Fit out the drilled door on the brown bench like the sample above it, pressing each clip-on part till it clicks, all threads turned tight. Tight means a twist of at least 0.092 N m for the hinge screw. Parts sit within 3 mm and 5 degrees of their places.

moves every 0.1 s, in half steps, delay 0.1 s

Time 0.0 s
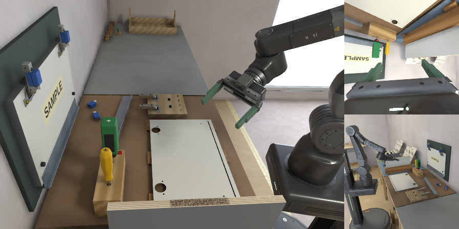C534 R536594389432546443569512428110e636500395

hold
R500496500
R500484500e500484500
R500470500e498468500
R500456500e502460500
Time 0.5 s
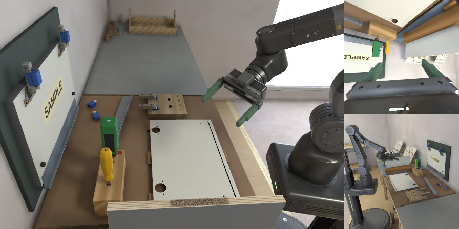C534 R536590389432546443569512428110e636497395

R500448500e512460497
R500452500e508460498
R500460500e500460500
R500462500e498460500
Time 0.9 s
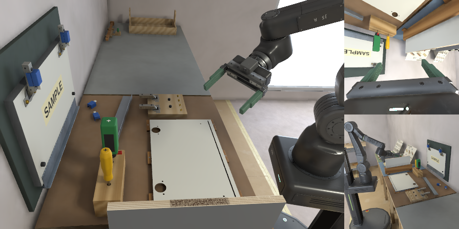C534 R536580389432546443569512428110e638488395

R500458500e500460500
R500460500e498458500
R500460500e498458500
R500460500e498458500
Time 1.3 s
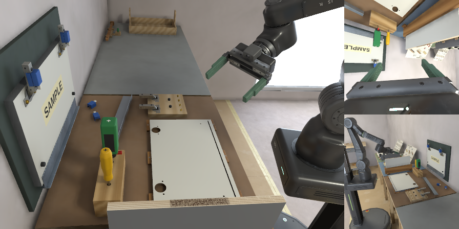C534 R536571389432546443569512428110e638479395

R500462500e496458501
R500472500e487458505
R498486500e489474505
Re494492501
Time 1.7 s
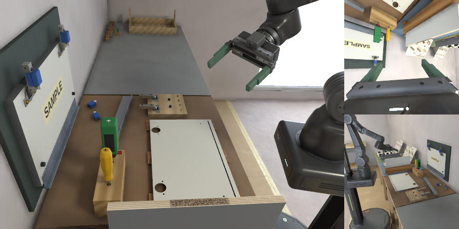C534 R536565389432546443569512428110e636471395

hold
hold
hold
hold
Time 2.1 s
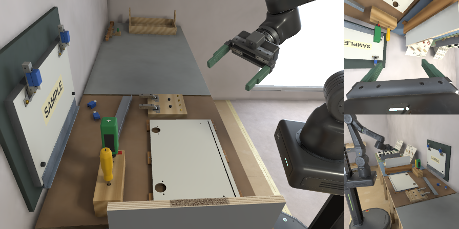C534 R535565389432546443569512428110e636471395

B503494505
B509483516
B516469530
R497500507 B522458540
B525451547
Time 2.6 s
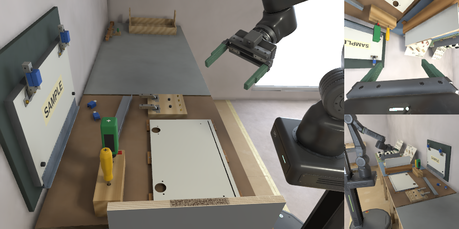C534 R533565391436546439573512433110e632471407

B527450549
B525453546
B521460539
B515471529
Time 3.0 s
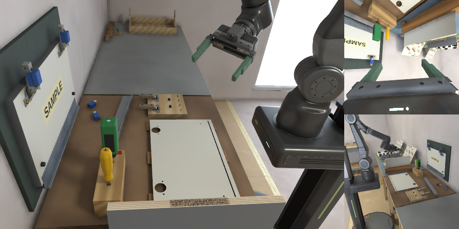C534 R526565399445546430582512443110e622471427

B509484516
hold
hold
hold
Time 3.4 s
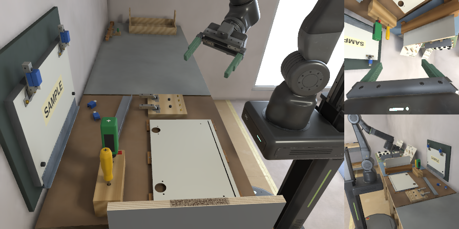C534 R523565400448546428584512447110e620471431

hold
hold
hold
hold
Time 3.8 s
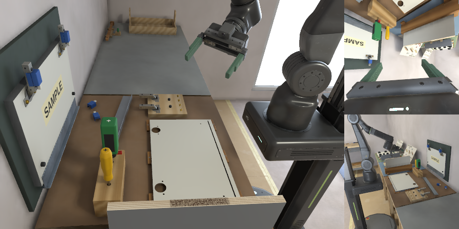C534 R524565400448546428584512447110e620471431

E500501
E502508
E505517
E505519
hold
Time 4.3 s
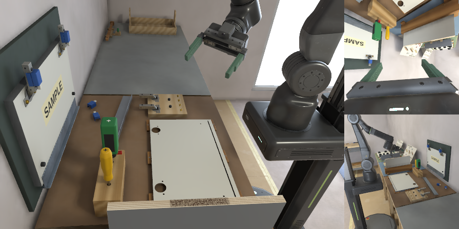C534 R524565400448546428584512447110e620471431

hold
hold
hold
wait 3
R500498512
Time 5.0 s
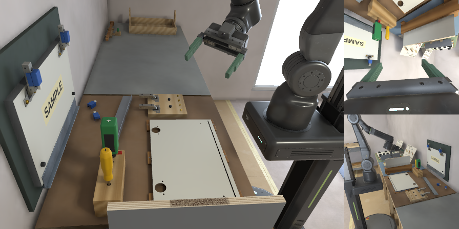C534 R524565400448546428584512447110e620471431

R502502528500500500493
R501520548500502500500
R501540564500504498483
R501552578502510494500
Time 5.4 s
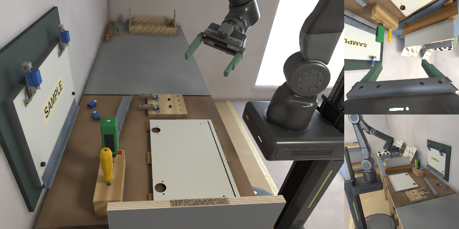C534 R524569410447546429583512446093e613471431

R501560588504516492491
R501562590504520490500
R501564592504524488491
R501564592506526486500
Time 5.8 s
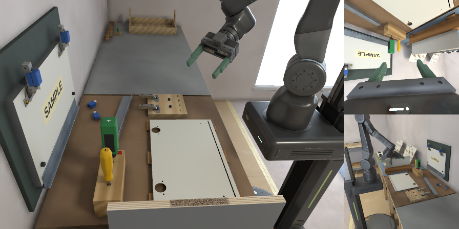C534 R524582429441551438575507435075e599471438

R501564592506528484490
R501564592506528486500
R503564594506528486491
R503562594506528486500
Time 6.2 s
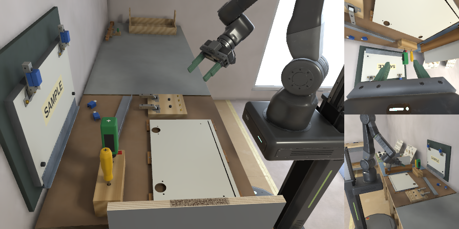C534 R525596450436560452561502421056e588474450

R503562592506526486490
R503564592506526486500
R503562592506526486491
R503562590504520488500
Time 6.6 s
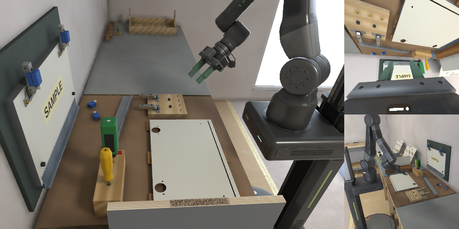C534 R525610470434568467545500411037e580480465

R503562586504514492495
R499560578502508496500
R495558566502504498500
R487558552
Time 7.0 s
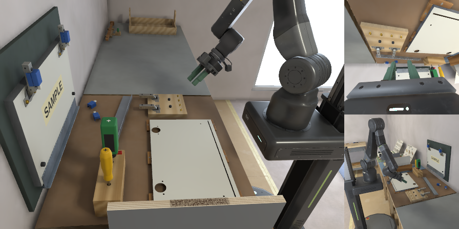C534 R525623487435571472539500408032e573490482

R479556538
R478546520
R480532504
R488516496
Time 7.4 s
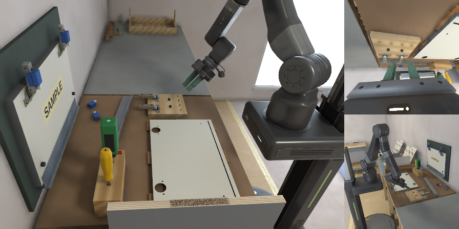C534 R521634493435571472539500408032e566499491

hold
hold
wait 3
R502498496
hold
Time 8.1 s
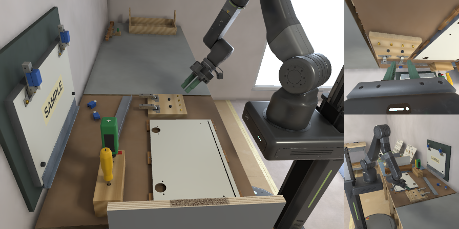C534 R520634492435571473539500408032e566500492

hold
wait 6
R486516492
R472534484
R458546477
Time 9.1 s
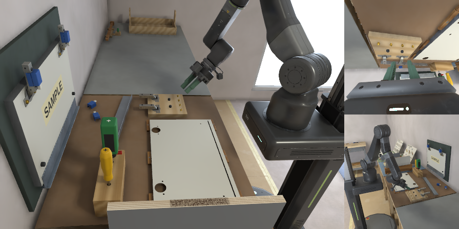C534 R518637491435571473539500408032e562503493

R454552475
R456550477
R462542481
R472532486
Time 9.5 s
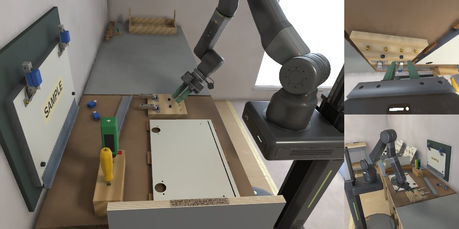C534 R509647487435571473539500408032e551512495

R480524490
R488512492
hold
hold
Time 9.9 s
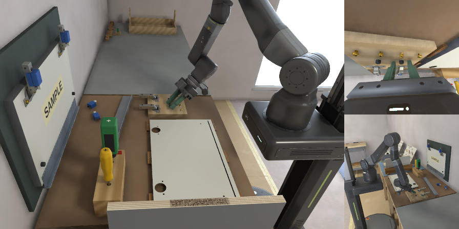C534 R505652485435571473539500408032e548516495

R502500498500500500478
hold
hold
hold
R502500498
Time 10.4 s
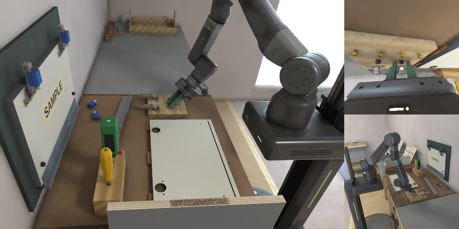C534 R505652485435571473539500408012e548516495

hold
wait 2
R500480498
R502462496
R506456488
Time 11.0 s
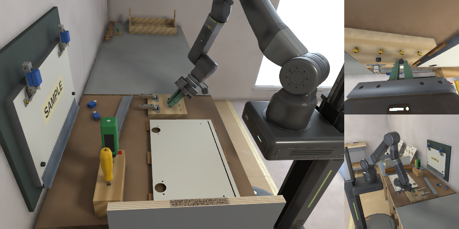C534 R505648485435571473539500408011e549512493

R510464476500498500500
R517478450500494500500
R525490422500488500500
R531496404500482502500
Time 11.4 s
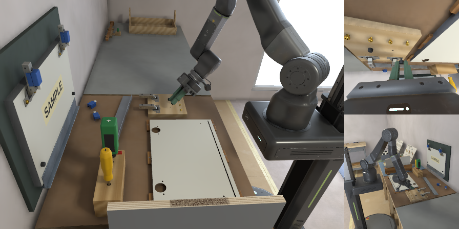C534 R508643475436571470543500410011e550507487

R536498397500474502500
R537498399500468500500
R537498403500464500500
R535498405498462500500
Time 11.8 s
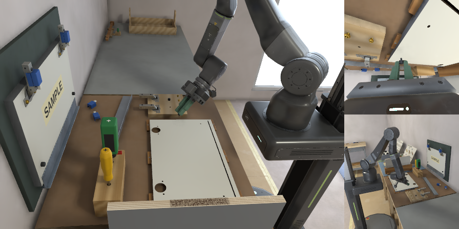C534 R516643453444571457562501421011e545506481

R535498405498462500500
R535498407500464500500
R535498407500464500500
R535498409500462500500
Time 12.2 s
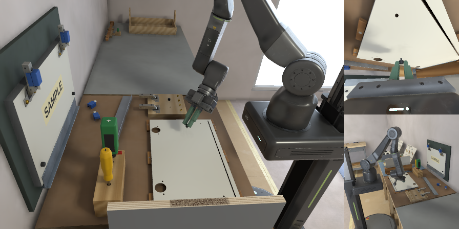C534 R523642433458571443581500441011e538507470

R537498409500462500500
R537498409500464500500
R537498409500464500500
R537498409498462500500
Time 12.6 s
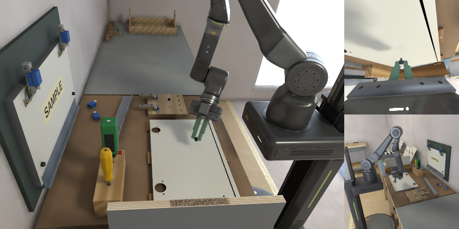C534 R530642413475571434594501465011e532507454

R537498411498462500500
R537498411500464500500
R539496409500464500500
R539496405500466500500
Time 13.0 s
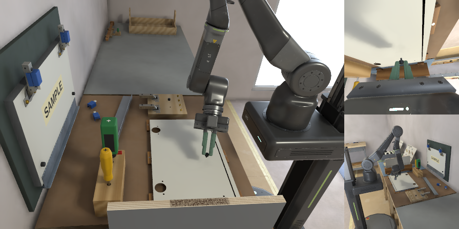C534 R538642394495571430600500493011e529507433

R539500403500472500500
R537508407500480500500
R533516416498486500500
R521524444498492500500
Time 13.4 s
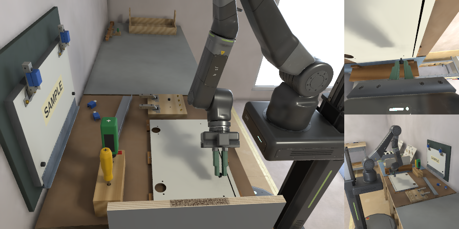C534 R546644373507571430600500510011e530508411

R510528472
R504518492
hold
hold
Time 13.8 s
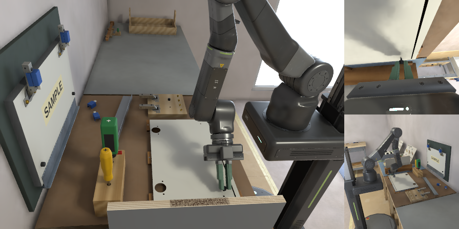C534 R547648370508571430599500511011e527513407

hold
hold
R502500502
R502500504
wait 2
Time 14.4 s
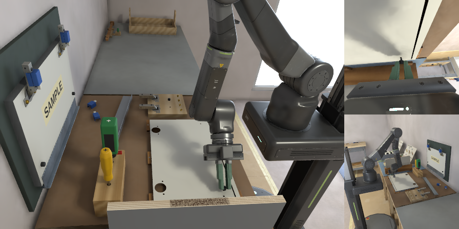C534 R547648370507571430599500511011e527513408

hold
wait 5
R502500486
R502502474
R500506480
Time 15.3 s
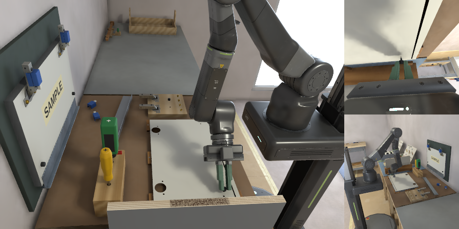C534 R547648367508571430599500511011e528513405

R500508494
R502510502
R502510502500500500494
R502510500500500500494
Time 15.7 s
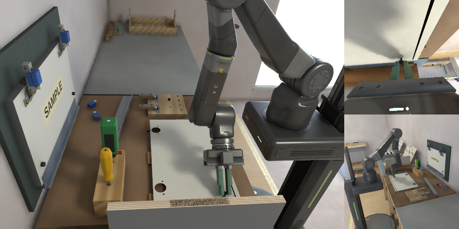C534 R547650366508571430599500511011e526516404

R502510500500500500494
R502510500
R502512498
R502518496
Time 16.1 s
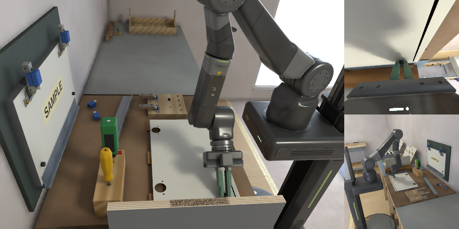C534 R547652366508570429599500511010e525518404

R502520494
R502522494
R502520494
R502514496
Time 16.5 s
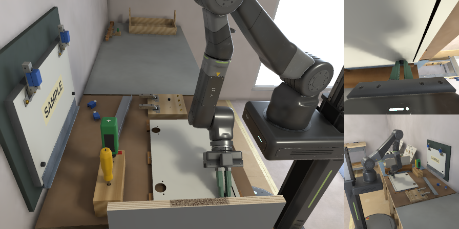C534 R547652366507569428599500511010e524519404

R502506498
R502502500
R502498500
R502496500
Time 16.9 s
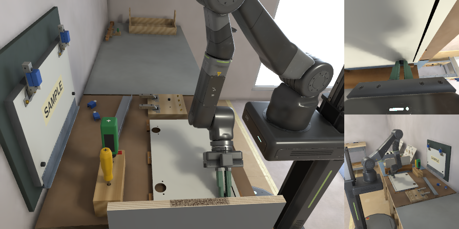C534 R547652366508571430599500511010e525518404

hold
hold
R502498502
hold
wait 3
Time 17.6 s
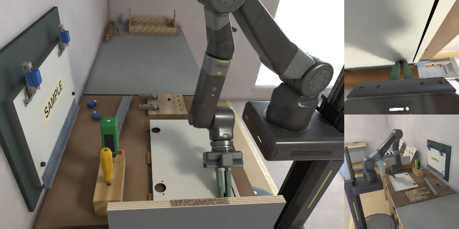C534 R547652366508571430599500511010e525517403

hold
hold
hold
R502498502500500500520
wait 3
R500496506
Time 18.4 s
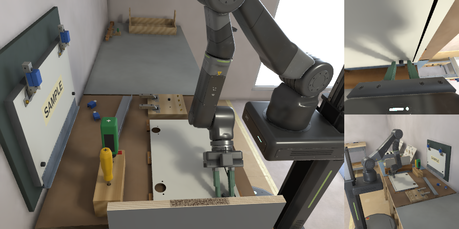C534 R547652366508571430599500511030e525517404

R498478526
R495460552
R491458578
R485466596
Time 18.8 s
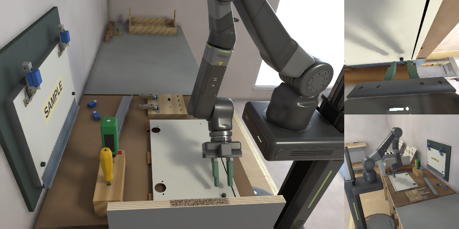C534 R546645376508571430599500511030e528510414

R480478606500506500500
R480488610500512500500
R478492610500520500500
R476494610502528500500
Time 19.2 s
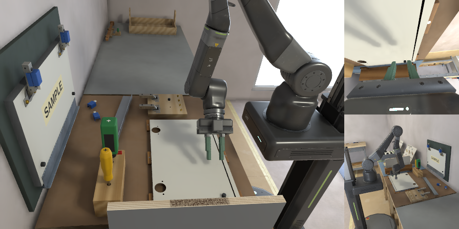C534 R541642400501570429600500502030e529507438

R474494610502536500500
R472494610500544500500
R472496610500546500500
R474496610502546500500
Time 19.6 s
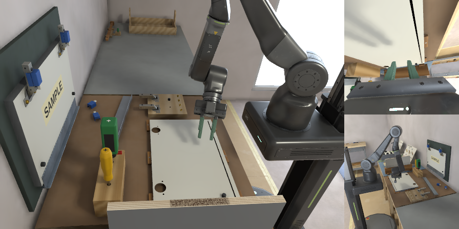C534 R535641424480570432596499472030e536505463

R474494612502548500500
R472494612500548500500
R472494612500546500500
R474494612502546500500
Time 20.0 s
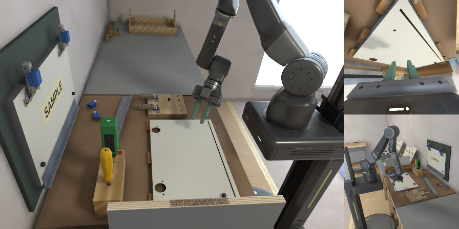C534 R529639448458570443580499440030e548504480

R474494612502548500500
R476494612502548500500
R476494612502546502500
R476494612500544502500
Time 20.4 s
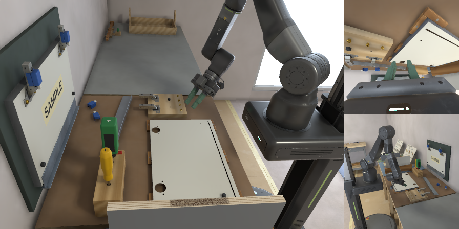C534 R524638473441571461555500416030e559502490

R474496612500540500500
R470502610502534500500
R463512595502524500500
R459522577500516500500
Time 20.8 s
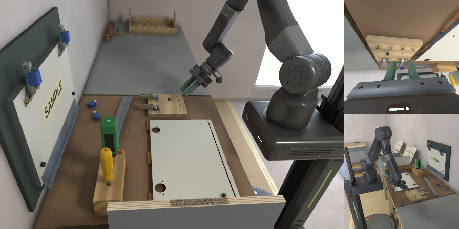C534 R517639497433571477532500405030e563504496

R461526543
R472524514
R486512500
R496502498
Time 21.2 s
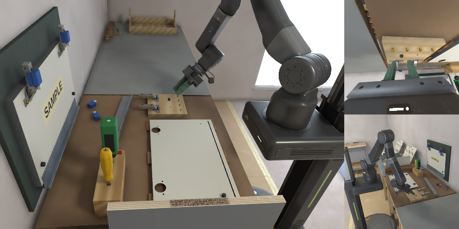C534 R511644503432571479529500404030e559509498

hold
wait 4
R502500496
hold
hold
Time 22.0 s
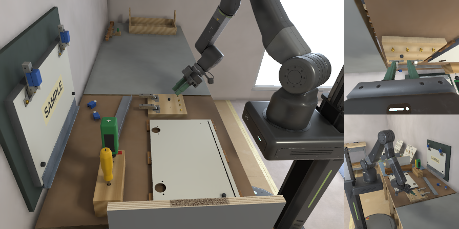C534 R511644502432571479529500404030e559510498

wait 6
R488512494
R476524490
R468532488
R470530490
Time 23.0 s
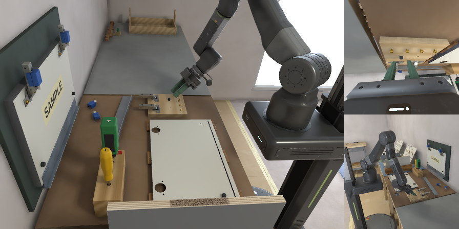C534 R507648501432571479529500404030e555514499

R480520494
R490510494
hold
R500500498
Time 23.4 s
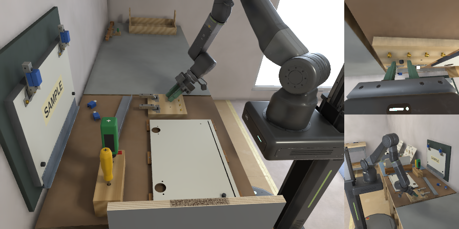C534 R503652500432571479529500404030e552517499

R502500500500502500480
hold
hold
hold
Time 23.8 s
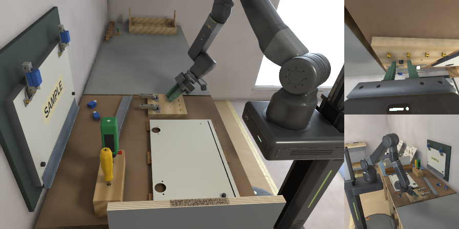C534 R503652500432571480529500404030e552517500

hold
hold
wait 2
R500480496
R502462496
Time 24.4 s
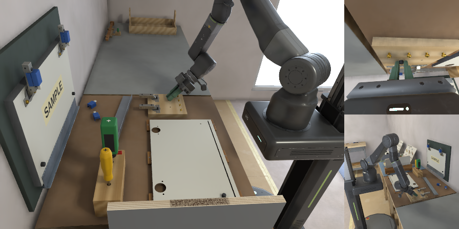C534 R503652500432571480528500404012e552516499

R506456492
R516464482500498500500
R533476464500494500500
R549488445500490500500
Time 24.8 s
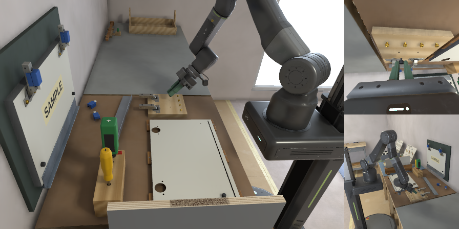C534 R505643497433571479530500404012e556508494

R561494431500484500500
R569496423500482500500
R571498419500482500500
R571496417500480500500
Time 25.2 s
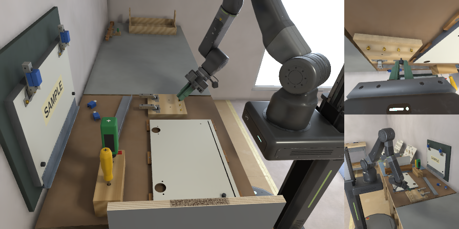C534 R519642482435571472540500408012e559506494

R571496419500482500500
R569500423500486500500
R561508431
R551516443500496500500
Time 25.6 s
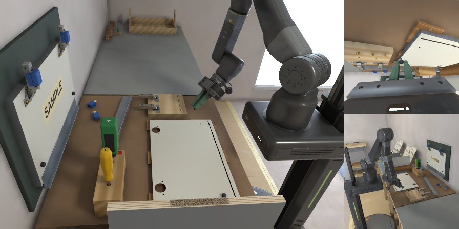C534 R534642466439571465550500413012e561508498

R535524463
R518528478
R508520490
hold
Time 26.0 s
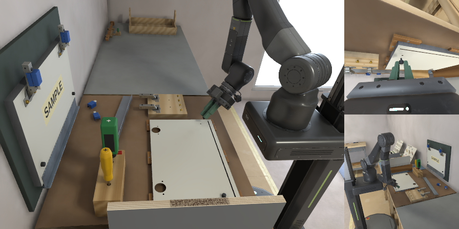C534 R540647459439571464551500414012e560517506

hold
hold
hold
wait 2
R488502490
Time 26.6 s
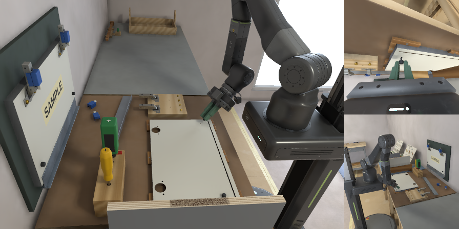C534 R540648459439571464551500414012e560517506

R476504482
R480506486
R494508494
R502510498
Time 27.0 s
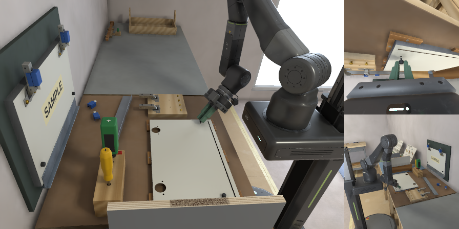C534 R536649456439571464551500414012e555518504

R502510500500500500494
R500510500500500500494
R500510498500500500494
R500512498
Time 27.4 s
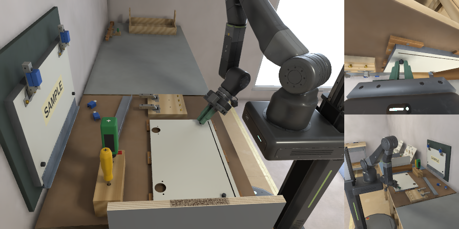C534 R537652456439571464551500414011e554521506

R498512496
R498518496
R496522496
R496522496
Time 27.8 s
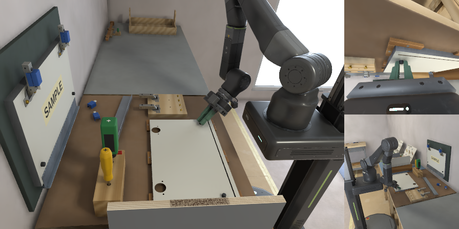C534 R537652456438569464551500414011e554523507

R496520496
R498514496
R498506498
R500502498
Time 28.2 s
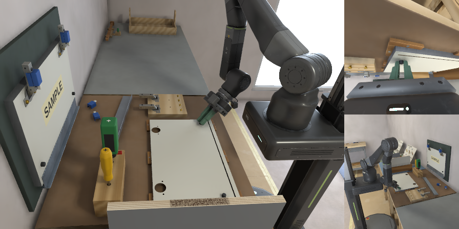C534 R537652456439570464551500414011e554523507

R500498498
R500496498
hold
R502496498
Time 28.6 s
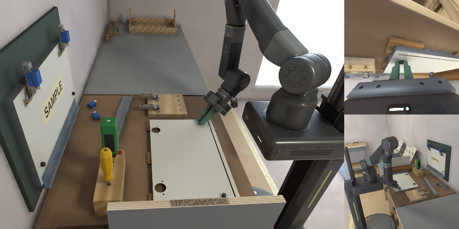C534 R536652456440571464551500414011e554522505

hold
R500500498
hold
hold
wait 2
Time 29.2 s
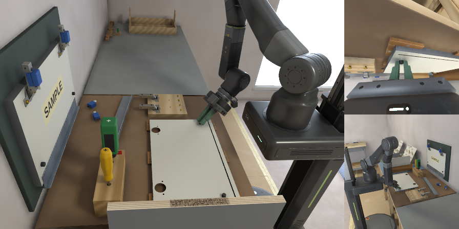C534 R537652456440571464551500414011e554522506

hold
hold
hold
R500500498500500500519
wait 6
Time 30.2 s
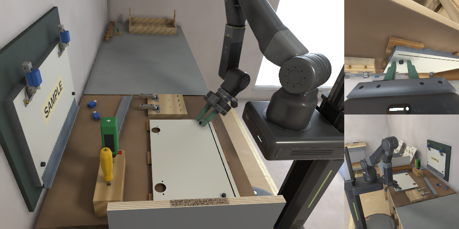C534 R536652456440571464551500414030e554522506

R502486502
R502464508
R482454512
R450458509
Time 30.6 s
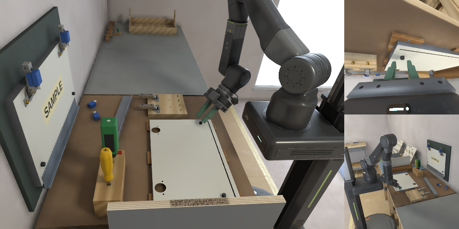C534 R535646458439571464551500414030e556513500

R422468503500492500500
R410476499500480500497
R406482497500466500500
R406486495500454502500
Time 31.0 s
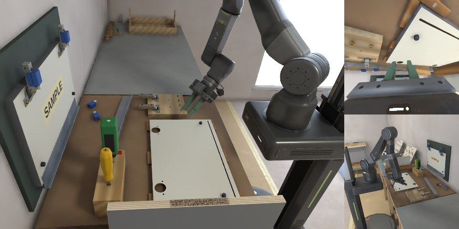C534 R517640459445571455563500422030e549504482

R406488493500448502500
R408488493500446500500
R410486493500444500500
R412486495500444500497
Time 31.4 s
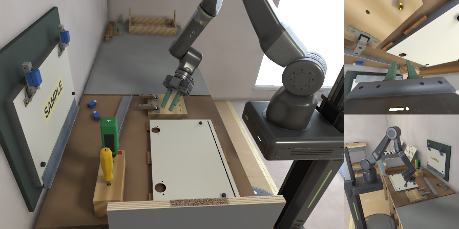C534 R496638458468570437589500454027e538507472

R412488497500446500500
R412488497502448502500
R410488499500458502500
R410490499500474500500
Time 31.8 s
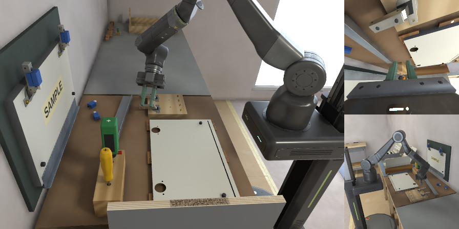C534 R476635457493571430600500490024e527518467

R416500499500486502500
R426510499
R446520499
R470528500
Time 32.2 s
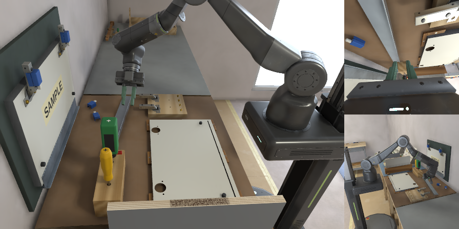C534 R460637458498571429600500497024e519529465

R490522498
R498510498
hold
hold
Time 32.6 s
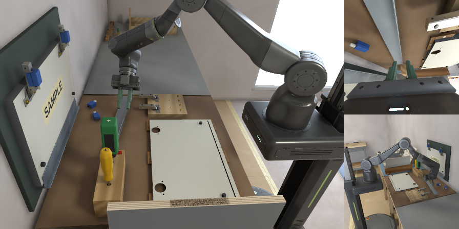C534 R459641458497571429600500496024e518532466

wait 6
R502516494
R500536490
R500548488
R500546488
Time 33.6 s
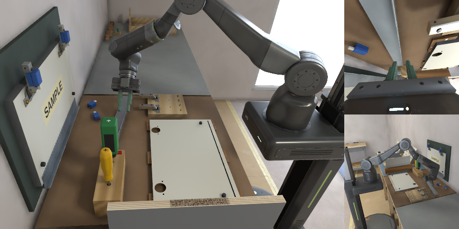C534 R458646456497570429600500496024e515537466

R502536490
R502522494
R502510498
hold
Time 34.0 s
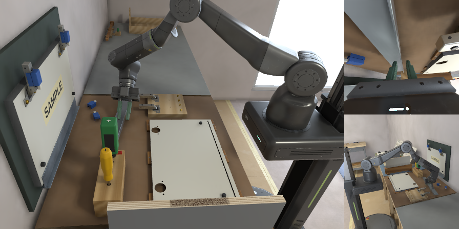C534 R458653455497570429600500496024e514541466

hold
R502498498500502500476
hold
hold
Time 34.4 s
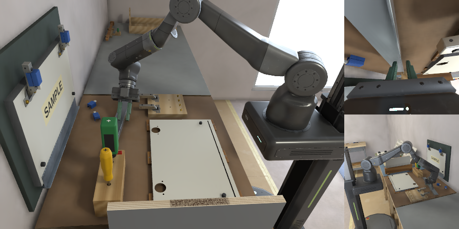C534 R458653455497570429600500496024e514541466

hold
hold
hold
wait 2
R502480498
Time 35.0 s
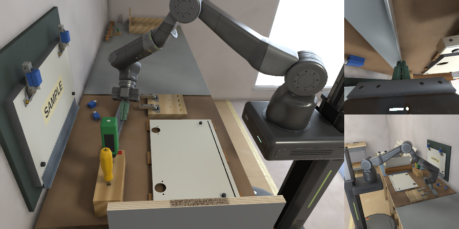C534 R458653455497570429600500496001e514541466

R502458498
R502436498
R506428500
R518436500
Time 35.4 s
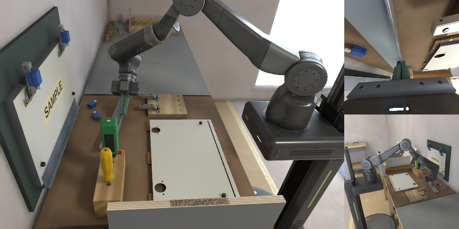C534 R458642455497571429600500495001e517532464

R538456499
R566478497500498500500
R590490497
R604496498
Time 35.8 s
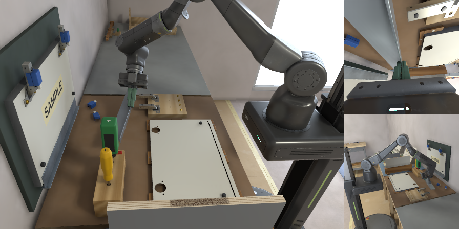C534 R471636455497571429600500496001e524521465

R608500498
R610502496
R610502496
R608500490
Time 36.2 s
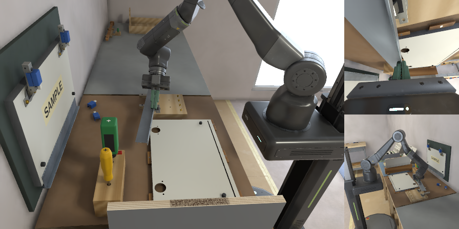C534 R495637454497571429600501496001e532512467

R606500482
R604500470
R601500459
R593500447500496500500
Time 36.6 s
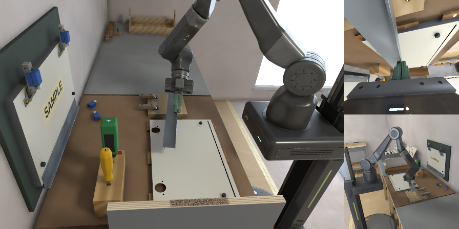C534 R517637448497571429600500496001e538506468

R587500435500494500500
R579498423500490500500
R573498417500488498500
R567498413500488498500
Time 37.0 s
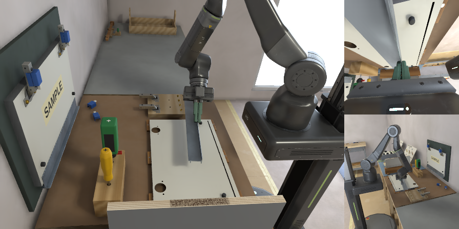C534 R534637433502571429600500503001e538502461

R563500413500490500500
R559508417498490500500
R553516425498492500500
R535526451
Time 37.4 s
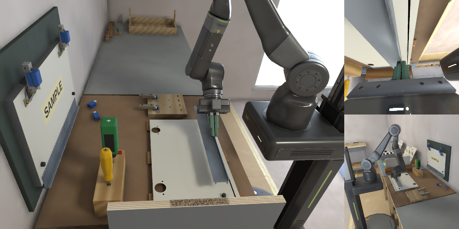C534 R547639415507571430600500510001e533504450

R518528474
R508518492
hold
hold
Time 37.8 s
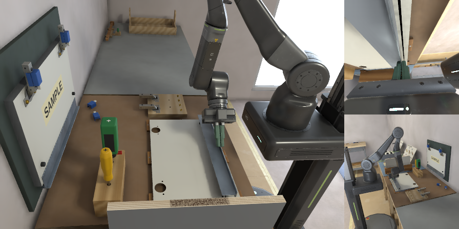C534 R549643411507570429600500510001e528509450

hold
R500500500
hold
hold
hold
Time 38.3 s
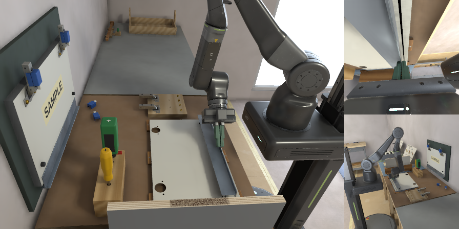C534 R549644411507570429600500510001e528509450

R514500500
R526502500
R536506501
R540510503
R534514502
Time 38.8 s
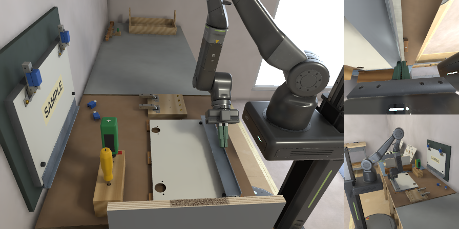C534 R555645412507570429600500510001e526513454

R526514502
R516512502
R508510500
R504508500
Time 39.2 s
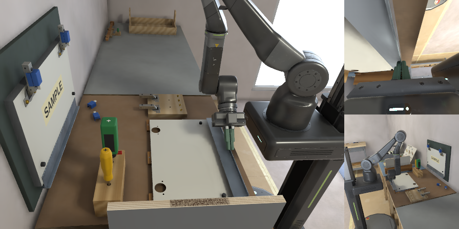C534 R559648412507570429600500510001e523518457

R502506500
R502504500
R502504500
R504504500
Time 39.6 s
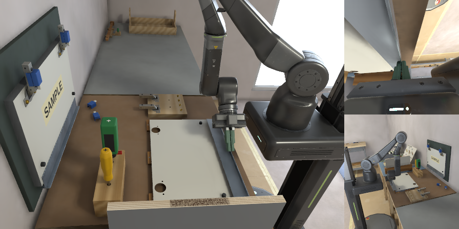C534 R560649412507570429599500510002e523519458

hold
R506504500
hold
R504504500
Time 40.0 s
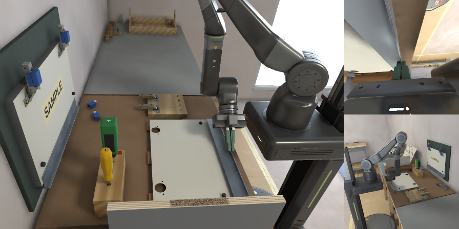C534 R560649412506570429599501510002e523520459

R500504498
R498502500
R498502502
R500502498
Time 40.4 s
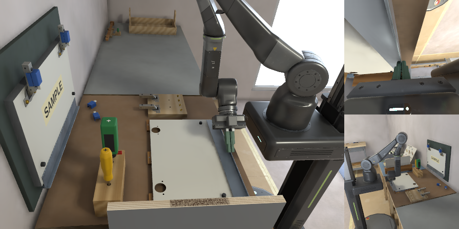C534 R560650412508570429599500510001e522521458

R500500494
R500500496
R500500500
hold
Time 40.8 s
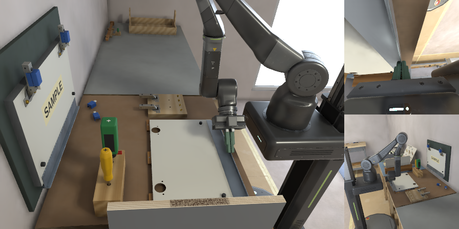C534 R560651412507570429599500510001e522521458

hold
R500506498
R500512496
R500516496
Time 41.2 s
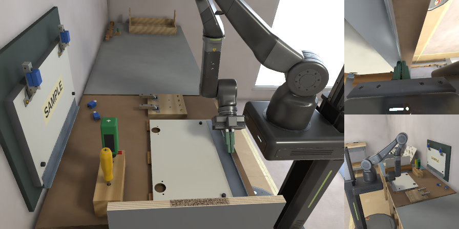C534 R560651412507570429599500510002e521522459

R500520494
hold
R500518494
R500512496
R500506498
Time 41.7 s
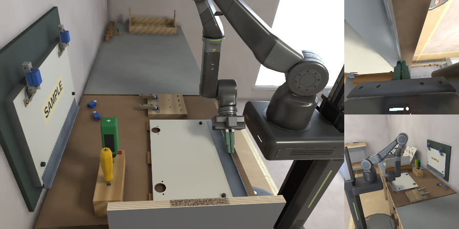C534 R560651412507569428599500510001e521522459

R500502498
R500498498
hold
hold
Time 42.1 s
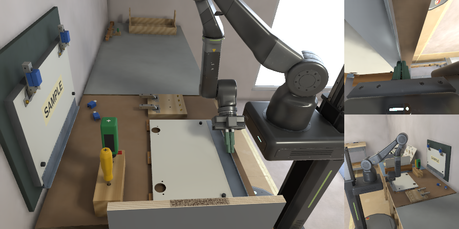C534 R560651412508570429599500510001e521522459

R502498498500500500500
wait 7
R502498500500500500518
R502500498
hold
hold
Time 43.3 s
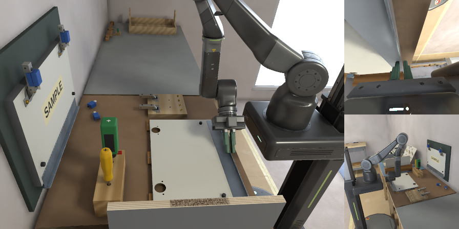C534 R560651412508570429599500510019e521522459

hold
R494486510502500500500
R482464526
R463458547506500506500
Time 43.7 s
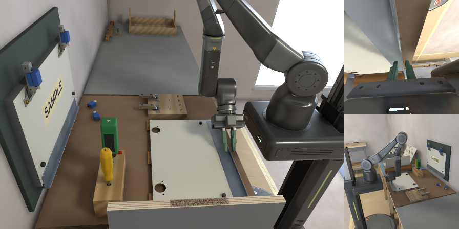C534 R558647415508570429599500510019e525516458

R445468565512498514505
R437482573522486524500
R441494571536468531507
R449500565546454533500
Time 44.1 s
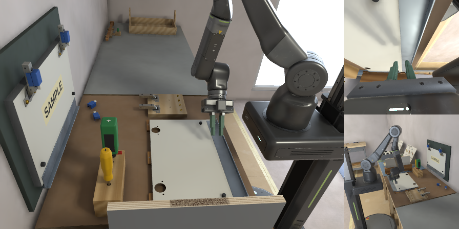C534 R545643430503581442597513523019e538501456

R455500557550448533509
R457500553550446531500
R457498553548444531500
R453496557548442533500
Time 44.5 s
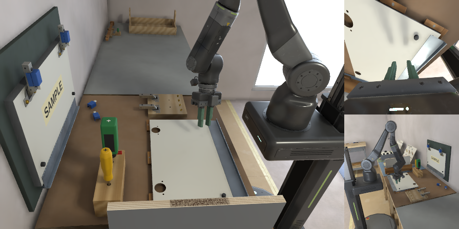C534 R535643442499597474575518563028e544494443

R451496561546442533505
R443494563543442537500
R435492565539442541503
R443492563534454534500
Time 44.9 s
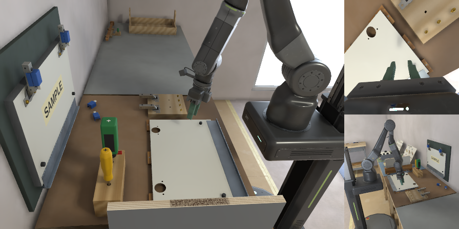C534 R523641456477597500537509592036e545492440

R461494543520470526500
R472496526510478520500
R476498520506480518500
R476496526506482518500
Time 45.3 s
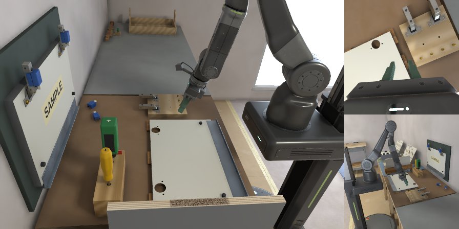C534 R515640464461592504518503598036e542495444

R474496528508484518503
R453494539508478528500
R429494555505470542500
R423502559501472542500
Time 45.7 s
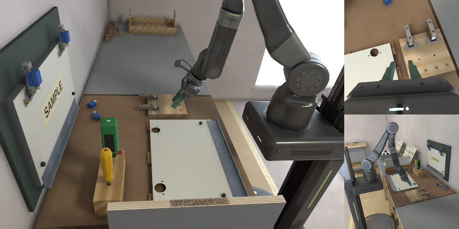C534 R504639472442582500501501600039e539501456

R427514551500480534500
R442520531500488522500
R462524513500494510500
R482516502
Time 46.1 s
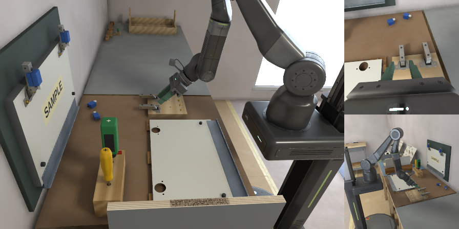C534 R491643480430571493490500599039e533511469

R496506500
hold
hold
hold
hold
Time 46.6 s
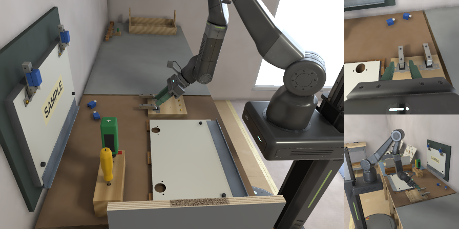C534 R490644480430571493490500599039e533512469

hold
R490510496
R476522496
R470528496
R474526496
R482518496
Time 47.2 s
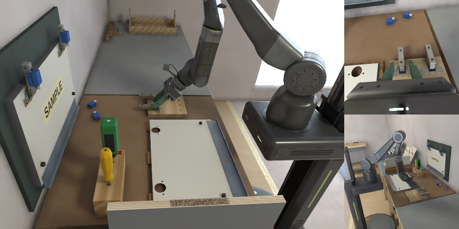C534 R485649480430571493490500599039e528518468

R490508496
R498502498
hold
hold
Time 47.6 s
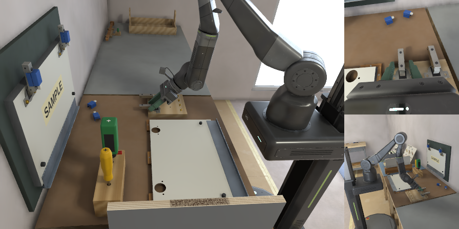C534 R483651479430571493490500600039e526519468

R502498498500498500472
hold
hold
hold
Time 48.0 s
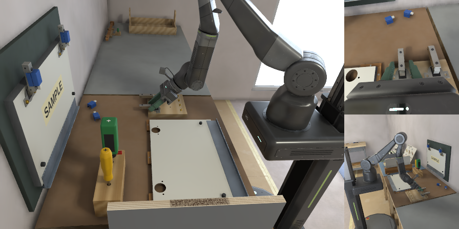C534 R483651479430571492489500599039e526519468

hold
hold
hold
hold
R502478498
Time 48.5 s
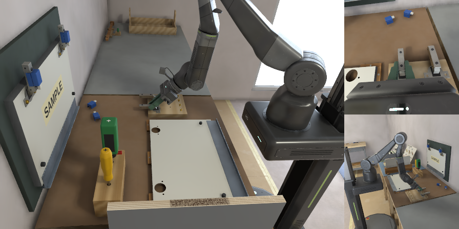C534 R483651479430571492489500599016e526519468

R502460498
R504456490
R504462478
R505476452
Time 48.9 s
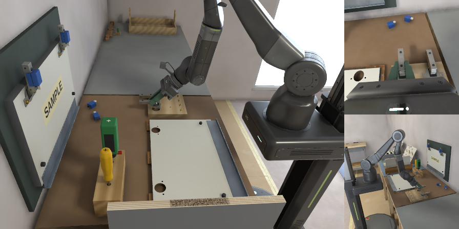C534 R483643477430571492489500599016e531512465

R509490426
R509496404
R510496392
R512498388
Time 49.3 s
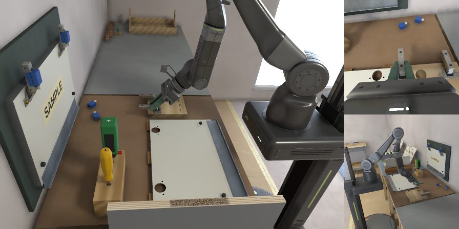C534 R485642458430571492489500599016e527510447

R514500388
R512498390
R512498390
R512498390
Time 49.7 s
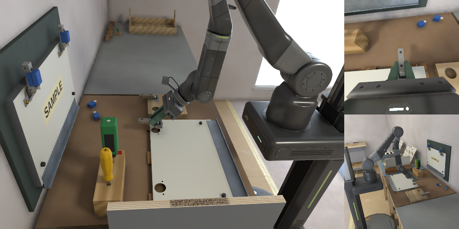C534 R487642434430571492489500599016e527509422

R512498390
R512498390
R512498390
R512498392
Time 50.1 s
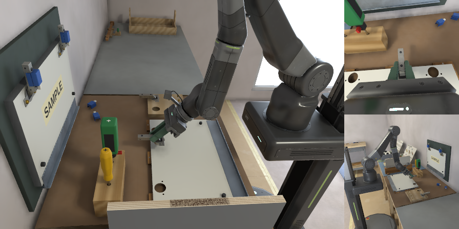C534 R489642410430571493489500599016e534508400

R512498392
R510498392
R510498392
R511502400
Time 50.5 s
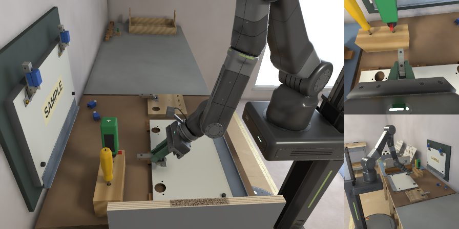C534 R491642387430571493489500599016e544507385

R511508414
R507516440
R504522466
R502516488
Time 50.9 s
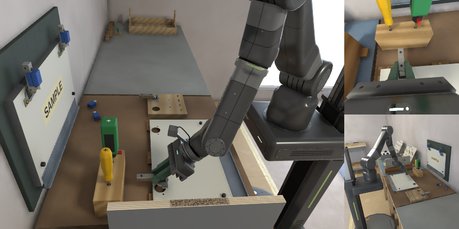C534 R493645372430571493489500599016e547510377

hold
hold
hold
hold
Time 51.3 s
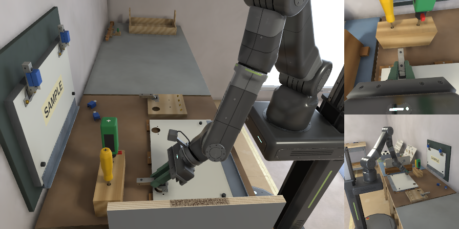C534 R493646372430571492489500599016e547511376

hold
hold
R502496506
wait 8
R498502502
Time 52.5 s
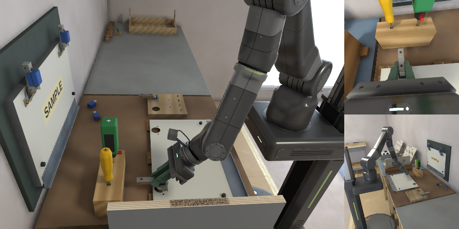C534 R493646373430571492489500599016e547511376

R494506500
R496508500
R500508502
R502510502
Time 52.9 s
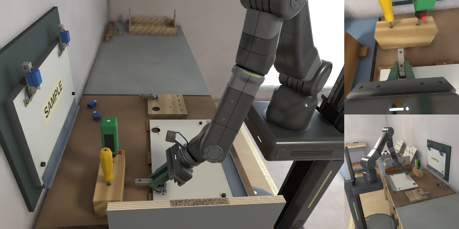C534 R492648372430571492489500599016e545513375

R502510502
R502510502
R502510502
R502508502
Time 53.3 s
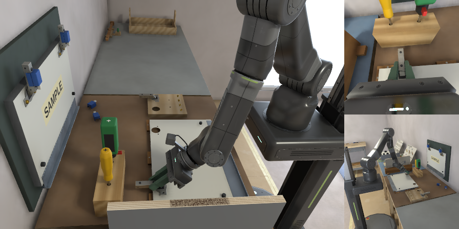C534 R492651372430571492489500599016e544515374

R500506502
hold
hold
R500502502500500498500
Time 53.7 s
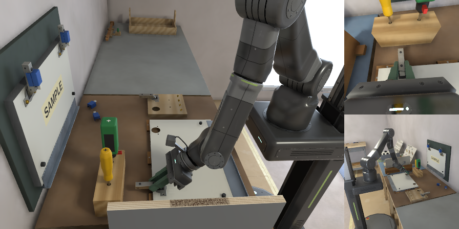C534 R492651372430571492489500599016e544516373

hold
hold
R500498502
hold
hold
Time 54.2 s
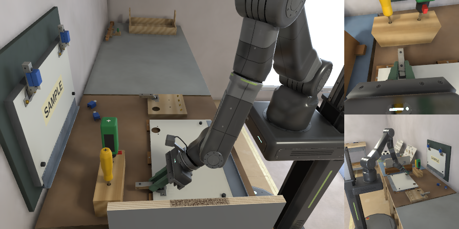C534 R492651372430571492489500599016e544515374

hold
R502498502
hold
hold
hold
R502498502500500500522
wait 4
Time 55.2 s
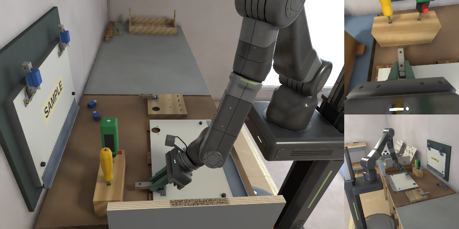C534 R492651372430571493489500599033e544515374

hold
hold
R506482506
R512456510
R506436528498500502500
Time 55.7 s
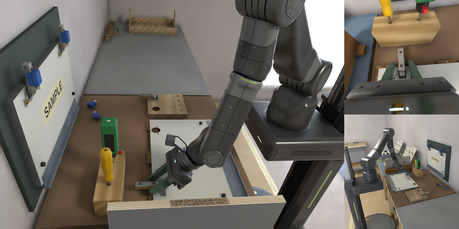C534 R492649373430572493489500599038e546511376

R491428552498502502500
R469436578498508504500
R449450599500514506500
R438466611502512508500
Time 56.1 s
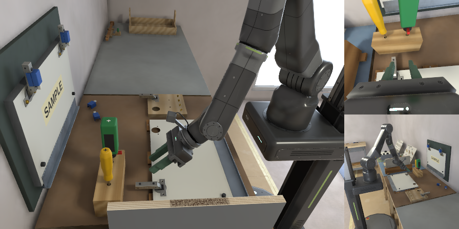C534 R488635385429570494493501600038e547500391

R436474615504504510500
R442480617506498510500
R448482619506492510500
R456482621506490508500
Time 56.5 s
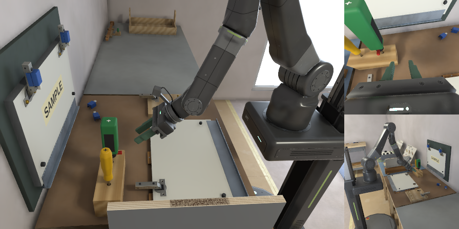C534 R475629410424565498495498600038e539500408

R464484623506490506500
R474484626504490504500
R484488628502492502500
R496488628502492500500
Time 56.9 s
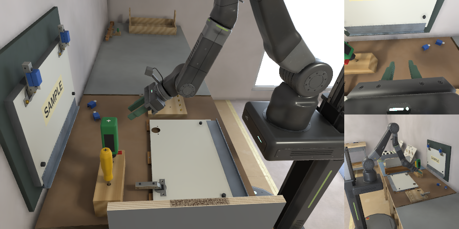C534 R468626437423563493487494599038e535501429

R506492628500494498500
R518494626500494498500
R530498624500494496500
R542500617498496494500
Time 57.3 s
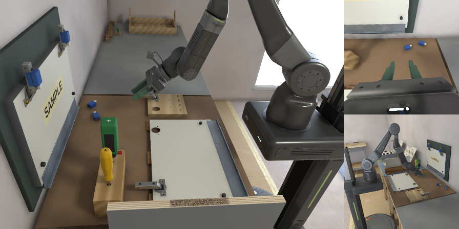C534 R470625465424564490482495598038e538501454

R550502607498498494500
R557506595498502494500
R561508587498508492500
R559518577498512492500
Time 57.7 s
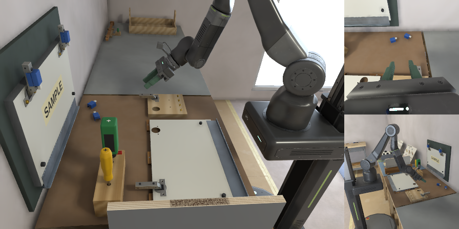C534 R481626488428568489482498598038e546501473

R553532569498512494500
R535550553498508496500
R513562534498504498500
R498560516500502500500
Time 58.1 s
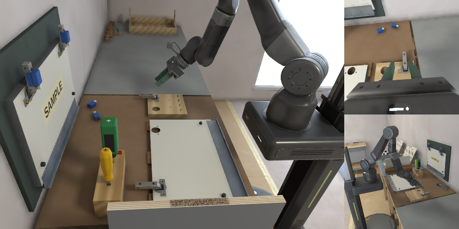C534 R490635502430571492489500599038e546509484

R490544504
R492526498
hold
hold
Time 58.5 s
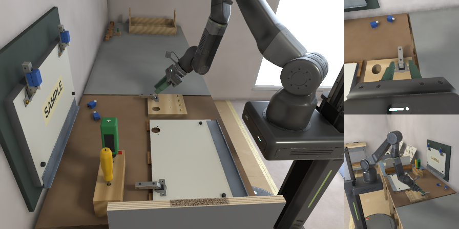C534 R488644503430571493490500599038e541515486

hold
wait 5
R502498496
hold
hold
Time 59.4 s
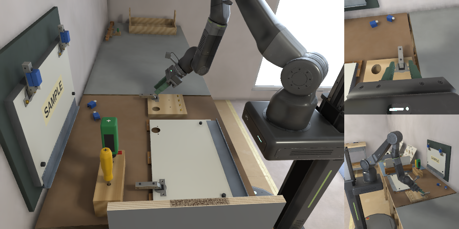C534 R488644503430571493490500599038e541514486

R500500498
R490512496
R478522494
R472528494
R474524494
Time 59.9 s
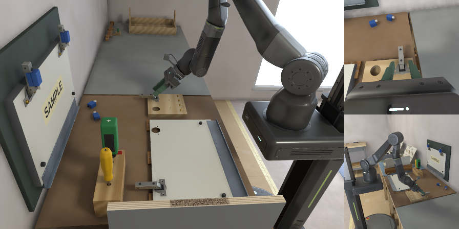C534 R485647502430571493490500599038e537518486

R482518496
R490508496
R498502498
hold
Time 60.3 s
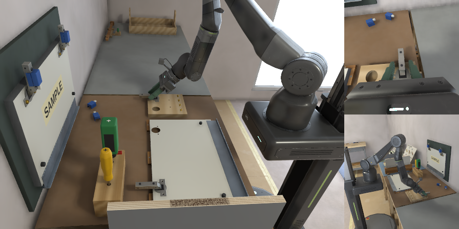C534 R481651501430571493490500599038e534521485

R502498500500500500473
hold
hold
hold
hold
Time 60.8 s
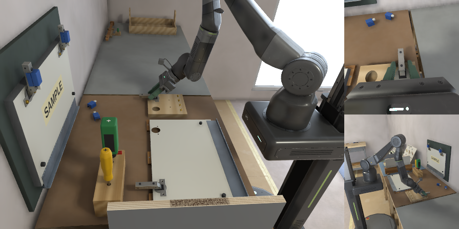C534 R481651502430571493490500599016e535521485

hold
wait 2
R502480498
R502460496
R502454490
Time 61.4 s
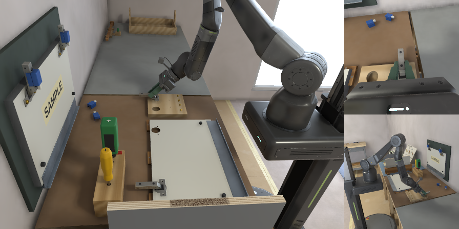C534 R481647502430571493490500599016e536518484

R504462480
R505476454
R507490426
R507496404
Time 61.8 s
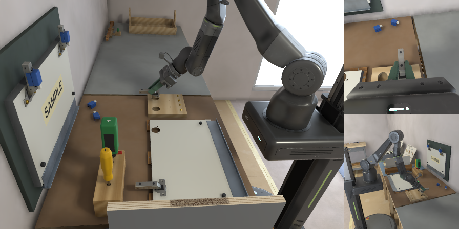C534 R482642492430571493490500599016e536512476

R510498394
R512498388
R512496388
R510496390
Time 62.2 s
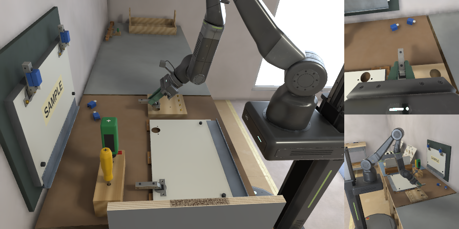C534 R484641469430571493490500599016e530510456

R510498390
R510502396
R511508406
R507518434
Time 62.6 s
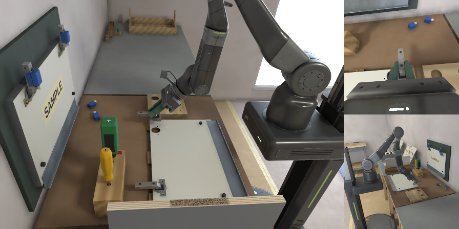C534 R485642447430571493490500599016e526510435

R505524464
R502516486
hold
hold
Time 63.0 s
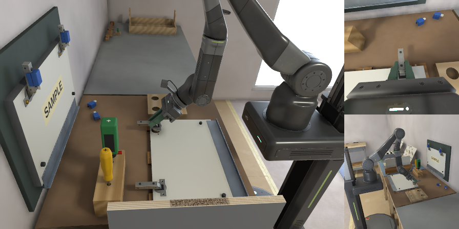C534 R486646442430571493490500599016e523513430

hold
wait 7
R500502498
R498506498
R498508498
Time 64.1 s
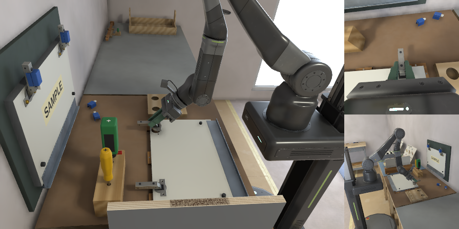C534 R485646442430571493490500599016e523514430

R500510500
R502510500
R504510500
R504510500
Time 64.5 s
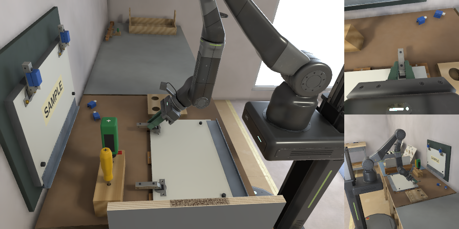C534 R485648442430571493490500599016e521516430

R502512500
R500508500
R500506500
hold
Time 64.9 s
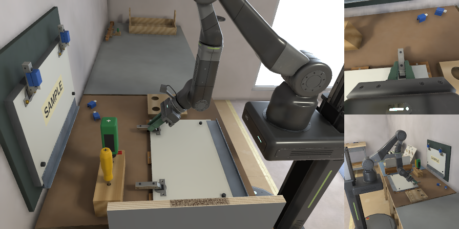C534 R485651442430571493490500599016e520519430

hold
R502502500500500498500
hold
hold
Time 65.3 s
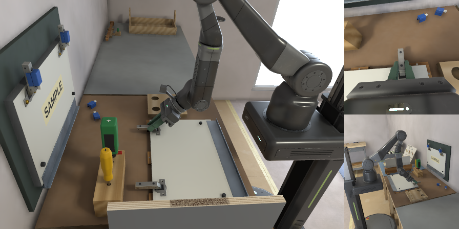C534 R485651442430571493490500599016e520518430

R502498500500500500500
hold
hold
hold
R502498500500500500522
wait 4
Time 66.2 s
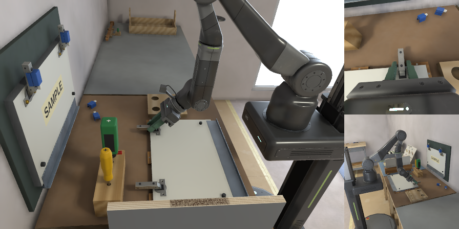C534 R485651442430571493490500599038e520518430

hold
R502498500
R512482504
R524458510
R542448531500504500500
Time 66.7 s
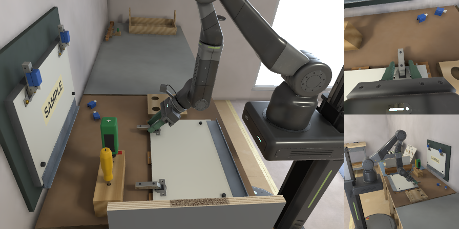C534 R487648442430571493490500599038e523514431

R555450553498508496494
R555468563488524486500
R549486563478544476492
R543498555472556468500
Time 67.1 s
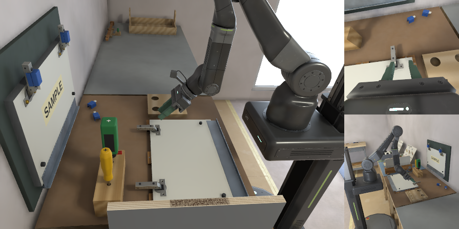C534 R497640454435576497503506600030e532503440

R539502547470562466497
R535504543472564468500
R533504540474564470500
R531504538476564470500
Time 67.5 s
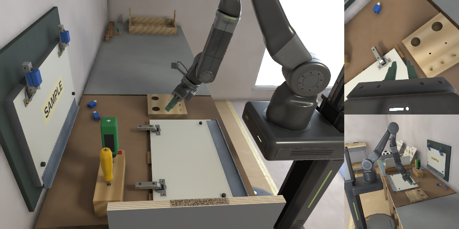C534 R505640464456589505550520584027e540497444

R531504536478562472495
R532504534480562472500
R533504536482564470500
R533508536484560472500
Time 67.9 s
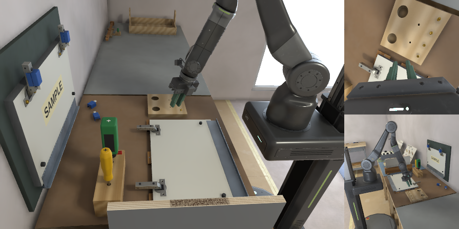C534 R512641472479598505586516548022e542496449

R532512534486554474500
R526518526490540480500
R520524516494524486500
R512520508498512492500
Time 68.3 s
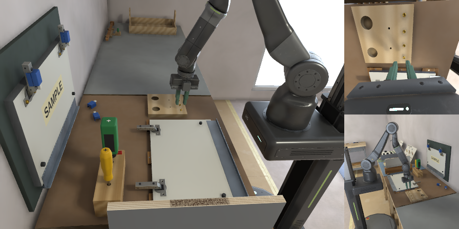C534 R517645479497600500599503514022e539500455

R504510504500504496500
hold
R502498498
hold
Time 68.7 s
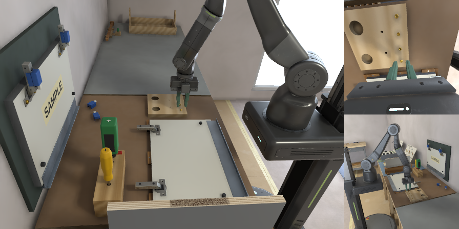C534 R518647480500600500599500510022e538501456

hold
hold
R502514498
R502528498
R500528498
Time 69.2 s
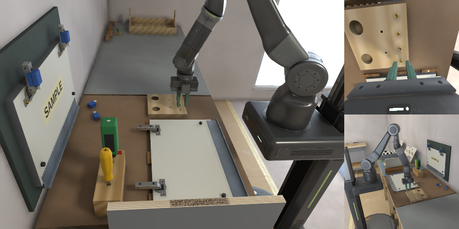C534 R518649479500600500599500510022e536503456

R500516498
R502506498
hold
hold
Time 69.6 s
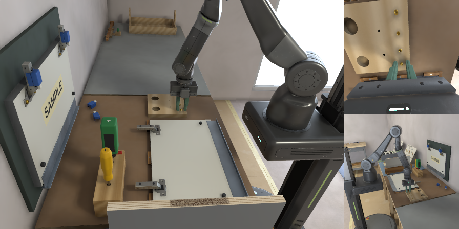C534 R518652479500600500599500510022e534505457

R502498500500500500485
hold
hold
hold
hold
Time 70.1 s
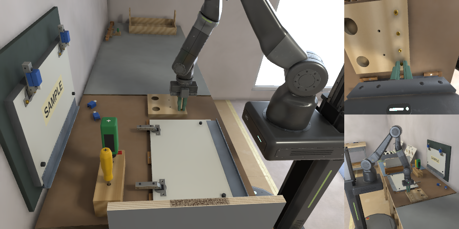C534 R518652479500600500599500510008e534505457

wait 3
R502482498
R502464498
R500454494
R492456488
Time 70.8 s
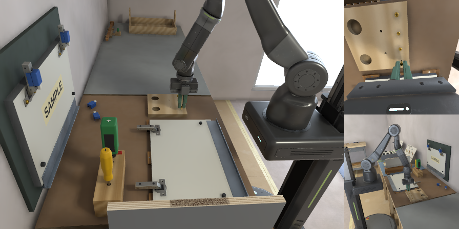C534 R518646479500600500599500510008e538500455

R476468470
R463482449
R451490433
R443492425
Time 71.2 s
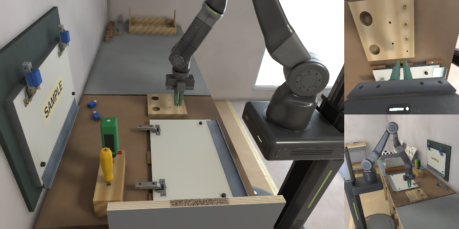C534 R510642469500600500599500510008e539498447

R441496423
R443500425
R449510435
R461520447
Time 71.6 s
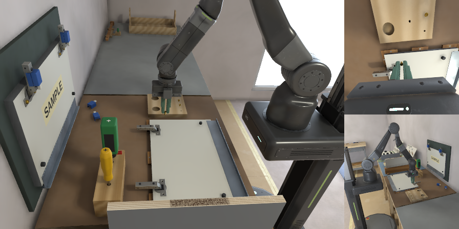C534 R498642454500600500599499510008e535501436

R476528466
R488528484
R498516496
hold
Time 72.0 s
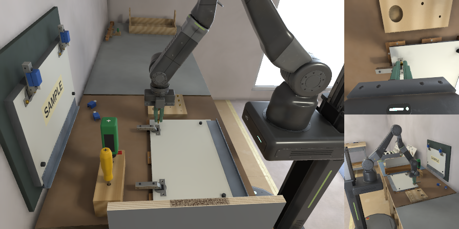C534 R494648449500600500599499510008e530505433

hold
hold
R500500500
hold
hold
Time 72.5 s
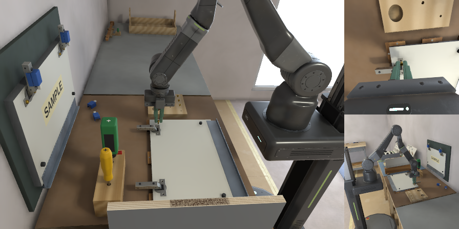C534 R494648449500600500599500510008e530505433

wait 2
R500502498
R498506498
R500508498
R502506500
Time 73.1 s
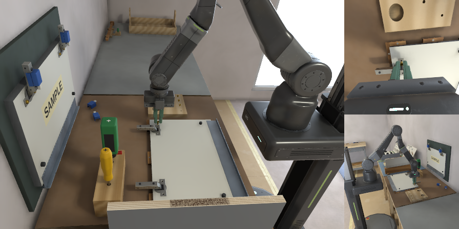C534 R493649449500600500599500510008e529506432

R502506500
R502506500
R502508500
R502508500
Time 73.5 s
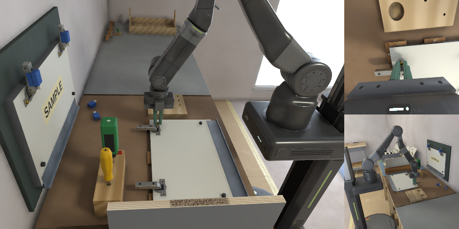C534 R493650449500600500599500510008e528507432

hold
R502502498
hold
hold
R502498500
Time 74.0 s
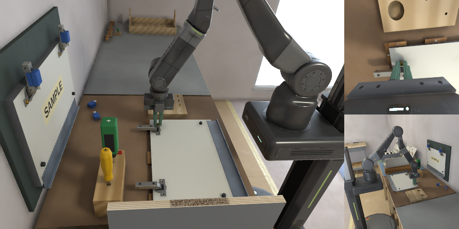C534 R493651449500600500599500510008e528508432

hold
hold
hold
R502498500500500500513
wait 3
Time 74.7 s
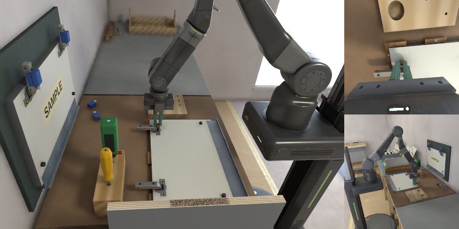C534 R493651449500600500599500510014e528508432

hold
hold
R500492498
R502472498
R506460504
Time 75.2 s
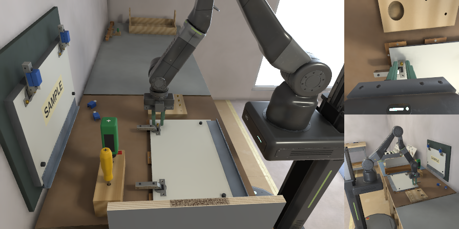C534 R493650449500600500599500510021e529506432

R514466518
R521480536
R535490559
R545494575
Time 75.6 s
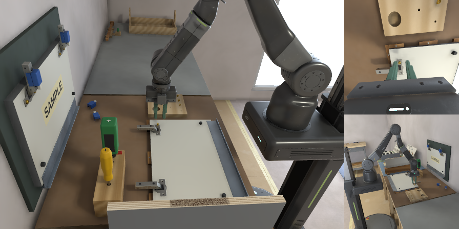C534 R497644454500600500599500510021e534502438

R551494583
R553494585
R553494587
R551496585
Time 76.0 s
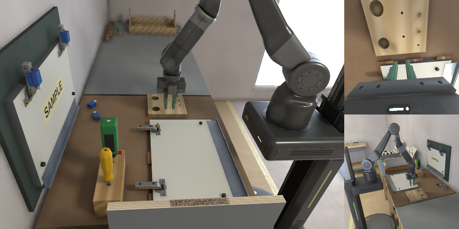C534 R507643472500600500599500510021e538499451

R547502577
R539510563
R527520540
R514522518
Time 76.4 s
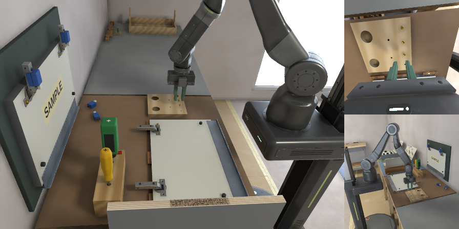C534 R516644488500600499599500510021e540501461

R506512504
R502502500
hold
hold
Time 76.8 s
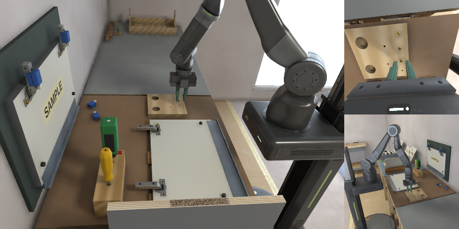C534 R517647489500600500599500510021e539502462

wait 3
R502516498
R500530498
R500526498
R502514498
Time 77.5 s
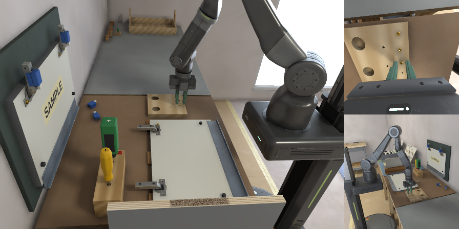C534 R517652489501600500599499510021e536506464

R502506498
hold
R502498498
R502498498500500502486
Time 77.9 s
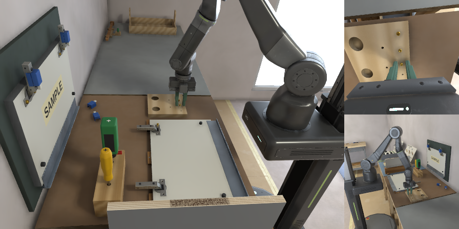C534 R517652489500600500599500510021e535507464

hold
R502498498500500500500
hold
hold
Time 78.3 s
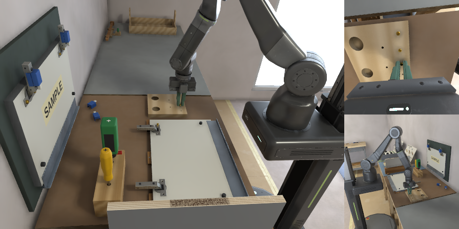C534 R517652489500600500599500510008e535506464

hold
R502478500
R502460498
R500452490
R494458478
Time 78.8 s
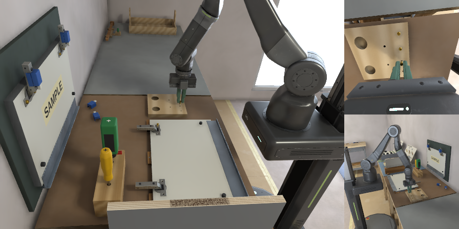C534 R517646489500600500599500510008e540501461

R483472454
R471484428
R463492409
R461494401
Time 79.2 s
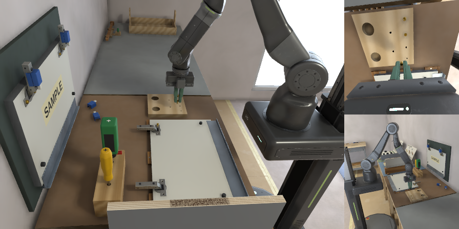C534 R511642475500600500599500510008e539498450

R461494399
R459494401
R461496401
R463500403
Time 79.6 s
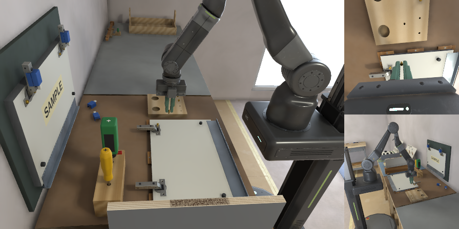C534 R502641453500600500599500510008e537498435

R465510413
R471520428
R483528454
R492530478
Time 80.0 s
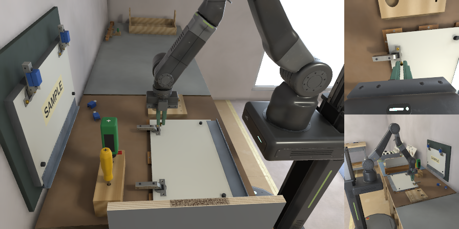C534 R496645438500600500599500510008e533502425

R498520492
hold
hold
hold
hold
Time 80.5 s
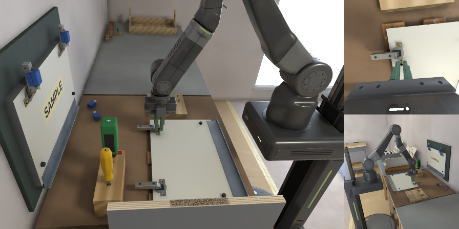C534 R495648437500600500599500510008e531504424

hold
R502500502
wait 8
R500502500
R498504500
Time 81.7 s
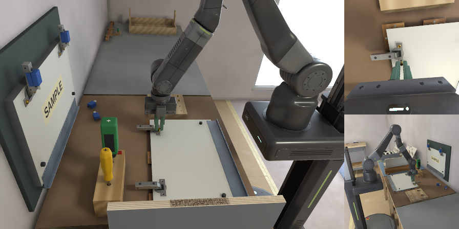C534 R495648437500600500599500510008e531505424

R498506500
R500506500
R502506500
R502506500
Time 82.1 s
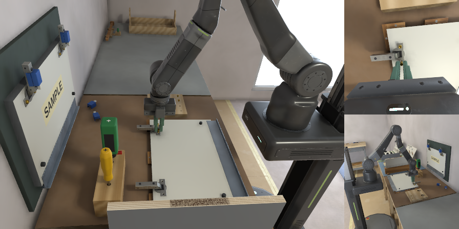C534 R495649437500600500599500510008e530506424

R502508500
R502508500
R502506500
hold
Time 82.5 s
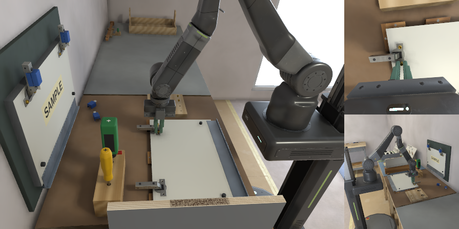C534 R495651437500600500599500510008e529507424

R502502500
hold
hold
R502498500
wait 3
R502500500500500500513
hold
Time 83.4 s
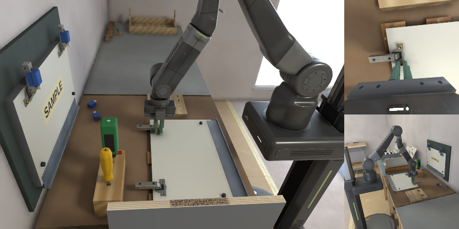C534 R495651437500600500599500510008e529507424

hold
hold
R502488500
R502466500
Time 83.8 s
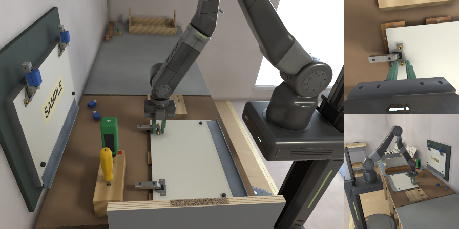C534 R495651437500600500599500510021e529507424

R502450504
R506448512
R512460528
R519476552
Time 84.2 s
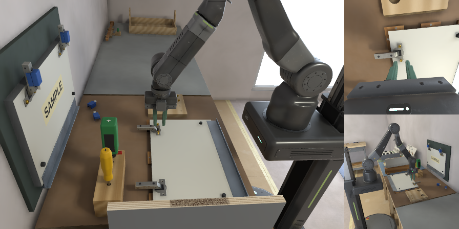C534 R496641440500600500599500510021e536500427

R527490576
R533498590
R535502595
R535504597
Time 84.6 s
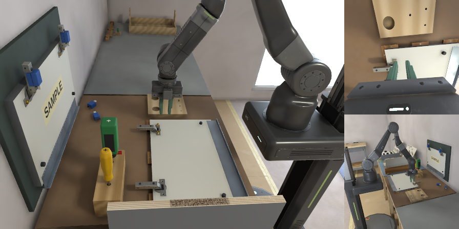C534 R502640458500600499599500510021e538498439

R535504597
R535504595
R535502595
R533502594
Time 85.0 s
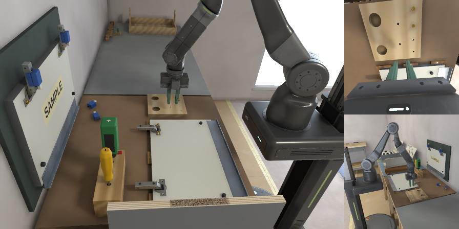C534 R509641479500600499599500510021e540499453

R533506590
R531512582
R525518564
R515524540
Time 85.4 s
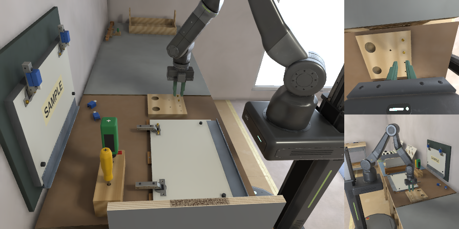C534 R515644497500600499599500510021e541502466

R508522518
R504512506
hold
hold
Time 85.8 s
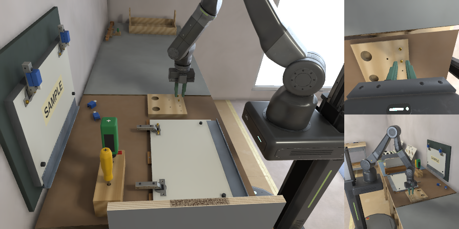C534 R516647500500600500599500510021e540504469

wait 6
R502498496
hold
R502498496
hold
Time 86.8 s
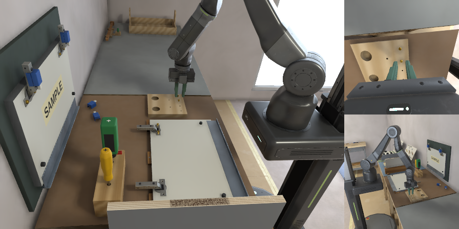C534 R516647499500600500599500510021e540504469

hold
R502514498
R502528498
R502526498
R500514498
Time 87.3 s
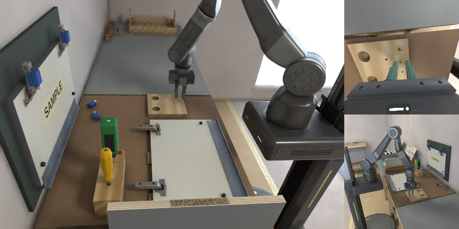C534 R516651499500600500599500510021e537507470

R502506498
hold
R502498498
R502498498500500500486
hold
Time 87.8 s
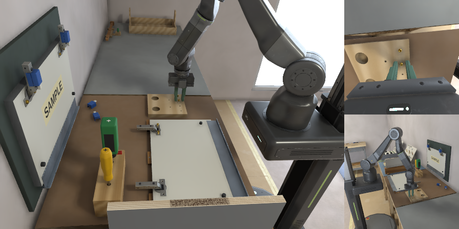C534 R516652499500600500599500510021e537508470

hold
hold
hold
hold
R502478498
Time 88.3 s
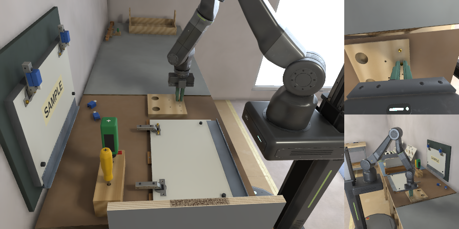C534 R516652499500600500599500510008e537508470

R502456496
R500450486
R498458472
R495474444
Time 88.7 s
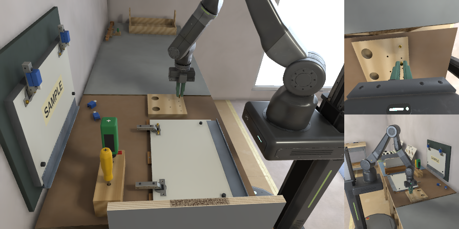C534 R516643496500600500599500510008e542501465

R491488416
R488496396
R488498390
R490496388
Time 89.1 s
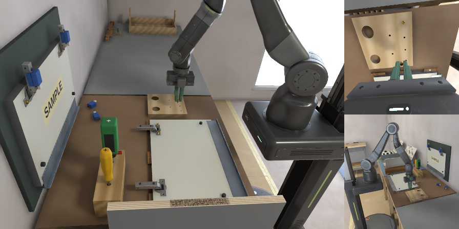C534 R513642476500600500599500510008e540498451

R490496388
R488496388
R488498388
R488496388
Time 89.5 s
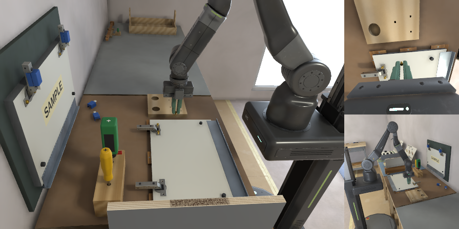C534 R510642452500600500599500510008e539497434

R490496388
R490496388
R488496388
R488498390
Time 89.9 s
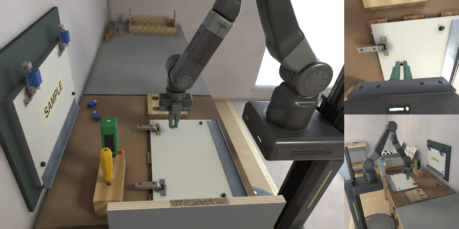C534 R507641427500600500599500510008e541496418

R488498390
R488496390
R488496390
R488498392
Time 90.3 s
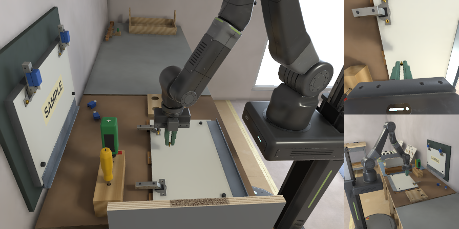C534 R504641403500600500599500510008e544498403

R490502396
R491510408
R493520424
R495528450
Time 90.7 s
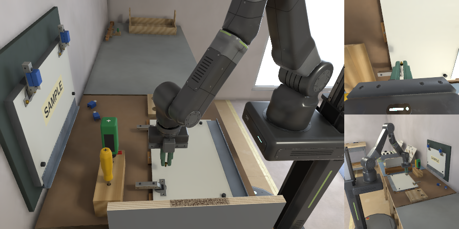C534 R502643383500600500599500510008e545503391

R496532474
R500520492
R502506500
hold
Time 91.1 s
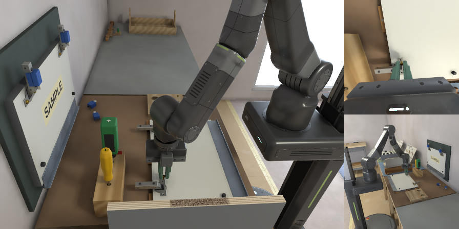C534 R501648379500600500599500510008e543506387

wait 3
R502498504
R500498506
hold
hold
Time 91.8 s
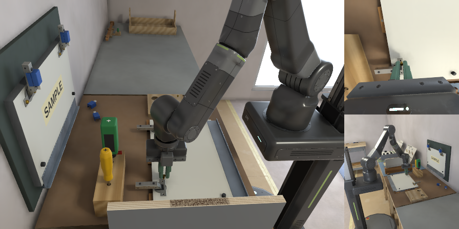C534 R501648379500600500599500510008e543506388

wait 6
R500502500
R498504500
R498506500
R500506502
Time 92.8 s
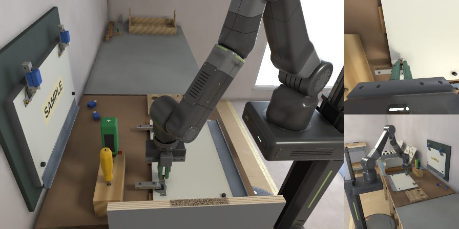C534 R501648379500600500599500510008e542507387

R500506502
R500506502
R502506502
R502506502
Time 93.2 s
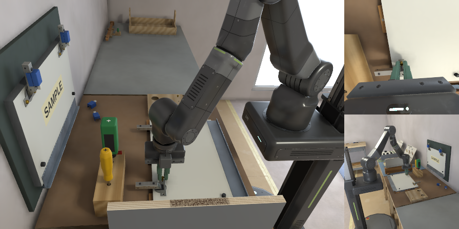C534 R500650379500600500599500510008e541509387

R502506502
R502504502
hold
hold
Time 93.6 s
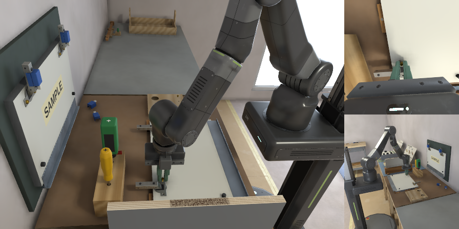C534 R500651379500600500599500510008e540509387

R502502502500500500513
hold
hold
hold
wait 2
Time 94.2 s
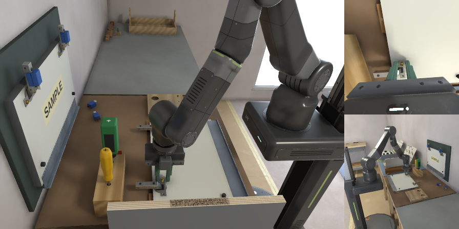C534 R500652379500600500599500510021e540509386

R502484502
R502462502
R504456512
R506468530
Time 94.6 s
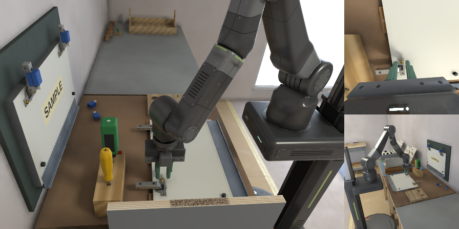C534 R501646380500600500599500510021e543505389

R507484554
R509494580
R513496598
R514496606
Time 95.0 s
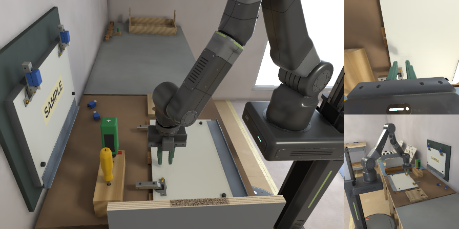C534 R502644396500600499599500510021e542501398

R512498606
R512498606
R512496606
R514496606
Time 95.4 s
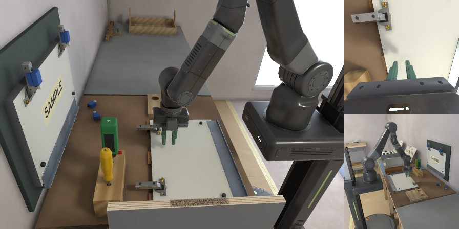C534 R505643419500600499599500510021e539499412

R514498606
R512498606
R512496606
R514496606
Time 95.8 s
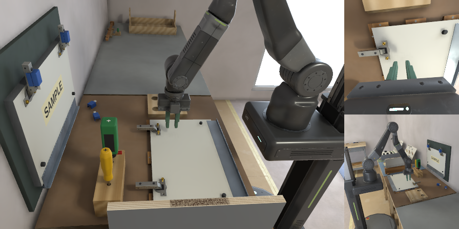C534 R507643442500600499599500510021e538498428

R514498606
R512498606
R512498604
R514496604
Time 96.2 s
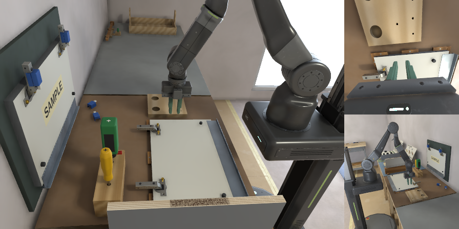C534 R510643465500600499599500510021e538498444

R514496604
R512496606
R510498606
R514498604
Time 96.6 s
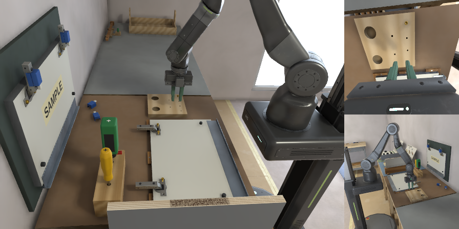C534 R513642488500600499599500510021e541500460

R515500596
R513504586
R509514566
R505524540
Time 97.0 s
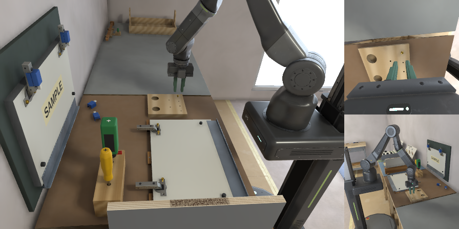C534 R515644507500600499599500510021e542504472

R504522518
hold
hold
hold
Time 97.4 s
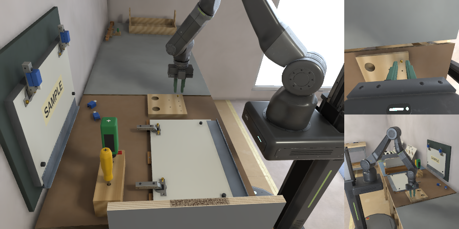C534 R515647510500600500599500510021e541506475

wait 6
R502498496
hold
hold
hold
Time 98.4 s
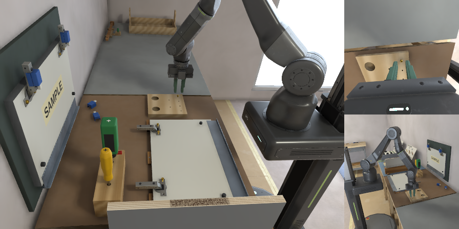C534 R515647509500600500599500510021e541506474

R502516498
R500530496
R500526496
R500514498
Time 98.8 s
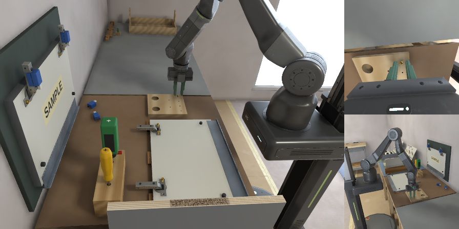C534 R515651509500600500599500510021e539509476

hold
hold
R502498500500500500486
hold
hold
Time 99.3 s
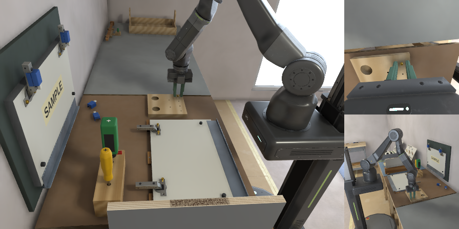C534 R515652509500600500599500510021e538510476

hold
hold
hold
hold
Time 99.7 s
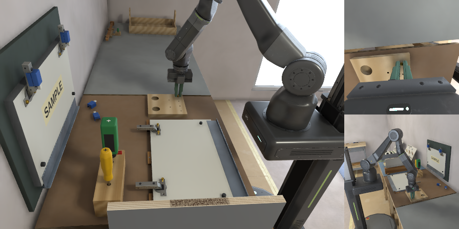C534 R515652509500600500599500510008e538510476

R502498498
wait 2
R502478498
R502456498
R502438496
R502430488
R499440462
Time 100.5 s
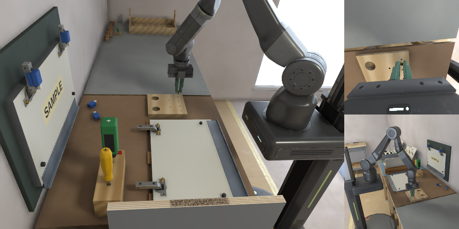C534 R515643509500600500599500510008e544502471

R495458434
R493476408
R494488394
R492496390
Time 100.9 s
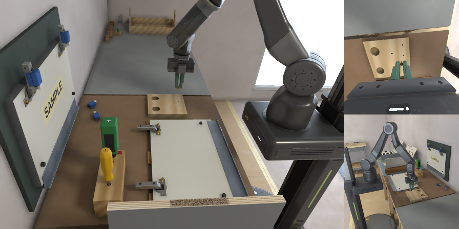C534 R514635493500600500599500510008e546495459

R492498390
R492496390
R494496390
R494498390
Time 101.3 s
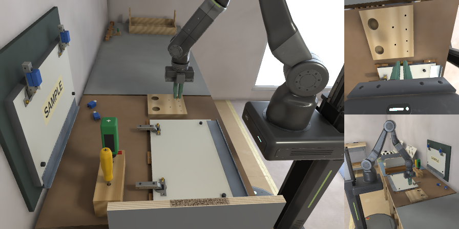C534 R511634469500600500599500510008e545492444

R492498390
R492496390
R492496390
R494496390
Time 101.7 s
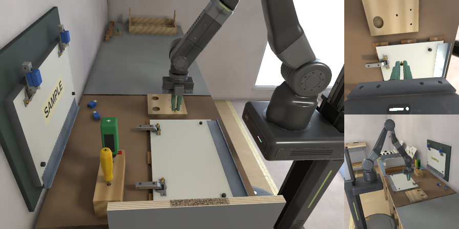C534 R509634445500600500599500510008e546491428

R494498392
R492498392
R492498392
R492496390
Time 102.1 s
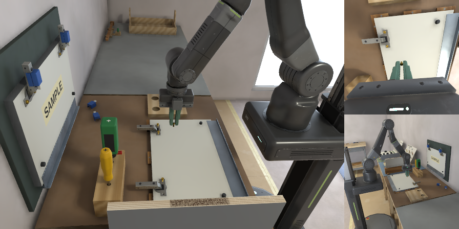C534 R507634422500600500599500510008e548492414

R492496392
R492496392
R492498392
R492502392
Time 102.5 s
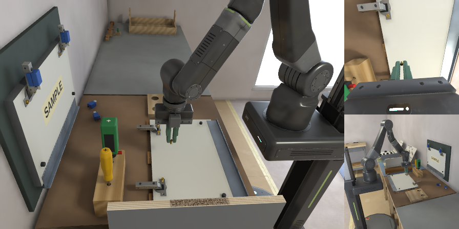C534 R505633398500600500599500510008e550494401

R494506396
R493514408
R495524422
R495540438
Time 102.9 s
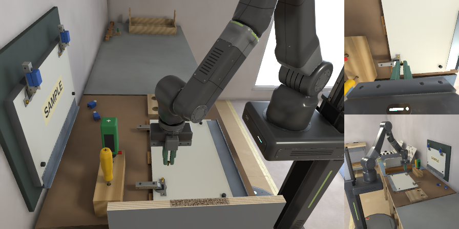C534 R503636376500600500599500510008e550499389

R497550452
R498550472
R500538490500500502500
R502520500
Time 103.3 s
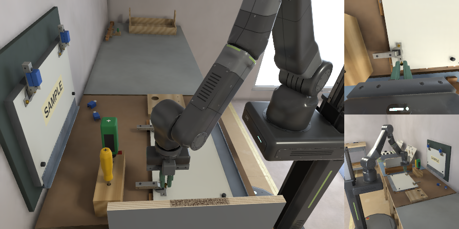C534 R503646367500600500599500510008e546507381

hold
hold
hold
hold
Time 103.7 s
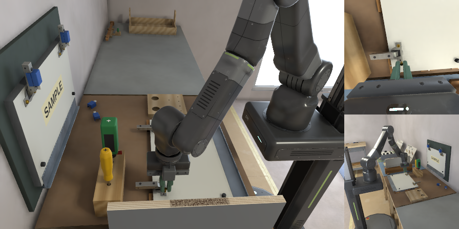C534 R503648367500600500599500510008e546508381

R500498504
R500498506
hold
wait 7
R498502502
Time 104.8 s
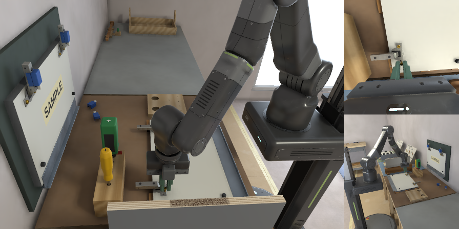C534 R502648367500600500599500510008e546508381

R494504500
R496506500
R500506502
R502506502
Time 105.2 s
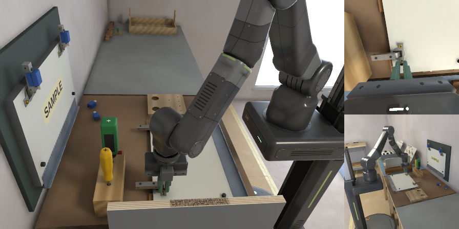C534 R501649367500600500599500510008e545509381

R502506502
R502506502
R502506502
R502506502
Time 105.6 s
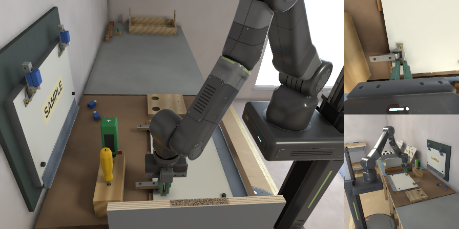C534 R502651367500600500599500510008e544510380

R502504502
hold
hold
R502498502
hold
hold
hold
R502498502500500500513
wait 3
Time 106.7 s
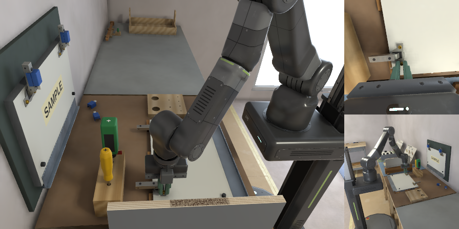C534 R502651367500600500599500510008e544511380

hold
hold
R500488502
R500462502
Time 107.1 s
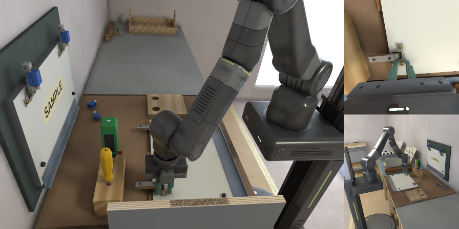C534 R502651367500600500599500510021e544510380

R498436502500494500500
R492420506500482500500
R484418512500472500505
R478430514500468500500
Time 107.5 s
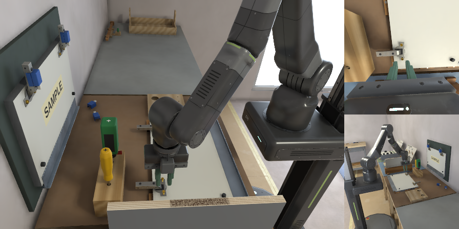C534 R500637368500600500598500519021e550501387

R474444514500464500510
R472454516500462500500
R474458516500462500515
R476460514500464500500
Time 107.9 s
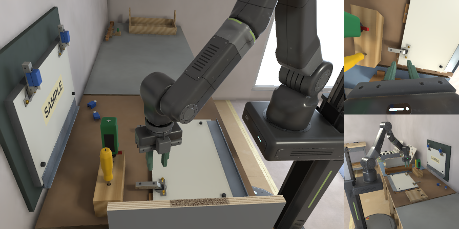C534 R494625371500600500589500545036e552496392

R476458514500464500504
R476458514500462500500
R476460514500462500505
R474460514500462500500
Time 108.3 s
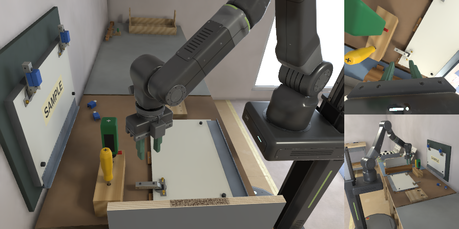C534 R488617373500600500573500568045e553494396

R474458514500464500505
R476458516500464500500
R476460516500462500505
R476460514500462500500
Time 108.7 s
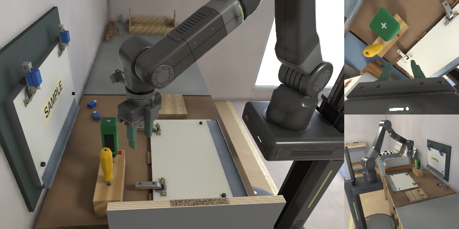C534 R482608376500600500552500586055e553493399

R476460514500464500505
R474458514500464500500
R474458514500462500505
R474460516500462500500
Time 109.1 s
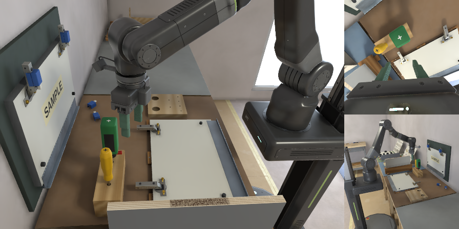C534 R477599379500600500526500597065e552492402

R470460518500464500505
R462458519500464500500
R460468521500468500500
R464496519500478500500
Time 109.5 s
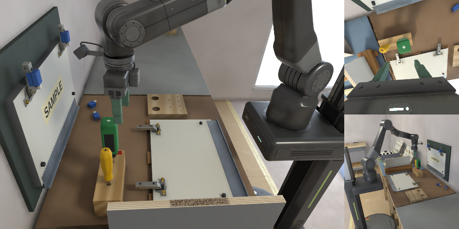C534 R469591382500600500498500600070e550493404

R474522514500486502500
R488534508500492502500
R498530504
R502514502
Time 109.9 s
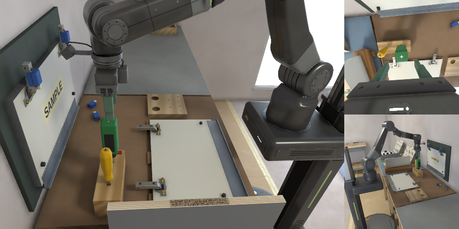C534 R464596385500600500488500599070e545497404

R502502502500500500500
hold
hold
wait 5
R500518502
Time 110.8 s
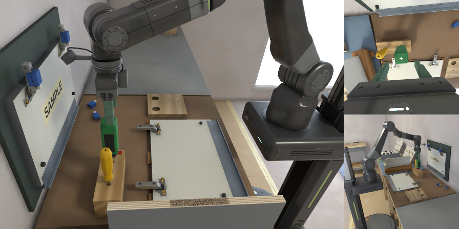C534 R464597385500600500488500599070e545497403

R500540502500502500500
R498552502
R500552502
R502552502
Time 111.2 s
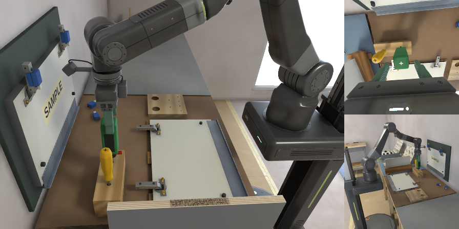C534 R463607385500600500489500599070e541501402

R502552500
R502546500
R502538502
R502524502
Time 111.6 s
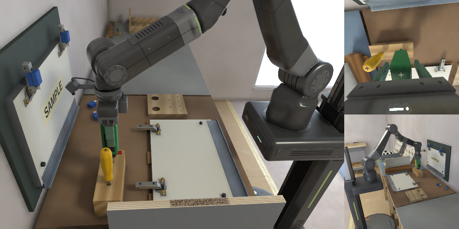C534 R463617385500600500489500599070e537505400

R502514502
R502506500
hold
hold
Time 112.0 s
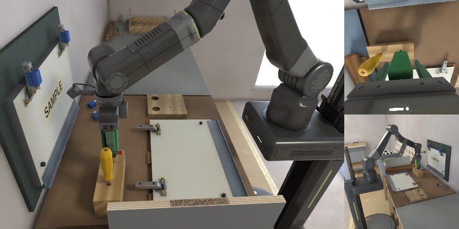C534 R463620385500600500489500599070e537506400

R502496502500500500460
hold
hold
hold
hold
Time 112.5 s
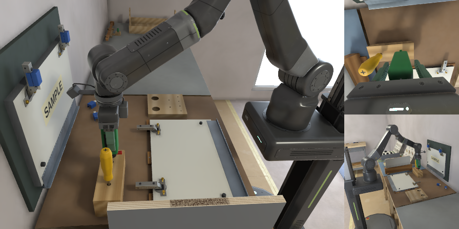C534 R463619385500600500489500599051e537506400

hold
hold
hold
R502482502
R502460502
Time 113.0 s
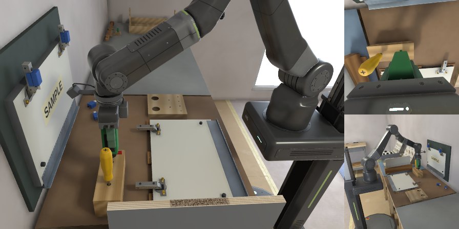C534 R463618385500600500489500599042e537505400

R502426502
R502404502
R502398502
R504408504
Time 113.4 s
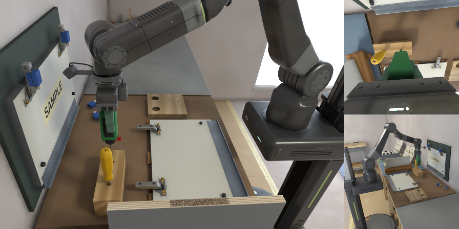C534 R463601385500600500489500599042e543498403

R510432520
R521458542
R535484571
R547500591
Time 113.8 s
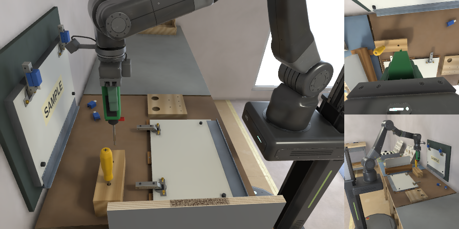C534 R467591393500600500489500599042e550492409

R553508599
R553510599
R551512599
R551514601
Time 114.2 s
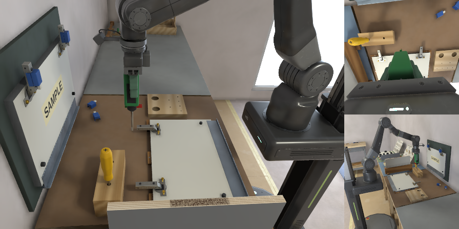C534 R478594415500600500489500599042e557485419

R551514601
R551514597
R549518593
R545524587
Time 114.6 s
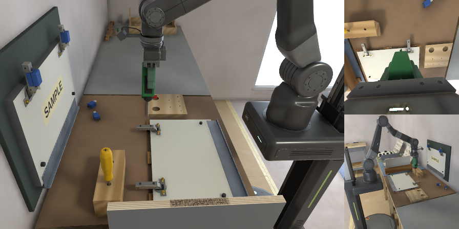C534 R489598436500600500489500599042e561482427

R539534573
R531542558
R521542536
R512536516
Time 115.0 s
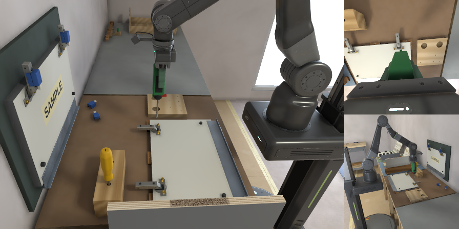C534 R495607449500600500489500599042e559483432

R504520504
hold
hold
hold
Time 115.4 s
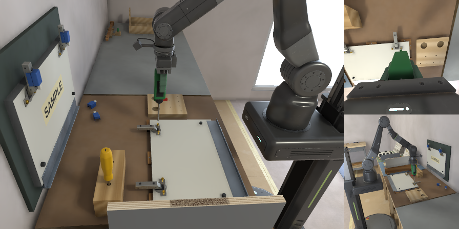C534 R496610450500600500489500599042e557484433

R502496498
hold
R502496496
hold
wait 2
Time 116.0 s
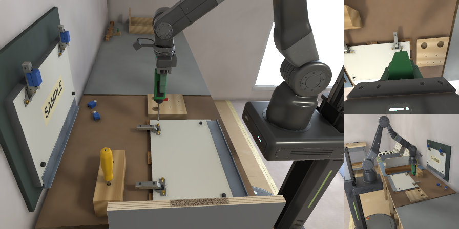C534 R496610449500600500489500599042e557484432

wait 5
R504504498
R504512498
R502514498
R502510500
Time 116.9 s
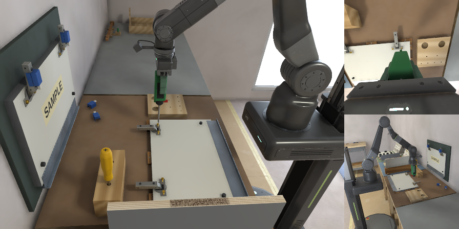C534 R496612449500600500489500599042e556485432

R502508500
R502512500
R502516500
R502520500
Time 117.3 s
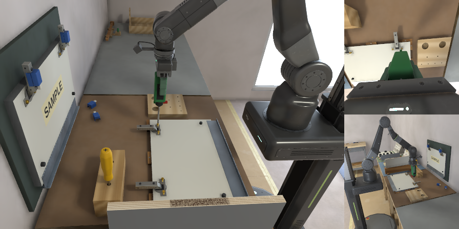C534 R496613449499600500489500599042e555485432

hold
R504522498
hold
R502522496
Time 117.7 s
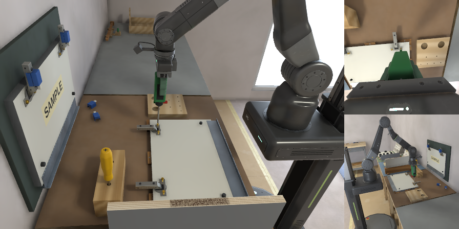C534 R496613449500600501489499599042e555485432

R500522498
hold
R504522500
hold
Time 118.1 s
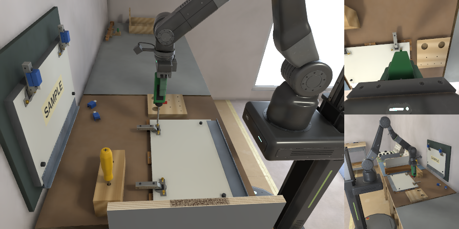C534 R496614449500600502489498599042e555486432

hold
R502522500
hold
hold
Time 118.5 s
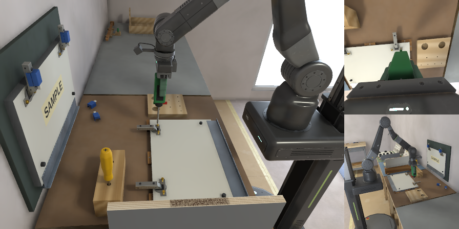C534 R496614449500600502489498599042e554486432

R500520498
R500520500
hold
R504520496
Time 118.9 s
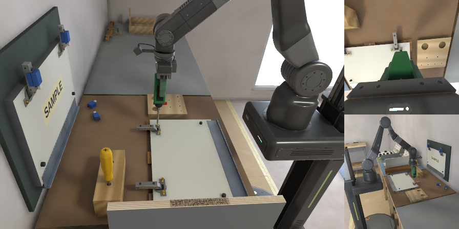C534 R496615449500600502489498599042e554486432

hold
hold
R502518500
hold
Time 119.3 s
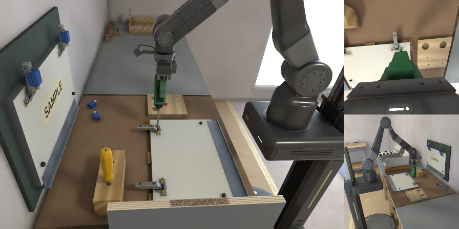C534 R496616449500600501489499599042e553486432

hold
hold
hold
hold
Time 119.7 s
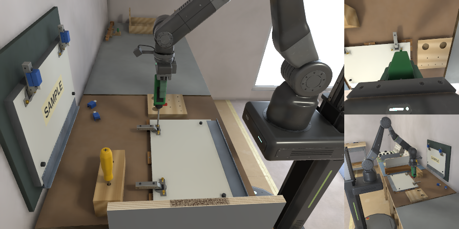C534 R496616449500600501488499599042e553486432

hold
R502512498498504500500
hold
hold
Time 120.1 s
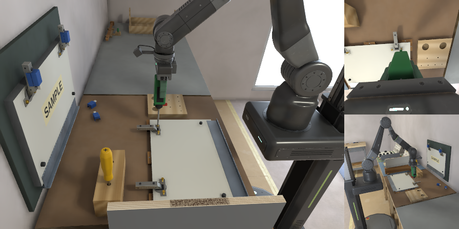C534 R496616449500600501487499599042e553486432

hold
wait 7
R502508498498500500500
R502500498498496500500
R502492498
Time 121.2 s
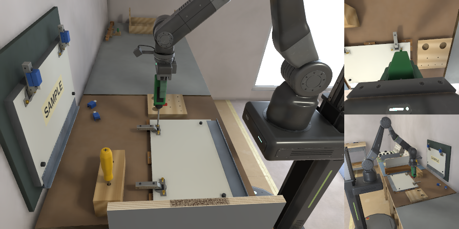C534 R496616449500600501487499599042e554486432

R504478498
R504456498
R504442498
R502454488500502500500
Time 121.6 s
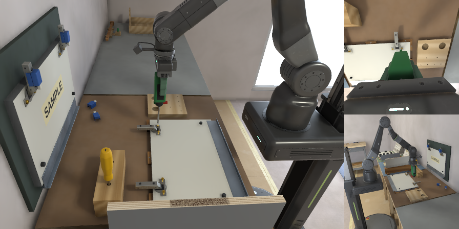C534 R496610449500600500486500599042e559483432

R502472474
R505494456500504500500
R507510446
R507520456500504500500
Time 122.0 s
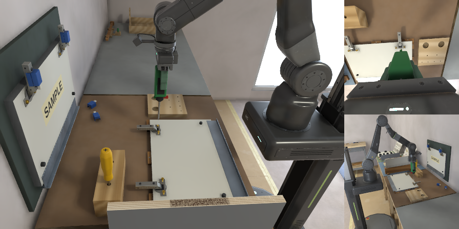C534 R496606442500600500488500599042e561482429

R504522474
R504514490
hold
hold
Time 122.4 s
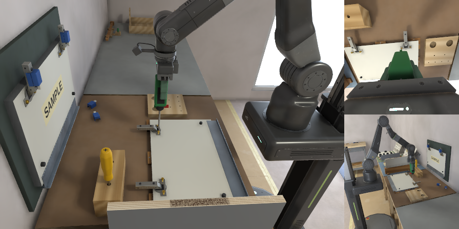C534 R497610437500600500490500599042e559483427

hold
hold
hold
R502498500
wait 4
R502498502
hold
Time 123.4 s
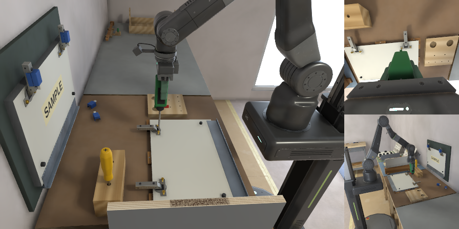C534 R497610437500600500490500599042e559483427

hold
hold
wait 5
R502504500
R502510500
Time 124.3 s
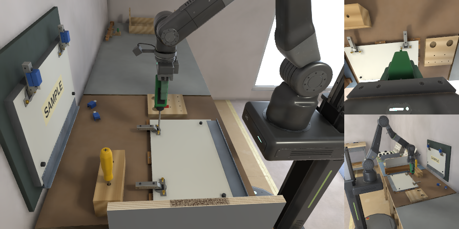C534 R497611437500600500490500599042e559483427

R502514500
R502512500
R504510500
R504508500
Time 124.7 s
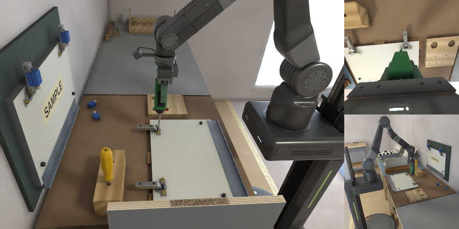C534 R497613437500600500490500599042e557484427

R502512500
R502516500
hold
R502518500
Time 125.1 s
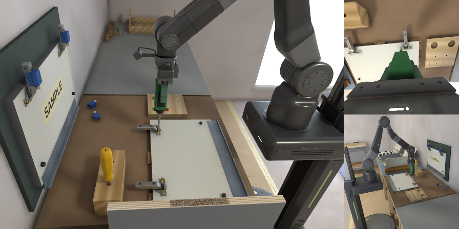C534 R497614437499600500490500599042e556485427

hold
R502518500
R502518500
R502518500
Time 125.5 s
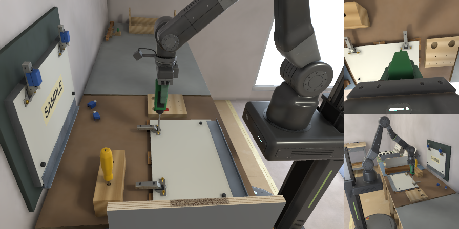C534 R497614437499600500490500599042e556485427

R502518500
hold
R502518500
hold
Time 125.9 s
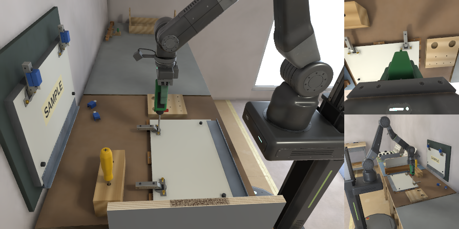C534 R497614437499600500490500599042e556485427

hold
R502516500
R502516500
R502516500
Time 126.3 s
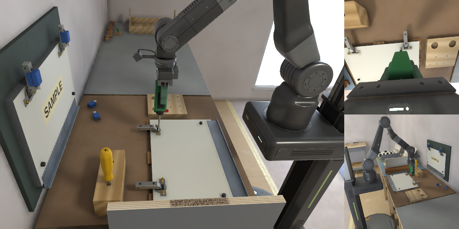C534 R497615437500600500490500599042e555485427

R502516500
R502516500
hold
R502516500
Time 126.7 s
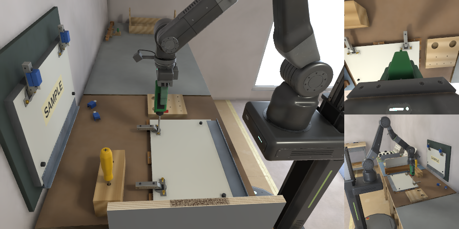C534 R497615437500600500489500599042e555485427

hold
hold
hold
hold
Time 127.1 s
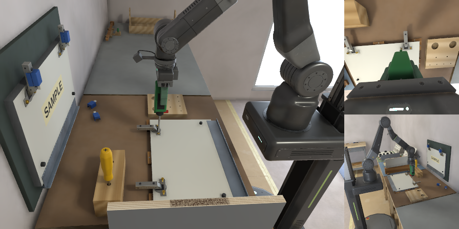C534 R497616437500600500488500599042e555485427

hold
hold
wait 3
R502508500500500500500
R502500500500498500500
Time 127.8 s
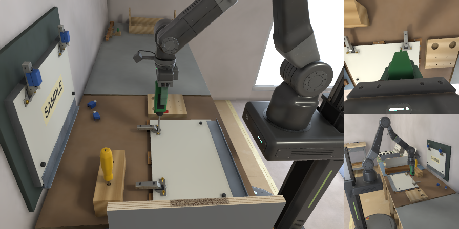C534 R497616437499600500488500599042e555485427

R502488500500498500500
R502474500
R504462496
R504462486
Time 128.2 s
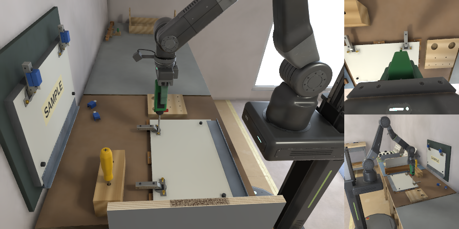C534 R497613437500600500486500599042e558484427

R507474462
R507486438
R509494414
R511496400498502500500
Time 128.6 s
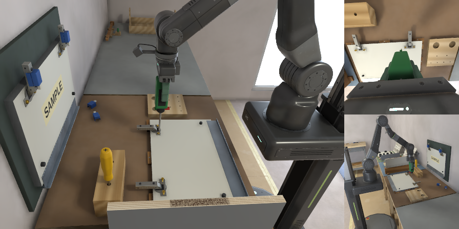C534 R498608427500600501486499599042e562482422

R514496394498504500500
R514494392
R514494392500502500500
R512494394
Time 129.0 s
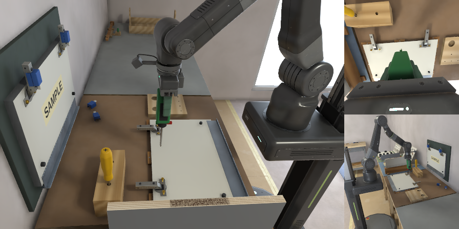C534 R500608404500600500488499599042e565482412

R511496398498502500500
R511498406
R509508432
R505516460
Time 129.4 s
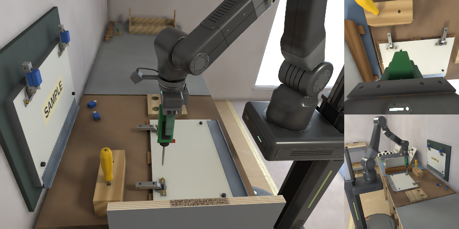C534 R502608383500600500489500599042e565485403

R502510484
R502502496
hold
hold
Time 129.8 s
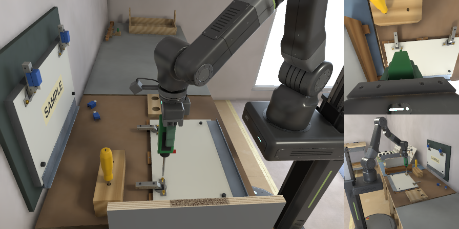C534 R503610379500600500489500599042e564486401

hold
hold
R502496504
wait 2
R502496502
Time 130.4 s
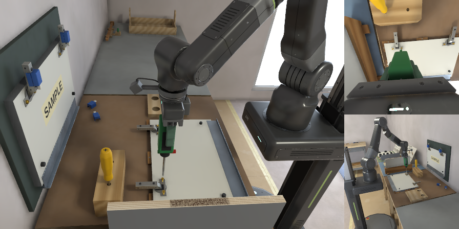C534 R502610379500600500489500599042e564486402

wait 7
R502504502
R502510502
R502512502
R502510502
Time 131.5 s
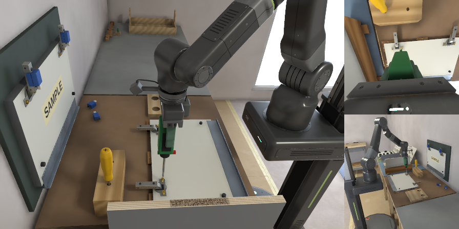C534 R502612379500600500489500599042e563486401

R502508502
R502508502
R502510502
R502514502
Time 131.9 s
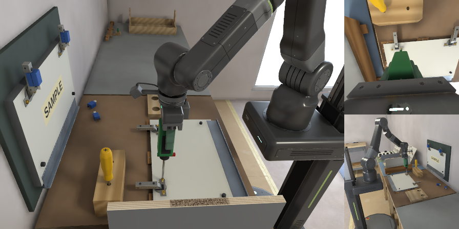C534 R502613379500600500489500599042e562487400

R502516502
R502518502
hold
hold
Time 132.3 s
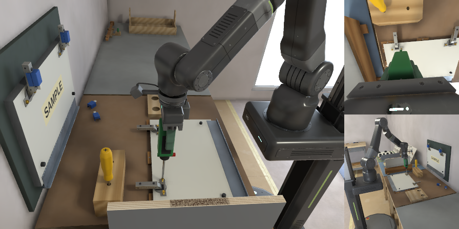C534 R503614380499600500489500599042e562487400

R502518502
R502518502
R502518502
hold
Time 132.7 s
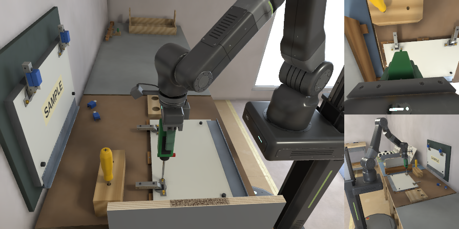C534 R503614380499600500489500599042e562487400

R502518502
hold
R502518502
hold
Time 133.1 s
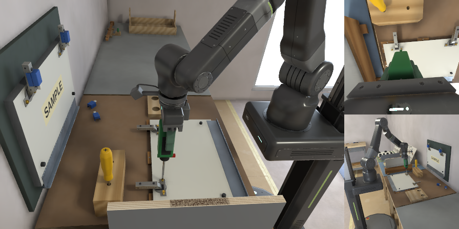C534 R503615380499600500489500599042e562487400

hold
R502516502
R502516502
R502516502
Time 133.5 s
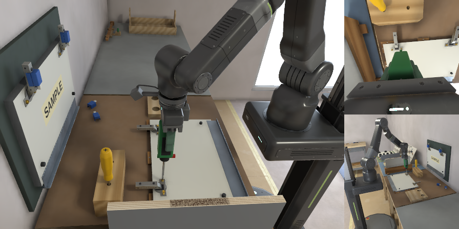C534 R503615380499600500489500599042e561488400

R502516502
R502516502
hold
hold
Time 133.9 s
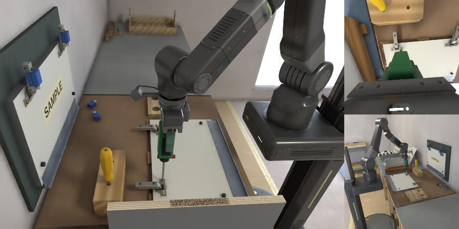C534 R503616380500600500489500599042e561488399

hold
hold
hold
hold
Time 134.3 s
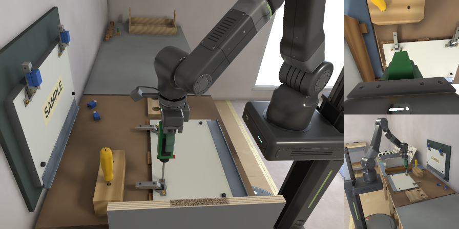C534 R503616379499600500487500599042e561488399

hold
hold
hold
R502506502500502500500
R502500502500498500500
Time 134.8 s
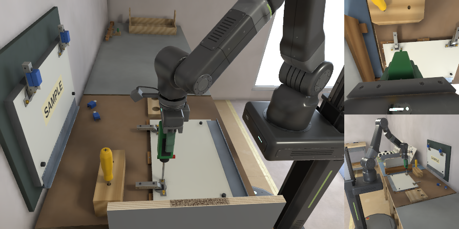C534 R503616380499600500487500599042e561488399

R502490502
R502478502
R502456502
R502446500
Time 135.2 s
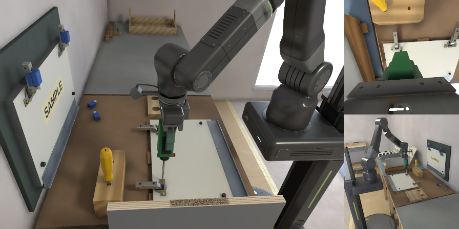C534 R502611380500600500487500599042e564486401

R504454490
R504472476500502500500
R505494456500504500500
R507512446500504500500
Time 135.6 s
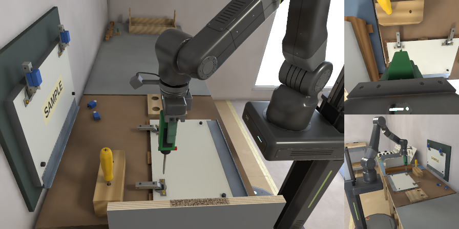C534 R503605374500600500488500599042e567485401

R507522456
R504522476
R502512492498502500500
hold
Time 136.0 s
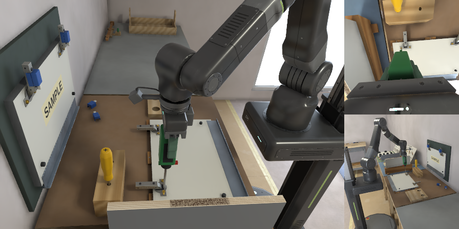C534 R504610367500600500489500599042e565487396

hold
hold
hold
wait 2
R502504502
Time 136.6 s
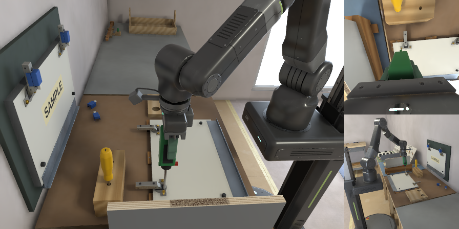C534 R504610367500600500490500599042e565487396

R502510502
R502512502
R502510502
R502510502
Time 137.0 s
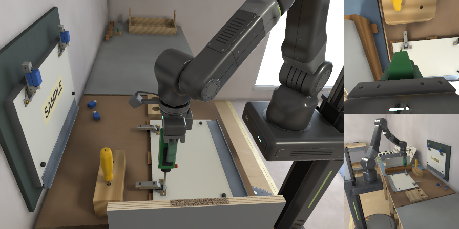C534 R504613367500600500490500599042e563489395

R502508502
R504512502
R502516502
R502516502
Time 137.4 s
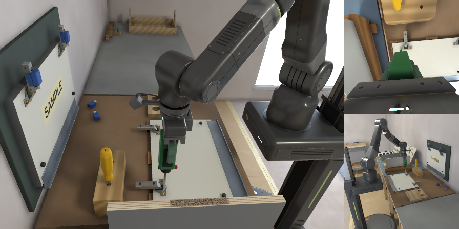C534 R504614367500600500490500599042e563489394

R502518502
hold
R502518502
hold
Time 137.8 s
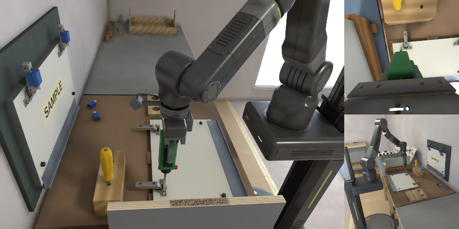C534 R504614367499600500490500599042e563489394

R502518502
R502518502
R502518502
hold
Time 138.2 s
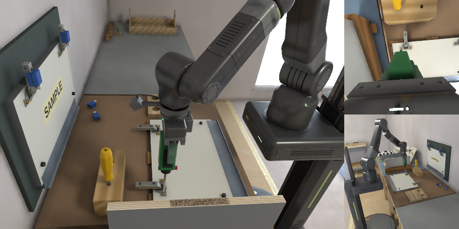C534 R504614367500600500490500599042e562489394

R502518502
hold
hold
R502516502
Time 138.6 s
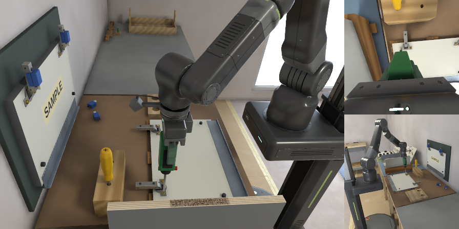C534 R504615367500600500490500599042e562489394

R502516502
R502516502
R502516502
R502516502
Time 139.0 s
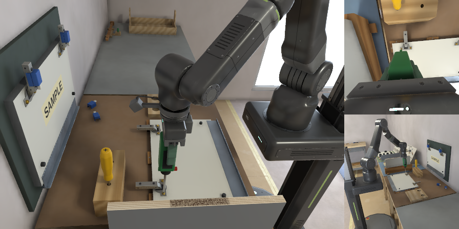C534 R504615367500600500490500599042e562490394

hold
hold
R502514502500500500500
hold
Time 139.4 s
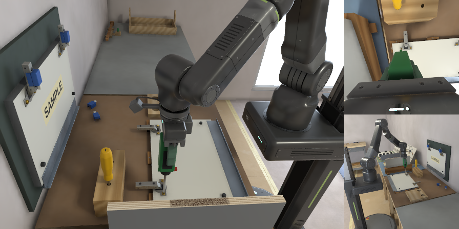C534 R504616367500600500489500599042e562490394

hold
hold
hold
hold
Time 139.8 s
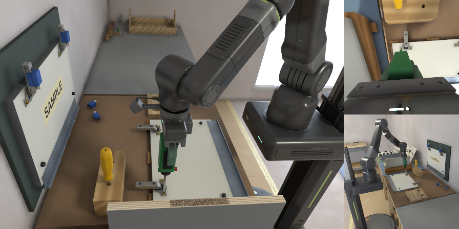C534 R504616367499600500488500599042e562490394

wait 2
R502508502500500500500
R502500502500498500500
R502490502
R504476502500498500500
R518462504
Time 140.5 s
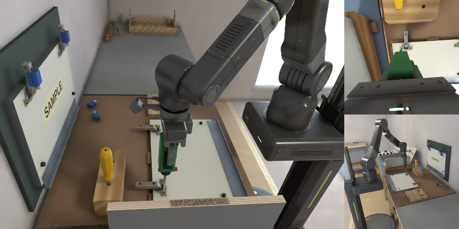C534 R504615367500600500487500599042e563489394

R530458506
R532464510
R520470514
R488472522
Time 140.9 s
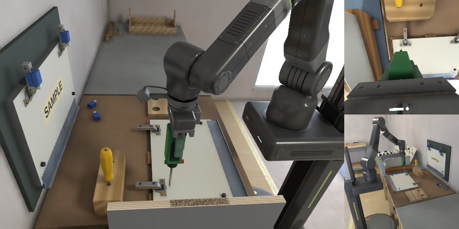C534 R509607369499600500486500599042e570484399

R456470531
R429472537500502500500
R415472539500504500500
R409474539500504500500
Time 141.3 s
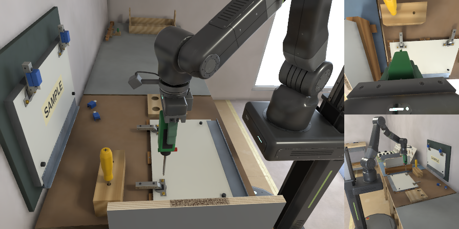C534 R498602375500600500487500599042e564485402

R409476539500504500500
R413482535
R420488527
R426496519
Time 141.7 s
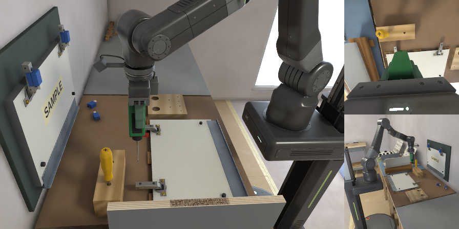C534 R478598383501600500489500599042e553491404

R432504513
R446510507
R464510503
R484504502
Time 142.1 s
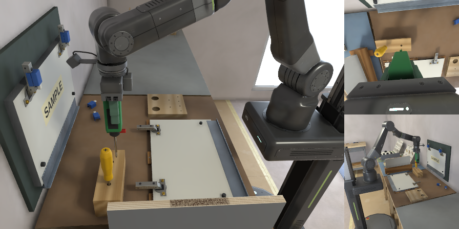C534 R464599385500600500489500599042e544498403

hold
hold
hold
hold
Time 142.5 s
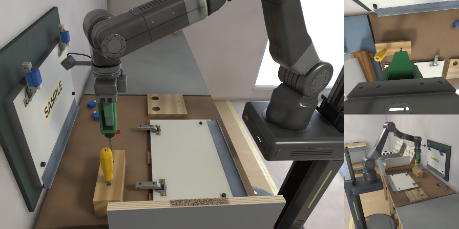C534 R463600385500600500489500599042e544498403

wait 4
R498496502
R496496502
hold
hold
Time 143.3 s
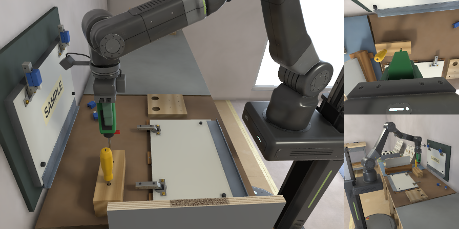C534 R462600385500600500489500599042e543499403

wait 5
R504502502
R508510502
R508516502
R504518500
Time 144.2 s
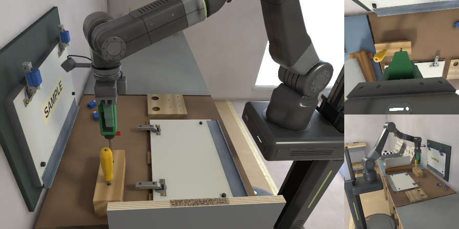C534 R463602385500600500489500599042e543499403

R502526500
R502534502
R502542502
R502544502
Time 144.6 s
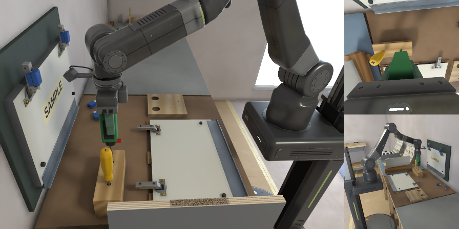C534 R463610385500600500489500599042e540502401

R502540502
R502530502
R502520502
R502514502
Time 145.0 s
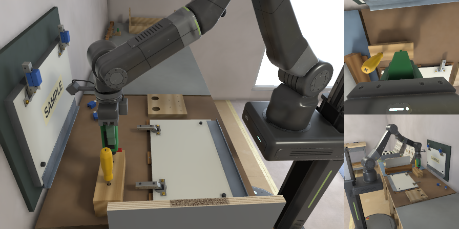C534 R463618385500600500489500599042e537505400

R502506502
hold
hold
R502498502500500500528
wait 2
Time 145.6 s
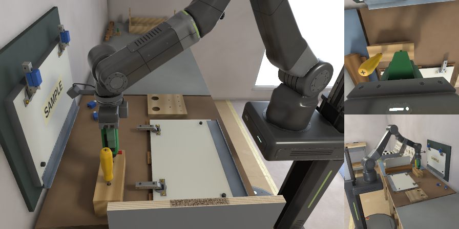C534 R463619385500600500489500599042e537506400

hold
hold
hold
R502494500
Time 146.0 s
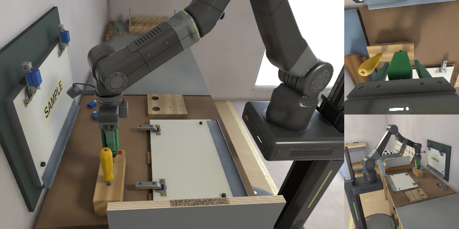C534 R463619385500600500489500599070e537506400

R502472500
R502446502
R502420502
R502402502
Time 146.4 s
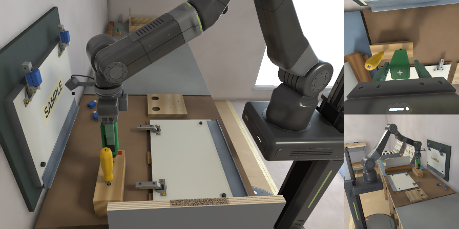C534 R463609385500600500489500599070e541501402

R502396502500496500500
R502400504502492500500
R498420514504488498500
R492444528504484496497
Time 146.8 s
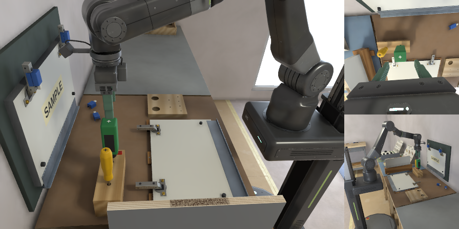C534 R463588386500600502484498599070e547495405

R481480554508474496500
R471506576510462494500
R467528588514452492500
R465538593518442492491
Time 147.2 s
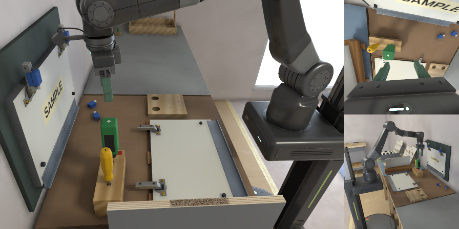C534 R457588401504599509458493591067e541498408

R467546594520436492500
R467548594518434492496
R465548591518434490500
R463548591520434490495
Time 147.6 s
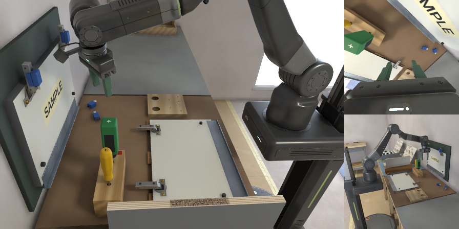C534 R449599421502597524420487559054e533505412

R463548589520434492500
R463548589518436492496
R463550587518436492500
R463554585520434492497
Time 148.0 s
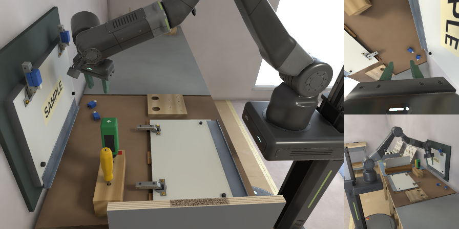C534 R441610440494593537401488513045e526512418

R467562578520434492500
R469572568518438492500
R473582558514446494500
R477588546512456496500
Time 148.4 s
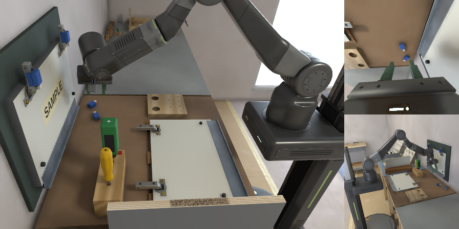C534 R433625455481588543406496467042e519520424

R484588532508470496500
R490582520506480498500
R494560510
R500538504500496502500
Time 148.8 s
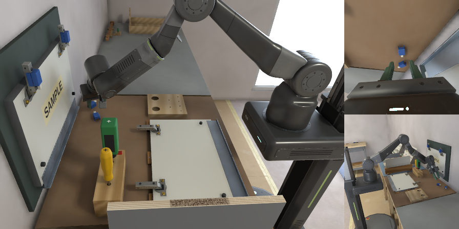C534 R431643461476587544412501452042e513531427

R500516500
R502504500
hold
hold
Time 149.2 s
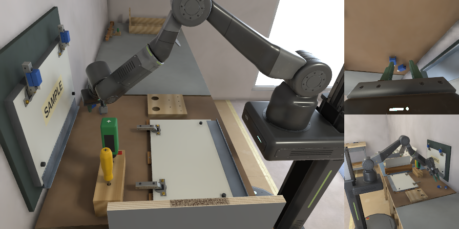C534 R430645461475587543413500451042e512532427

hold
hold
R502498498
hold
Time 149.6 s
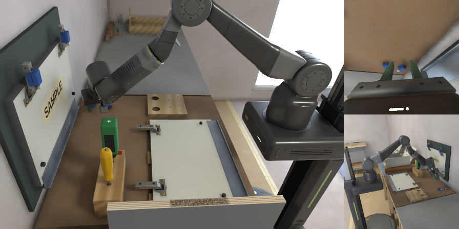C534 R430645461475587543413500451042e512532427

R502498498
hold
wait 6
R508484516
R516472534
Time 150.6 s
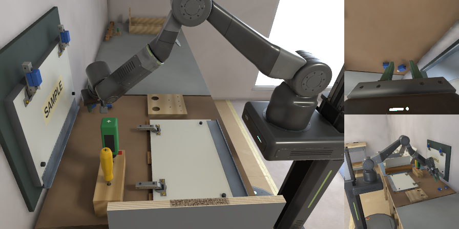C534 R431644461475587543413500451042e512531427

R527468558500502500500
R533476576500504500500
R529496580500506500500
R521514570
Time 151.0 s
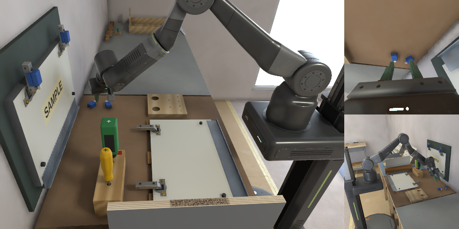C534 R437640476476587544412499453042e515526436

R511526546502502500500
R504526524
R502516508
hold
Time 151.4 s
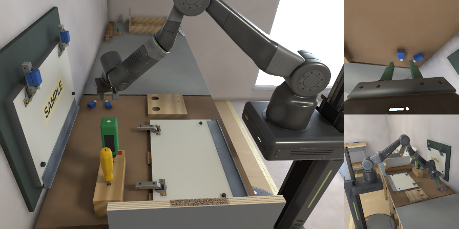C534 R438645483477586545411500454042e514529440

R502498498
hold
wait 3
R500512504
R496528510
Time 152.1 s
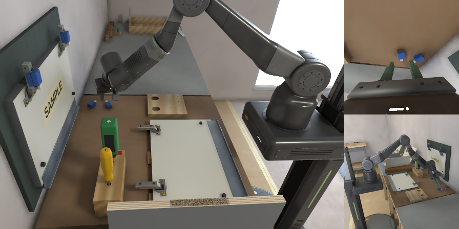C534 R438645483477586545411500454042e513530440

R494538514
R496538512
R498530510
R498520508
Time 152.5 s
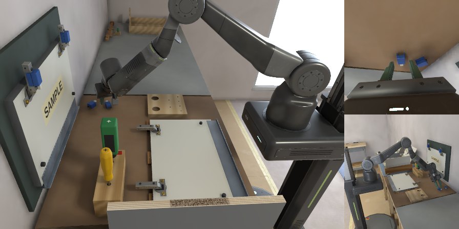C534 R436653486477586545411500454042e510537443

R498508504
hold
hold
R504498500500500500477
hold
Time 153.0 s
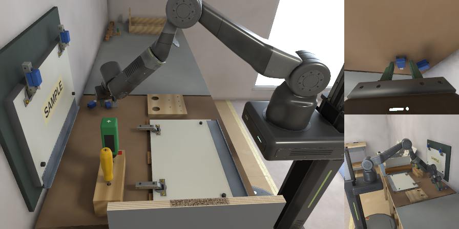C534 R436655487477586545411500454042e510538443

hold
hold
hold
hold
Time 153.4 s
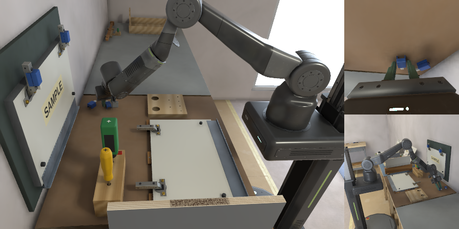C534 R436655487477586545411500454022e510538443

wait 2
R502474498500502500500
R504452496500504500500
R512448488500512500500
R524458478500522500500
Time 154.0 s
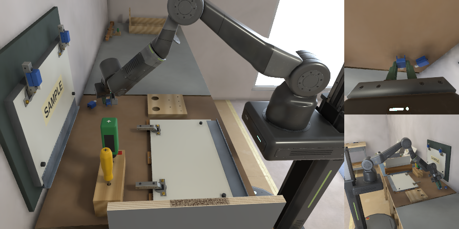C534 R436649486478587545410500456022e512533442

R536470467500538500500
R549482457500554500500
R555488453500566498500
R557490451500572498500
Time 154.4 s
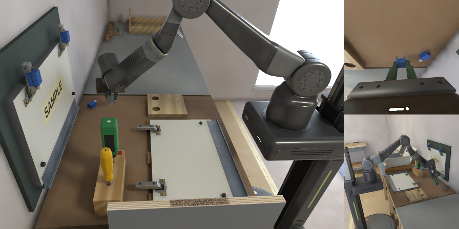C534 R445644479493587550401499487022e513530434

R557492449500576500500
R555492447500576500500
R555492445500576498500
R555492447500578498500
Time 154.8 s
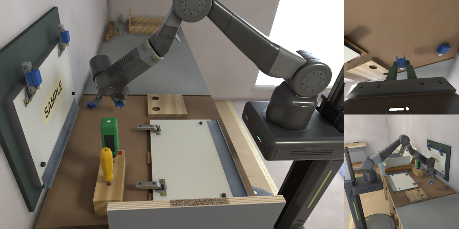C534 R456642468520587546409499542022e512531429

R555492445500578500500
R555492443498576500500
R553492441498576498500
R551494441498574498500
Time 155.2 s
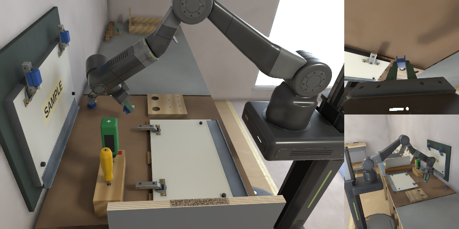C534 R468641456542587527446499584022e513530427

R553498439500564500500
R553504441500550500500
R539514457500532500500
R522522476498514500500
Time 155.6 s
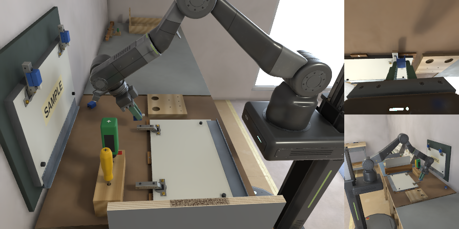C534 R478641443550587508486499599022e515526426

R510516490498504500500
hold
hold
R502498500
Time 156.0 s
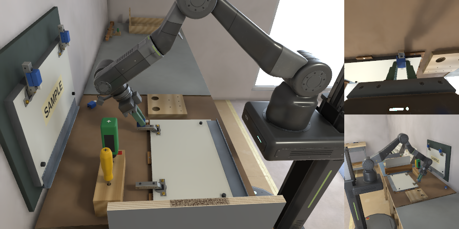C534 R480644441550587505490500599022e515527426

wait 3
R518500502
R532504504
R526506504500500498500
R510508502
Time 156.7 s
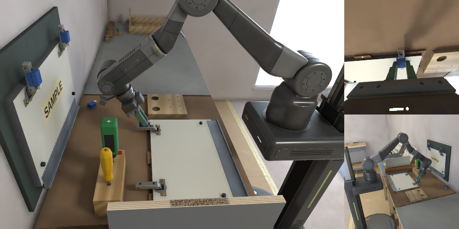C534 R484645442550587505489500599022e516525426

R502510500
R502510500500500500490
R502510500
R502510500
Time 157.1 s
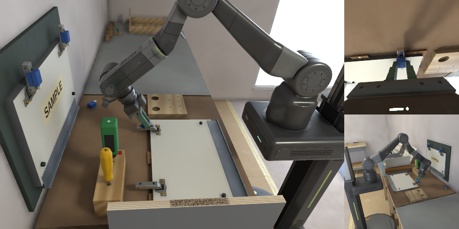C534 R484647442551586505489500599022e515527426

R502508500
R504510500
R504514500
R506518500
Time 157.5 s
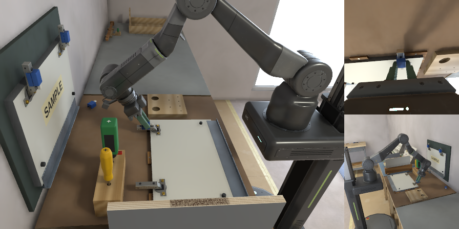C534 R484648442551586505489500599022e514528426

R508524500
R508526500
R508526500500500500500
hold
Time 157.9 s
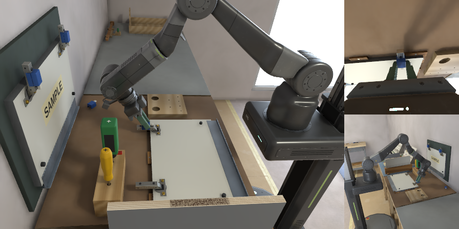C534 R484648442550586506489500599022e514528426

R506518500
R504508500
R502502500
R502496500
hold
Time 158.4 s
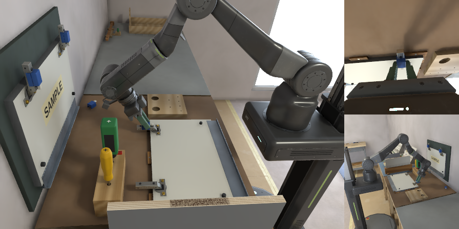C534 R484648442550586505489500599022e515527426

hold
R502496500500500500518
hold
hold
hold
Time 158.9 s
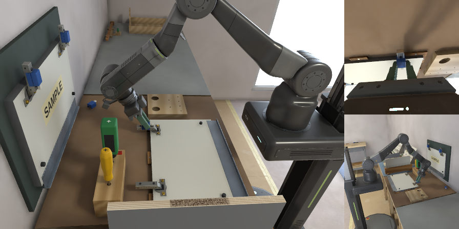C534 R484648442550586505489500599030e515527426

hold
hold
R498484500
R494454500
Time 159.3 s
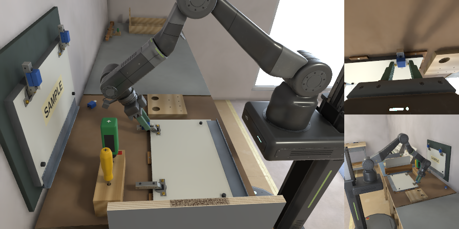C534 R484647442550586505489500599040e515526426

R486428508
R474414520
R455418535
R439436551498498502500
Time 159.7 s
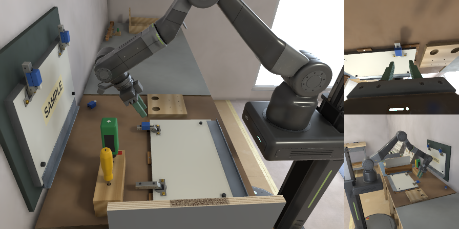C534 R478630446550587505489500599040e519520429

R429464561492490510500
R421488569486480522500
R417502571478468534500
R415510569469460546500
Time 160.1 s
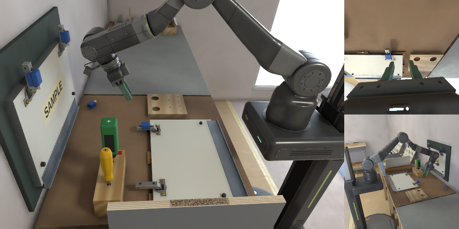C534 R461626460536593502475508596040e517523438

R415514565465454552500
R417512561465454552500
R419510557465454551500
R421510555465456552500
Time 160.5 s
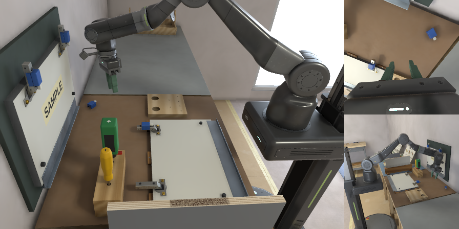C534 R442628474503598483440515578040e517526452

R423516553465456549503
R421526551465456549500
R429542543469462546500
R442558529477470536500
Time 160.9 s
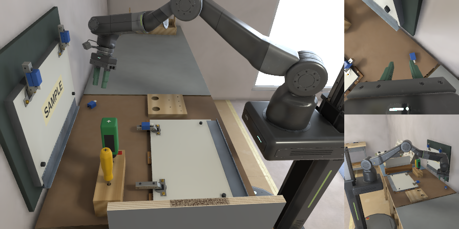C534 R426634485480588457415506552043e513545468

R460560513486480524500
R480550500492492512500
R496530496496498506500
R502512496
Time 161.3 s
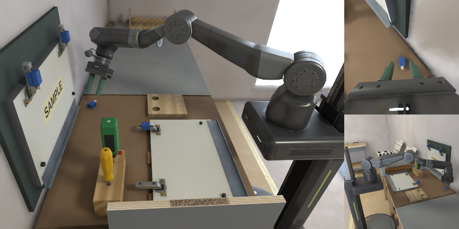C534 R420644487475582448410500544043e510561472

hold
hold
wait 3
R502498496
hold
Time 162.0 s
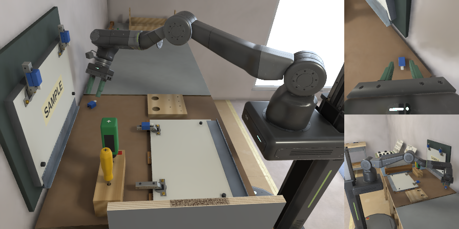C534 R420645487475582448410500544043e510561472

hold
hold
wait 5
R500512492
R496528486500502500500
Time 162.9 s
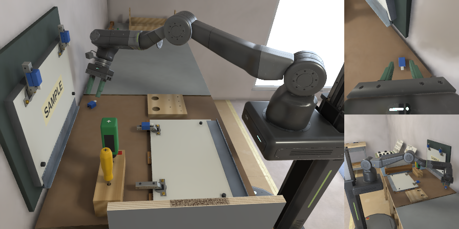C534 R420646486475582448410500544043e510562472

R494538482
R492534482
R494528484
R496520488
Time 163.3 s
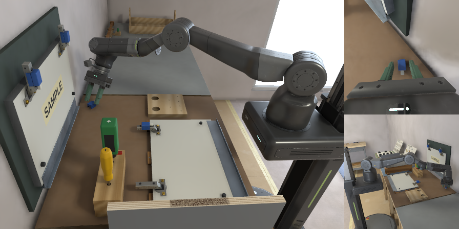C534 R418654483474582448410500545043e509568470

R500510494
hold
hold
R502496498500500500476
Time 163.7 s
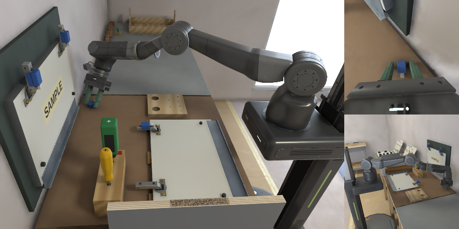C534 R418655482474582448411500545043e508569470

hold
hold
hold
R504498500
hold
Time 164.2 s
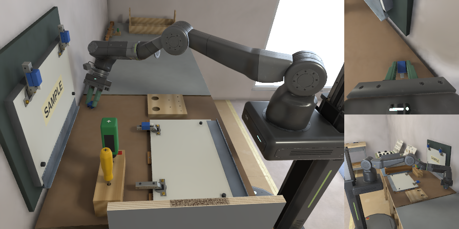C534 R418655482475582448411500545022e508570470

hold
R502498498
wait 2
R512476498
R524454498
R542442495
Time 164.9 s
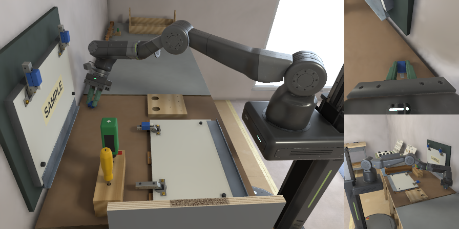C534 R419652482474582448411500545022e509562470

R558450483
R567460459500498496500
R569472433498498494500
R565482415494504492500
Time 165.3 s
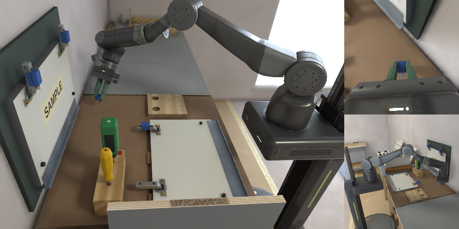C534 R432643476475582448410501544022e514540467

R561488409490512490500
R557492407490522490500
R555492409490532494500
R553492409490540496500
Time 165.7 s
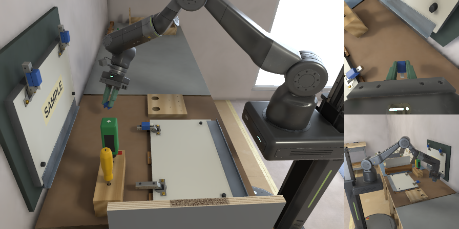C534 R444641457474580446417510555022e519524458

R553492411492546496500
R553492413496548494500
R553494413500546494500
R555494415502544496500
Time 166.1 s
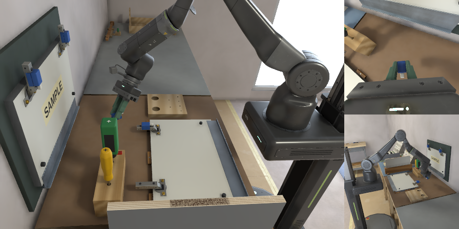C534 R455640438459579454441515579022e526511445

R555494415504542496500
R555494417506540498500
R555496417508538498500
R557496417510534500500
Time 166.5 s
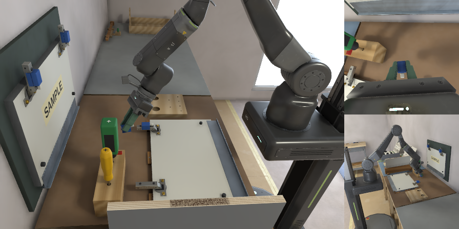C534 R467639420448581472469513594022e533502429

R557494417510532502500
R557494417510526502500
R557496417510520502500
R557498415508510502500
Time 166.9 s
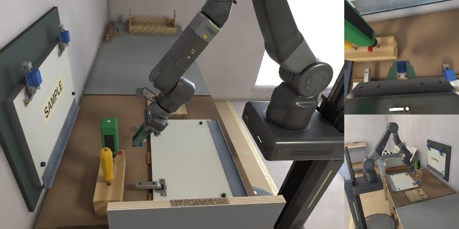C534 R479638401444582491491505599022e540499410

R553496413506500502500
R547500417504494500500
R537506421502492500500
R517516428
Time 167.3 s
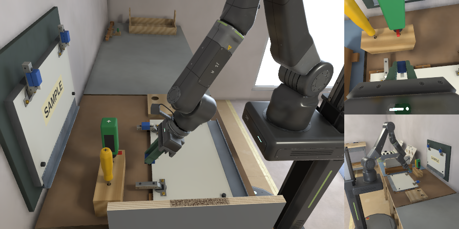C534 R490638383443582495491500600022e546499396

R499522440
R485526464
R478522484
R486510496
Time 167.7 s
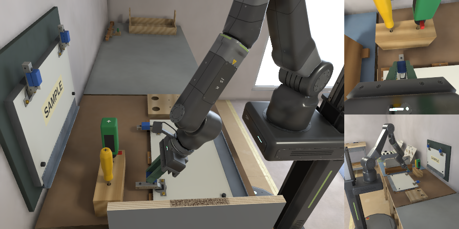C534 R489643372443582494490500599022e543504390

R496502500
hold
R502498502
hold
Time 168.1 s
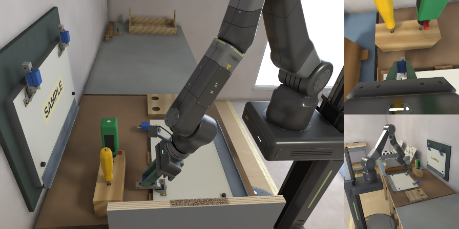C534 R487644371443582494490500599022e543505390

hold
R502498504
R500498506
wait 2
R502498502
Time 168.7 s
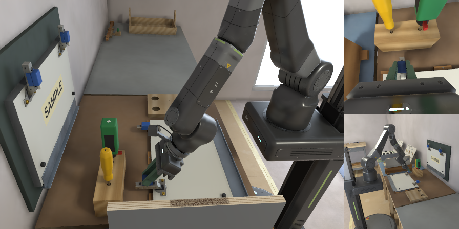C534 R487644372443582494490500599022e542505391

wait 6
R502502502
R500504504
R500506504
R502508502
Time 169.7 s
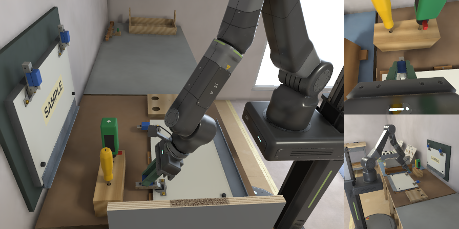C534 R487645372443582494490500599022e542505390

R502510502
R502510502500500502490
R502510502
R502510502500500500500
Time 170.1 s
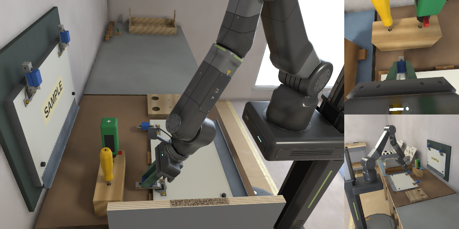C534 R487647372442581494490500599022e541508388

R500510502
R500510502
R498514502
R498520502
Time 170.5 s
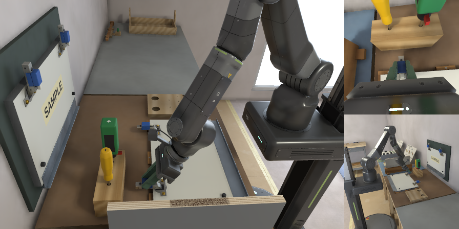C534 R487648372442581493490501599022e541508387

R496524502
R494528502
hold
hold
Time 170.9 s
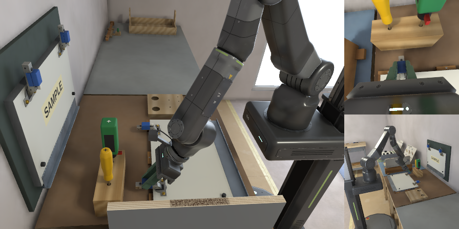C534 R487648372441581493490501599022e540509387

R498518502
R500510502
R502502502
R502498502
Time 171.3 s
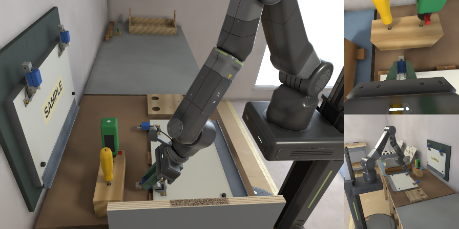C534 R487648372442581494490500599022e541508387

R502496502
hold
hold
R502498502500500500500
hold
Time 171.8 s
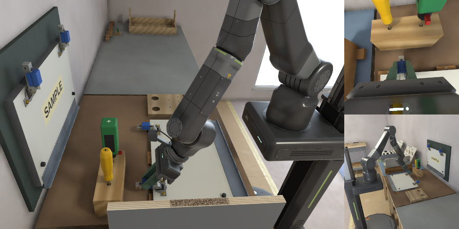C534 R487648372442581494490500599022e541508387

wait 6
R502498502500500500518
hold
hold
hold
hold
hold
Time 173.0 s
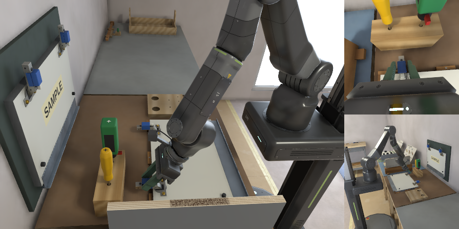C534 R487648372442581494490500599040e541508387

R502500502500500500503
R502480502498500500500
R502452502498500500504
R500432502
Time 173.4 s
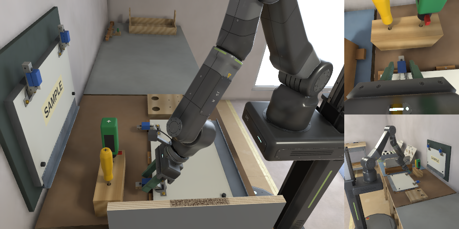C534 R487645372442581494490500599047e543504390

R496426502500500500504
R488426502
R484426500500500498504
R478424498
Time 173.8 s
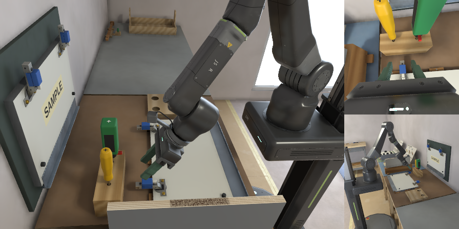C534 R485630372442581494490500600055e550494401

R472418498498500500504
R466418498
R466424498
R472440498
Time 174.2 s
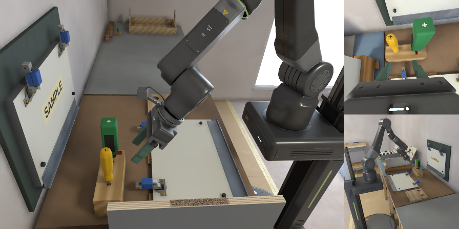C534 R478612371443582494491501600059e556488409

R482460498
R492480500
R498492502
hold
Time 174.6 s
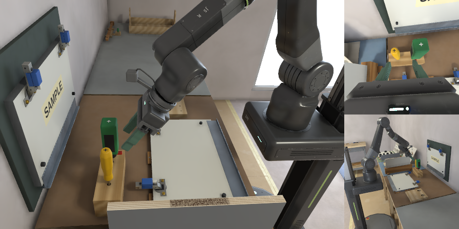C534 R475605371443582494490501600059e558486411

hold
hold
hold
hold
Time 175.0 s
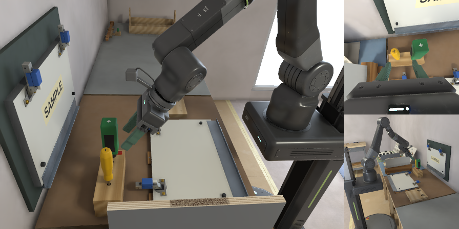C534 R475605371443582494490501600059e558486411

hold
hold
hold
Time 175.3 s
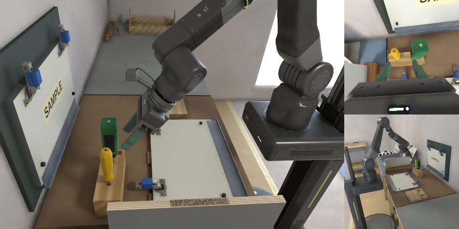C534 R475605371443582494490501600059e558486411

R502498500
done
